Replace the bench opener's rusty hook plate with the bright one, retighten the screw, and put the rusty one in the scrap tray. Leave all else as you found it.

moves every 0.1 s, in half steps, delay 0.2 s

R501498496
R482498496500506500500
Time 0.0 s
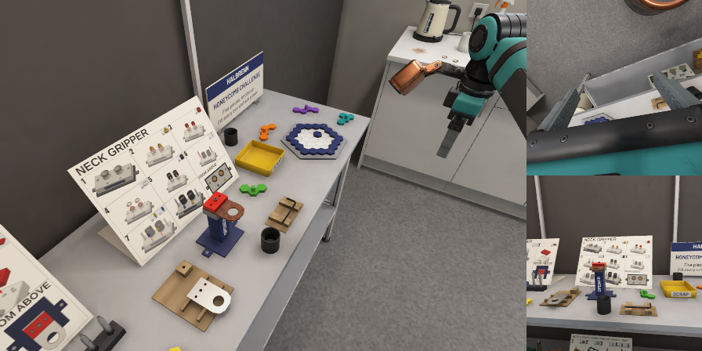C543 R608608393500600500437500422110

R455498492500514500500
R414502489500530500500
R378506485500550500500
R352510484500568500500
R340514483502582500460
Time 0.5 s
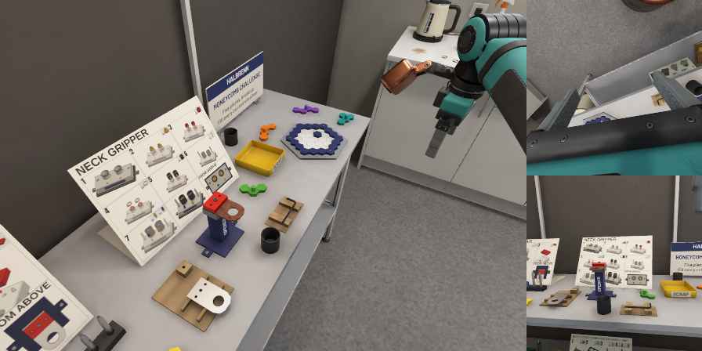C543 R598609392500600500428500431110

R334516482502594500460
R333518479502604502460
R333518479502610502460
R334518480502614502466
R336520482500616502500
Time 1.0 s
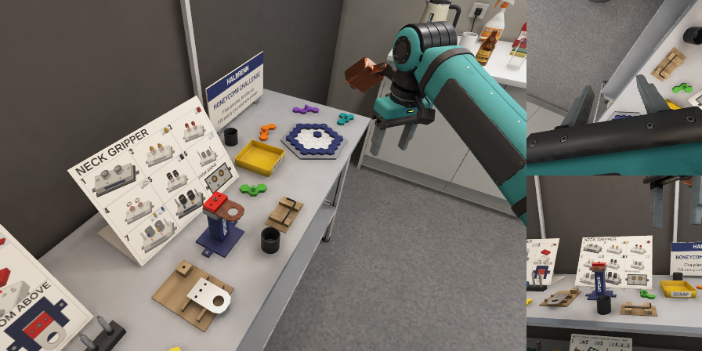C543 R566612389501600500401501487042

R338520481500618502500
R340520481500620502500
R340520481500622500500
R340520483500622500500
R336522482500620500500
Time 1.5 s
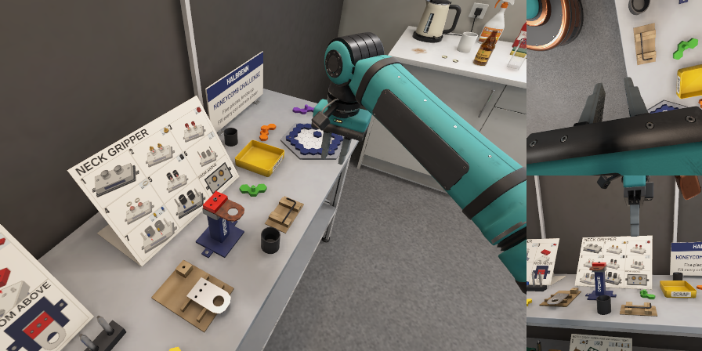C543 R535617386500600500422500563030

R334524482500618502500
R334526482500614502500
R334526482500608502500
R334528482500602502500
R338530483500592502500
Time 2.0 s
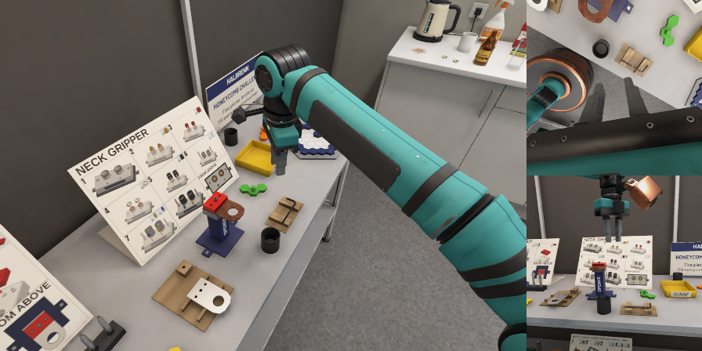C543 R502622384500600500490500600030

R348532483500578502500
R368532485500560502500
R406534489500540502500
R442530493500524502500
hold
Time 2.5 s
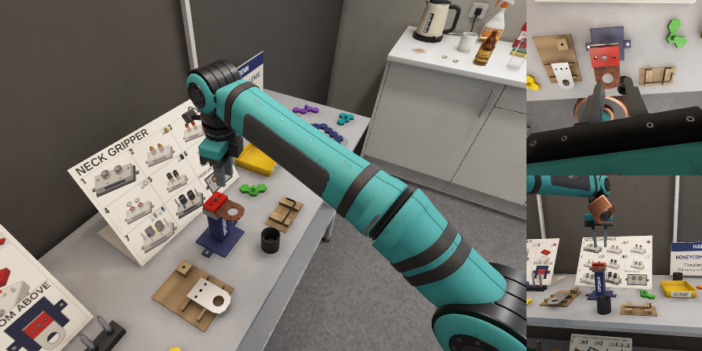C543 R474628381501600501540499591030

R490508498
hold
hold
hold
hold
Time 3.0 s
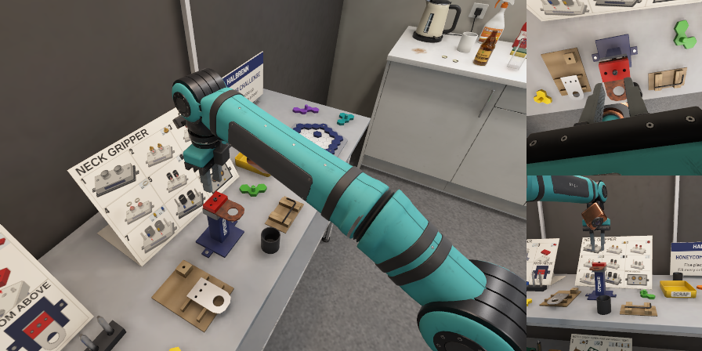C543 R470631380500600500545500589030

hold
R502496498
hold
R503494497
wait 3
R502522500500502500494
R502544502500506500500
R502558502
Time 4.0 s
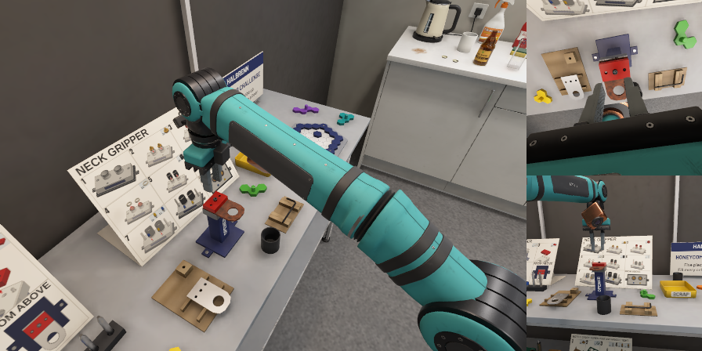C543 R471631380500600500545500589030

R502558500500506500500
R502550500
R502542498
R502528498
hold
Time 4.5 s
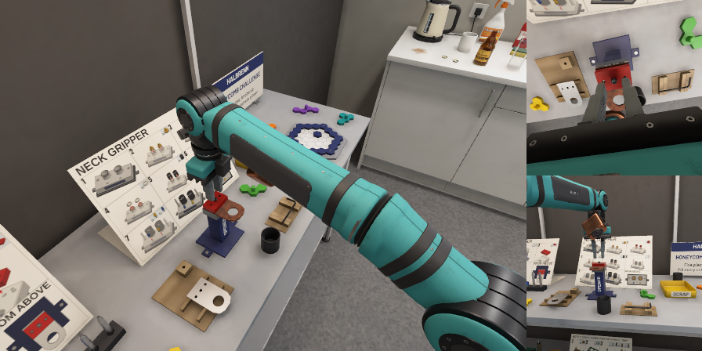C543 R471641381500600500548500588024

hold
hold
R500498498500500500476
hold
hold
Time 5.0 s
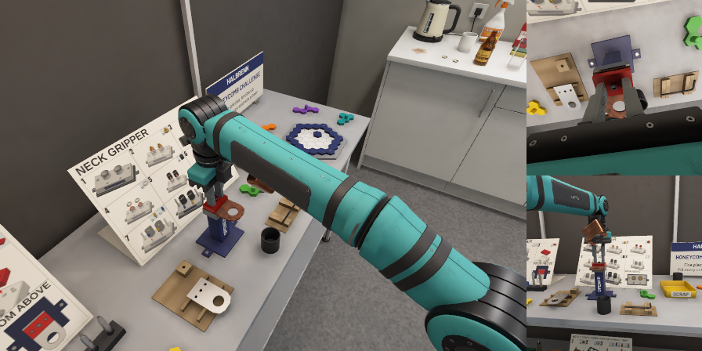C543 R471644381500600500548500588024

hold
hold
hold
R502498500500456500500
R502498500500410500500
R502498500500372500500
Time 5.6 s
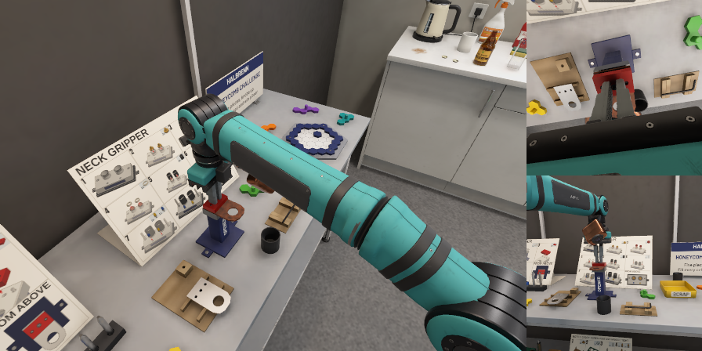C543 R471644381500600500545500589008

R502498500500358500500
R502498498502354500500
R502498498502352500500
R502498498502352500500
R502498498502352500500
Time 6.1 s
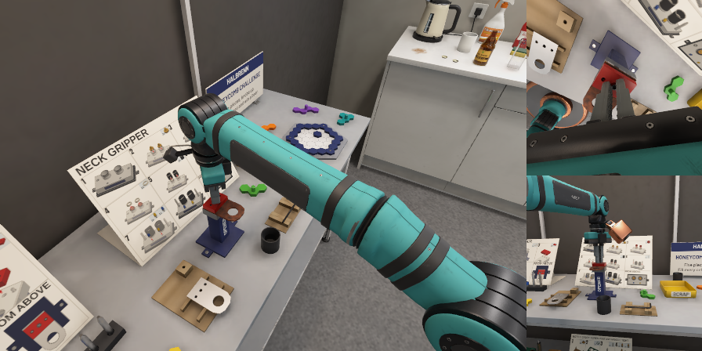C543 R471644381500600499455501590008

R502498498502352500500
R502498498502352500500
R502498498500352500500
R502498498500352502500
R502498498500352502500
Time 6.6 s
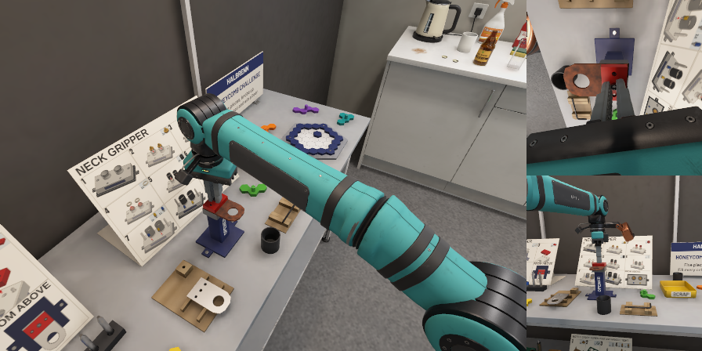C543 R471644381501600500400501510008

R502498498500352502500
R502498498500352500500
R502498498500352500500
R502498498498352500500
R502498498498352500500
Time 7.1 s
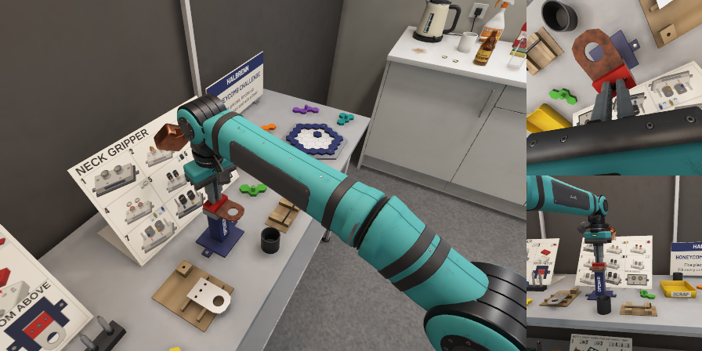C543 R470644381500600501439501421008

R502498498498352500500
R502498498498350500500
R502498498498350500500
R502498498498352500500
R502498498498352500500
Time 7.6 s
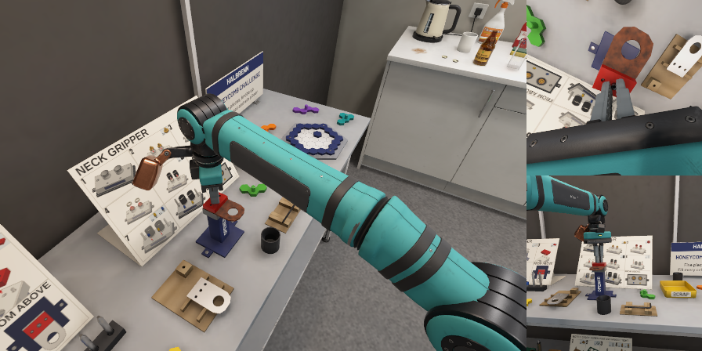C543 R470644381500600501536501407008

R502498498500352498500
R502498498500352498500
R502498500500352498500
R502498500500352498500
R502498500500352498500
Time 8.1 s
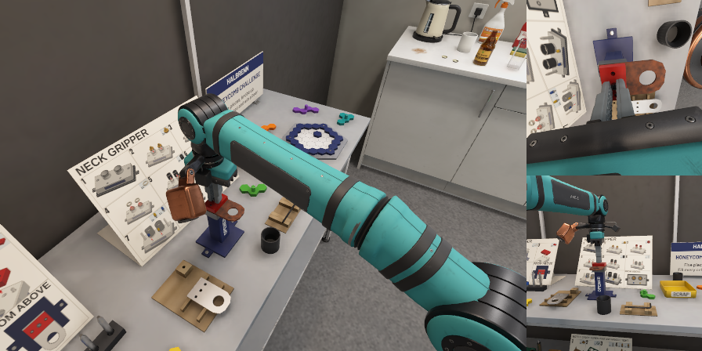C543 R470644381500600500598500481008

R502498500500372498500
R502498500500414498500
R502498500500456498510
R502498500502484500509
hold
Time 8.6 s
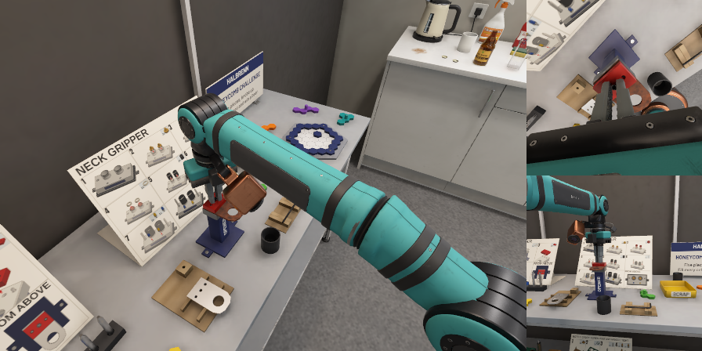C543 R471644381500600500584500554012

hold
hold
hold
R500496498500546500500
R500496498500590500500
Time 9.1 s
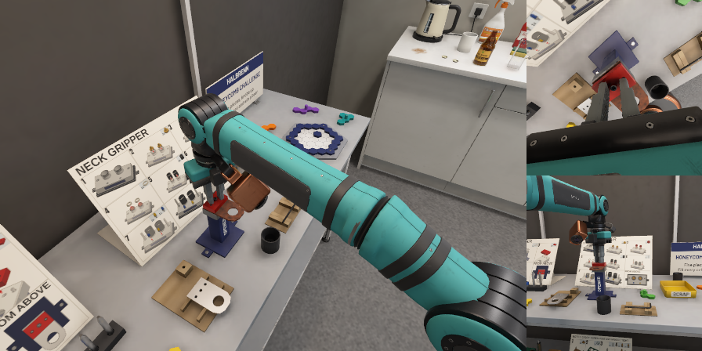C543 R471644381500600500583500555017

R500496498500628500500
R502498498500642500500
R502498498500646500500
R502498498500648500500
R502498498500648502500
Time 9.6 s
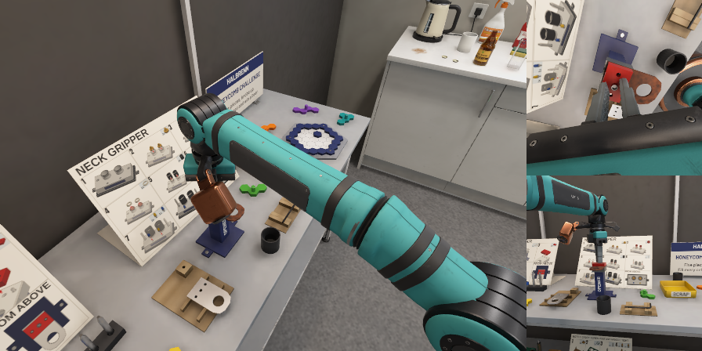C543 R471644381501600500599499483017

R500498498500648502500
R502498498502648502500
R500498498502648500500
R500498498502648500500
R501498496502648500500
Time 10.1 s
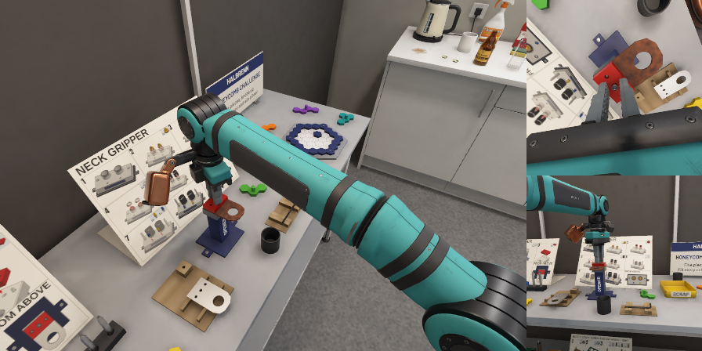C543 R471644381501600500538500407017

R502498498502648502500
R502496498502650502500
R502496498502650500500
R500496498500648500500
R500498498500648500500
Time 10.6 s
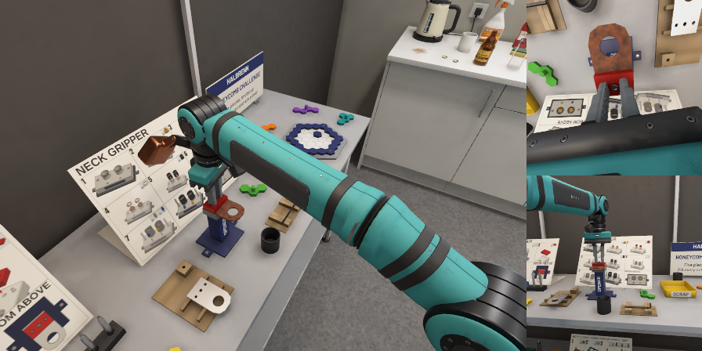C543 R471644381500600500441500419017

R500498498502648500500
R502498498502648500500
R501498496502648500500
R500498498500648500500
R500498498500648500500
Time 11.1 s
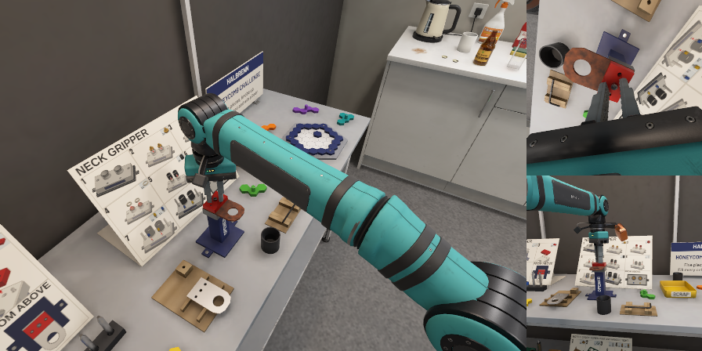C543 R471644381500600500400500507017

R502496498500648498500
R502496498500648498500
R502496498500648500500
R500498498500648500500
R500498498500648500500
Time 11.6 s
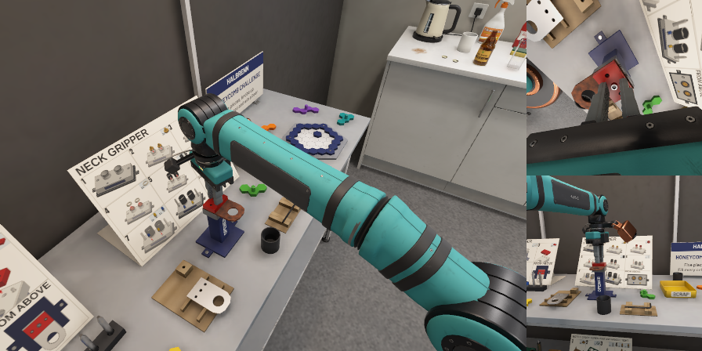C543 R471644381500600500453500588017

R500498498498648500500
R500498498498628500500
R502498498500586500500
R502498498500544500483
hold
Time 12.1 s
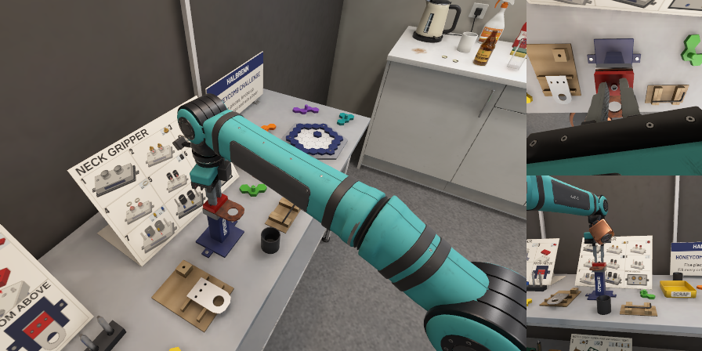C543 R470644381500600500542500591017

hold
hold
R500496498500480500500
R500496498500438500500
R500496498500396500500
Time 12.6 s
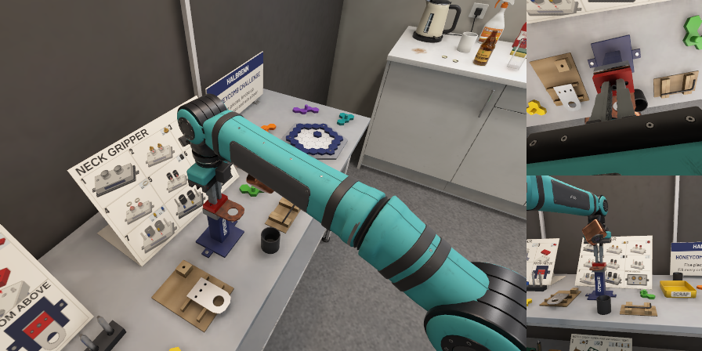C543 R471644381500600500547500589009

R502496498500368500500
R502496498500356500500
R502496498500354500500
R502496498500352500500
R502496498500352500500
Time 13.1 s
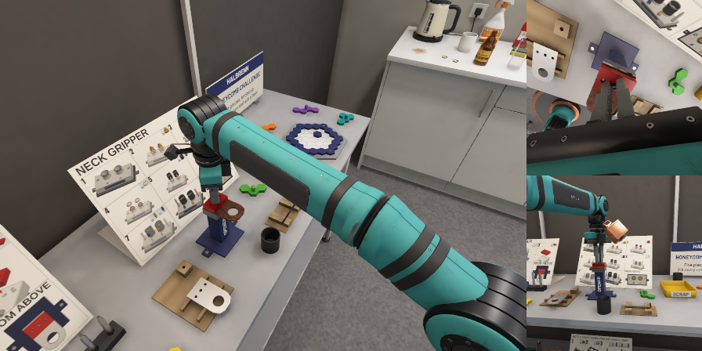C543 R471644381500600500467500594009

R502496498500352500500
R502496498500352500500
R502496498500352500500
R502496498500352502500
R502496498500352502500
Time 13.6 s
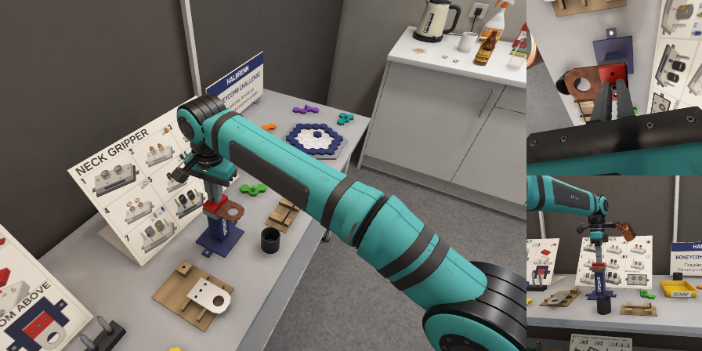C543 R470644381501600500402501522009

R502496498500352502500
R502496498500352500500
R502496498500352500500
R502496498500352500500
R502496498498352500500
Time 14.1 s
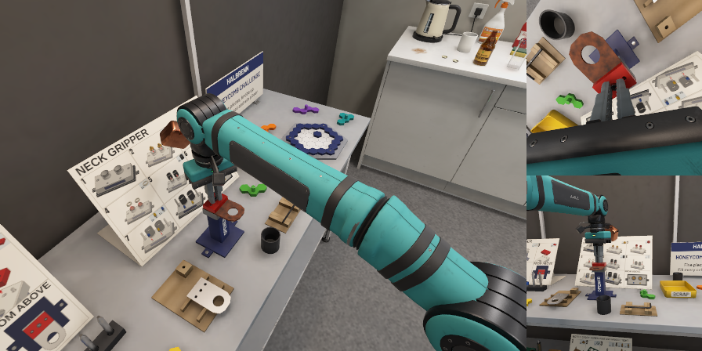C543 R470644381501600501430501429009

R502496498498352500500
R502496498498352500500
R502496498498350500500
R502496498498350500500
R502496498498352500500
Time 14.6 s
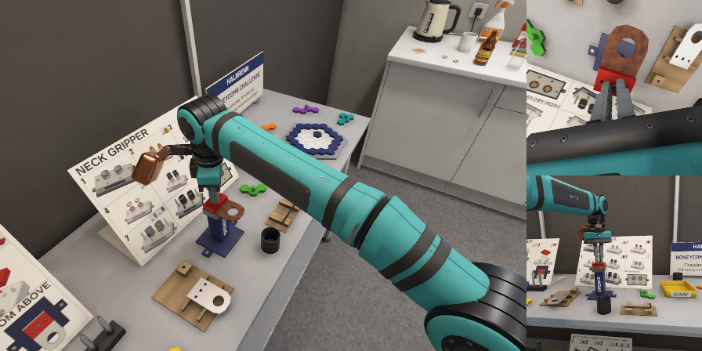C543 R470644381500600501523501403009

R502496498498352498500
R502496498500352498500
R502496498500352498500
R502496498500352498500
R502496498500352498500
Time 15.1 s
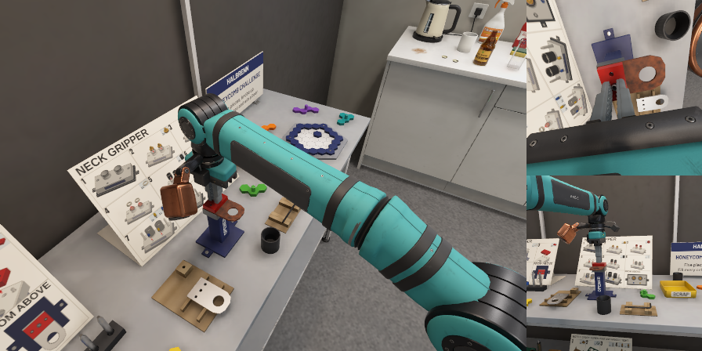C543 R470644381500600500595501469009

R502496498500354498500
R502496498500388498500
R502496498500432498510
R502496498500470498508
hold
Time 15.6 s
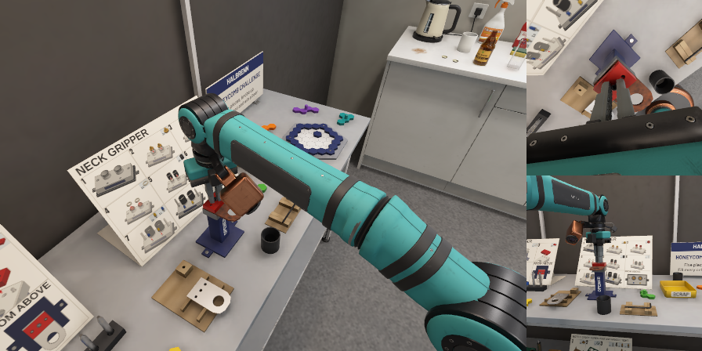C543 R471644381500600500586500552019

hold
hold
hold
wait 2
R500498498500546500500
R500498498500590500500
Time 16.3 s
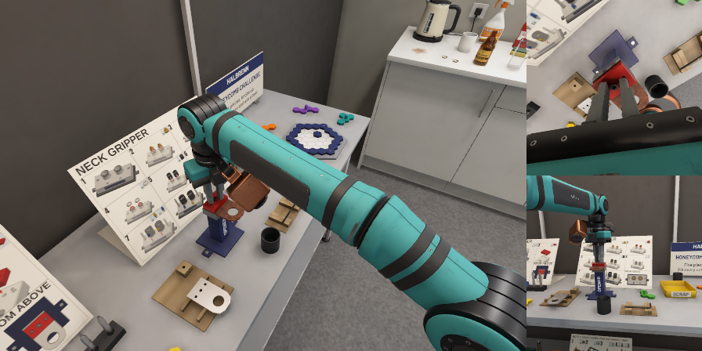C543 R471644381500600500583500556017

R500498498500628500500
R502498498500642500500
R502498498502646500500
R502498498502648500500
R502498498502648502500
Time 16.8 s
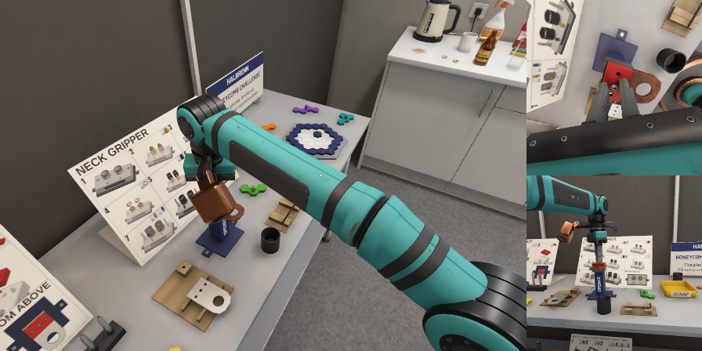C543 R471644381501600500599499483017

R502498498502650502500
R502498498500650502500
R500498498500648502500
R500498498500648502500
R500496498502648500500
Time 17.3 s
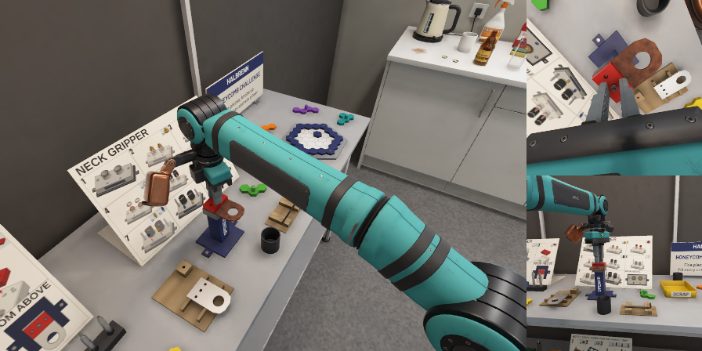C543 R471644381501600500537500407017

R500496498502648500500
R500496498502648500500
R500498498502648500500
R502498498502648500500
R502498498502648500500
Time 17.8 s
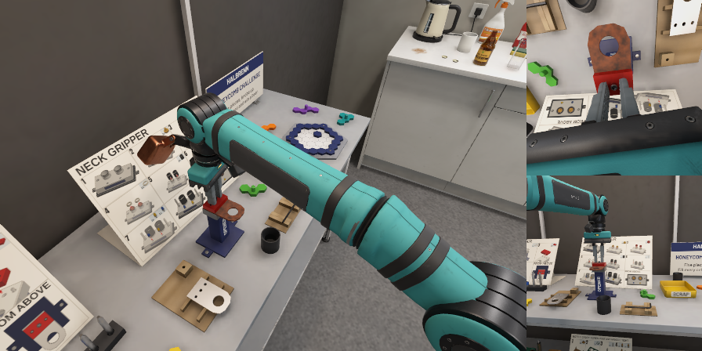C543 R470644381500600500441500419017

R502498498502648500500
R500498498500648500500
R500496498500648500500
R500496498500648500500
R502496498500648500500
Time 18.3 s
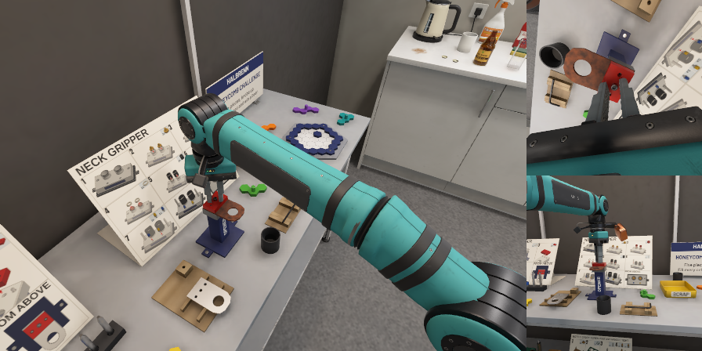C543 R471644381500600500400500507017

R502498498500648498500
R502498498500650498500
R500498498500650498500
R500498498500648500500
R500498498500648500500
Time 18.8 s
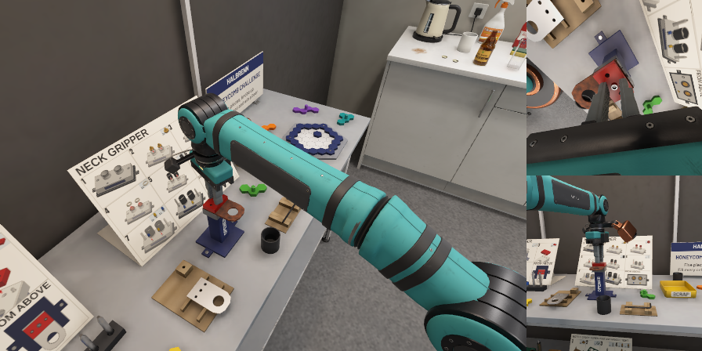C543 R471644381500600500454500589017

R500498498500648500500
R500498498500628500500
R502496498500586500500
R502496498500544500483
hold
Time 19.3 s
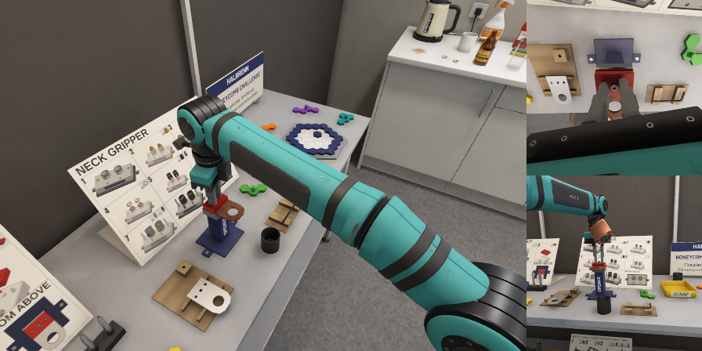C543 R470644381500600501542499591017

hold
hold
R502498498498478500500
R500498498498436500500
R500498498498394500500
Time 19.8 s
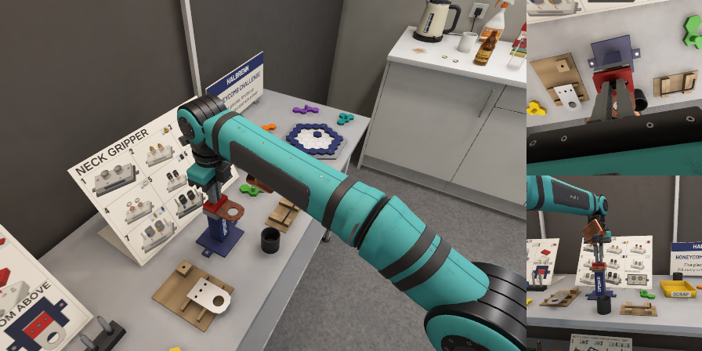C543 R471644381500600501547499588008

R500498498500368500500
R502498498500358500500
R502498498502354500500
R502498498500352500500
R500498498500352500500
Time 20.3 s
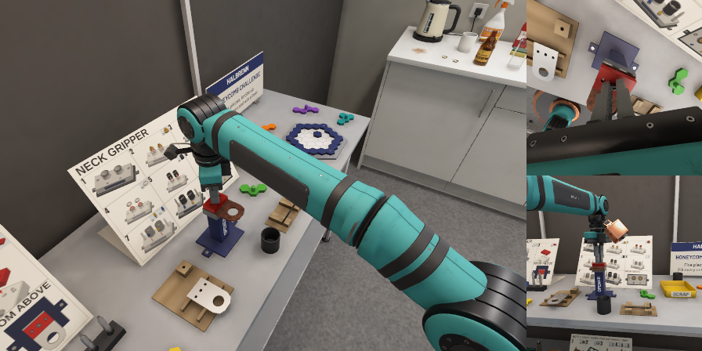C543 R471644381501600500476501597008

R500498498500352502500
R500498498500352502500
R500498498500352502500
R502498498500352502500
R502498498500352502500
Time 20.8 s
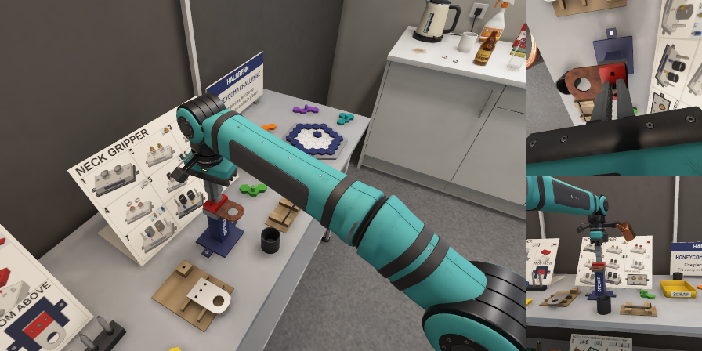C543 R471644381501600500402501522008

R502498498500352502500
R502498498500352502500
R502498498500352500500
R502498498500352500500
R502498498498352500500
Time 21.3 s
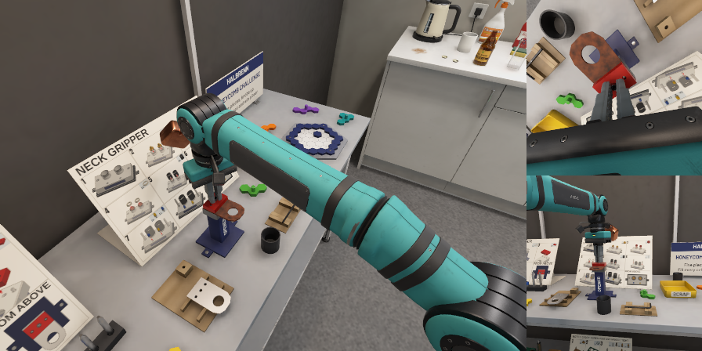C543 R470644381500600501430501429008

R502498498498352500500
R502496498498352500500
R502498498498352500500
R502498498498352500500
R502498498498352500500
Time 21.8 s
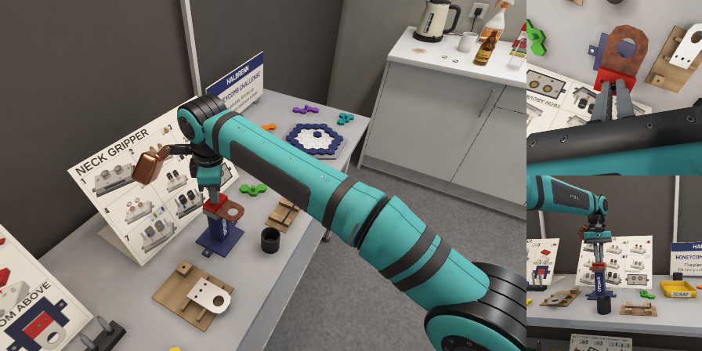C543 R470644381500600501523501403008

R502498498498352498500
R502498498500350498500
R502498498500350498500
R502498498500352498500
R502498498500352498500
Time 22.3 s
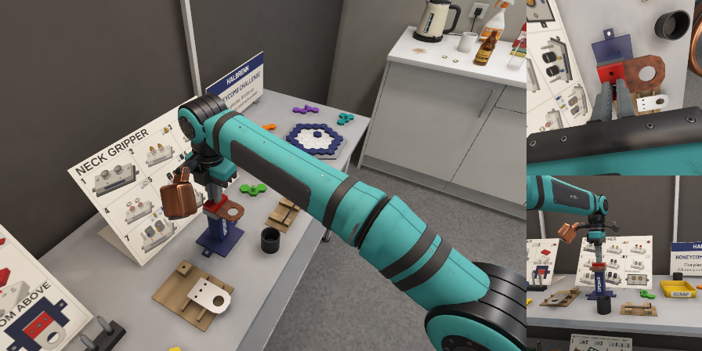C543 R470644381499600500595501469008

R502498498500356498500
R502498498500388498500
R502498498500432498510
R502498498500470498509
hold
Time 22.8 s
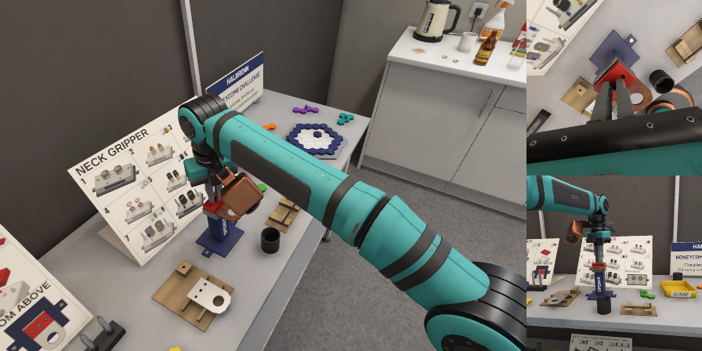C543 R471644381500600500586500552012

hold
hold
hold
R500496498500546500500
R500496498500590500500
R500498498500628500500
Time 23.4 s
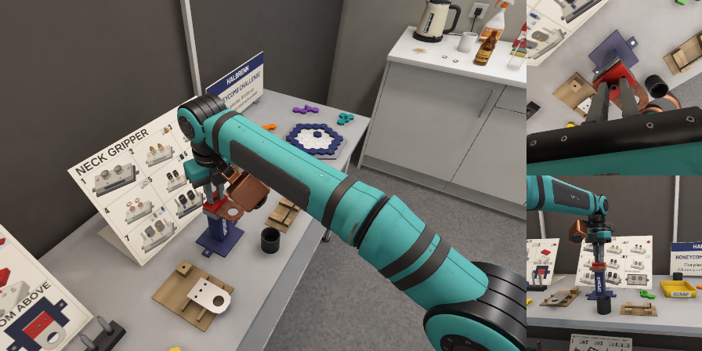C543 R471644381500600500584500555017

R502498498502642500500
R502498498502646500500
R502498498502648502500
R502498498500648502500
R502498498500648502500
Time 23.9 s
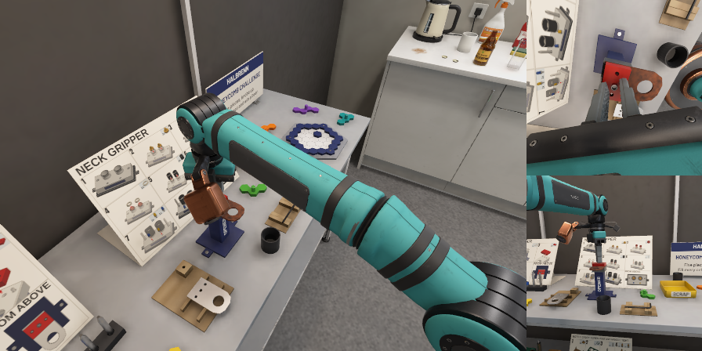C543 R471644381501600500596499473017

R500496498500648502500
R500496498502648500500
R500496498502648500500
R500498498502648500500
R502498498502648500500
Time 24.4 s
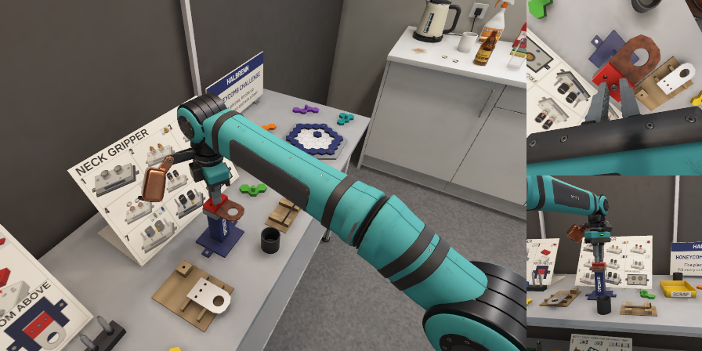C543 R471643381501600500528500404017

R502498498502648500500
R502498498502650500500
R500498498502650500500
R500498498502648500500
R500496498502648500500
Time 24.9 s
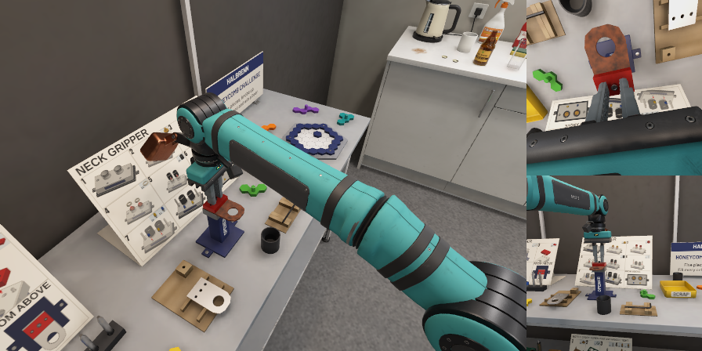C543 R471644381501600500433500426017

R500496498502648500500
R502496498502648500500
R502498498500648500500
R502498498500648500500
R500498498500648500500
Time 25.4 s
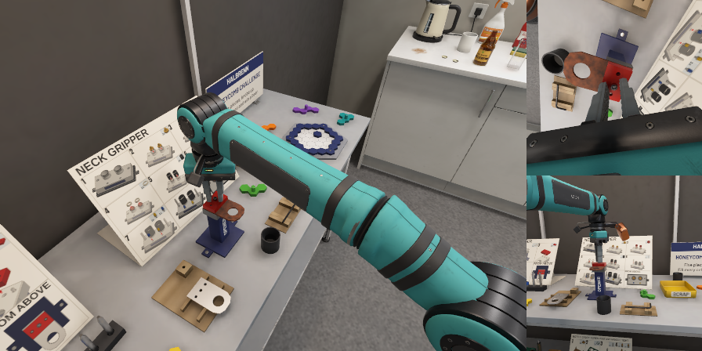C543 R471643381500600500402500517017

R500498498500648500500
R500496498500648500500
R500496498500648500500
R500496498500648498500
R500498498500648500500
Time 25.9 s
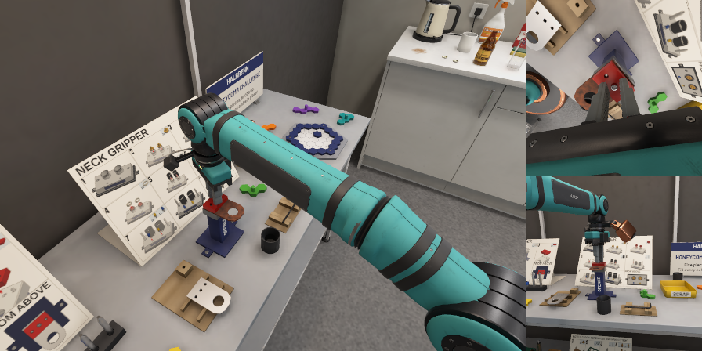C543 R471644381500600500463500593017

R502498498498628500500
R502498498498586500500
R502498498498544500483
hold
hold
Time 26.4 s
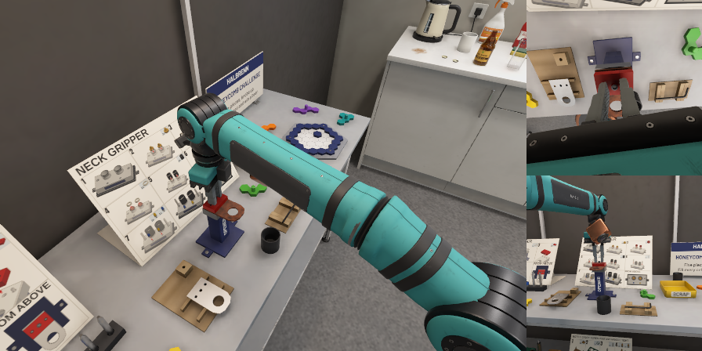C543 R471643381500600500545500589017

hold
R500498498500480500500
R500498498500436500500
R500498498500394500500
R500498498500368500500
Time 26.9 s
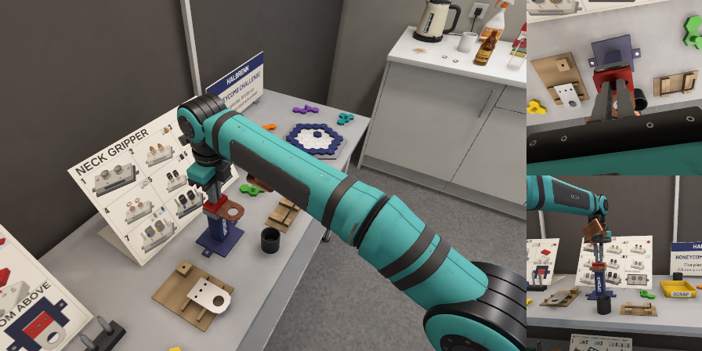C543 R471643381500600500544500590009

R500498498500358500500
R500498498500354500500
R500498498500352500500
R500498498500352502500
R500498498500352502500
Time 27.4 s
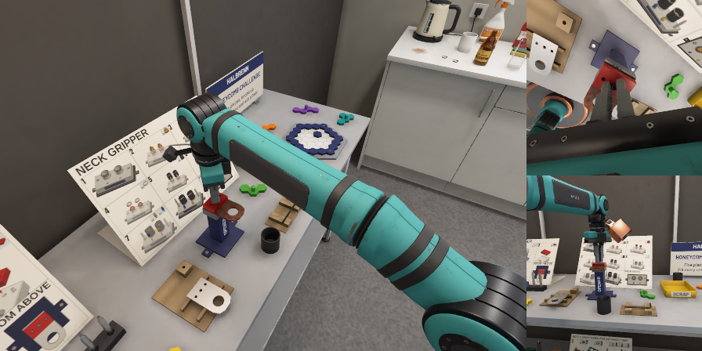C543 R471643381501600500457501590009

R500498498500352502500
R500498498500352502500
R500498498500352502500
R500498498500352502500
R500498498500352502500
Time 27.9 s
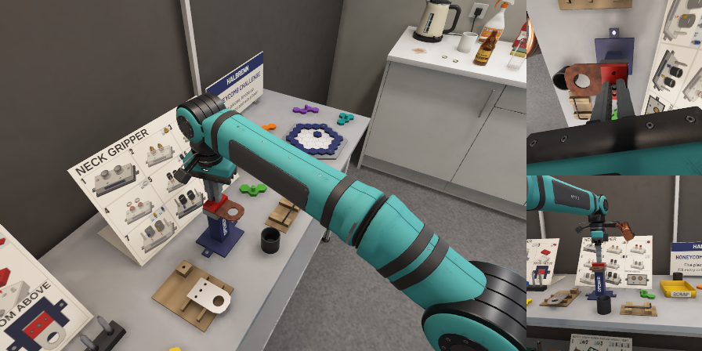C543 R470643381501600500401501512009

R500498498500352502500
R502498498500352502500
R502498498498352502500
R502498498498352500500
R502498498498352500500
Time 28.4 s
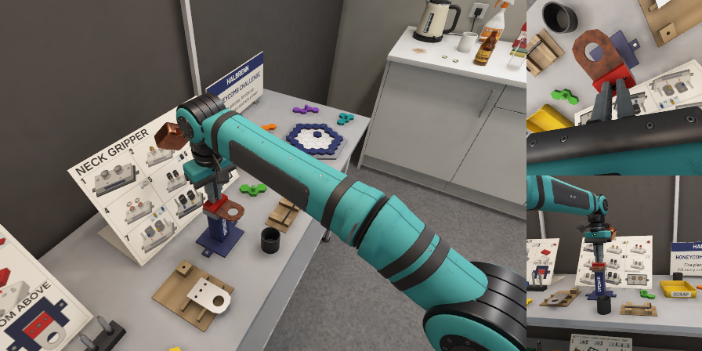C543 R470643381501600501438501422009

R502498498498352500500
R502498498498352500500
R502498498498352500500
R502498498498350500500
R502498498498350500500
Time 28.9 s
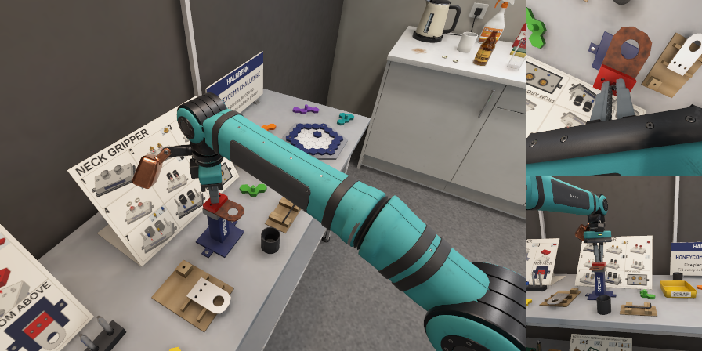C543 R470643381500600501533501406009

R502498498500352498500
R502498498500352498500
R502498498500352498500
R502498498500352498500
R502498498500354498500
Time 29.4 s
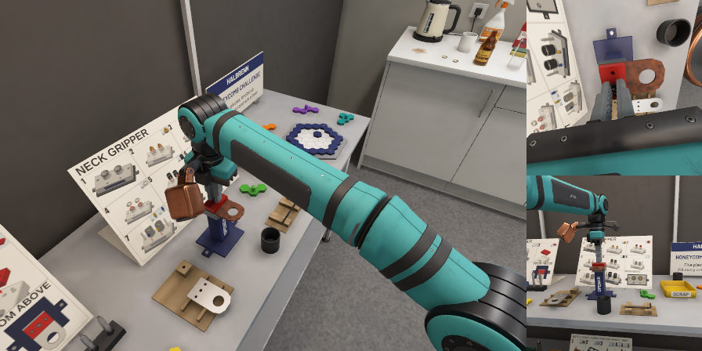C543 R470643381500600500598501479009

R502498498500388498500
R502498498500432498510
R502498498500470498508
hold
hold
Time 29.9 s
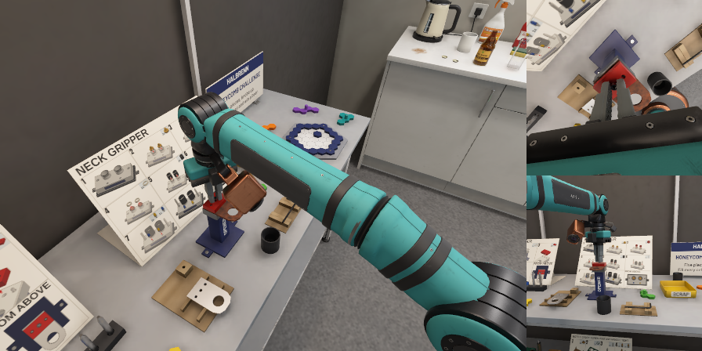C543 R471643381500600500584500554019

hold
hold
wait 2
R500496498500546500500
R500496498500590500500
R500498498500628500500
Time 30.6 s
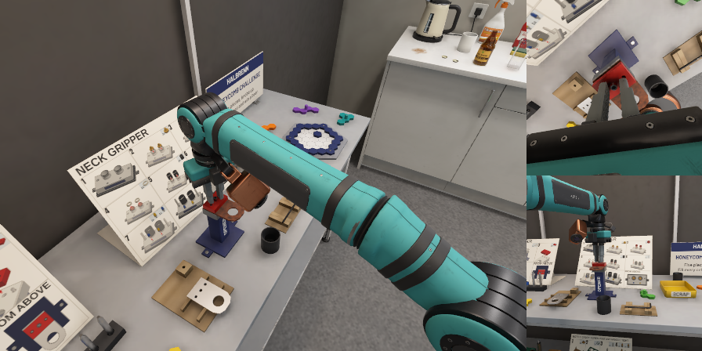C543 R471643381500600500583500556017

R500498498502642500500
R502498498502648500500
R502498498502648502500
R502498498500648502500
R502498498500648502500
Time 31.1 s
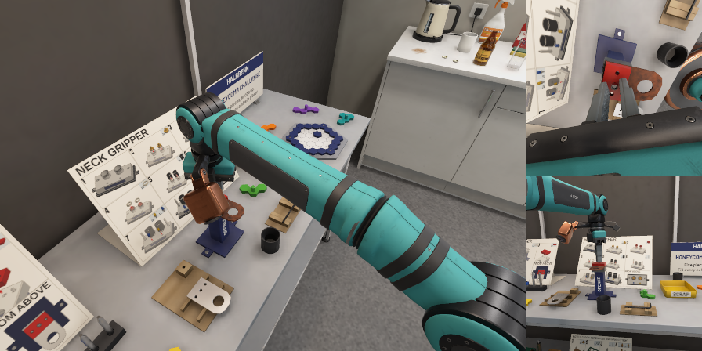C543 R470643381501600500596499473017

R500496498500648502500
R500496498502648500500
R500496498502648500500
R502498498502648500500
R502498498502648500500
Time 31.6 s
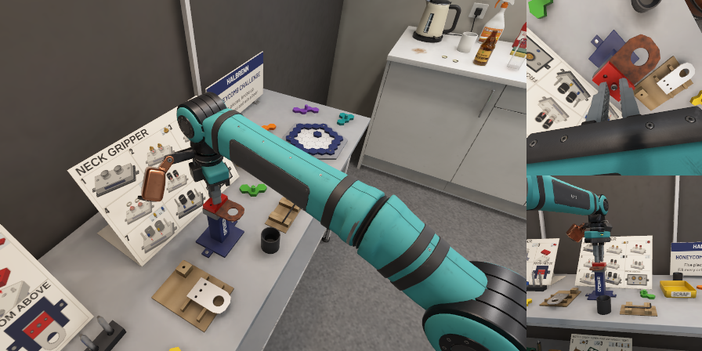C543 R470643381501600500528500404017

R502498498502650500500
R500498498502650500500
R500498498502648500500
R500498498502648500500
R502498498502648500500
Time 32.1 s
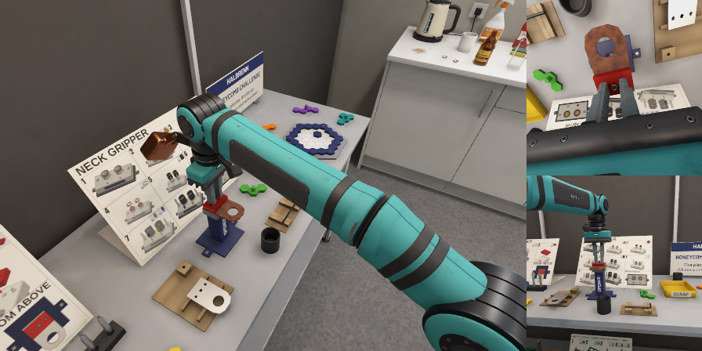C543 R470643381501600500433500426017

R502496498502648500500
R500496498502648500500
R500496498500648500500
R500498498500648500500
R500498498500648500500
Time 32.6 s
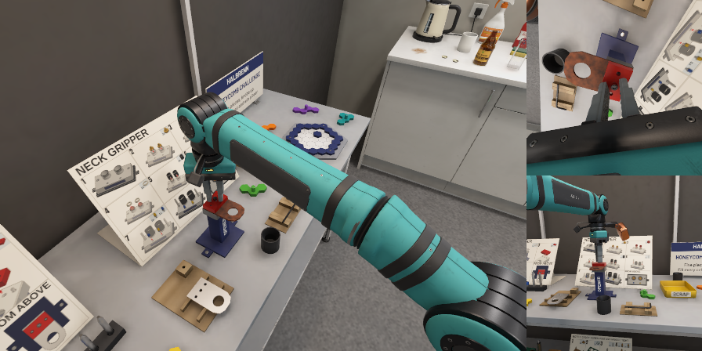C543 R471643381500600500402500517017

R502498498500648500500
R502498498500648500500
R502498498500648500500
R500498498500648500500
R500496498500648500500
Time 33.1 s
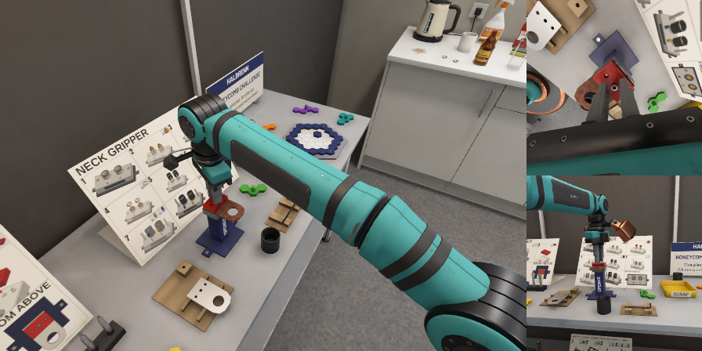C543 R471643381500600500463500593017

R500496498498628500500
R502496498498586500500
R502498498498544500483
hold
hold
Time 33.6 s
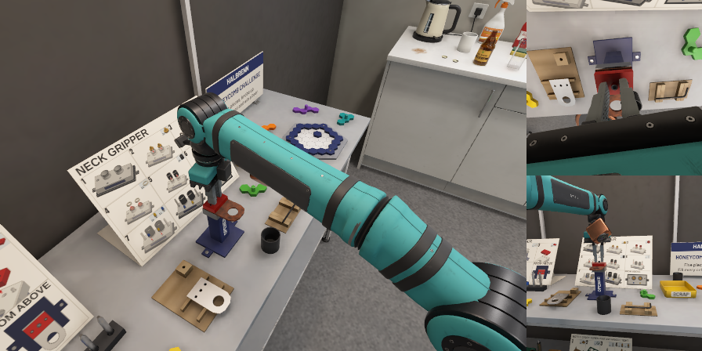C543 R470643381500600500545500589013

hold
R500498498500480500500
R500498498500438500500
R500498498500396500500
R500498498500368500500
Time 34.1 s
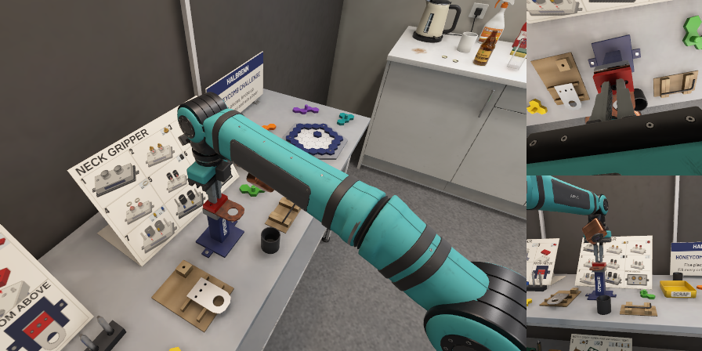C543 R471643381500600500544500590009

R500498498500356500500
R500498498500354500500
R500498498502352500500
R500498498502352500500
R500498498500352500500
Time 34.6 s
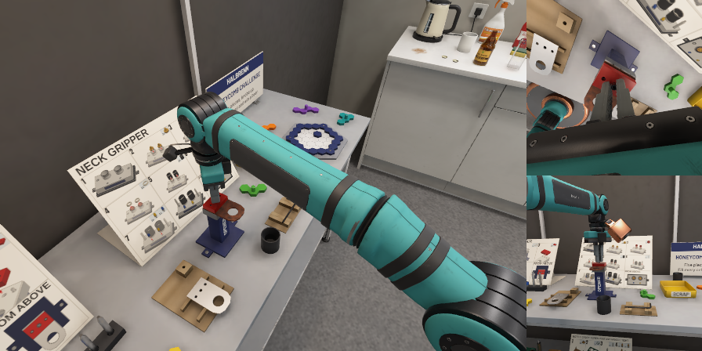C543 R471643381501600499458501591009

R500498498500352500500
R500498498500352502500
R500498498500352502500
R500498498500352502500
R500498498500352502500
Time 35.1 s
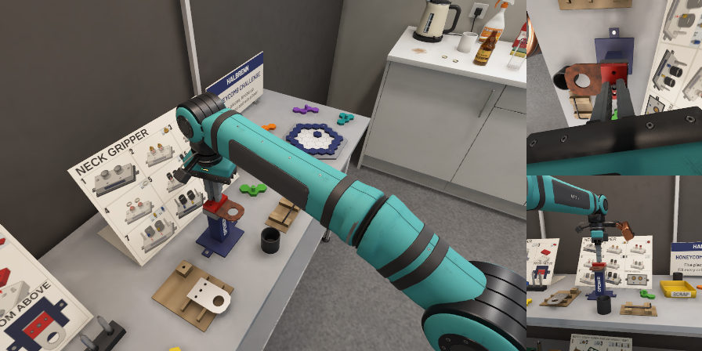C543 R470643381501600500401501512009

R500498498500352502500
R500498498498352502500
R500498498498352500500
R502498498498352500500
R502498498498352500500
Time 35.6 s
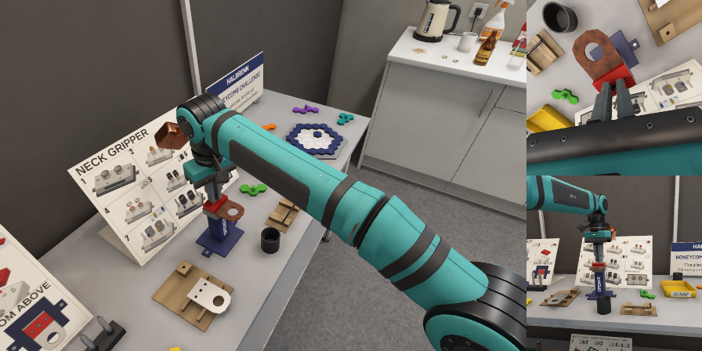C543 R470643381501600501437501422009

R502498498498352500500
R502498498498350500500
R500498498498350500500
R500498498498352500500
R500498498498352500500
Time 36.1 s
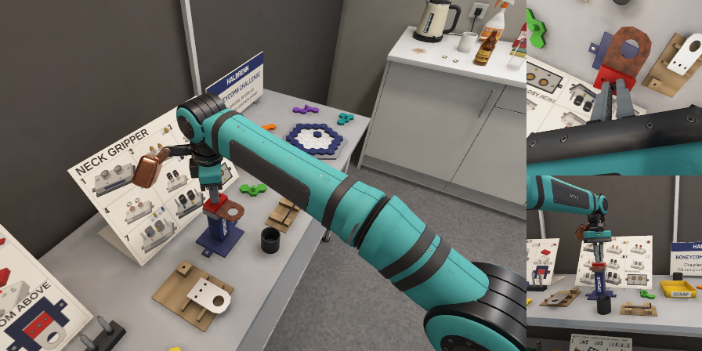C543 R470643381500600501533501406008

R502498498498352500500
R502498498498352498500
R502498498500352498500
R502498498500352498500
R500498498500354498500
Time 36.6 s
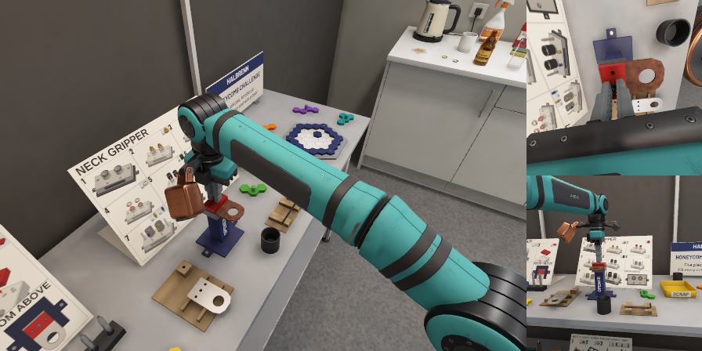C543 R470643381500600500598500478008

R500498498500388498500
R500498498500432498510
R500498498500470500508
hold
hold
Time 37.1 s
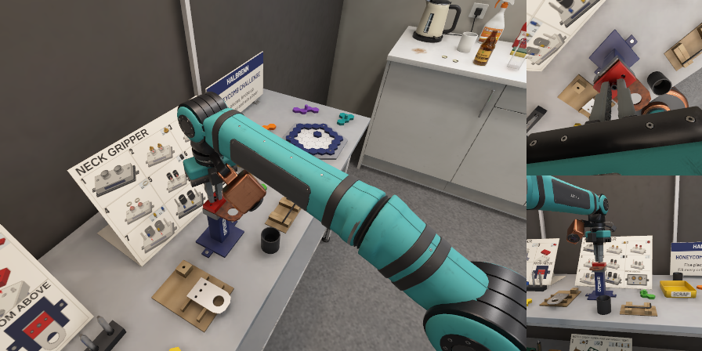C543 R470643381500600500584500554018

hold
hold
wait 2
R502498498500546500500
R502498498500592500500
R502498498500630500500
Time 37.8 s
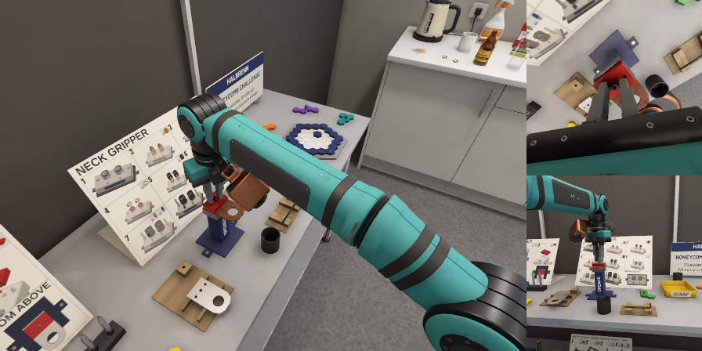C543 R470643381500600500585500552016

R502496498500644500500
R500496498500650500500
R500498498500652500500
R500498498502652500500
R502498498502652500500
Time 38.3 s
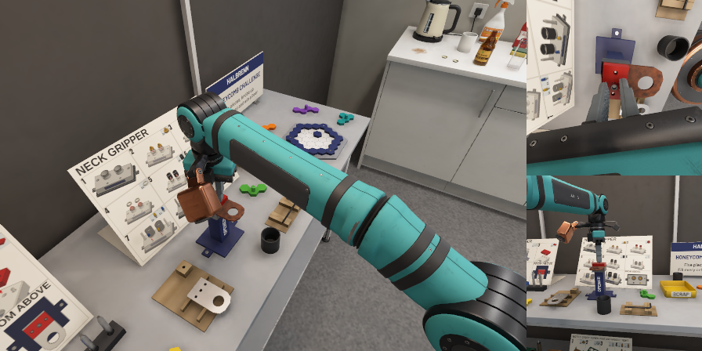C543 R470643381501600500592499462016

R502498498502650500500
R502498498502650502500
R502498498502650502500
R502496498502652502500
R502496498502652500500
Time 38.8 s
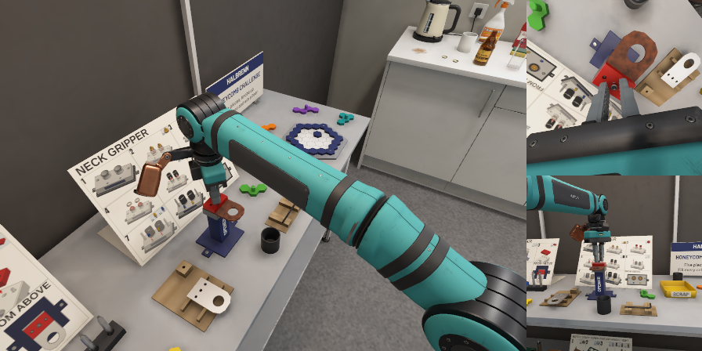C543 R470643381501600500515500401016

R500496498500652500500
R500498498500650500500
R500498498502650500500
R502498498502650500500
R502498498502652500500
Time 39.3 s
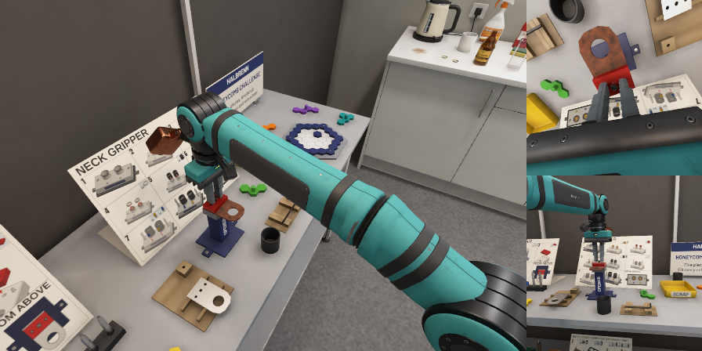C543 R470643381500600499422500437016

R500498498502642500500
R500498498500602500500
R500496498500556500483
hold
hold
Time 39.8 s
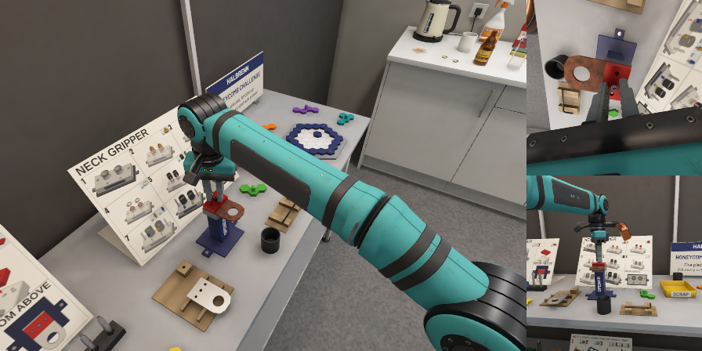C543 R470643381500600500401500515009

hold
R502496498500490500500
R502496498500450500500
R502496498500406500500
R502496498500372500500
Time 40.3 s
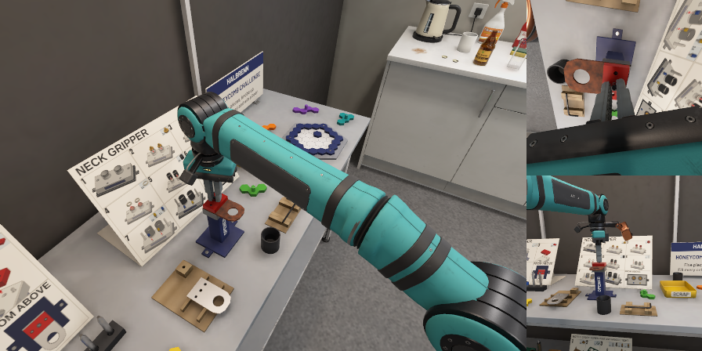C543 R470643381500600500401500511009

R500496498500356500500
R500496498500352500500
R500496498500350500500
R500496498500348500500
R500496498500348502500
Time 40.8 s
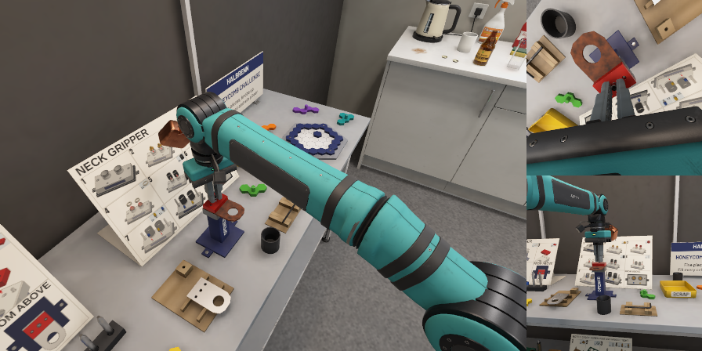C543 R471643381501600500432501427009

R502496498498348502500
R502496498498350500500
R502496498498350500500
R500496498498350500500
R500496498498348500500
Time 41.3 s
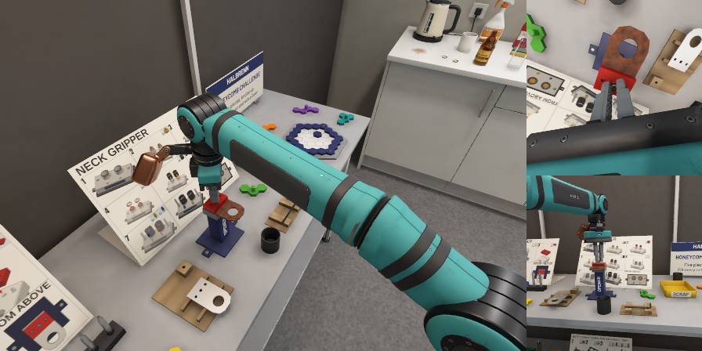C543 R471643381500600501528501404009

R500496498498348500500
R500496498500348500500
R500494498500350498500
R500494498500350498500
R502494498500350498500
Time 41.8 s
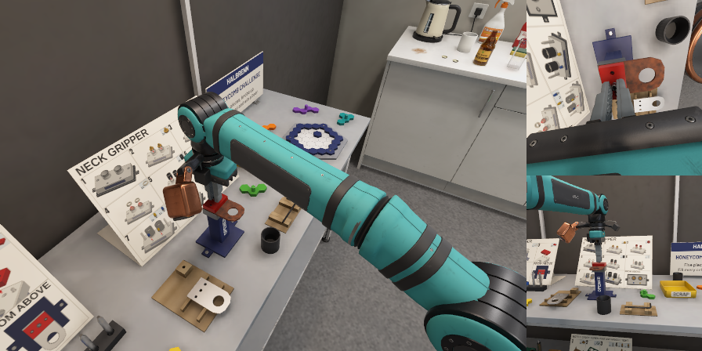C543 R470643381500600500597500475009

R502496498500362498500
R502496498500404498500
R500496498500448500500
R500498498500480500500
hold
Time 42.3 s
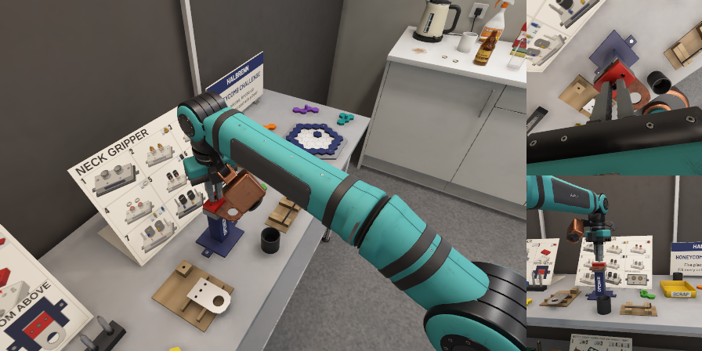C543 R471642381500600500585500553009

hold
hold
R502478498
R501458496
R496442491
R486444479500498500500
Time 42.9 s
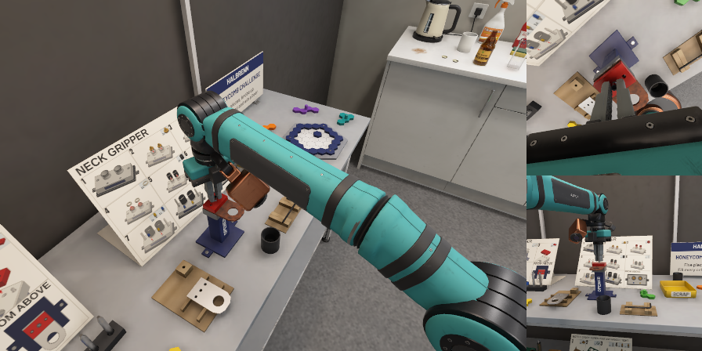C543 R470641381500600500583500555009

R469470454
R450504430500496500500
R438540410500494500500
R431568403500492500500
R433590405500490500500
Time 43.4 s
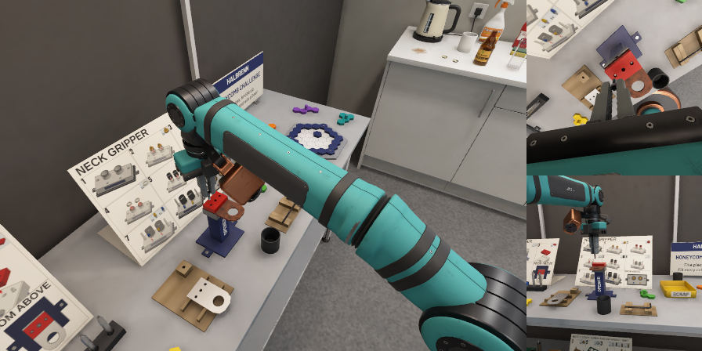C543 R465635374500600500583500556009

R439606413500490502500
R450616428500492502500
R462620442500494502500
R476608462
R488588479498496500500
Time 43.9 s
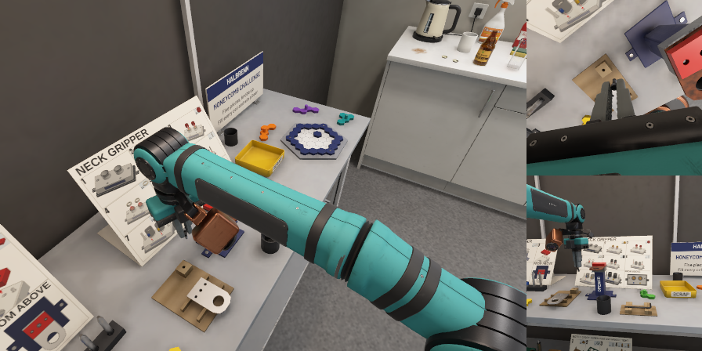C543 R453655357500600501579499561009

R496554489
R501526496
hold
hold
hold
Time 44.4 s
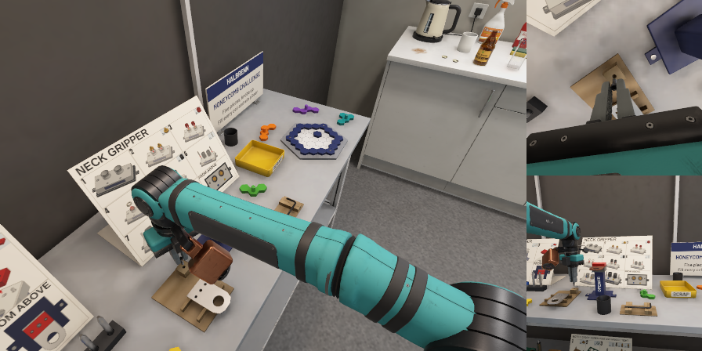C543 R450669353500600500578500563009

R502500500
R502502500
R502508500
R502510498
R502512498
R502512498
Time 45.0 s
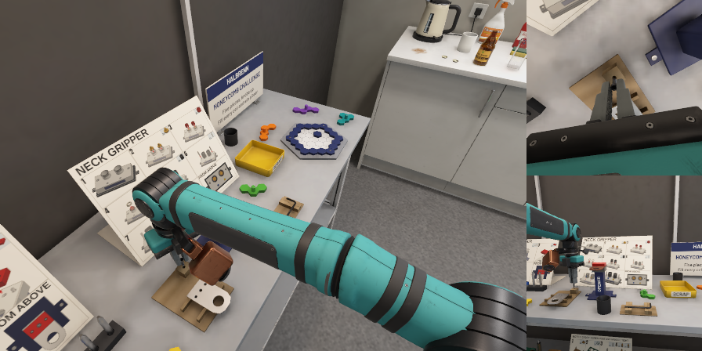C543 R450670354500600500578500563009

R502512498
R502514498
R502514500
R502514500
R502512500
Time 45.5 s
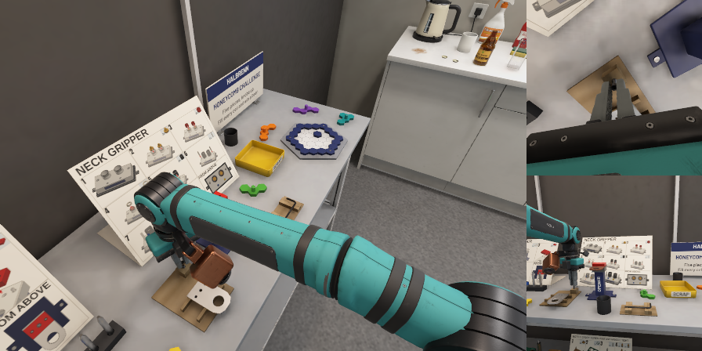C543 R450673353500600500578500563009

R500512498
R500512498
hold
R502504500500500500515
hold
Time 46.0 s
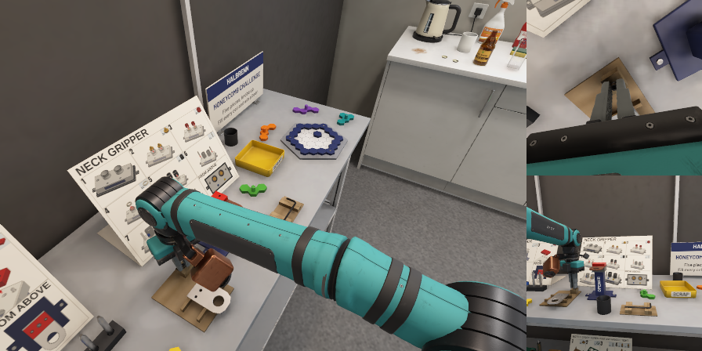C543 R450676353500600500578500563009

hold
hold
R502498498
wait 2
R502474498502502500540
R502450500502508502540
R505422505504534511540
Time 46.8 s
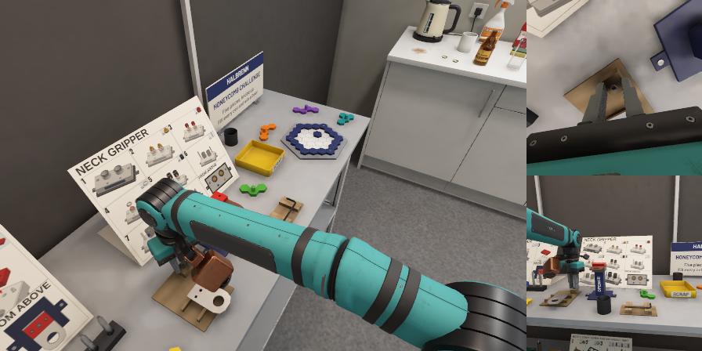C543 R450676353501600500578500562027

R510406512508566520525
R518402518508596530500
R523404524506614536500
R528412529501622543500
R532420532496624546500
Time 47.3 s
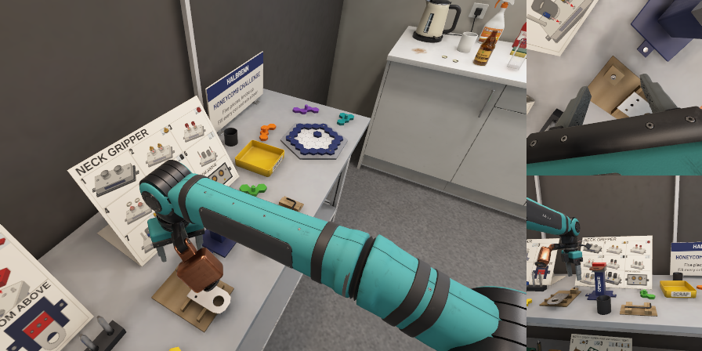C543 R452660356489599507597509524074

R534426532489624551500
R533430534484624554500
R535434534479622559500
R537436535474618562500
R539438537467614564500
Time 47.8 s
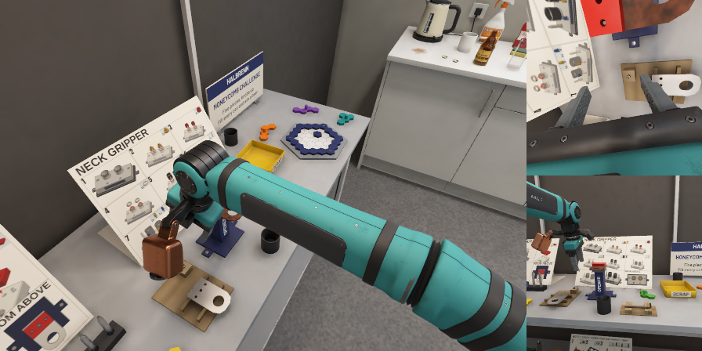C543 R458646362468593519574537443074

R542438540463612568500
R545438545458608571500
R551438548453604572500
R556444553454594568500
R553456555456580562500
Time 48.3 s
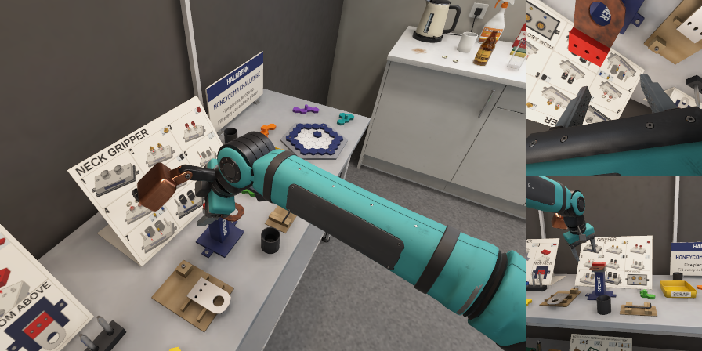C543 R466634370447579530495532405074

R539486547467560548500
R523512536476540534500
R508522520487522520500
hold
hold
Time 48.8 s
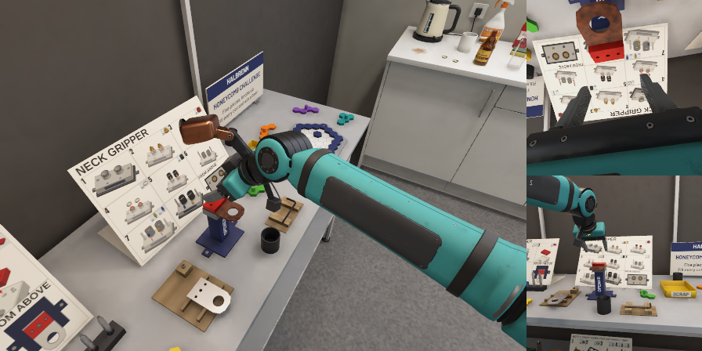C543 R473631379437568536451501413074

hold
hold
R495518503
R490538506
R486554509
R484554509
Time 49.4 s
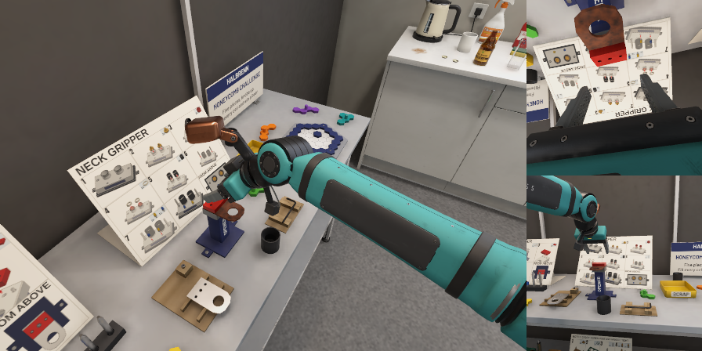C543 R472633380436567537450500413074

R486550507
R489542506
R493530503
R496516501
hold
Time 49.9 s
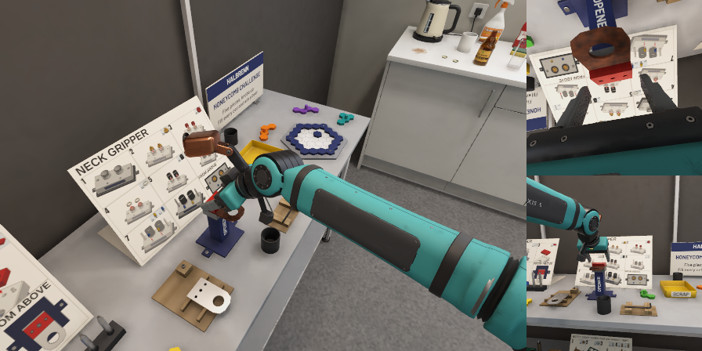C543 R469643382436568537450500413074

hold
R500498498500500500460
R500498498500500500460
R502498498500500500460
R502498498500500500460
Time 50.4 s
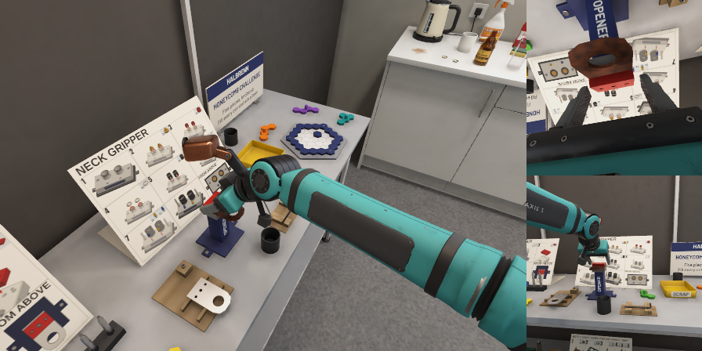C543 R469645382436568537450500413062

R502498498500500500490
R500498498500500500490
R500498498500500500490
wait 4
R502480498
R501462496
R493440484
R481432465
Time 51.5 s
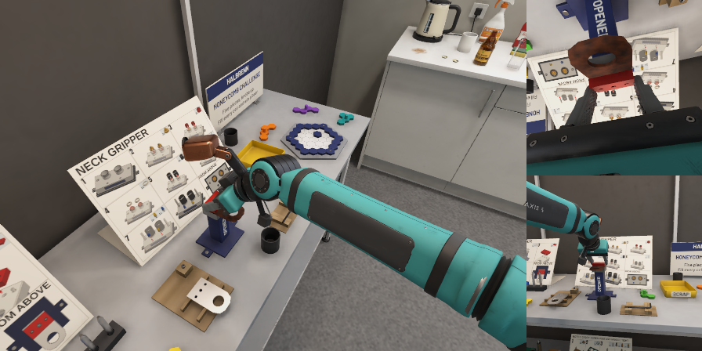C543 R469643382436568537450500413055

R460448432
R440474401
R427512377
R422542370
R424572373
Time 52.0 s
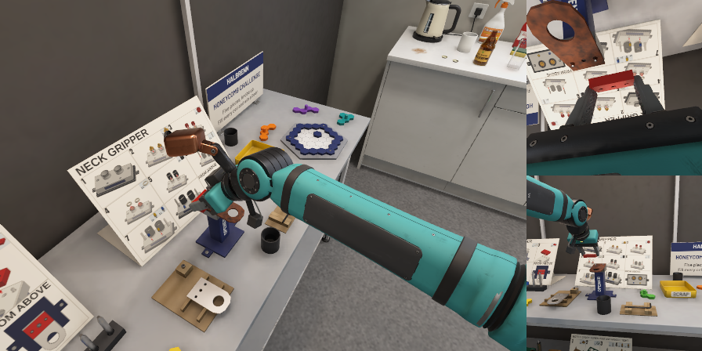C543 R461636369437568537450500414055

R428592380
R434610391
R443622404
R456632423
R468632442
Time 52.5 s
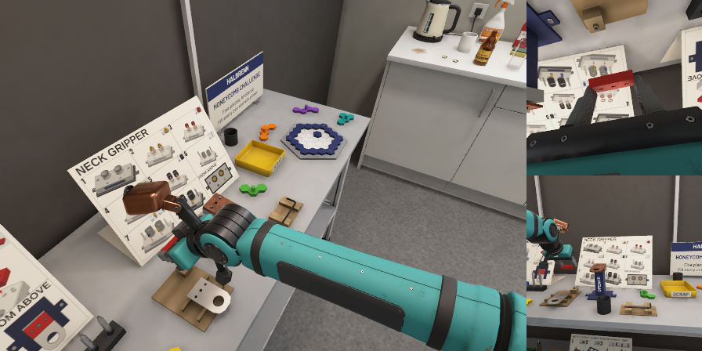C543 R446654346437568538450501414055

R482614463
R492590480
R498568491
R501550496
R502532498
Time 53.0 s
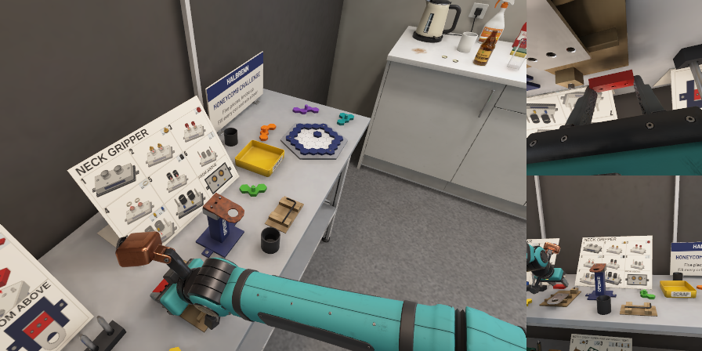C543 R442675339436568537450500413055

R502516500500500500517
hold
hold
R502498498
hold
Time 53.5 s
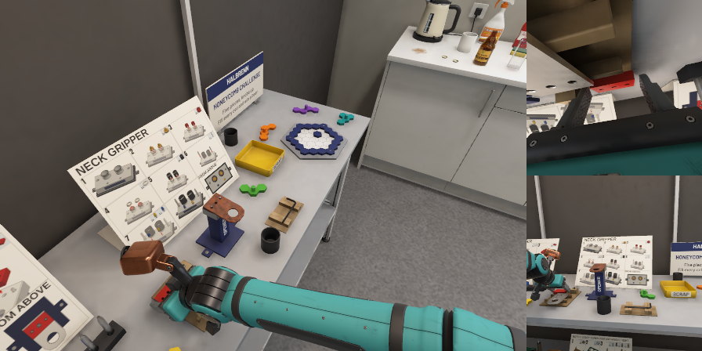C543 R442680339436568537450500413072

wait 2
R502474500500500500503
R502448500
R505412503
R513386507502500502500
R526364520
R542354534503500505500
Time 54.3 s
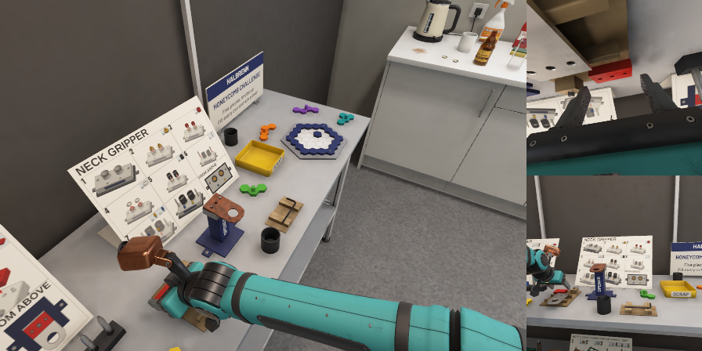C543 R442672339436568537450500413075

R563356551503500505500
R580366565503500507500
R597384579503500505500
R609402590503500505500
R618424598503500505500
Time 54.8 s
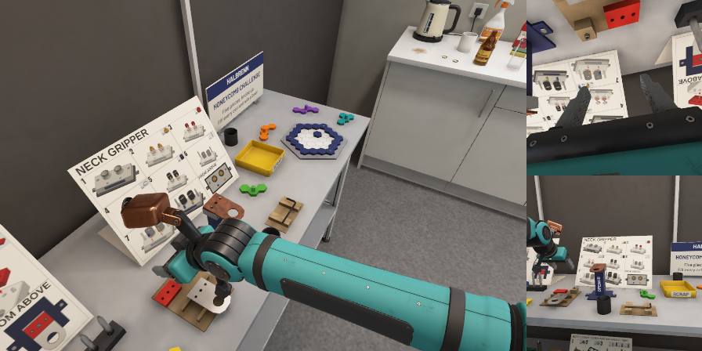C543 R452645347434565538450500413075

R623442601505500505500
R617464600503500505500
R604482593
R572502571502502502500
R541518548
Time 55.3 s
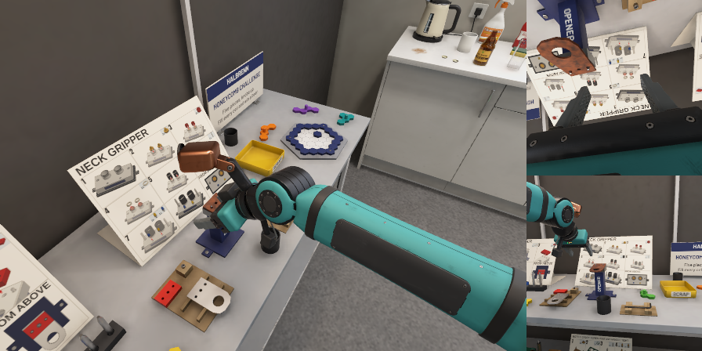C543 R474633366432562539451500413075

R517520526
hold
hold
hold
hold
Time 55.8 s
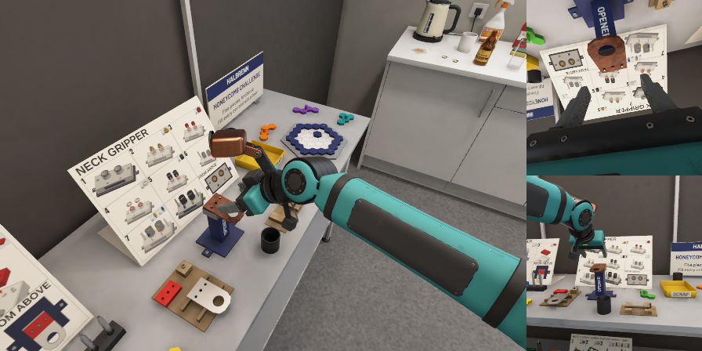C543 R481635375432562539450500413075

R493518503
R487536505
R481550510
R479550510
R482548508
R484542509
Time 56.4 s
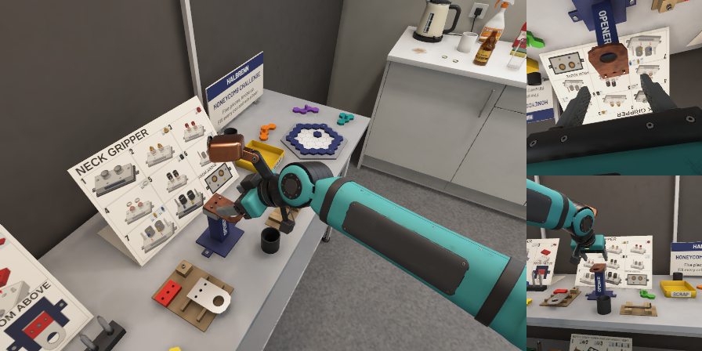C543 R479641376432562540450500414075

R490528506
hold
hold
hold
R500498498500500500460
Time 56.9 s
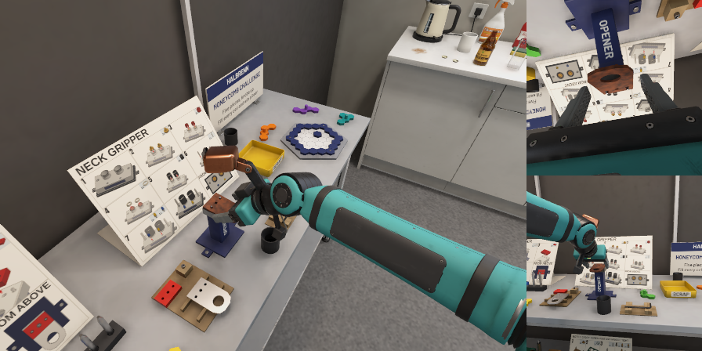C543 R477647377432562539450500413075

R500498498500500500460
R500498498500500500460
R502498498500500500460
R502498498500500500490
R502498498500500500490
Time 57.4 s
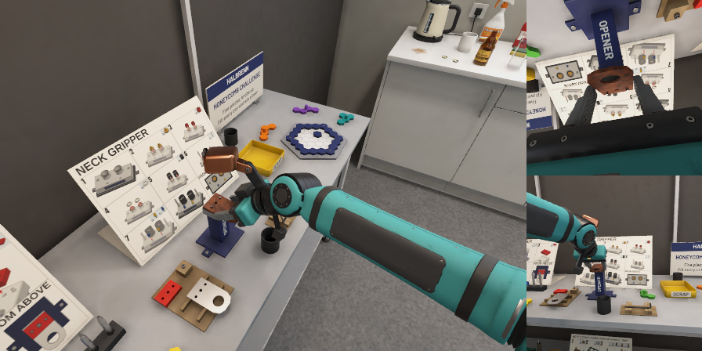C543 R476647377432562539450500413055

R502498498500500500490
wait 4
R502496498495500493500
R502492498493500486500
R503486497490500479500
R503478497490500481500
R502464500493500486500
R502448509
R507440541
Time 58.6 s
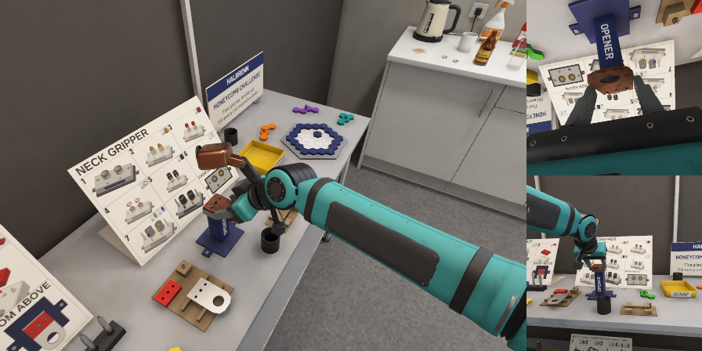C543 R477646377439570536450500413055

R516440577
R527458621
R535480647498498500500
R540502662
R543518667500498498500
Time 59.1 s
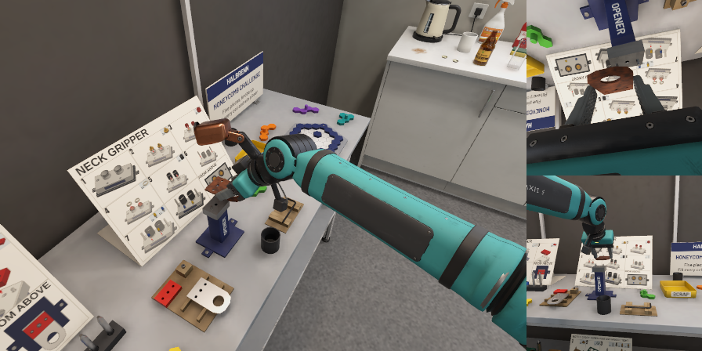C543 R479636390440572535450500413055

R543530667
R543536665500498498500
R543544665
R544548663500498498500
R542556661
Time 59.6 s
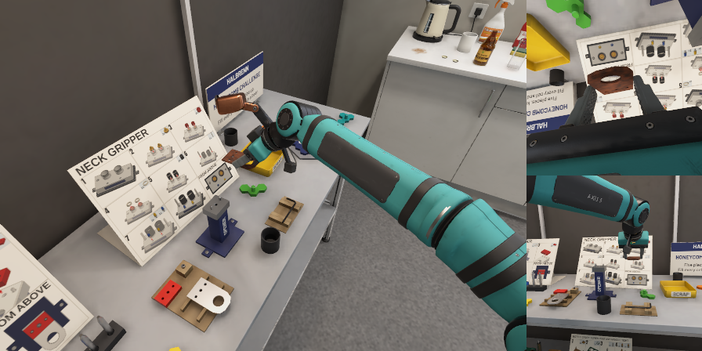C543 R487641422440573533452500412055

R541560659
R540570652
R537576639500500500500
R528576605
R520570568
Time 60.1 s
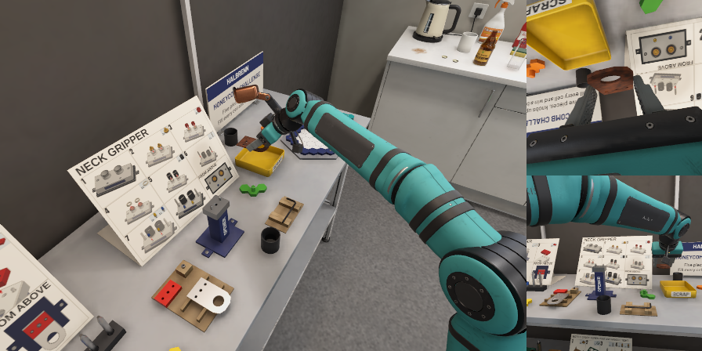C543 R495653454441574532453500412055

R511546533502500498500
R506524511
hold
hold
hold
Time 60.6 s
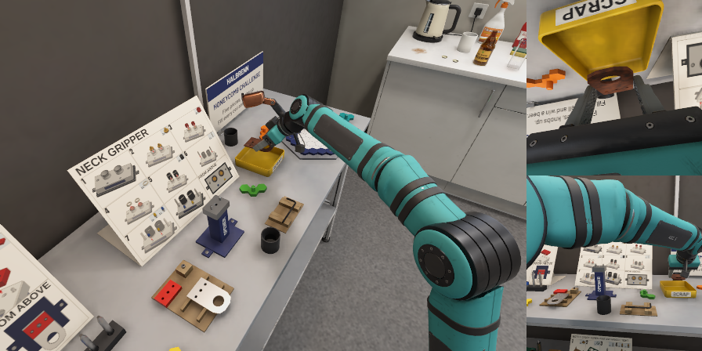C543 R498665466441574532453500412055

R500496498
hold
hold
hold
R498494498
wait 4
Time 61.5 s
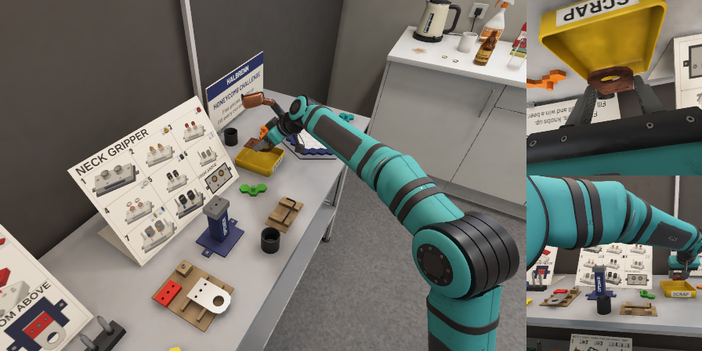C543 R498665466441574532453501412055

R501522494500500502500
R502546492
R504570493
R504574493
R503562495
R501546494
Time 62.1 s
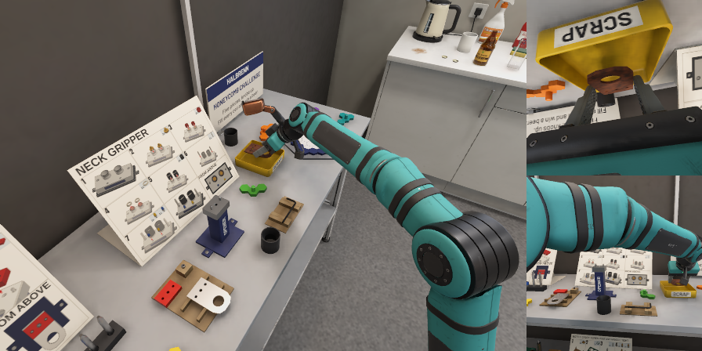C543 R498674466440574532453500412055

R501526496
R501512496500500500515
hold
hold
hold
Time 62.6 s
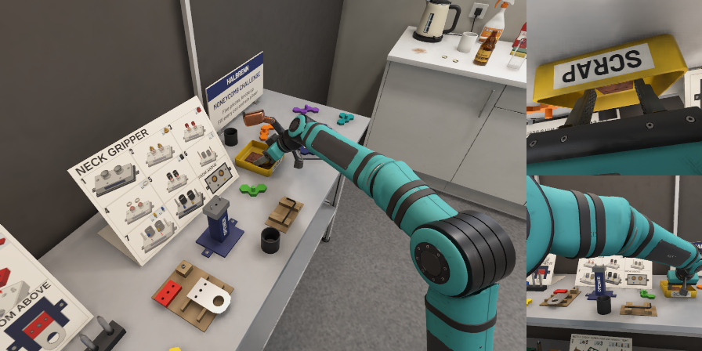C543 R498680465440574532453500412070

hold
hold
R498474498
R498452498500498500504
R499428496
R500414492502500500500
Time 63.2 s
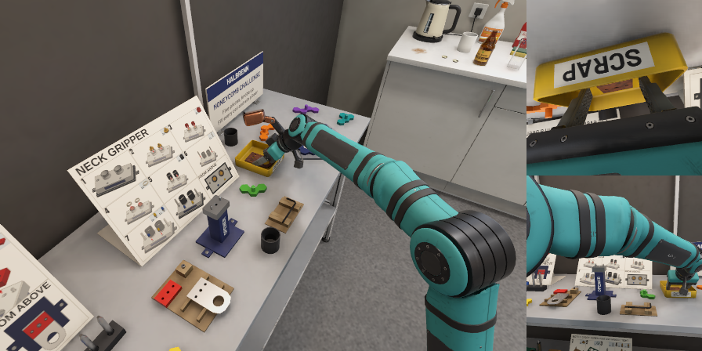C543 R498678465440574532453500412070

R498394473
R495378448
R490376416
R487382391502500502500
R486398370
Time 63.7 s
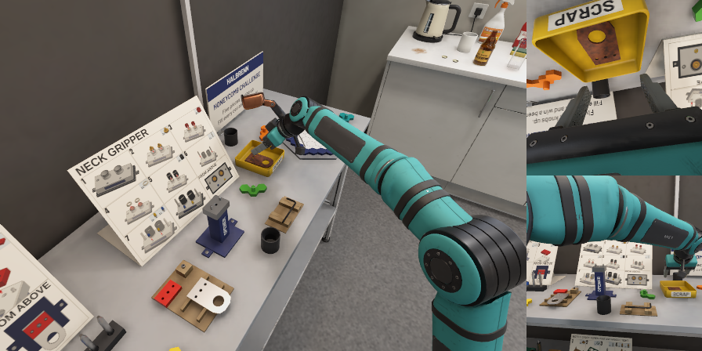C543 R497658459440573532453500412074

R482412357502500502500
R483426347502502502500
R482438342501502504500
R482448338
R481456336
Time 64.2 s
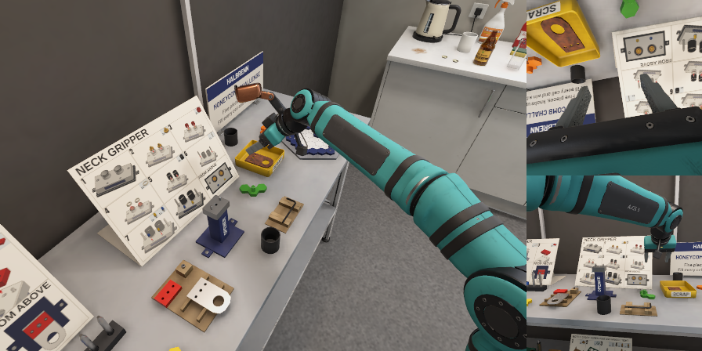C543 R494642432439572534452501412074

R481464334502500502500
R480472332502500502500
R480478332501502504500
R480484332
R480492332501500504500
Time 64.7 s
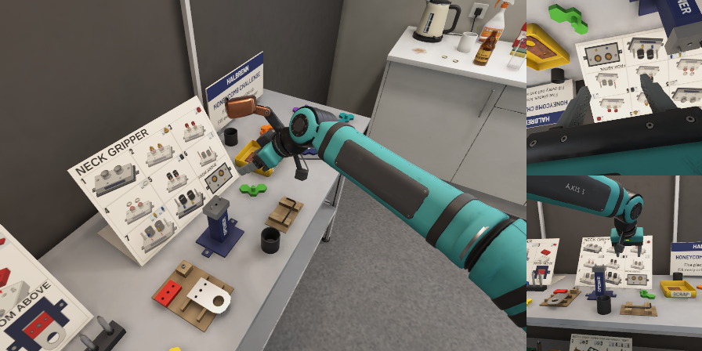C543 R490635400438570535451501413074

R480498332502500502500
R480506332502500502500
R480514332
R479526334500500502500
R479536338501500504500
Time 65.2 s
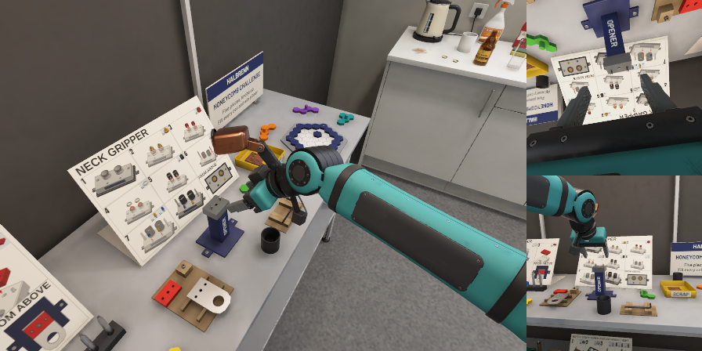C543 R485635368437569536450501413074

R477552343
R477568352
R477590372500500502500
R480606397500500502500
R482606433
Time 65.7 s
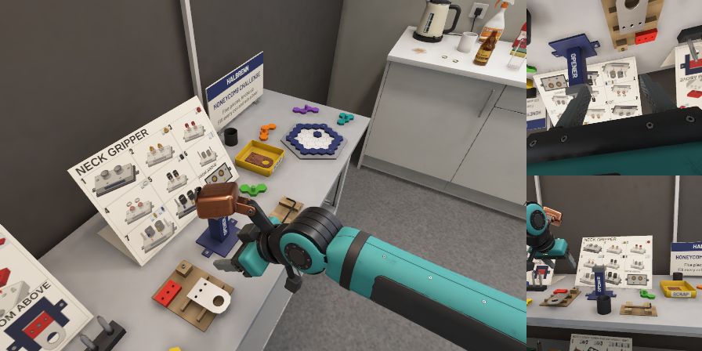C543 R481646338436567538450501414074

R485590464
R491560484
hold
hold
hold
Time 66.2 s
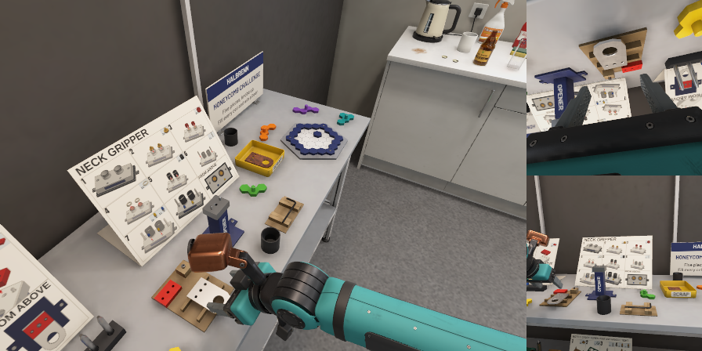C543 R478662330436567538450500414074

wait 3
R502498500
hold
R502500500
hold
hold
R493522505
R486544509
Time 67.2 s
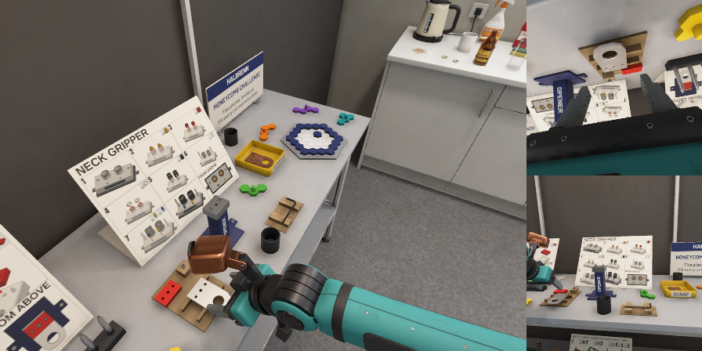C543 R478663330436567537450500413074

R479562512
R479562512
R481556510
R484550509
R488534508
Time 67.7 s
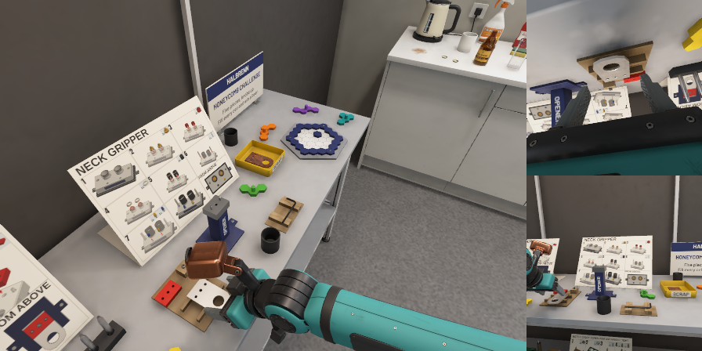C543 R475672332436567537450500413074

hold
hold
hold
R500500498500500500460
R500498498500500500460
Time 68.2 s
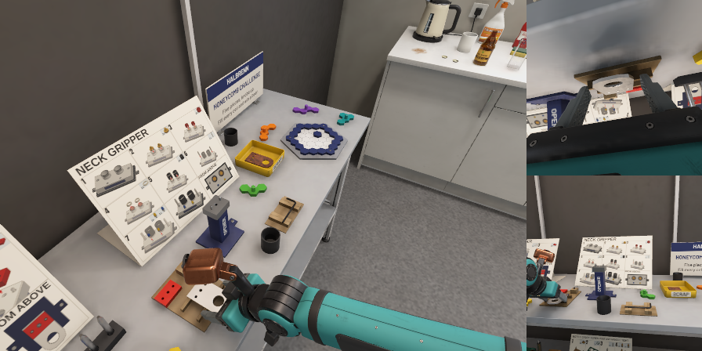C543 R473677333436567537450500413074

R502498498500500500460
R502498498500500500490
R502498498500500500490
R502498498500500500490
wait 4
R500478500
R500456500
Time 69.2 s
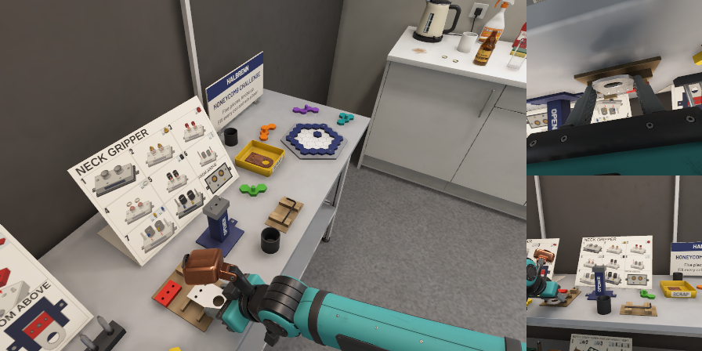C543 R473678333436567537450500413056

R502420502
R503390505
R505366515502500502500
R507350526
R510348547
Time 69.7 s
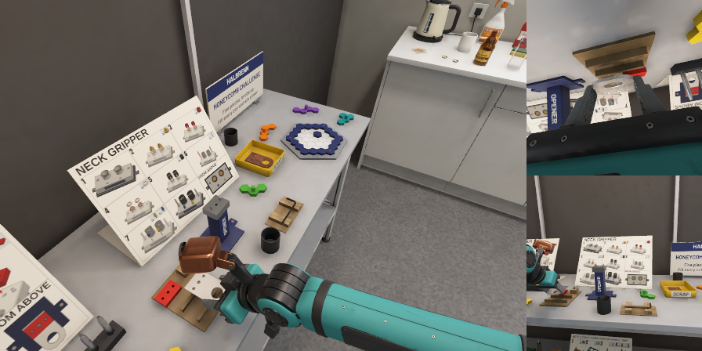C543 R473663334436567537450500413056

R514354567
R518376594
R521402617
R525440637
R527474647
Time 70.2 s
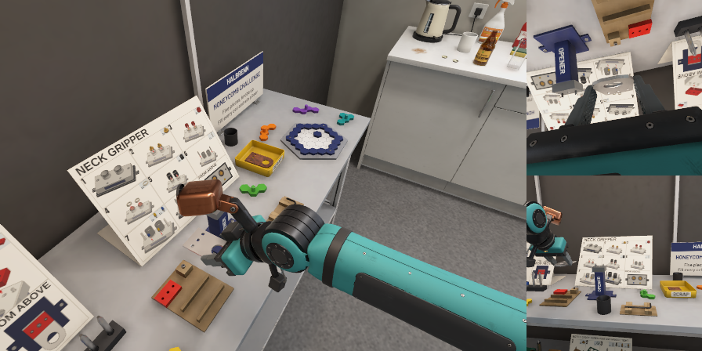C543 R475637348436567537450500413056

R527508639
R525532620
R519544582
R512546548
R506534518
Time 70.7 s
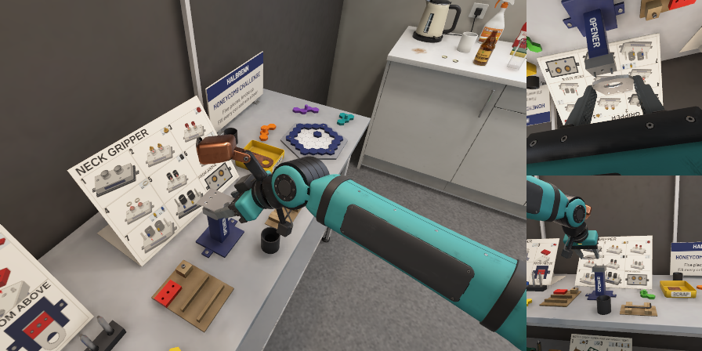C543 R479638373435567537450500413056

hold
R500506500500500500500
R500500498
hold
hold
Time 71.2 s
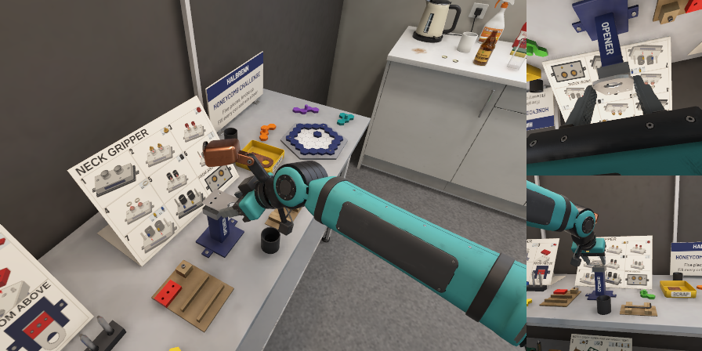C543 R480643376436567537450500413056

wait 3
R500496498
hold
hold
R502502498
R503510497500500500500
R503516497
R502518498
R502518498
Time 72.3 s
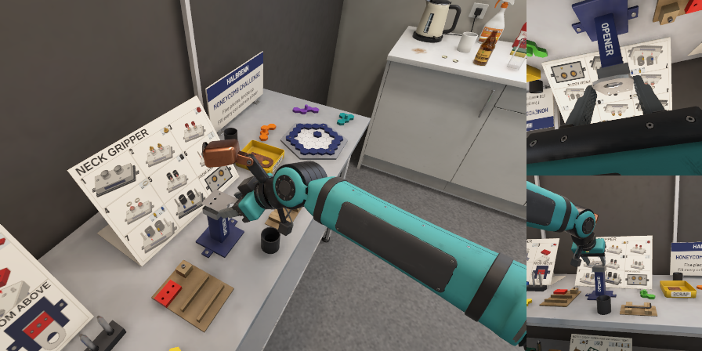C543 R480643375436567537450500413056

R505518497
hold
hold
hold
hold
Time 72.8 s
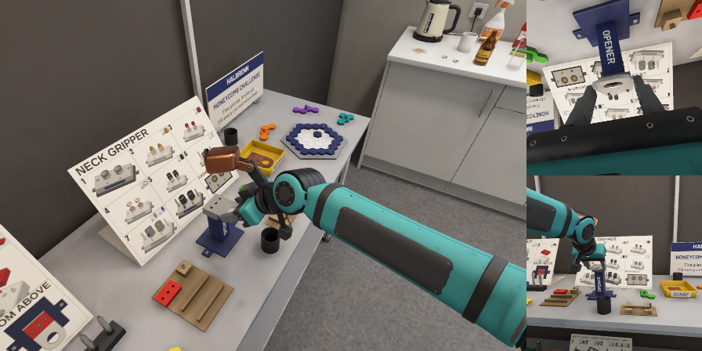C543 R480647375436567537450500414056

R502496498500500500500
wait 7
R502498498500500500516
hold
hold
R500498498
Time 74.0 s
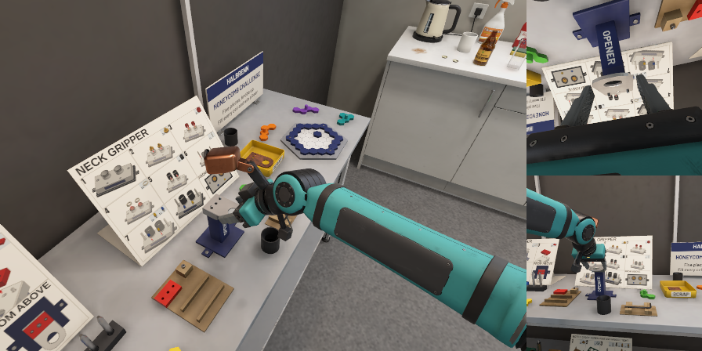C543 R480647375436567537450500414072

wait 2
R503476497
R503452497500500498503
R503416495
R500386492
R491364486
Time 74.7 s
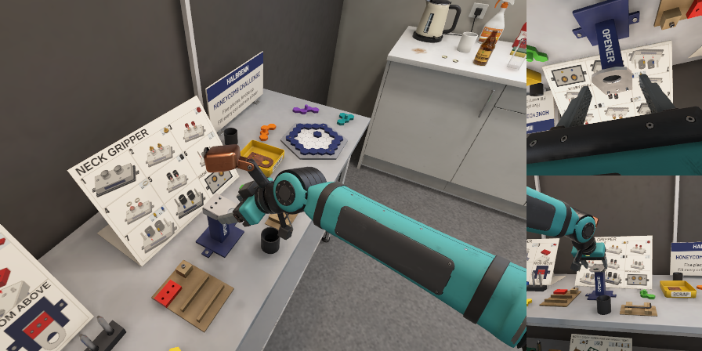C543 R480644375436567537450500414075

R483354476
R468374458
R452406438
R436466418
R427520406
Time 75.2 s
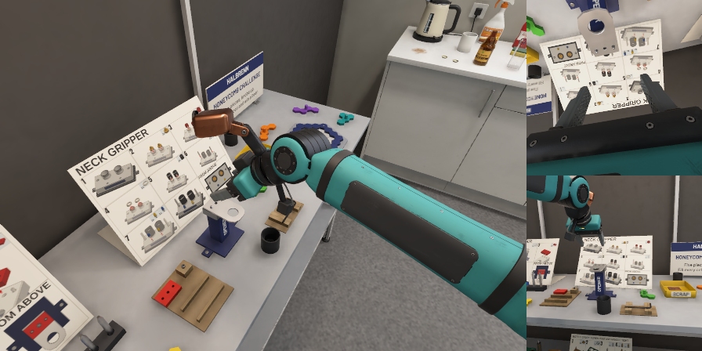C543 R477619371436568537450501414075

R423568405
R426598408
R431618415
R436626420
R441632425
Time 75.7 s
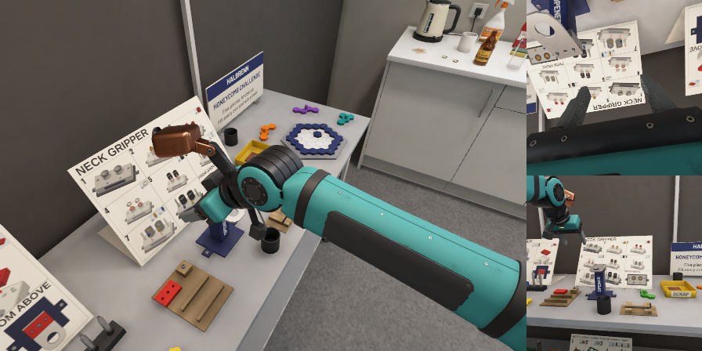C543 R463627354437567538449501414075

R444634430498498500500
R449634435
R453626443
R462608459
R471584475
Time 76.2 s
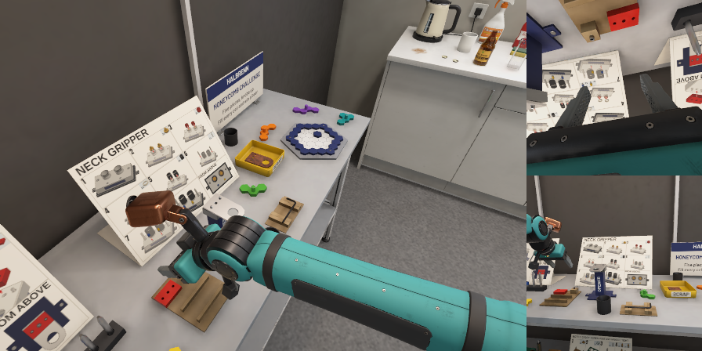C543 R451653340437568537450501414075

R484552488
hold
hold
hold
hold
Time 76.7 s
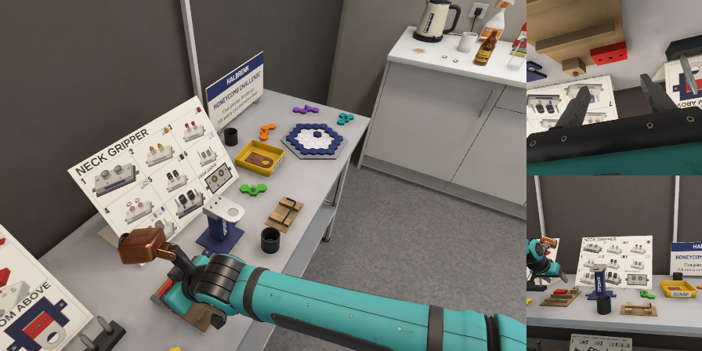C543 R446666336436568537450500413075

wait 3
R502498500
hold
hold
R495518505
R488538508
R483552511
R484554509
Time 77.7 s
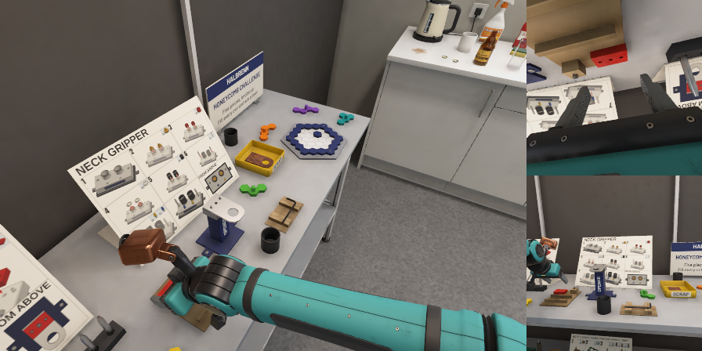C543 R445669337436568537450500413075

R488548508
R489544506
R493530505
hold
hold
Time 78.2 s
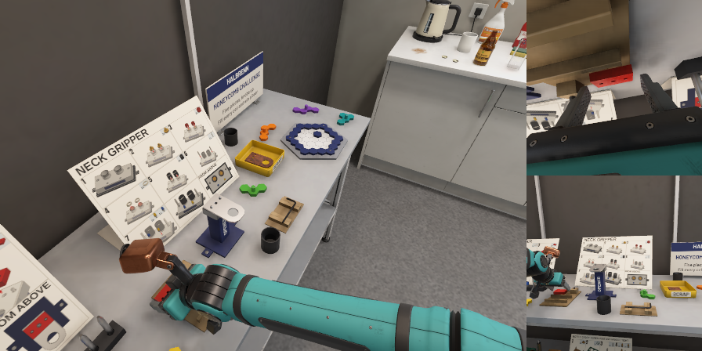C543 R442679339436568537450500413075

hold
R502498500500500502460
R502498500500500502460
R502498500500500500460
hold
hold
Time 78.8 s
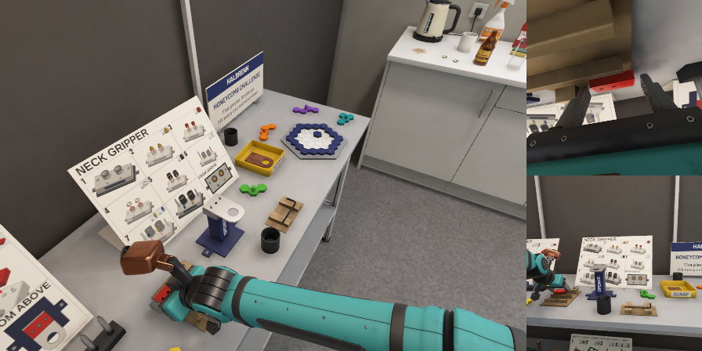C543 R442680339436567537450500413075

R500498498500500500460
R500498498500500500490
R502498498500500500490
R502496500500500500490
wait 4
R502498498
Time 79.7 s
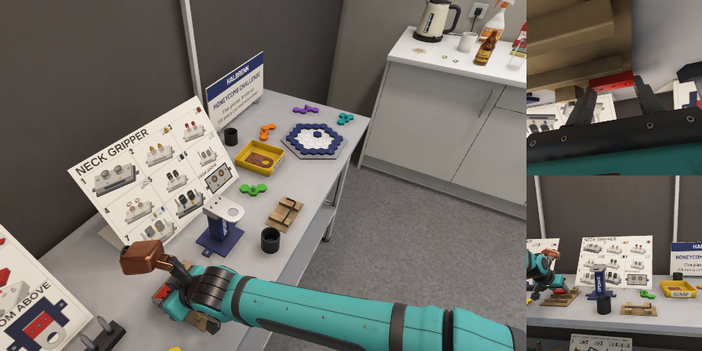C543 R442680339436568537450500413055

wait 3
R502476500
R504452501
R508414510
R516384522
R528366541
R538358558
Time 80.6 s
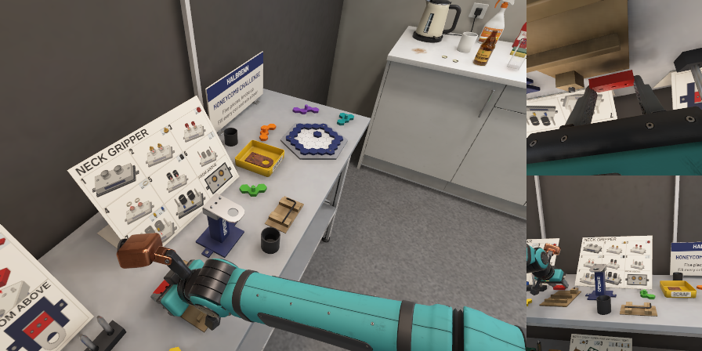C543 R443670340436568537450500413055

R551362577
R560368591
R567380603
R572394610
R578414620
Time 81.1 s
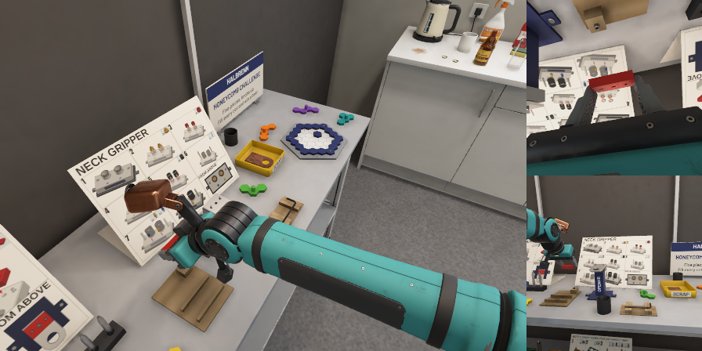C543 R452644355436568536450500413055

R581434624
R575472617
R562510598
R543540565
R525552534
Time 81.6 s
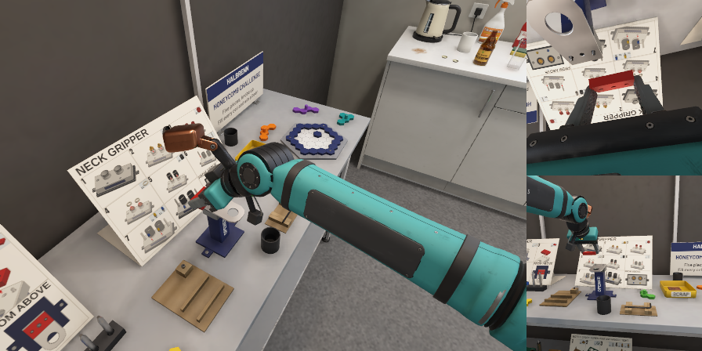C543 R466633377436568536451500413055

R512540513
hold
R502508498
hold
hold
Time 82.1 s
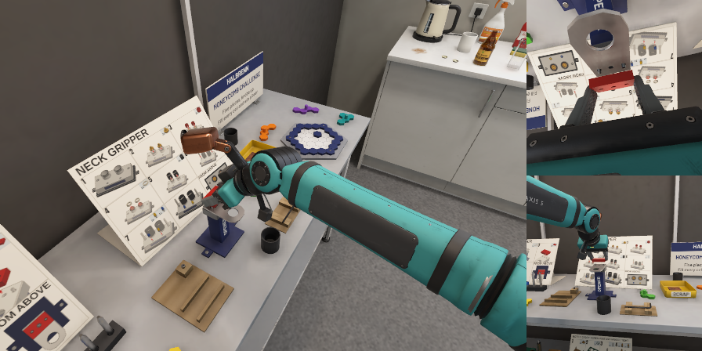C543 R469641382436568537450500413055

R500498498
hold
hold
R500498498
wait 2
R500506498
R501514496
R501522496
R500522498
R500516498
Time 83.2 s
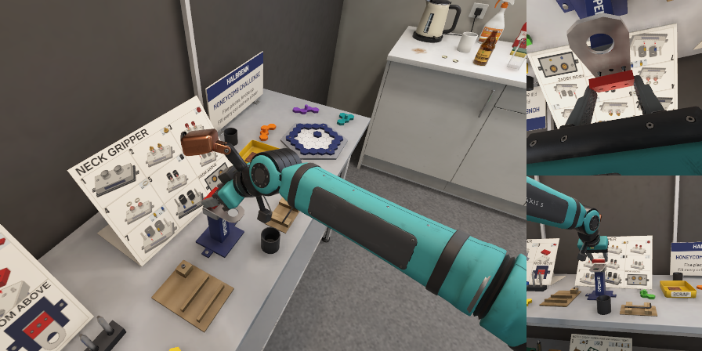C543 R469642382436568537450500413055

hold
hold
hold
R502500498500500500517
hold
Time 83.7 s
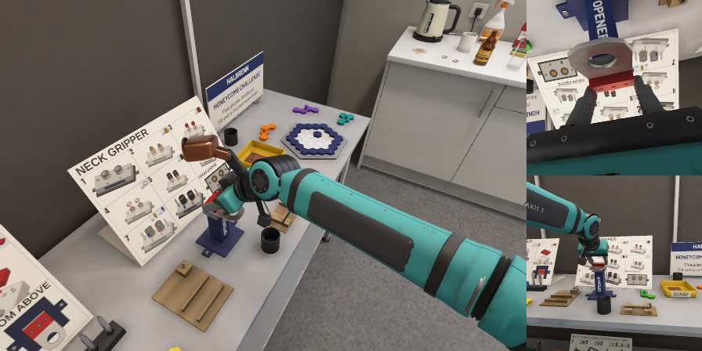C543 R469645382436568537450500413055

hold
hold
R500496498
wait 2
R500476498
R499454496503494495500
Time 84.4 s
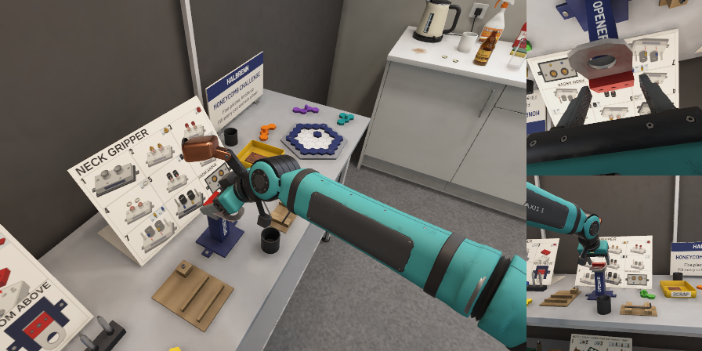C543 R469645382436568537450500413072

R486432479515476479500
R472428459528454459500
R456442439537432443500
R448466429541418433460
R447492425542406431460
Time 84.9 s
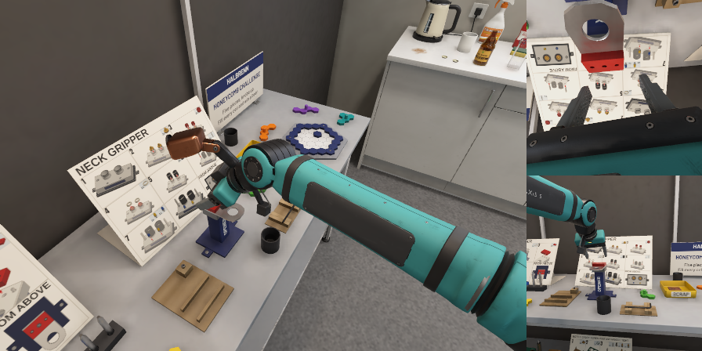C543 R465635377442574533469518407072

R449512427538400431462
R454530430533394434500
R459544436526392436500
R465558443522388439500
R472570451515386442500
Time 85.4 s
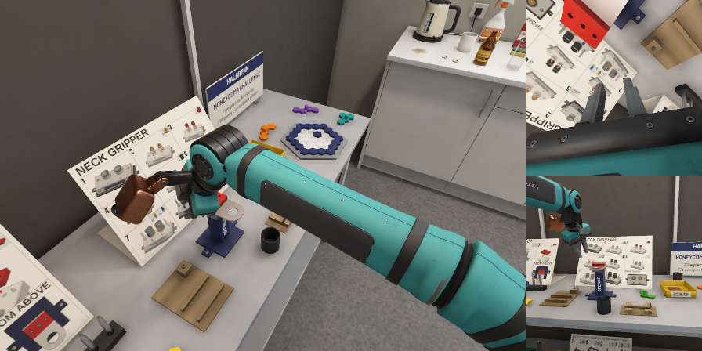C543 R455637364462590522545539420028

R478580458508382444500
R485588464503382447500
R490600469496380452500
R495606476493386457500
R500604484491406467500
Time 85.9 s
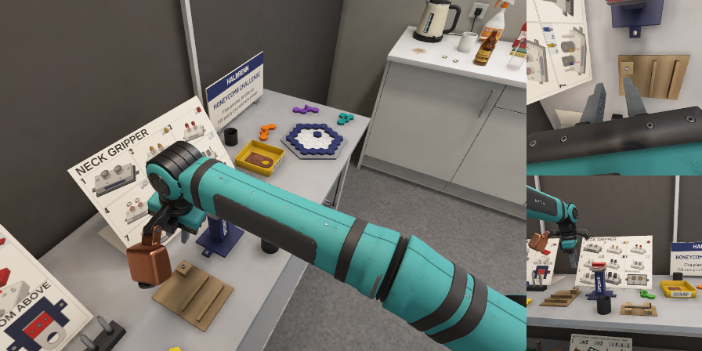C543 R450653355485599509597516482028

R502590490491434475500
R504560493493462486500
R505532497
hold
hold
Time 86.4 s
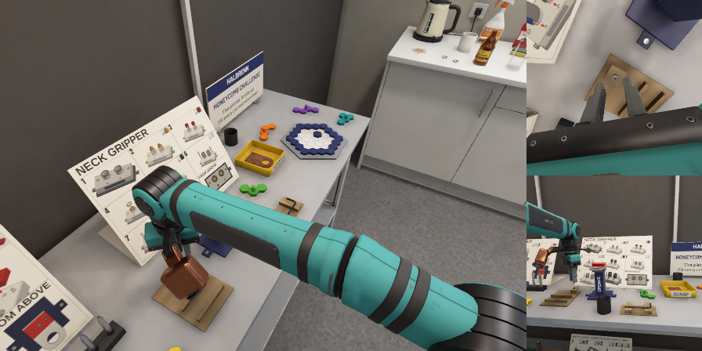C543 R450669353500600500596500527028

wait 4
R502496500
hold
hold
R502514498
R502530498
R502538498
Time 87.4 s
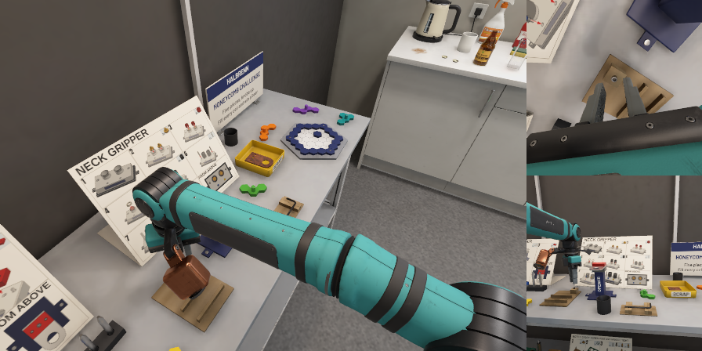C543 R450670354500600500596500527028

R504536499
R502524498
R502512500
hold
hold
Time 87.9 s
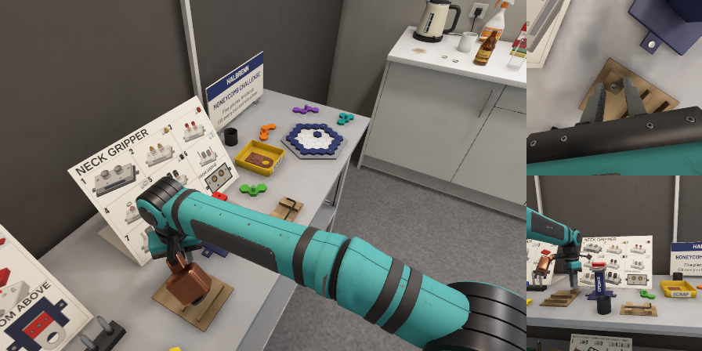C543 R450676353500600500596500527028

R502498498500500500472
hold
hold
hold
hold
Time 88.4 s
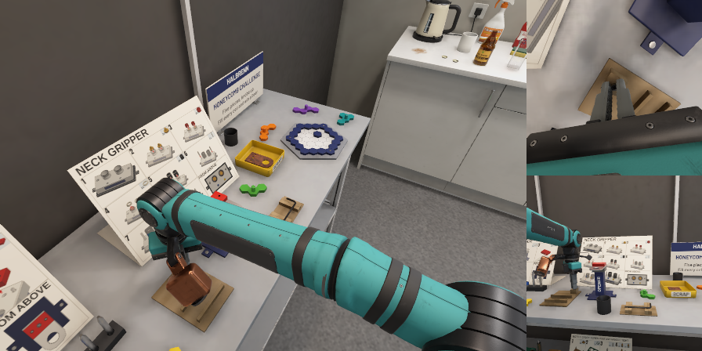C543 R450676353500600500596500527009

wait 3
R502476500
R502452500
R503422503500504500500
R507400508502510500500
R517378518500520500500
R528364533500528500500
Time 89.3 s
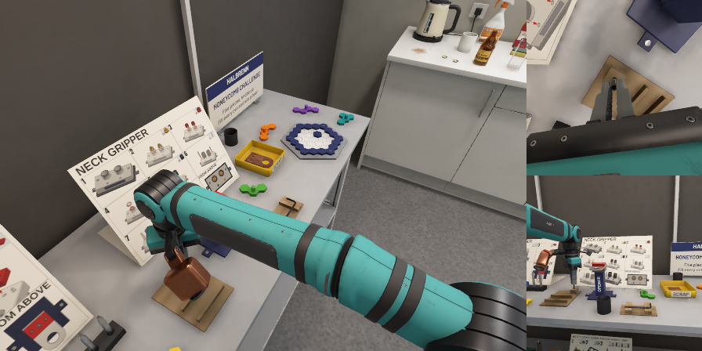C543 R451667354500600500597500525009

R542358552500536500500
R554364569500540500500
R565378586502542500500
R573394596502540500500
R576426599502536500500
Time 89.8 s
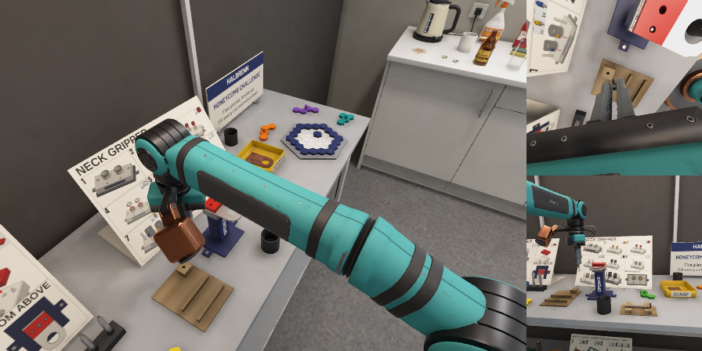C543 R458641364500600500600500503009

R571460594500528500500
R554500569500520498500
R534526542500512498500
R517530518
hold
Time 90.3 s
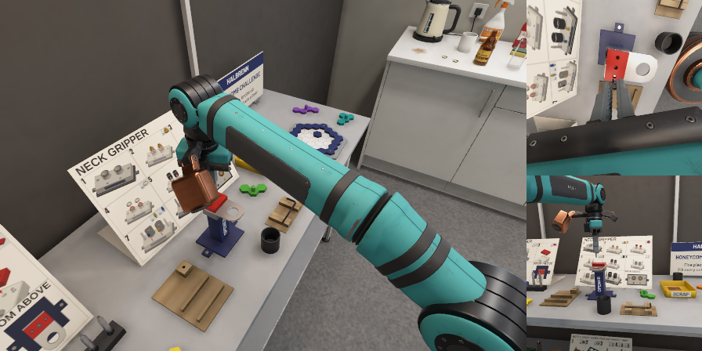C543 R470634380500600500599500485009

hold
hold
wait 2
R500502498
R500506498
R500508498
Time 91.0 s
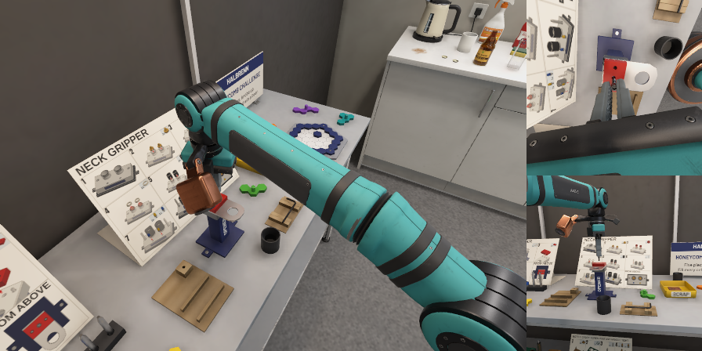C543 R471637381500600500599500483009

R500508498
R502506498
R502506498
hold
hold
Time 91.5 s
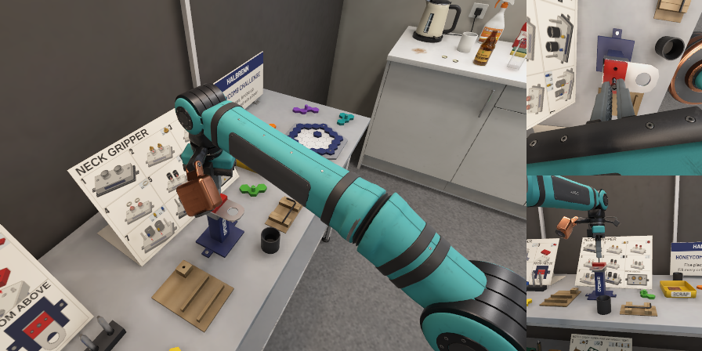C543 R470639381500600500599500483009

hold
hold
R500506498
R500512498
R500518498
R502518498
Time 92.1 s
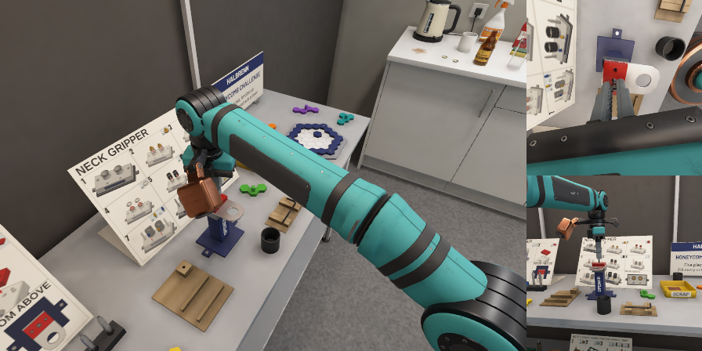C543 R470640381500600500599500483009

R502512498
R502506498500508500500
R502502498500544500500
R502500498500588500500
R502500498500622500500
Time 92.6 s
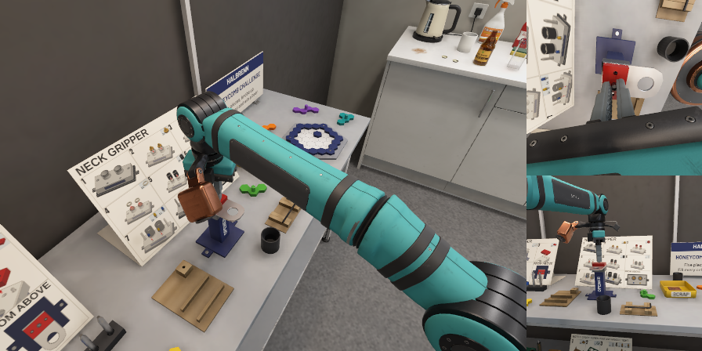C543 R471643381500600500598500478009

R502500498502638502500
R500500498502644500500
R500500498502646500500
R500500498502648500500
R500500498502648502500
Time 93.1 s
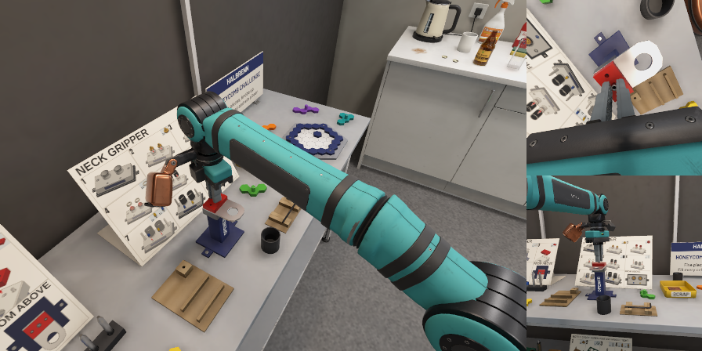C543 R471643381501600500544500410009

R500500498502648502500
R502500498502646500500
R502500498502646500500
R502500498502646500500
R502500498502648500500
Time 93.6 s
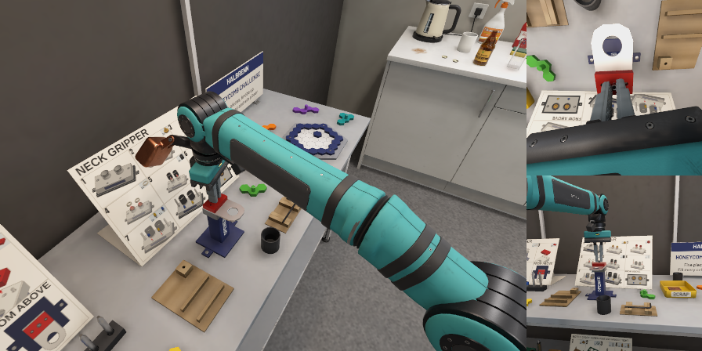C543 R471643381500600500448500414008

R502500498500648500500
R502500498500648500500
R502500498500646498500
R502500498500646498500
R502500498500646498500
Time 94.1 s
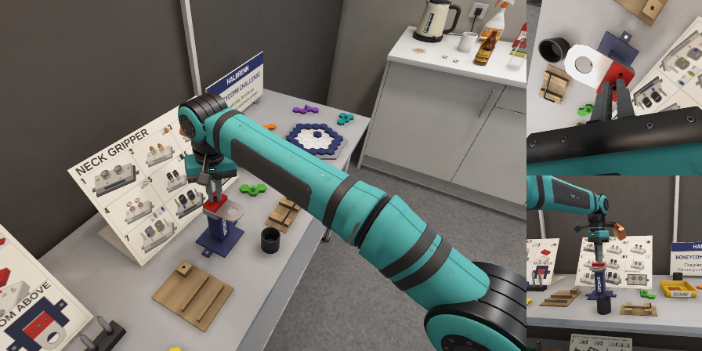C543 R470643381499600500400499498008

R502500498500648498500
R502500498500648498500
R502500498500648500500
R502500498498646500500
R502500498498646500500
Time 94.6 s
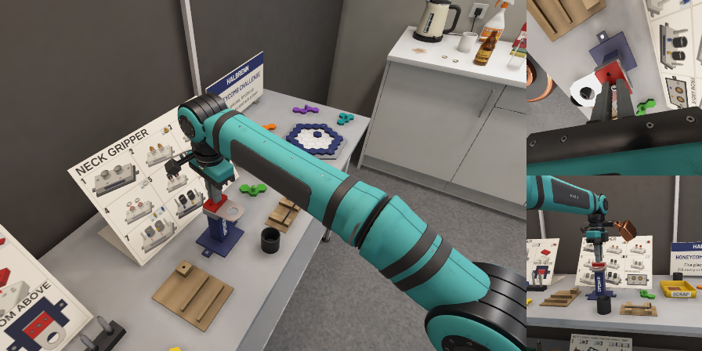C543 R470643381499600501444499583008

R502500498498646500500
R502500498498644500500
R502500498498612500500
R502500498498568500510
R502500498498530500508
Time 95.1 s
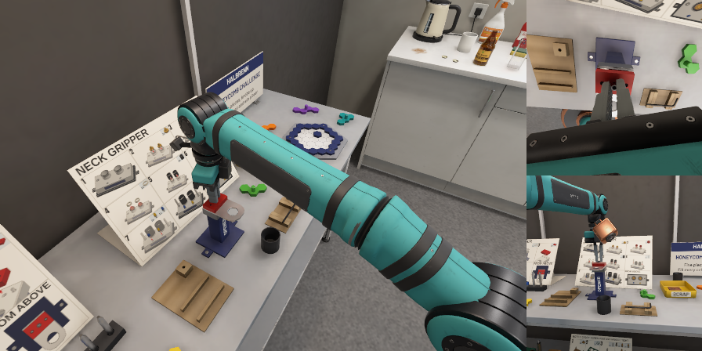C543 R470643381500600501536499593008

hold
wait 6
R501496496
hold
hold
hold
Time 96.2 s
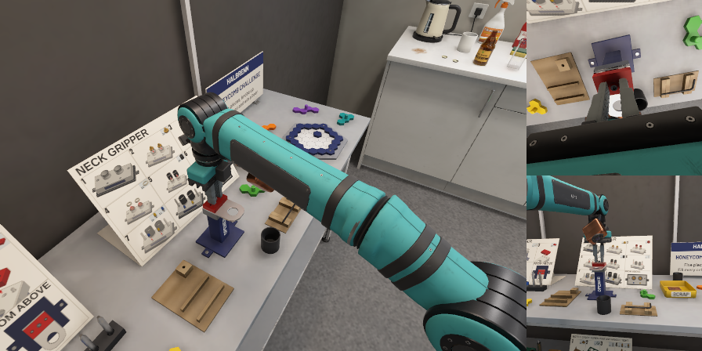C543 R470643381500600500548500588016

R502498498500456500500
R502498498500410500500
R502498498500372500500
R500498498502358500500
R500498498502354500500
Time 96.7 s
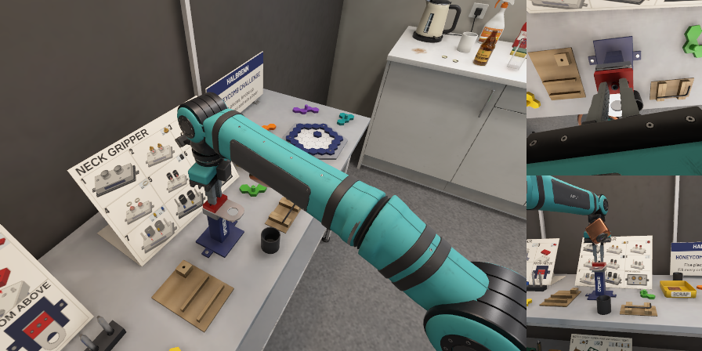C543 R471643381500600500523500597016

R500498498502352500500
R502496498500352500500
R502496498500352500500
R502496498500352500500
R502498498502352500500
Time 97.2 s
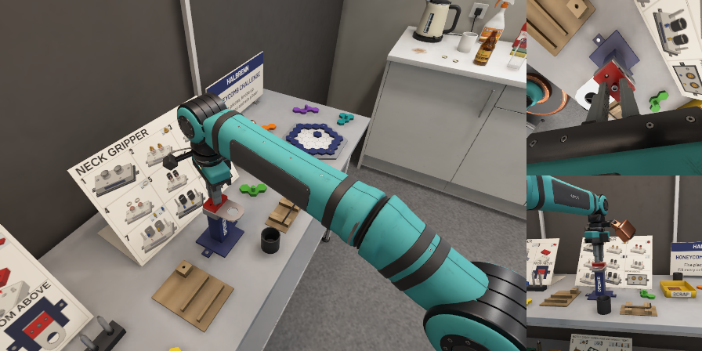C543 R470643381500600500438500579016

R500498498502352502500
R500498498500352502500
R500498498500350502500
R502498498500350500500
R502498498500352500500
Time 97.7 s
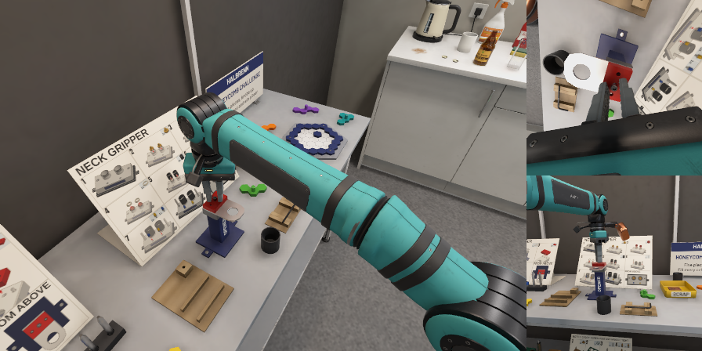C543 R470643381500600500402500480016

R502496498500352500500
R502496498500352502500
R502496500500352502500
R502496498500352500500
R500498498500352500500
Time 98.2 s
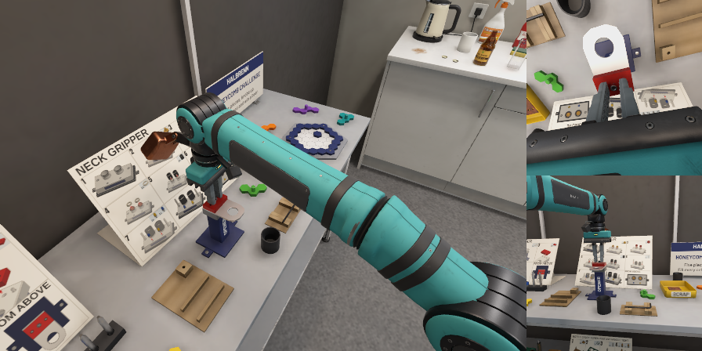C543 R471643381500600500466500406016

R500498498500352500500
R500498498498352500500
R502496500498352500500
R502496498498352498500
R502498498500352500500
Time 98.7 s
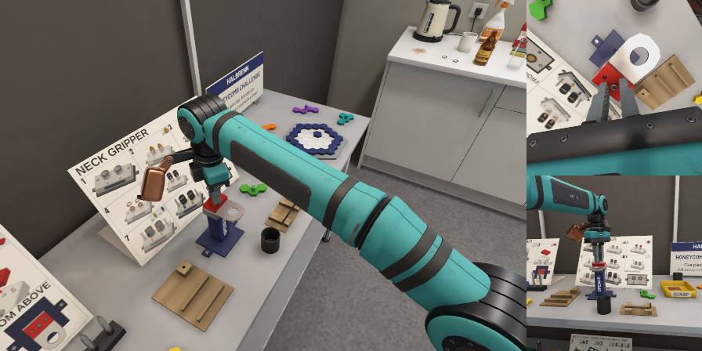C543 R471643381500600501562501421016

R500498498500352500500
R500498498500352500500
R500496498500350498500
R500498498500372498500
R500498498500414498500
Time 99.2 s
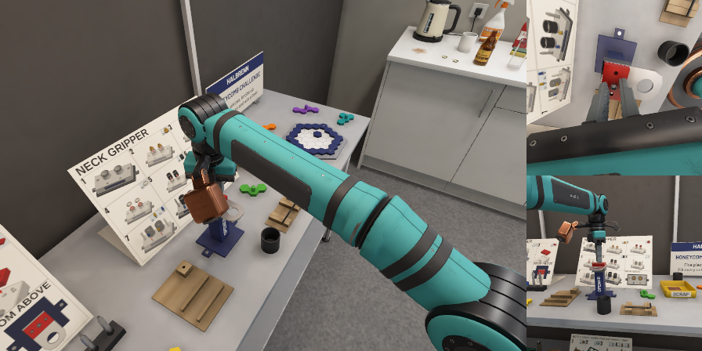C543 R471643381499600500599501511016

R502498498500456498483
hold
R500496498500496500500
hold
R500496498500522500500
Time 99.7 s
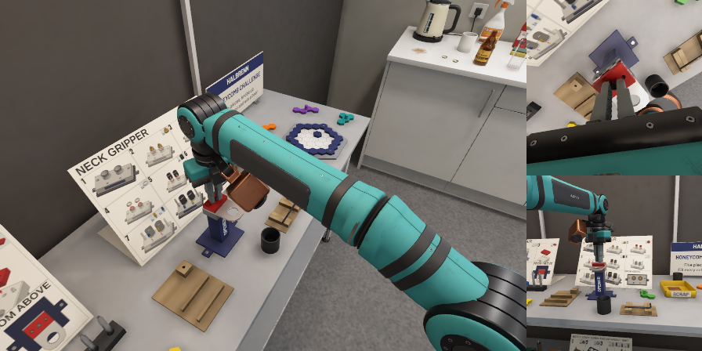C543 R471643381500600500583500556009

R500496498500564500500
R500498498500604500500
R500498498500632500500
R502498498500642502500
R502498498502646502500
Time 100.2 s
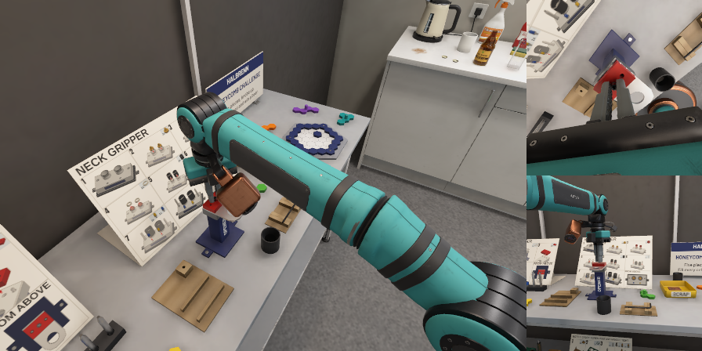C543 R470643381501600500597499524009

R502498498502648502500
R502498498502648500500
R502498498500648502500
R502498498500648502500
R502498498502648502500
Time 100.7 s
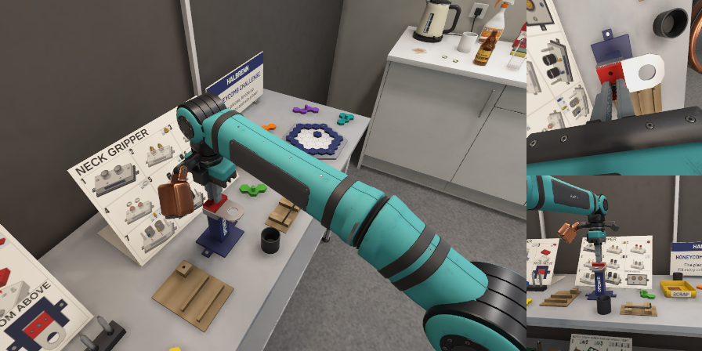C543 R470643381501600500573500431009

R502498498502648500500
R502498498502648500500
R502498498500648500500
R502498498500648500500
R502498498500648500500
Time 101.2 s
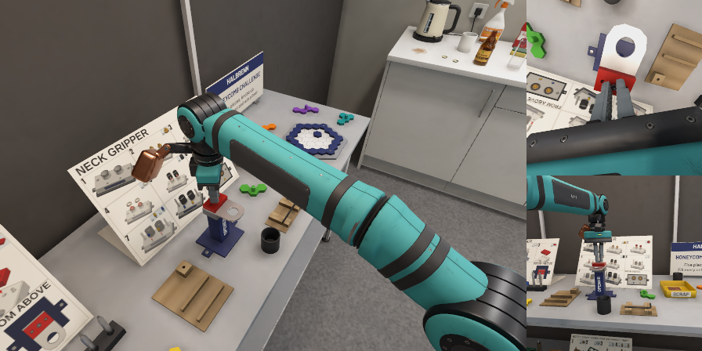C543 R470643381500600500480500402009

R502498498502648500500
R502498498502648498500
R502498498500648498500
R502498498500650498500
R502498498500650498500
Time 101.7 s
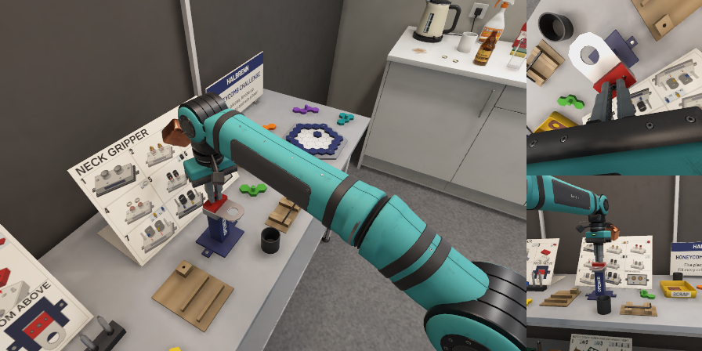C543 R470643381500600500406500465009

R500498498500648498500
R500498498500648500500
R500498498500648500500
R500498498500648500500
R500498498500648500500
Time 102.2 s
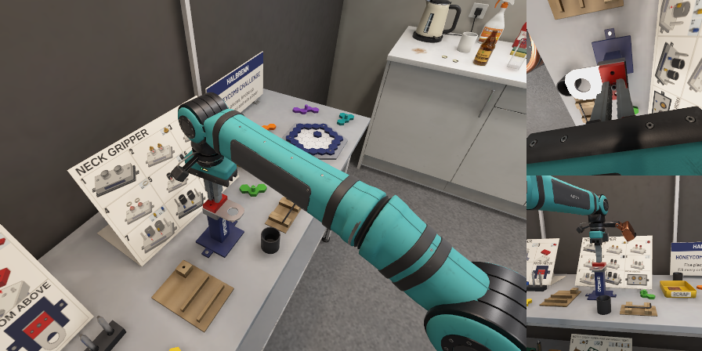C543 R471643381500600500421499561009

R500498498500648500500
R500498498498648500500
R500498498498646500500
R500498498498612500500
R500498498500568500510
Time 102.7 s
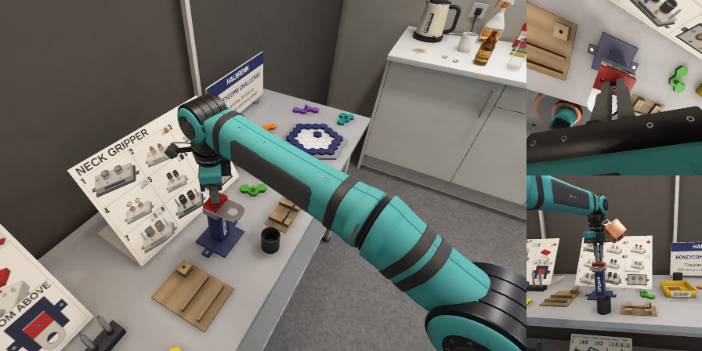C543 R471643381500600501510499599009

R500496498500530500508
hold
R502496498
hold
R502498498
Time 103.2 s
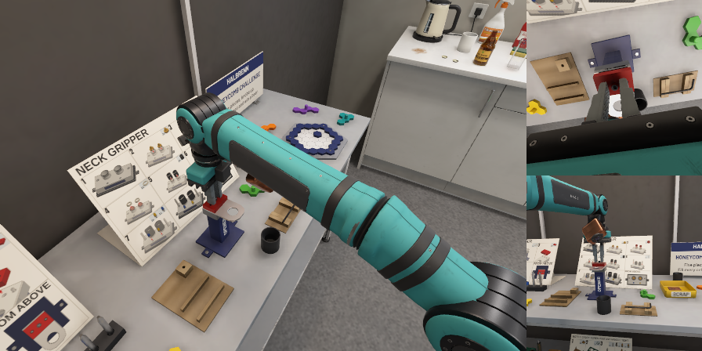C543 R470643381501600500548499588017

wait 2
R500498498500454500500
R500498498500410500500
R500498498500372500500
R502498498500358500500
R502498498500352500500
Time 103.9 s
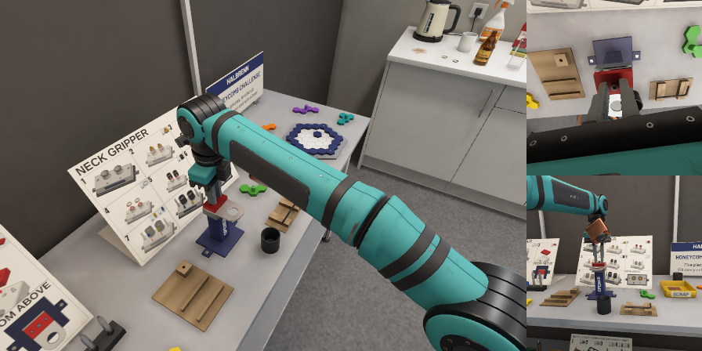C543 R470643381500600500523500597017

R502498498500352500500
R500496498500352500500
R500496498500352500500
R500496498500352500500
R502498498500350502500
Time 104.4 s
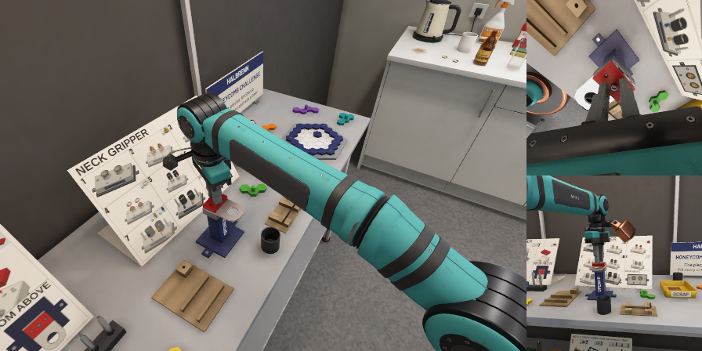C543 R470643381501600500431501572017

R502498498500350502500
R502498498500352502500
R502498498502352502500
R500498498502352502500
R502498498500352500500
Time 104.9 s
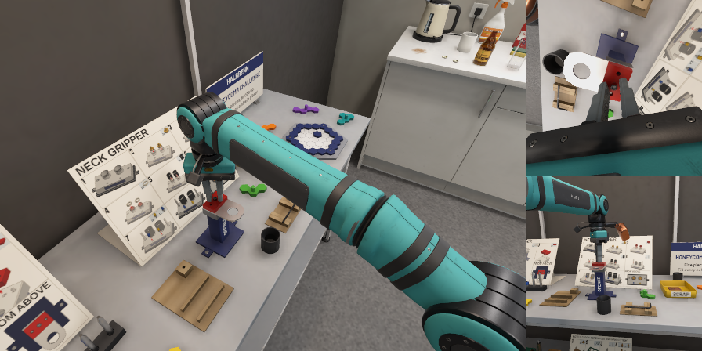C543 R470643381501600500402500479017

R502496498500352500500
R502496498500352500500
R502496498500352500500
R500498498500352500500
R500498498498350500500
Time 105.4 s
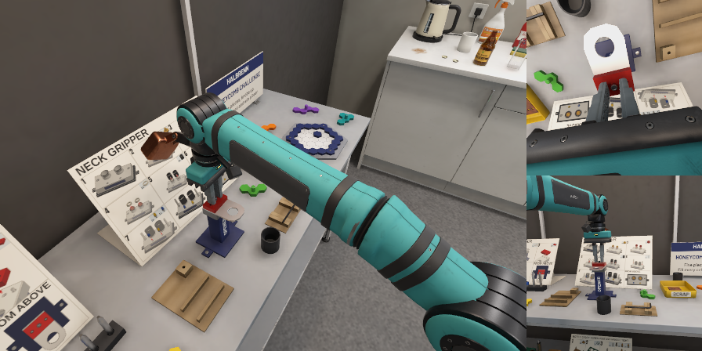C543 R471643381500600501466501406017

R500498498498350500500
R502498498498352500500
R502498498498352500500
R502498498500352500500
R500496498500352500500
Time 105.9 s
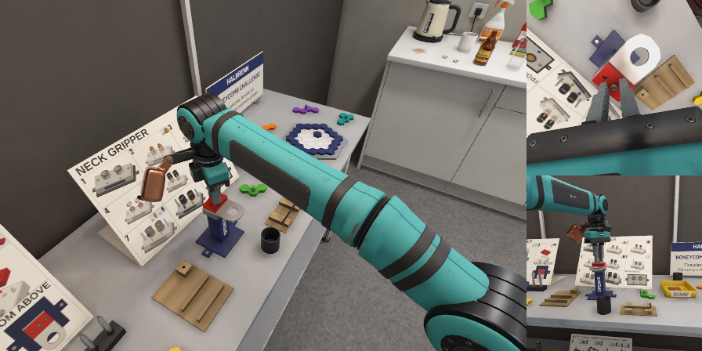C543 R471643381500600500562500422017

R500496498500352500500
R500496498500352498500
R502498498500352498500
R502498498500372498500
R502498498500414498500
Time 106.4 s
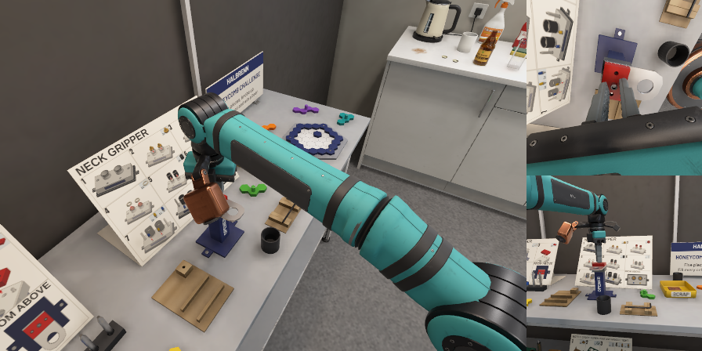C543 R471643381500600500599500511017

R500498498500456500483
hold
hold
hold
R500498498500520500500
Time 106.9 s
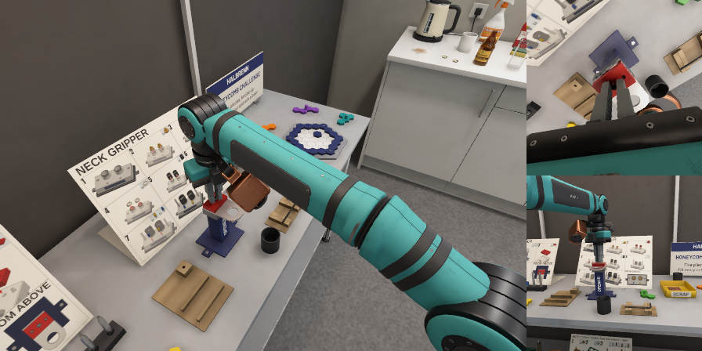C543 R471643381500600500583500556009

R500498498500562500500
R500498498500604500500
R500498498500632500500
R502498498500644500500
R502498498500646502500
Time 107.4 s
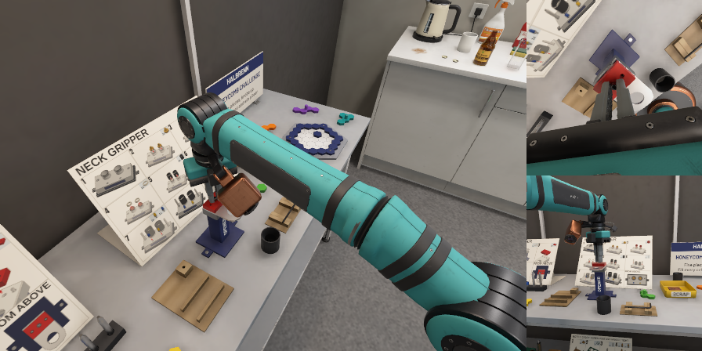C543 R471643381500600500597500525008

R502498498500648502500
R502498498500648502500
R502498498500648500500
R502498498502648500500
R502498498502648500500
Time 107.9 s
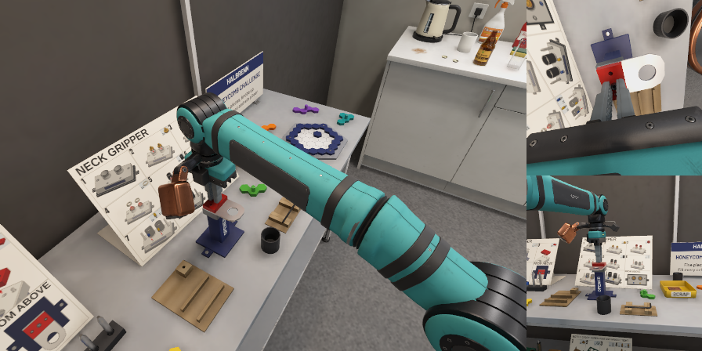C543 R470643381500600500580500439008

R502498498502648500500
R502498498502648500500
R502498498502648500500
R502498498502648500500
R502498498502648500500
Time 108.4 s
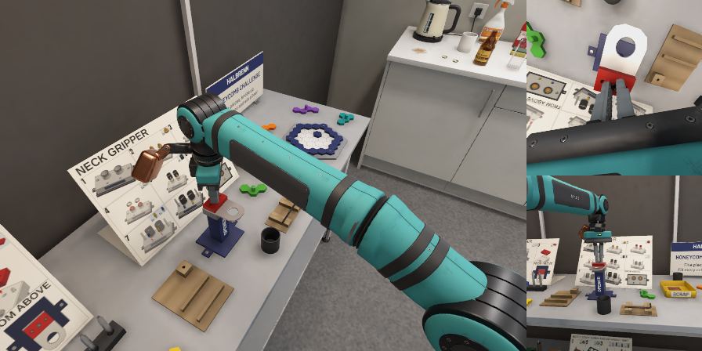C543 R470643381500600500481500402008

R502498498502650500500
R502498498500650500500
R502498498500648500500
R503498497500648498500
R503498497500648498500
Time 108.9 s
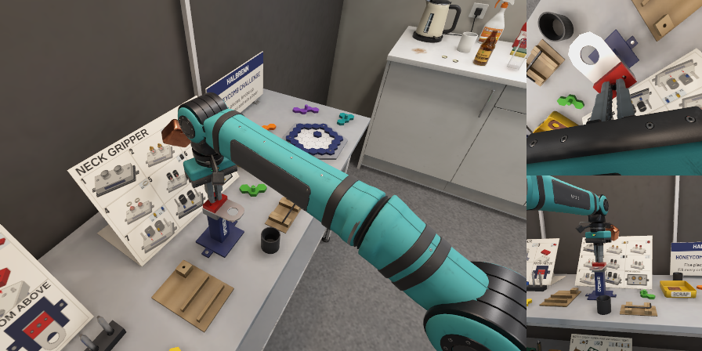C543 R470643381500600500406499465008

R503498497500648498500
R501498496500648500500
R500498498500648500500
R500498498498648500500
R500498498498648500500
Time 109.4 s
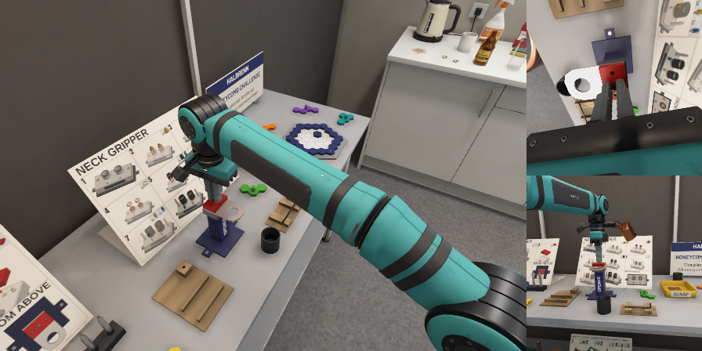C543 R471644381499600500421499561008

R500498498498648500500
R500498498498648500500
R500498498498646500500
R500498498500612500500
R500498498500568500510
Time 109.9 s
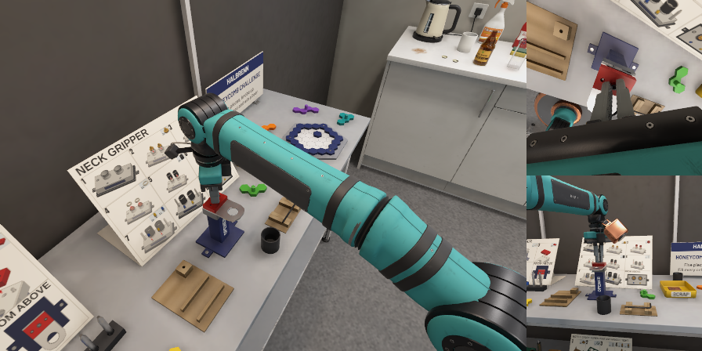C543 R471644381500600501509499600008

R500498498500530500509
hold
hold
hold
hold
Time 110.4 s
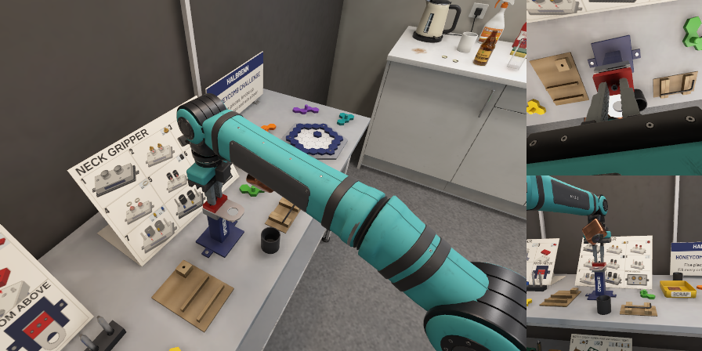C543 R470644381500600501548499588017

R502496498500454500500
R502496498500410500500
R502498498500372500500
R500498498500358500500
R500498498500352500500
R500498498500352500500
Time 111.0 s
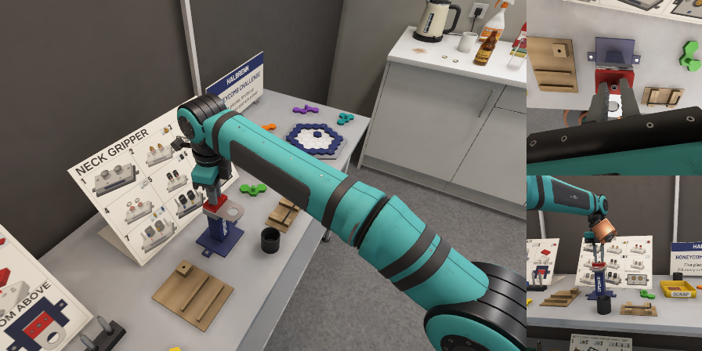C543 R471644381500600500504500600017

R502498498500352500500
R502498498500352500500
R502498498500352500500
R500496498500352500500
R500496498500352502500
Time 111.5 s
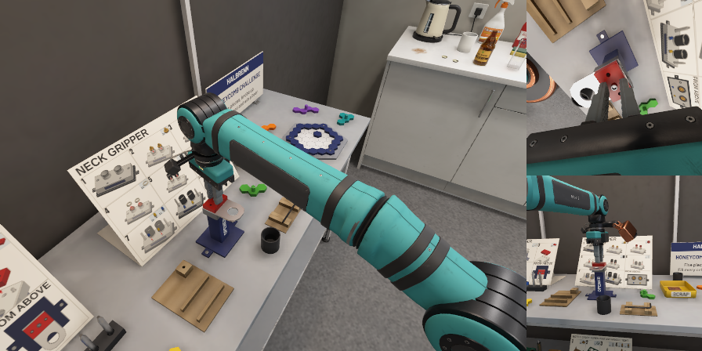C543 R471644381501600500417501556017

R500498498500352502500
R502498498500352502500
R502498498500352502500
R502496498500350502500
R502496498500350502500
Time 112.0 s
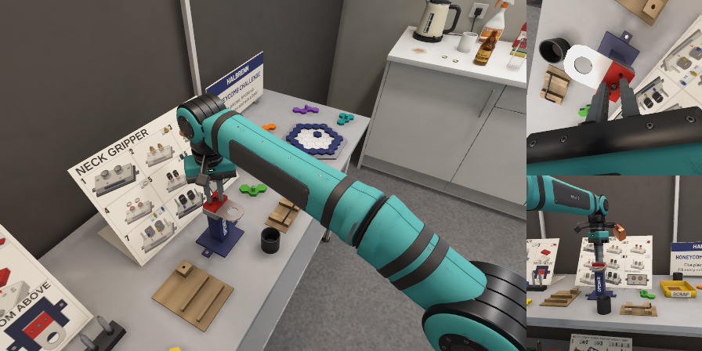C543 R470644381501600500409501460017

R502498498500352500500
R500498498500352500500
R500498498500352500500
R500498498500352500500
R502496498500352500500
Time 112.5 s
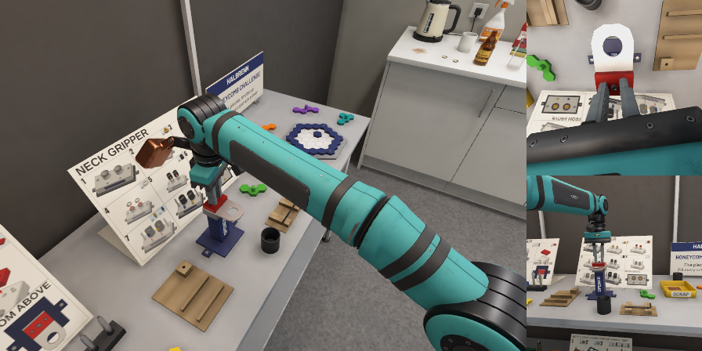C543 R471644381501600500486500401017

R502496498498352500500
R502496498498352500500
R502498498498352500500
R500498498500352500500
R500498498500352500500
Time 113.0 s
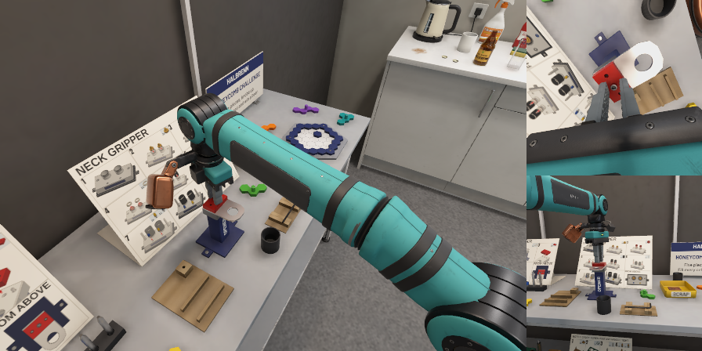C543 R471644381500600500577500436017

R500498498500352500500
R500498498500352498500
R502498498500372498500
R502496498500414498500
R502496498500456498483
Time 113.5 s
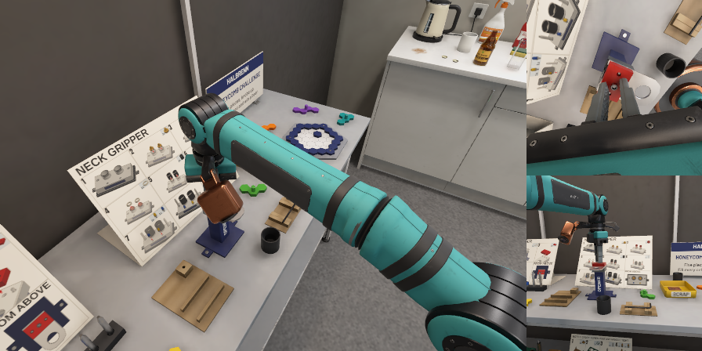C543 R471644381499600500595500531017

hold
hold
hold
R500498498500520500500
R500498498500562500500
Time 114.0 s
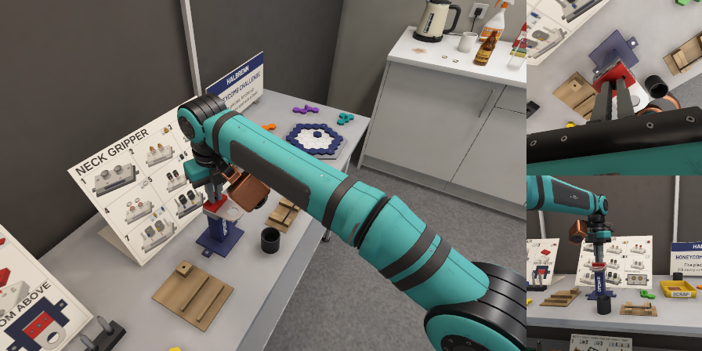C543 R471644381500600500583500556009

R500498498500604500500
R500498498500632500500
R502498500500644502500
R502498500500646502500
R502498500502648502500
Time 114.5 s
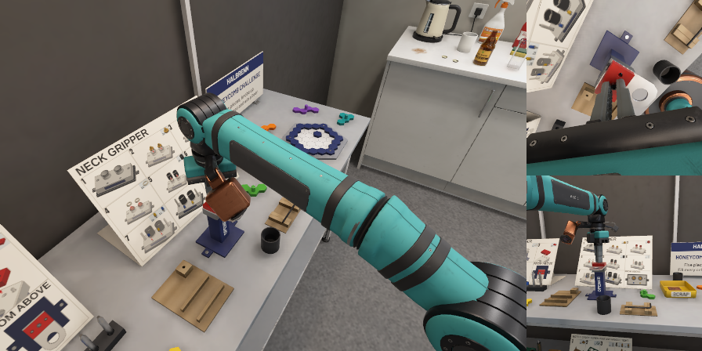C543 R471644381501600500599499515009

R502498498502648500500
R502498498502648500500
R502498498502648502500
R502498498502648502500
R502498498502648502500
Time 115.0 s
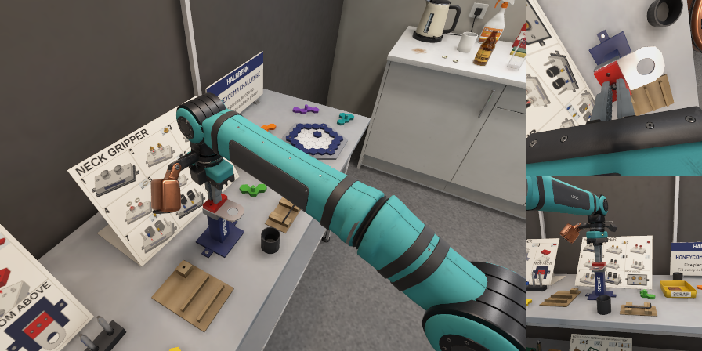C543 R470644381501600500558500418009

R502498498500648500500
R502498498500648500500
R502498498500648500500
R502498498502648500500
R502498498502648500500
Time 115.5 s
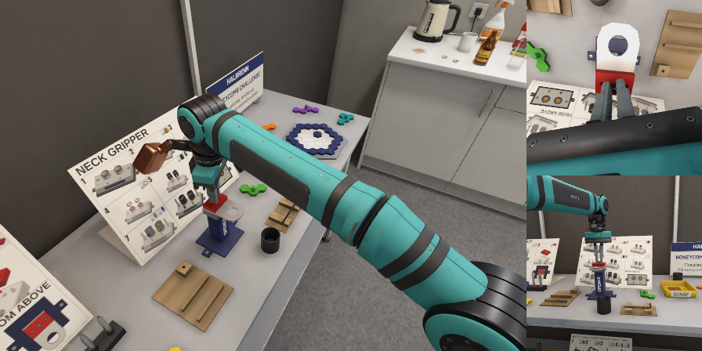C543 R470644381500600500462500408009

R502498498502650498500
R502498498500650498500
R503498497500648498500
R503498497500648500500
R503498497500648500500
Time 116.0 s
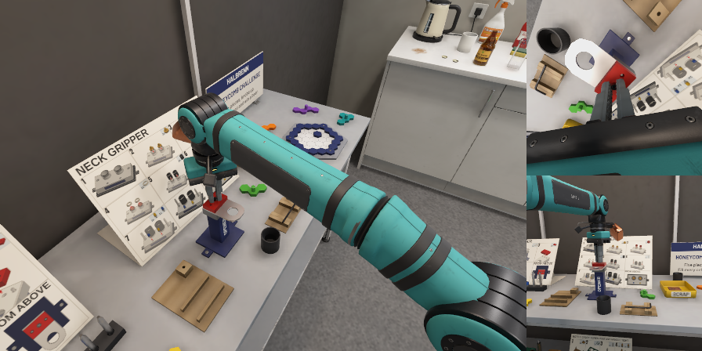C543 R470644381500600500401500484009

R503498497500648500500
R500498498498648500500
R500498498498648498500
R500498498498648500500
R500498498498648500500
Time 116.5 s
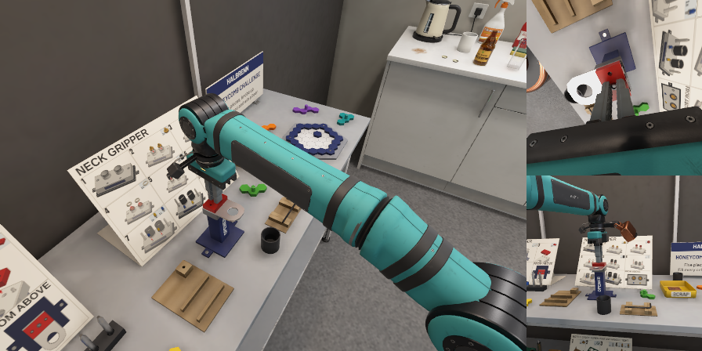C543 R471644381499600501434499575009

R500498498500648500500
R500498498500646500500
R500498498500612500500
R500498498498568500510
R500498498498530500508
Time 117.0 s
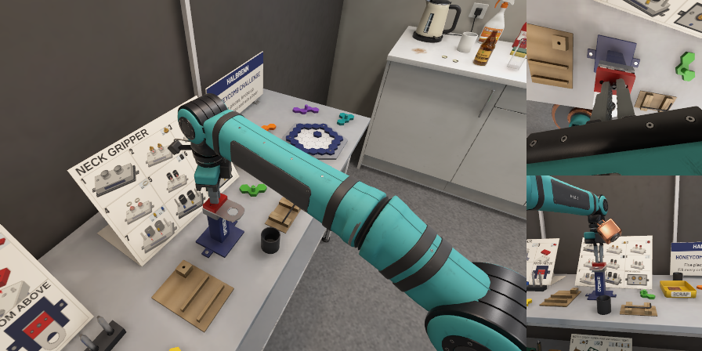C543 R471644381500600501528499596009

hold
hold
hold
hold
R502498498500454502500
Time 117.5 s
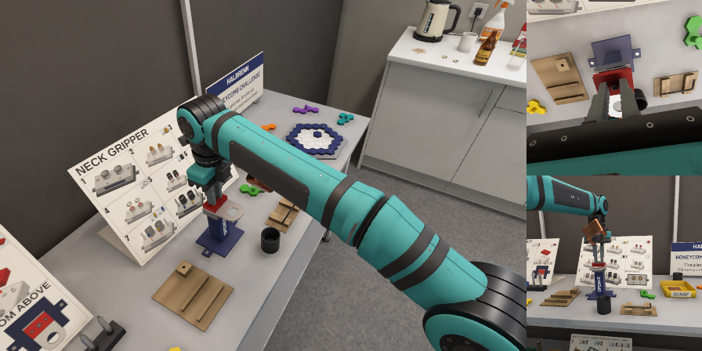C543 R470644381501600500548500588017

R502498498500410502500
R502498498500372500500
R500496498502358500500
R500496498502352500500
R500496498502352500500
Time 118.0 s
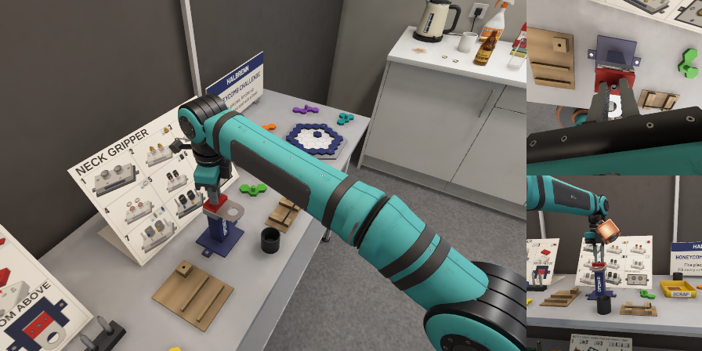C543 R471644381500600500494500600017

R502498498500352500500
R502498498500352500500
R502498498500352500500
R500498498502352500500
R500498498502352502500
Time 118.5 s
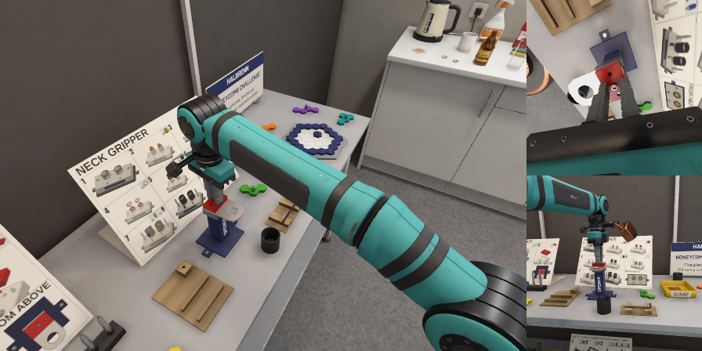C543 R471644381501600500412501547017

R500498498500352502500
R502496498500352502500
R502496498500352500500
R502496498500350500500
R502498498500350500500
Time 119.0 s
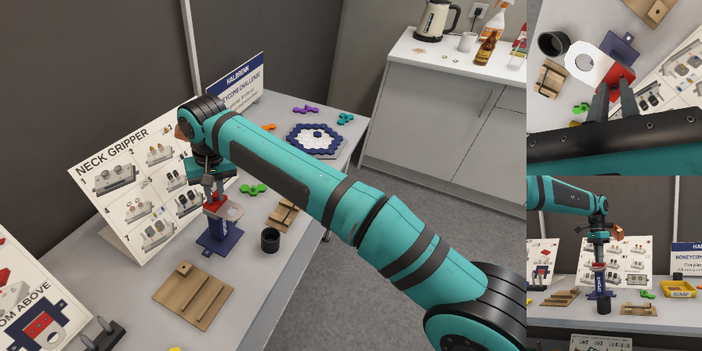C543 R471644381500600500413500451017

R502498498500352500500
R502498498500352502500
R500498498500352500500
R500498498498352500500
R500498498498352500500
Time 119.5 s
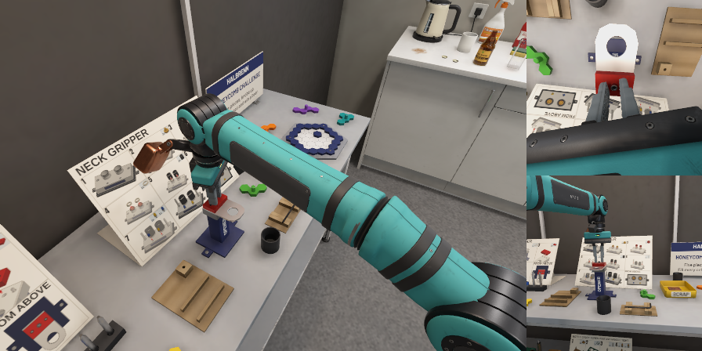C543 R471644381500600501496501400017

R502496498498352500500
R502496498500352500500
R502496498500352500500
R500498498500352500500
R500498498500352498500
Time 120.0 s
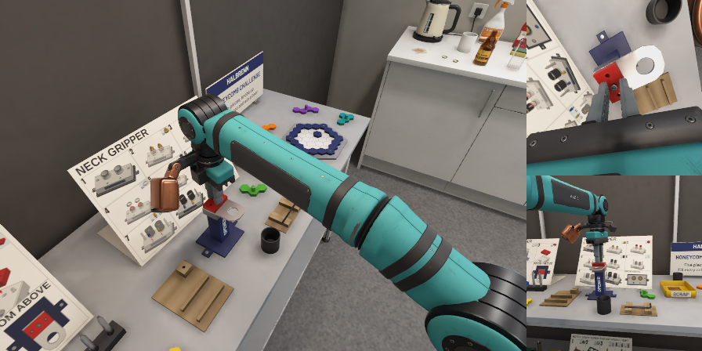C543 R471644381500600501583501444017

R500498498500352498500
R500498498500352498500
R502498498500372498500
R502498500500414498500
R502496498500456498483
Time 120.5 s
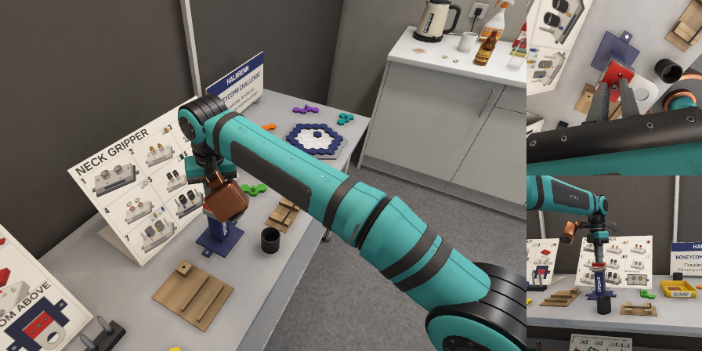C543 R471644381500600500592500539017

hold
R500496498500496500500
hold
R502496498500520500500
R502498498500564500500
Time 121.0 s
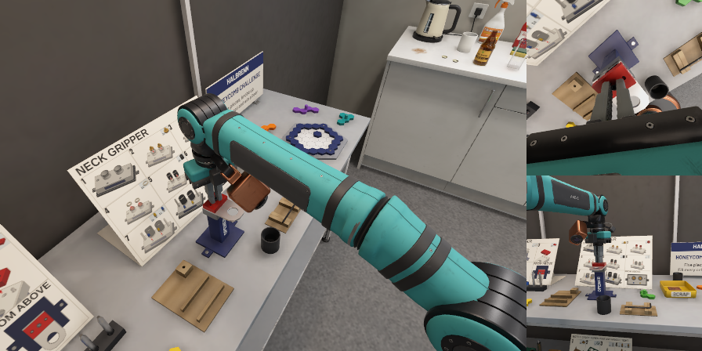C543 R471644381500600500583500556008

R502498498500606500500
R502498498500632500500
R502498498500642500500
R502498498500646502500
R502498498500648502500
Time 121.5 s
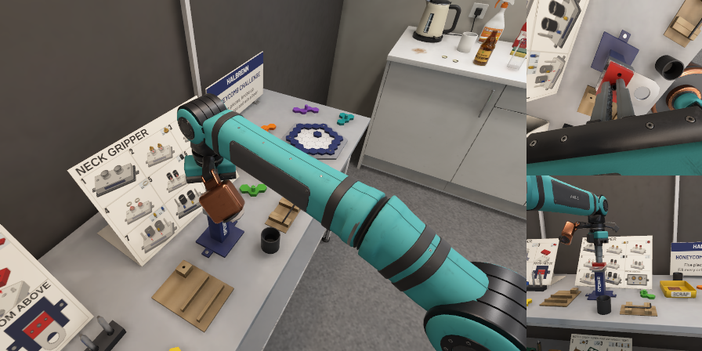C543 R470644381500600500600500495008

R502498498500648502500
R502498498500648500500
R502498498502648500500
R502498498502648500500
R502498498502648500500
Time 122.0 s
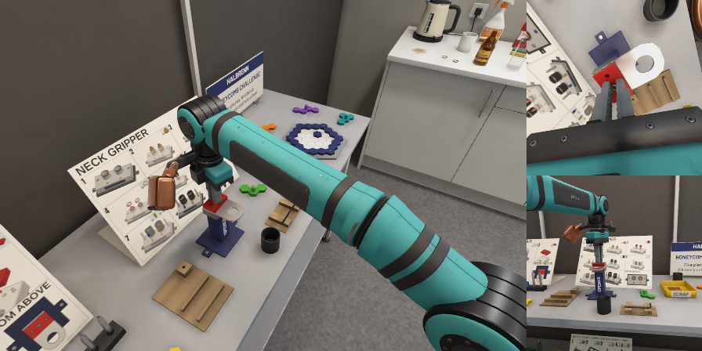C543 R470644381500600500549500413008

R502498498502648500500
R502498498502648500500
R502498498502648500500
R502498498502648500500
R502498498502648500500
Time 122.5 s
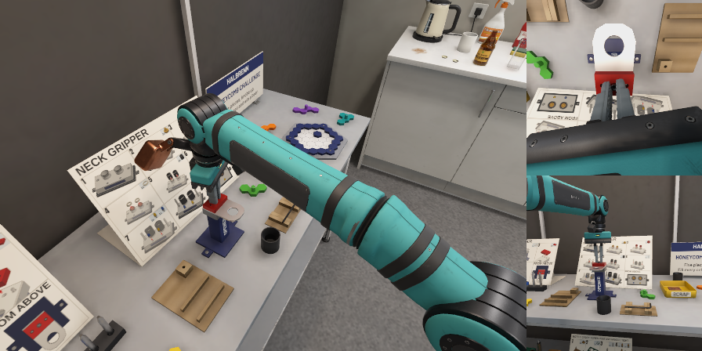C543 R470644381500600500452500412008

R502498498500648500500
R502498498500650500500
R502498498500650500500
R502498498500648498500
R502498498500648498500
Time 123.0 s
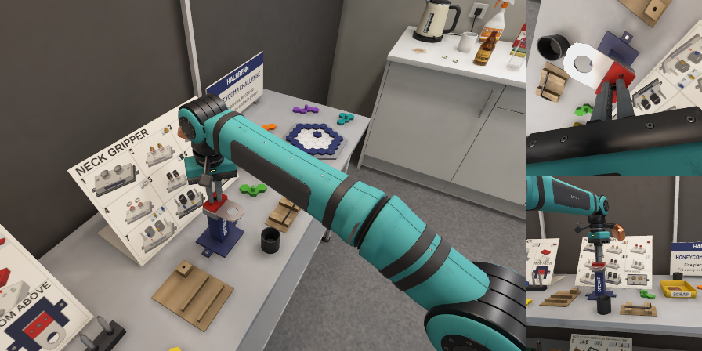C543 R470644381499600500400499495008

R502498498500648498500
R502498498500648498500
R502498498500648500500
R502498498498648500500
R502498498498648500500
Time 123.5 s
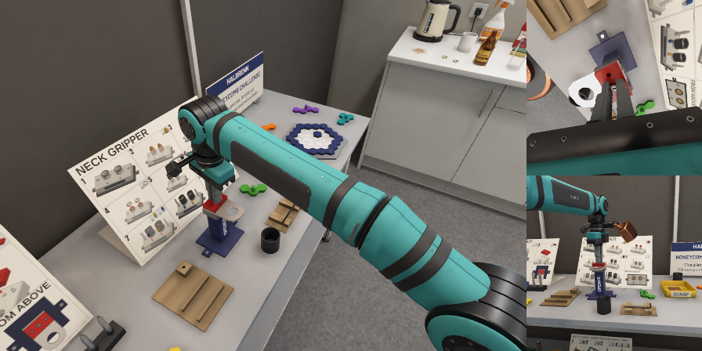C543 R471644381500600501442499582008

R502498498498648500500
R502498498498646500500
R502498498498612500500
R502496498498568500510
R502496498500530500509
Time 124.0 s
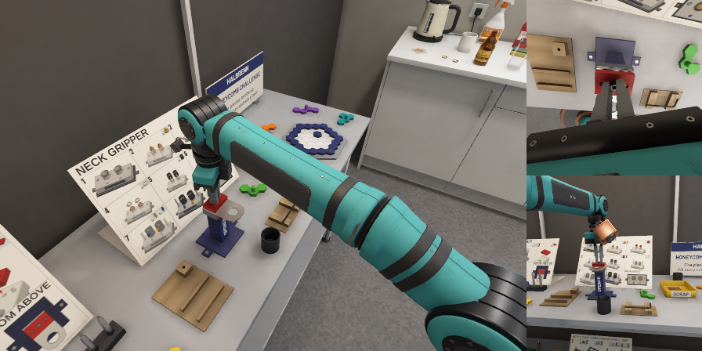C543 R471644381500600501536499593008

hold
R500498498500502500500
hold
hold
R500498498500454500500
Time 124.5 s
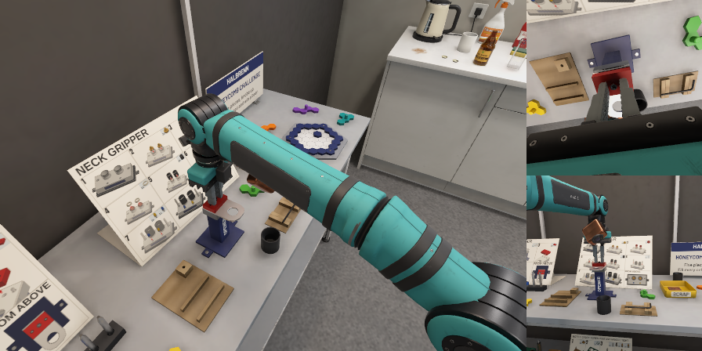C543 R471644381500600500548500588017

R500498498500408500500
R500498498500368500500
R502498498500354500500
R502496498500348500500
R502496498500348500500
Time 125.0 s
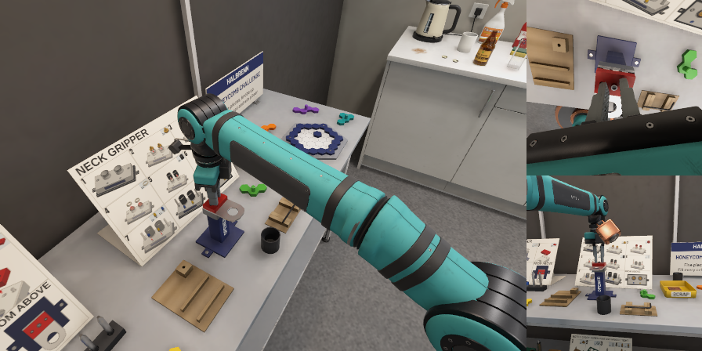C543 R470644381500600500492500600017

R500498498502346500500
R500498498502348500500
R500498498502348500500
R502498498500348500500
R502498498500346500500
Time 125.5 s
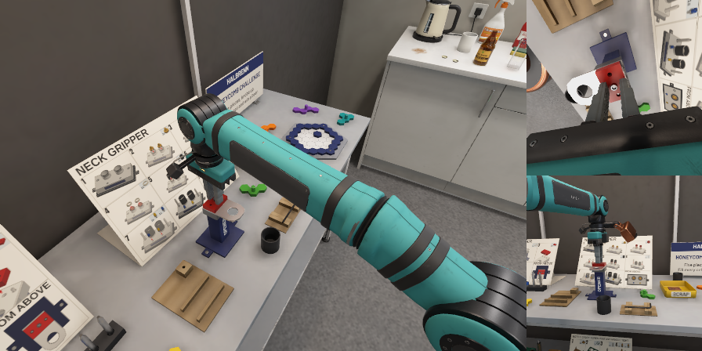C543 R470644381500600500410500544017

R502498498500346502500
R502496498500346502500
R502496498500348502500
R500496498500348500500
R500498498500348500500
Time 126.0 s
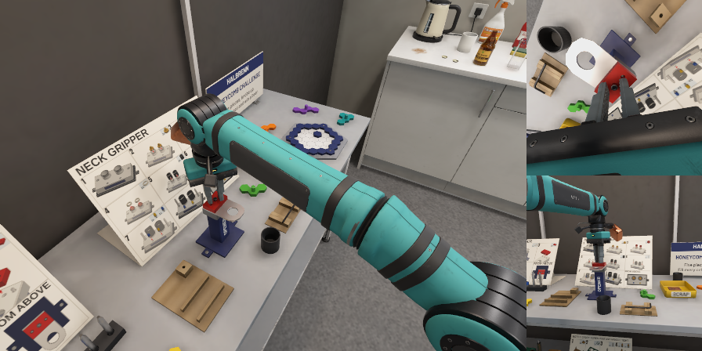C543 R471644381500600500417500444017

R500498498500348500500
R502498498500356500500
R502498498500394500500
R502498498498438500483
hold
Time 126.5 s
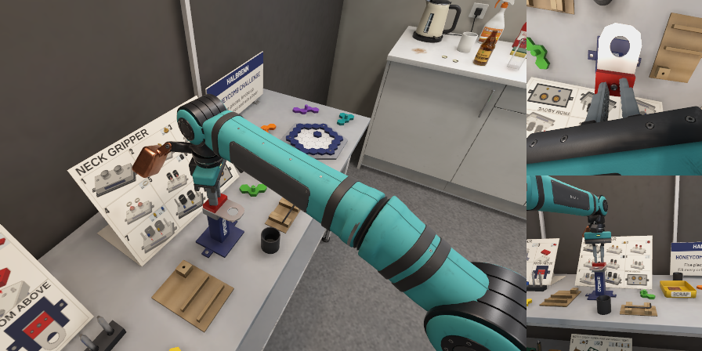C543 R471644381500600501501501400017

hold
hold
R500496498500508502500
R500498498500548502500
R500498498500592502500
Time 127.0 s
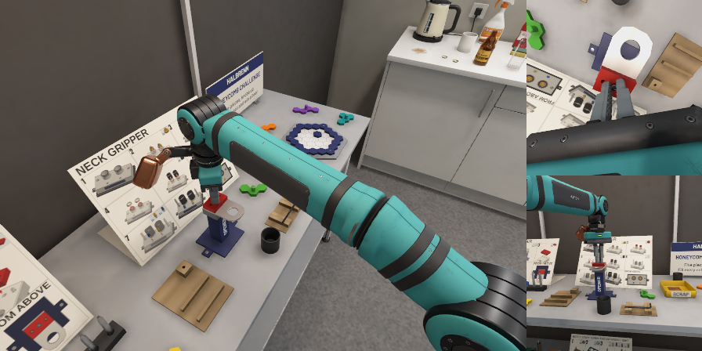C543 R471644381500600500512500401009

R500498498500628500500
R500498498500644500500
R500498498502650500500
R500498498502652500500
R500498498502652500500
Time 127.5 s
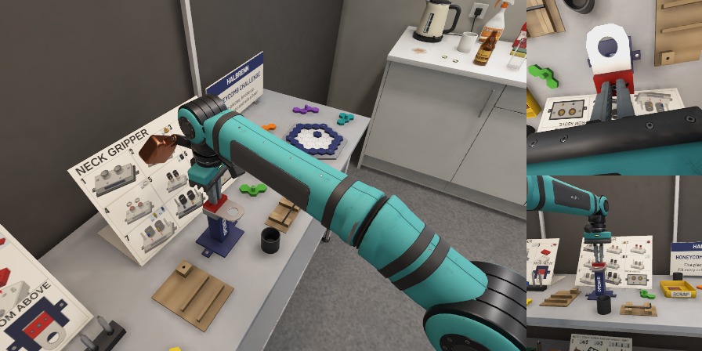C543 R471644381500600499438499421009

R502498498502652498500
R502498498500652498500
R502498498500652498500
R502498498500652498500
R502498498500652498500
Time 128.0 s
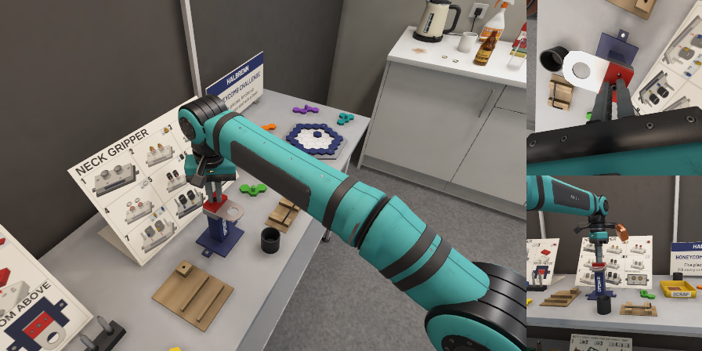C543 R470644381500600500401500513009

R502498498500652500500
R502498498500652500500
R502498498500654500500
R502498498498654500500
R502498498498654500500
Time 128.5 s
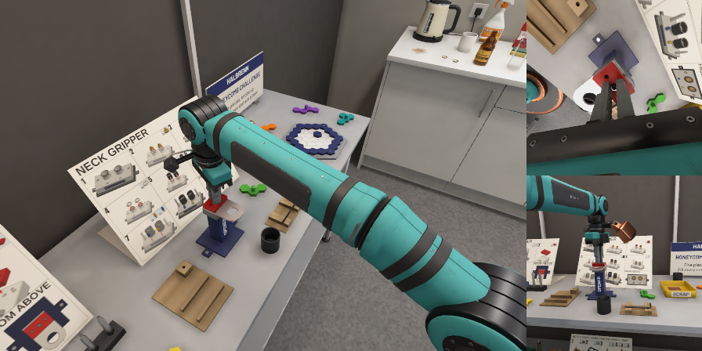C543 R470644381499600501461499592009

R502498498498644500500
R502498498498606500500
R502498498498562500510
R502498498498526500508
hold
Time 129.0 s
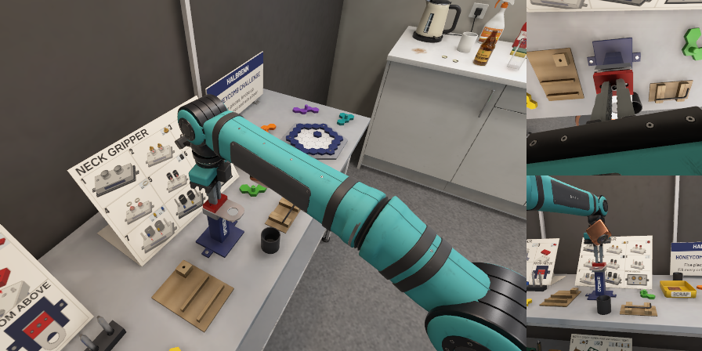C543 R470644381500600501544499590018

hold
R500496498
hold
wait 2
R504480499500498500531
R510464500502494502500
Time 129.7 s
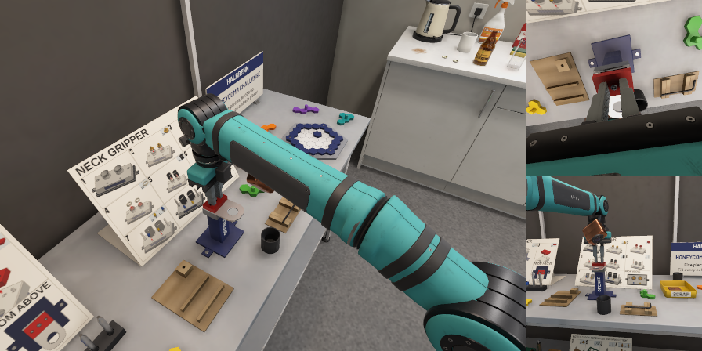C543 R471644381500600500548500588017

R538456504503484505500
R571458512506470510500
R610464520512448513500
R638474526518428518500
R651486531526410520500
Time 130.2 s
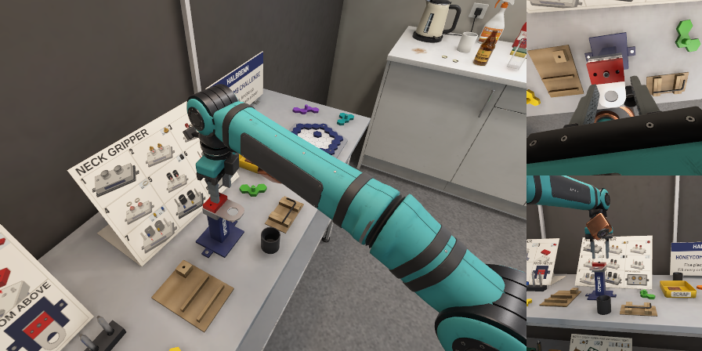C543 R479638383496600502535499594048

R657500533532400521500
R652518534539396519500
R645532532543398518500
R632556531546402514500
R620578531549406511500
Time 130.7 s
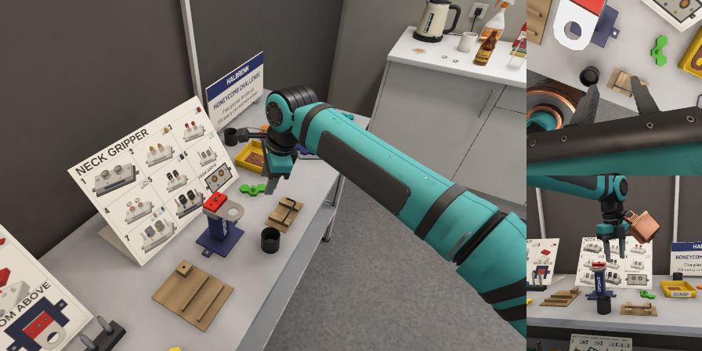C543 R508638389476596513472481594048

R596606529549414509500
R570626526550424507500
R539624519540442505500
R513608515528462502500
R500574508516478501500
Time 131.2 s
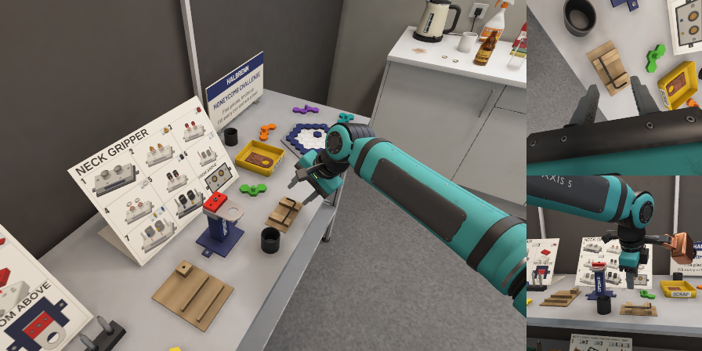C543 R526658395459588523430454554048

R497542503508490500500
hold
hold
hold
hold
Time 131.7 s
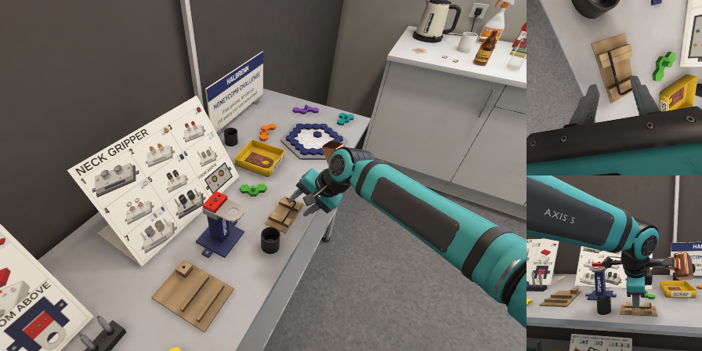C543 R526668396457587525425450544048

R491512502500500500465
R483528504
R476540507
R475542509
R478538507
R482532506
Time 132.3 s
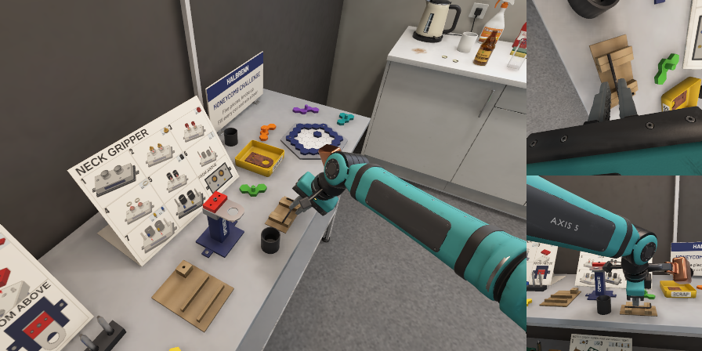C543 R523673397457587525425450544013

R485530505
R487526505
R491520504
hold
hold
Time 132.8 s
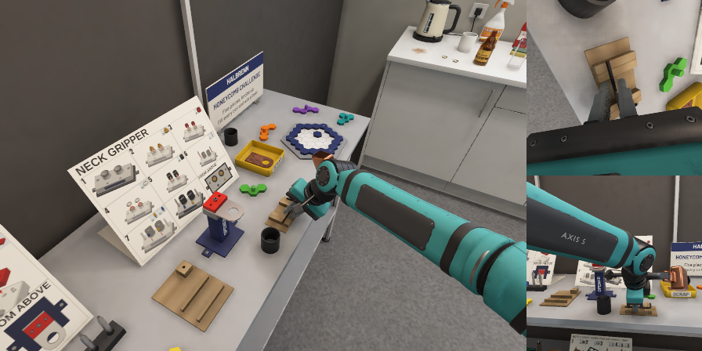C543 R519680399457587525425450544013

hold
R500496498502500500487
hold
hold
hold
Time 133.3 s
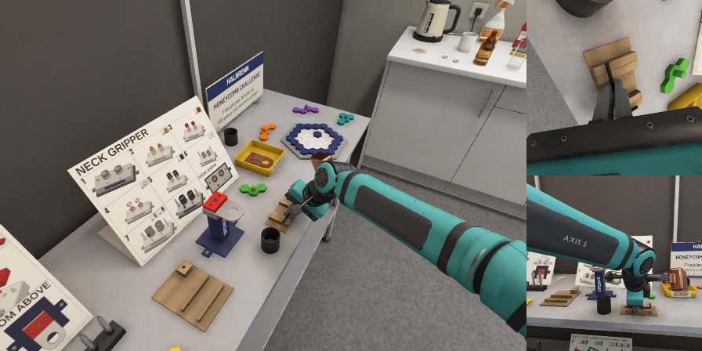C543 R519680399457587525425450543004

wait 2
R500474498500496500500
R498448498504490499500
R488418497521464497500
R477402495539434492500
R462398494556408490500
R453402492566392488500
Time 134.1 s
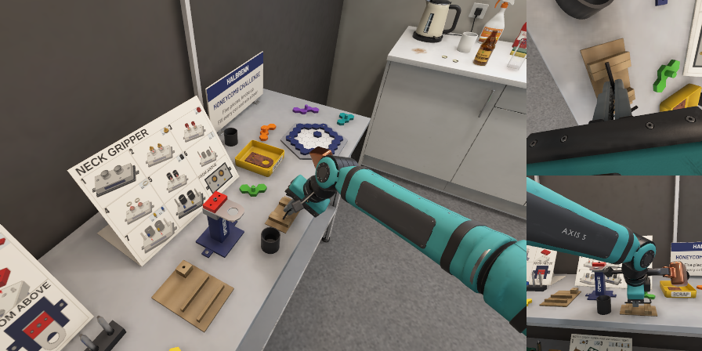C543 R518672399455586526421449533004

R446410492575388486500
R445418490581386487500
R444424492585388486500
R444430492587390484500
R443432491592394483500
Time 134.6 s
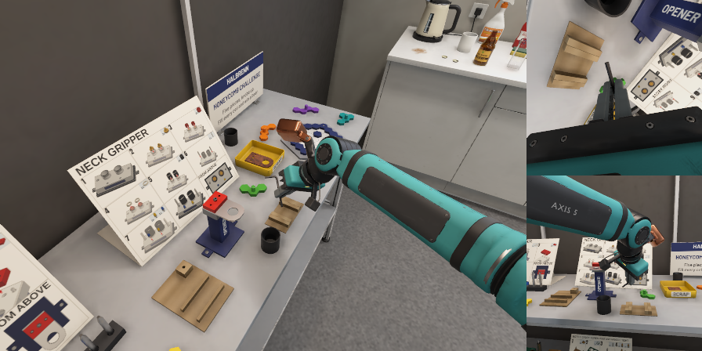C543 R509655398444578527422462450004

R441436491594396484500
R439438489598400483500
R437438490600402483500
R435438490604406482500
R429440488606408483500
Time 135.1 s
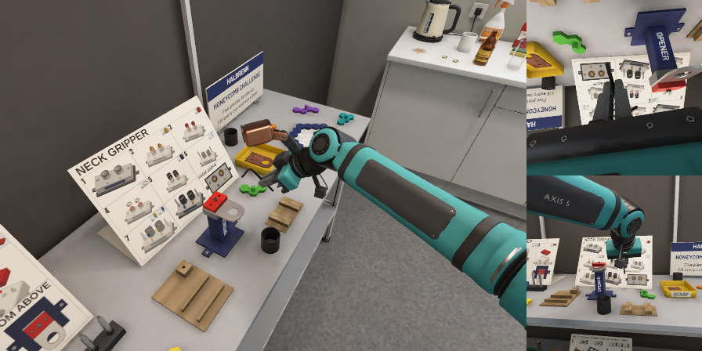C543 R497642397433568529477519404004

R423440487609412481500
R417444488609418481500
R415456487600430483500
R423478489583444486500
R443506489557462490500
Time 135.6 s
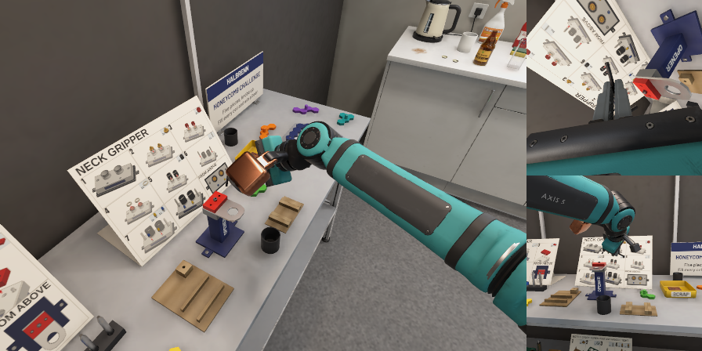C543 R482631395422556530534577446004

R469526493536476496500
R487526495
hold
R500506498
R502500498500500498500
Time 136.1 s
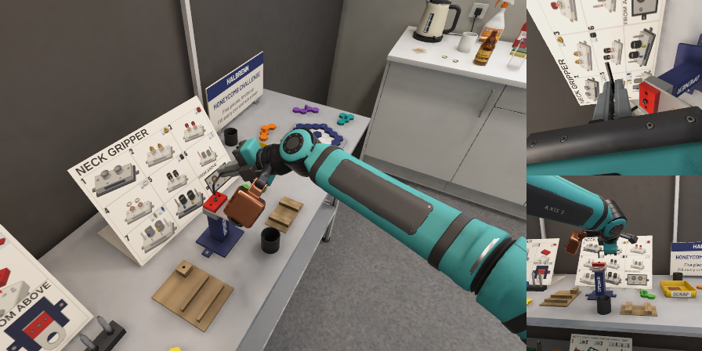C543 R473633394418550530546587482004

hold
hold
hold
R500500498
R500504498
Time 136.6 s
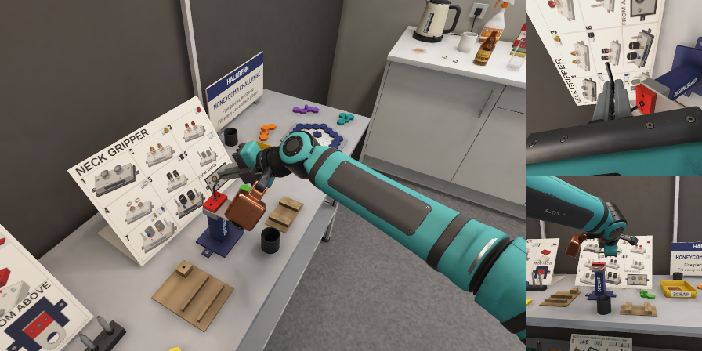C543 R473634394419550530547586483004

R500508498
R500510498
R500510498
R500508498
R505506497500506500500
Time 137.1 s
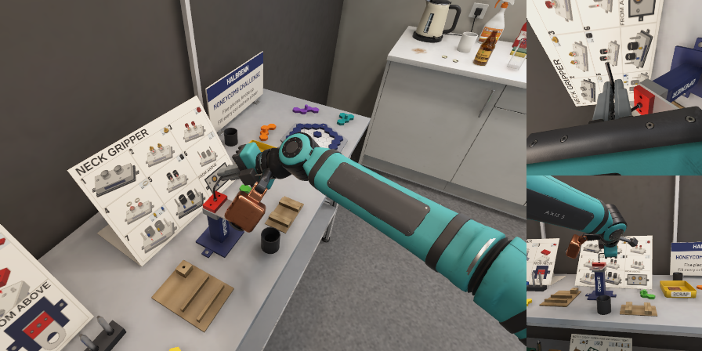C543 R473636394419550530547587483004

R507504495500514500500
R509502496500520500500
R511502494500522500500
R511502494500522498500
R512500492500522498500
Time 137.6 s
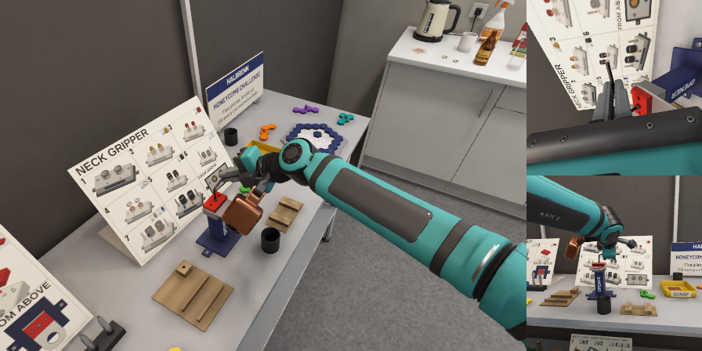C543 R475636394421550537545587478004

R510500492500522498500
R510498492500522500500
R512498492500522500500
R510496492500522500500
hold
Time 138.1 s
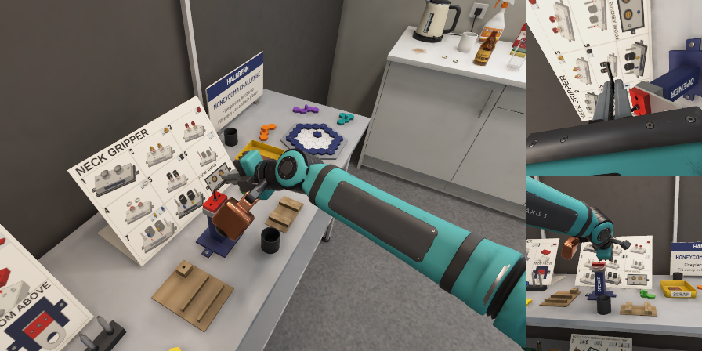C543 R476637393428550548541587471004

hold
hold
hold
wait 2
R508498493500512500500
R512498490500524500500
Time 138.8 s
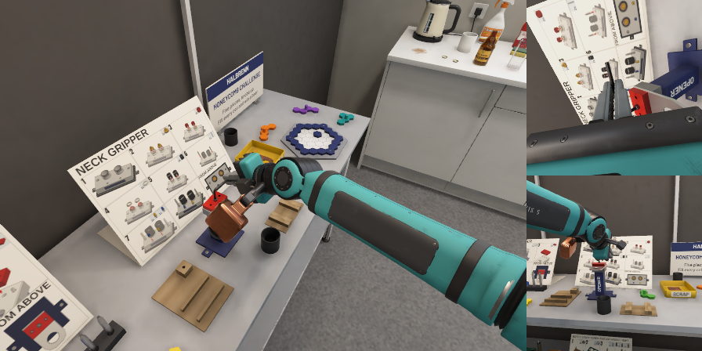C543 R477637393432550553540586469004

R515498487500534500500
R516498485500536500500
R514498483500536502500
R515498481500538502500
R515498477500542502500
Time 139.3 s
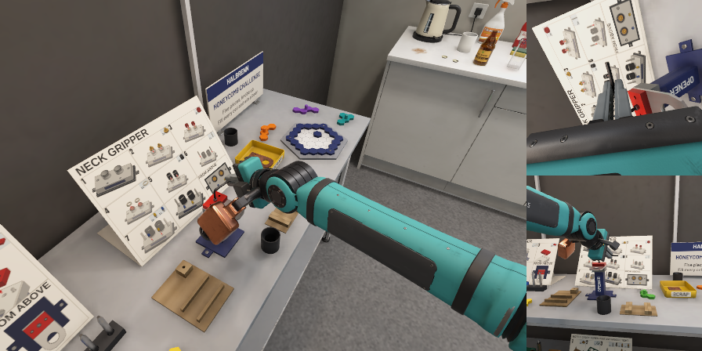C543 R479637391443550565534587463004

R516498475498544502500
R516498473498548502500
R514498472498548502500
R513498470500548502500
R511498470500548502500
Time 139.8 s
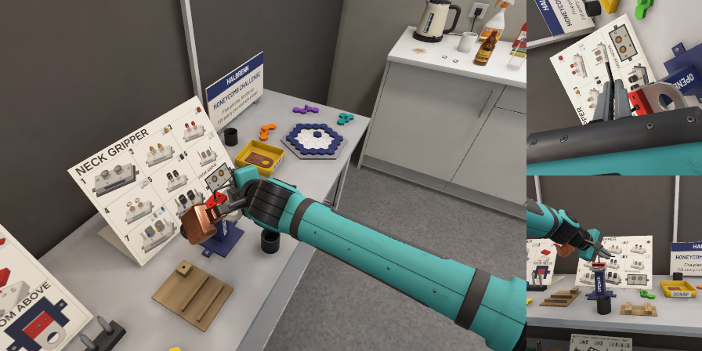C543 R482637388465550579520587455004

R509498467500550502500
R507498467498550502500
R503498466498550502500
R501498466498550502500
R500498465498550500500
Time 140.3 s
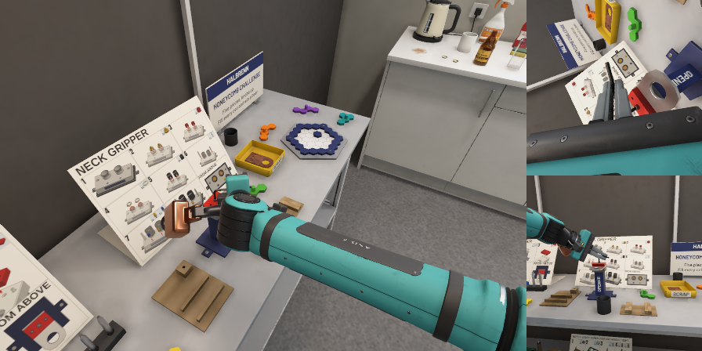C543 R484637384493549587503587451004

R497498467500550502500
R493498466500550502500
R491498465500550502500
R489498465498550502500
R485498466498550502500
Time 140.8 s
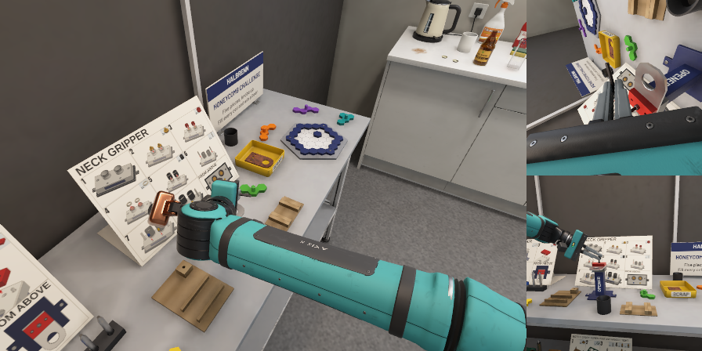C543 R484637379523549584486587453004

R483500467500550502500
R482500471500540502500
R484500478500526502500
hold
hold
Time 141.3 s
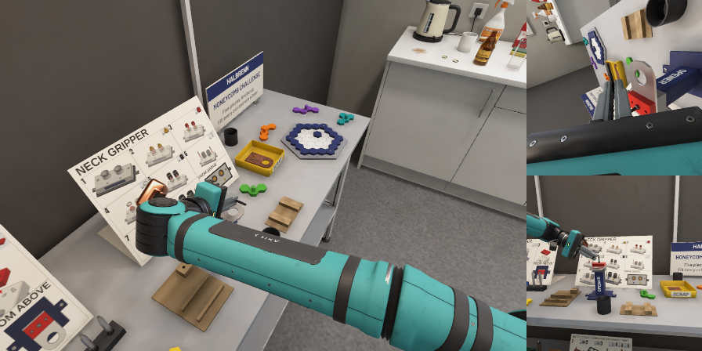C543 R483636374549549572472587459004

hold
hold
R497498495500494500500
R504498501500488500500
R503498503
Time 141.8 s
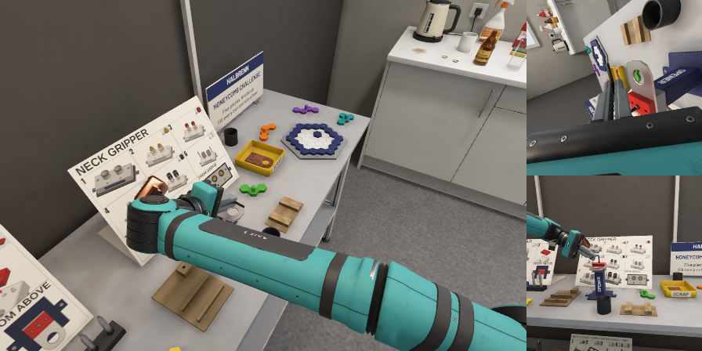C543 R483636374551549570471587460004

R504496501
R502486500
R502472500500498502500
R509454504499500512500
R521442509502506527500
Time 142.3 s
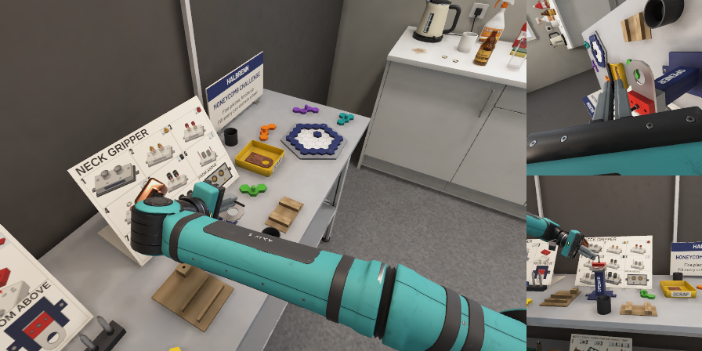C543 R483636374548550572474587458004

R548448525503514550500
R576466537501526568500
R585510552496534585500
R581546559489538594500
R577560552484544599500
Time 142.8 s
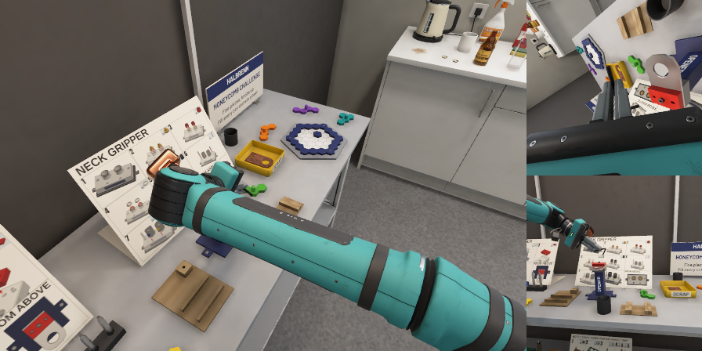C543 R492630380536565567444573460004

R572566545480546598500
R565568539475550597500
R561570538469552594500
R558572535464556590500
R556574535460558587500
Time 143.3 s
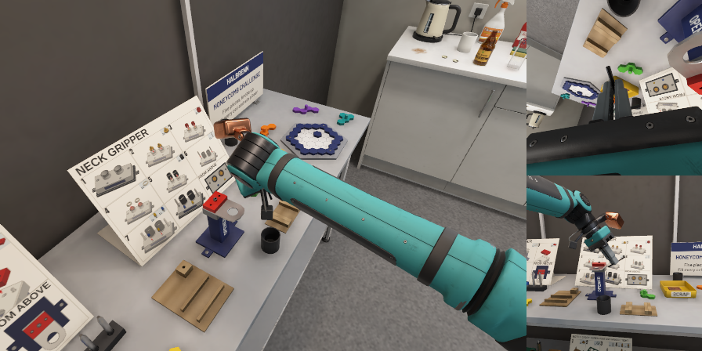C543 R504642389508585552405523477004

R554582534453558584500
R554590534450558579500
R549600529448554570500
R541602526450548561500
R527592516461534545500
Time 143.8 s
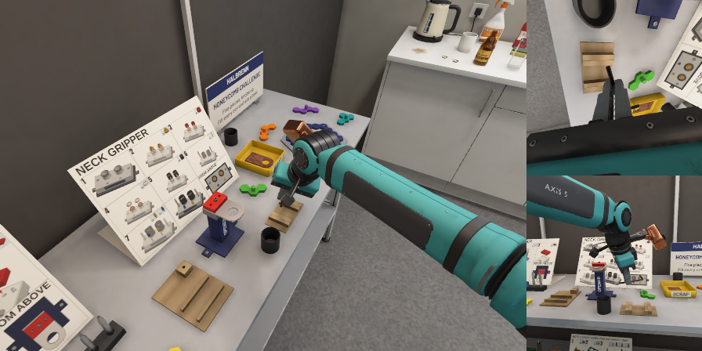C543 R516661396468591526411462523004

R515576507476522527500
R506558501
R503546497
R500530498
R501516496500500500510
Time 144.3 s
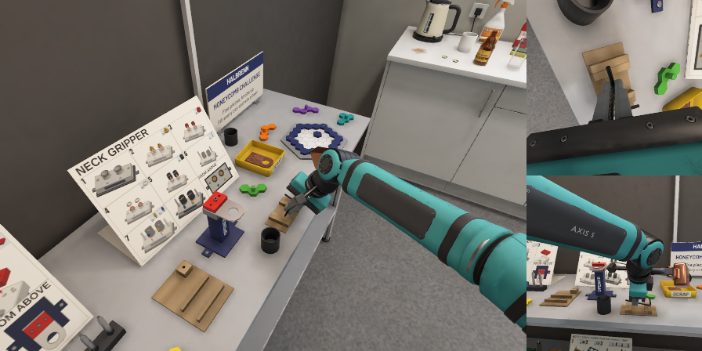C543 R519676399453587517425451544004

R501508496498500500509
hold
hold
R500496498
hold
hold
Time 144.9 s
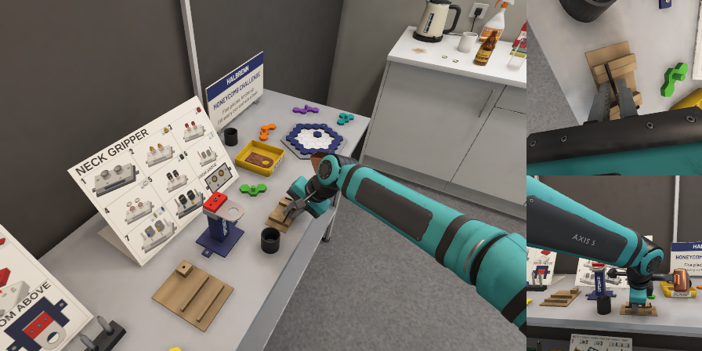C543 R519679399453587517425451544013

R510478494
R521458490
R530436486
R536420485502500502540
R538398484503500507540
R540376484505500513540
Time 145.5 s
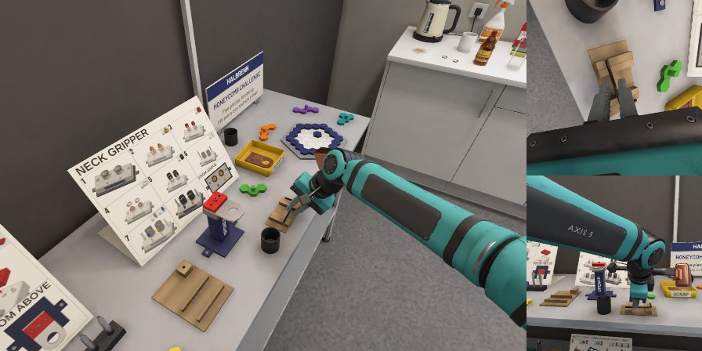C543 R523671397453587517425451544022

R536362485510500529540
R530364486515500542540
R521382490516500549528
R514404493515500544500
R509438496512500531500
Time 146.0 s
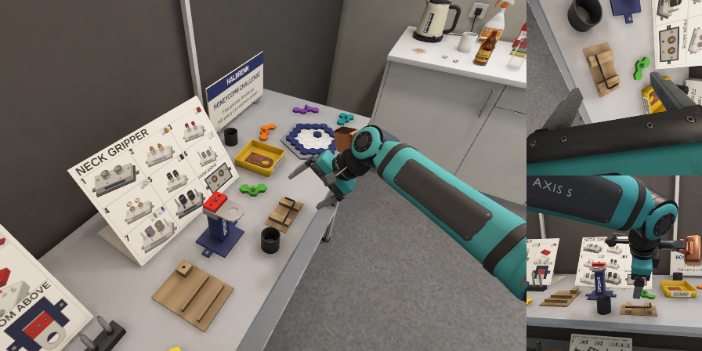C543 R529647395437575522436435541110

R505466497
hold
hold
R500496498
hold
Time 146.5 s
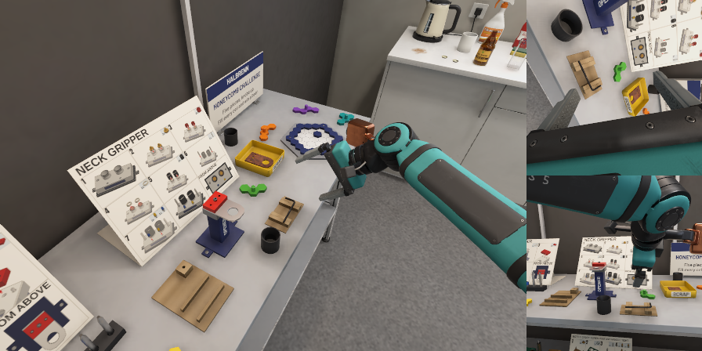C543 R530639395428565525446425537110

hold
hold
hold
hold
hold
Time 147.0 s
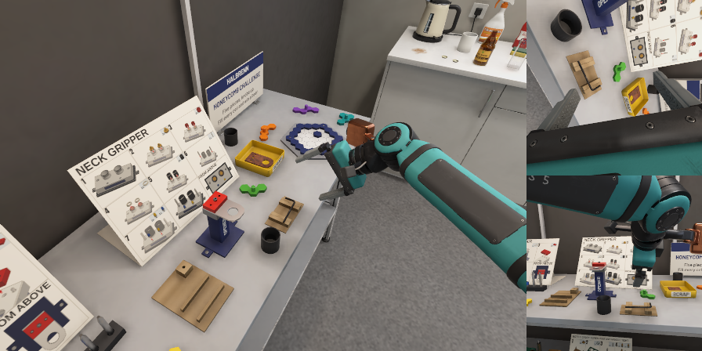C543 R530639395428565525446425537110

hold
hold
hold
hold
hold
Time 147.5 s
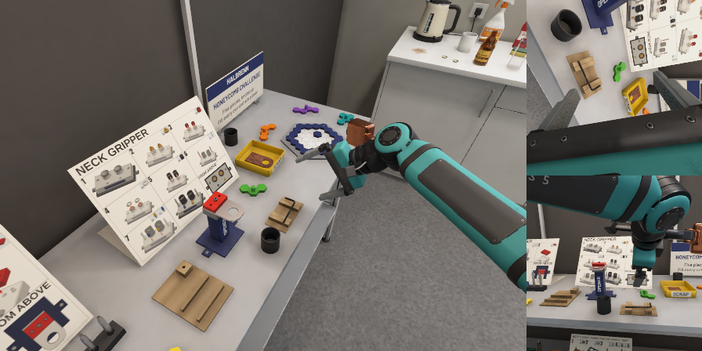C543 R530639395428565525446425537110

done
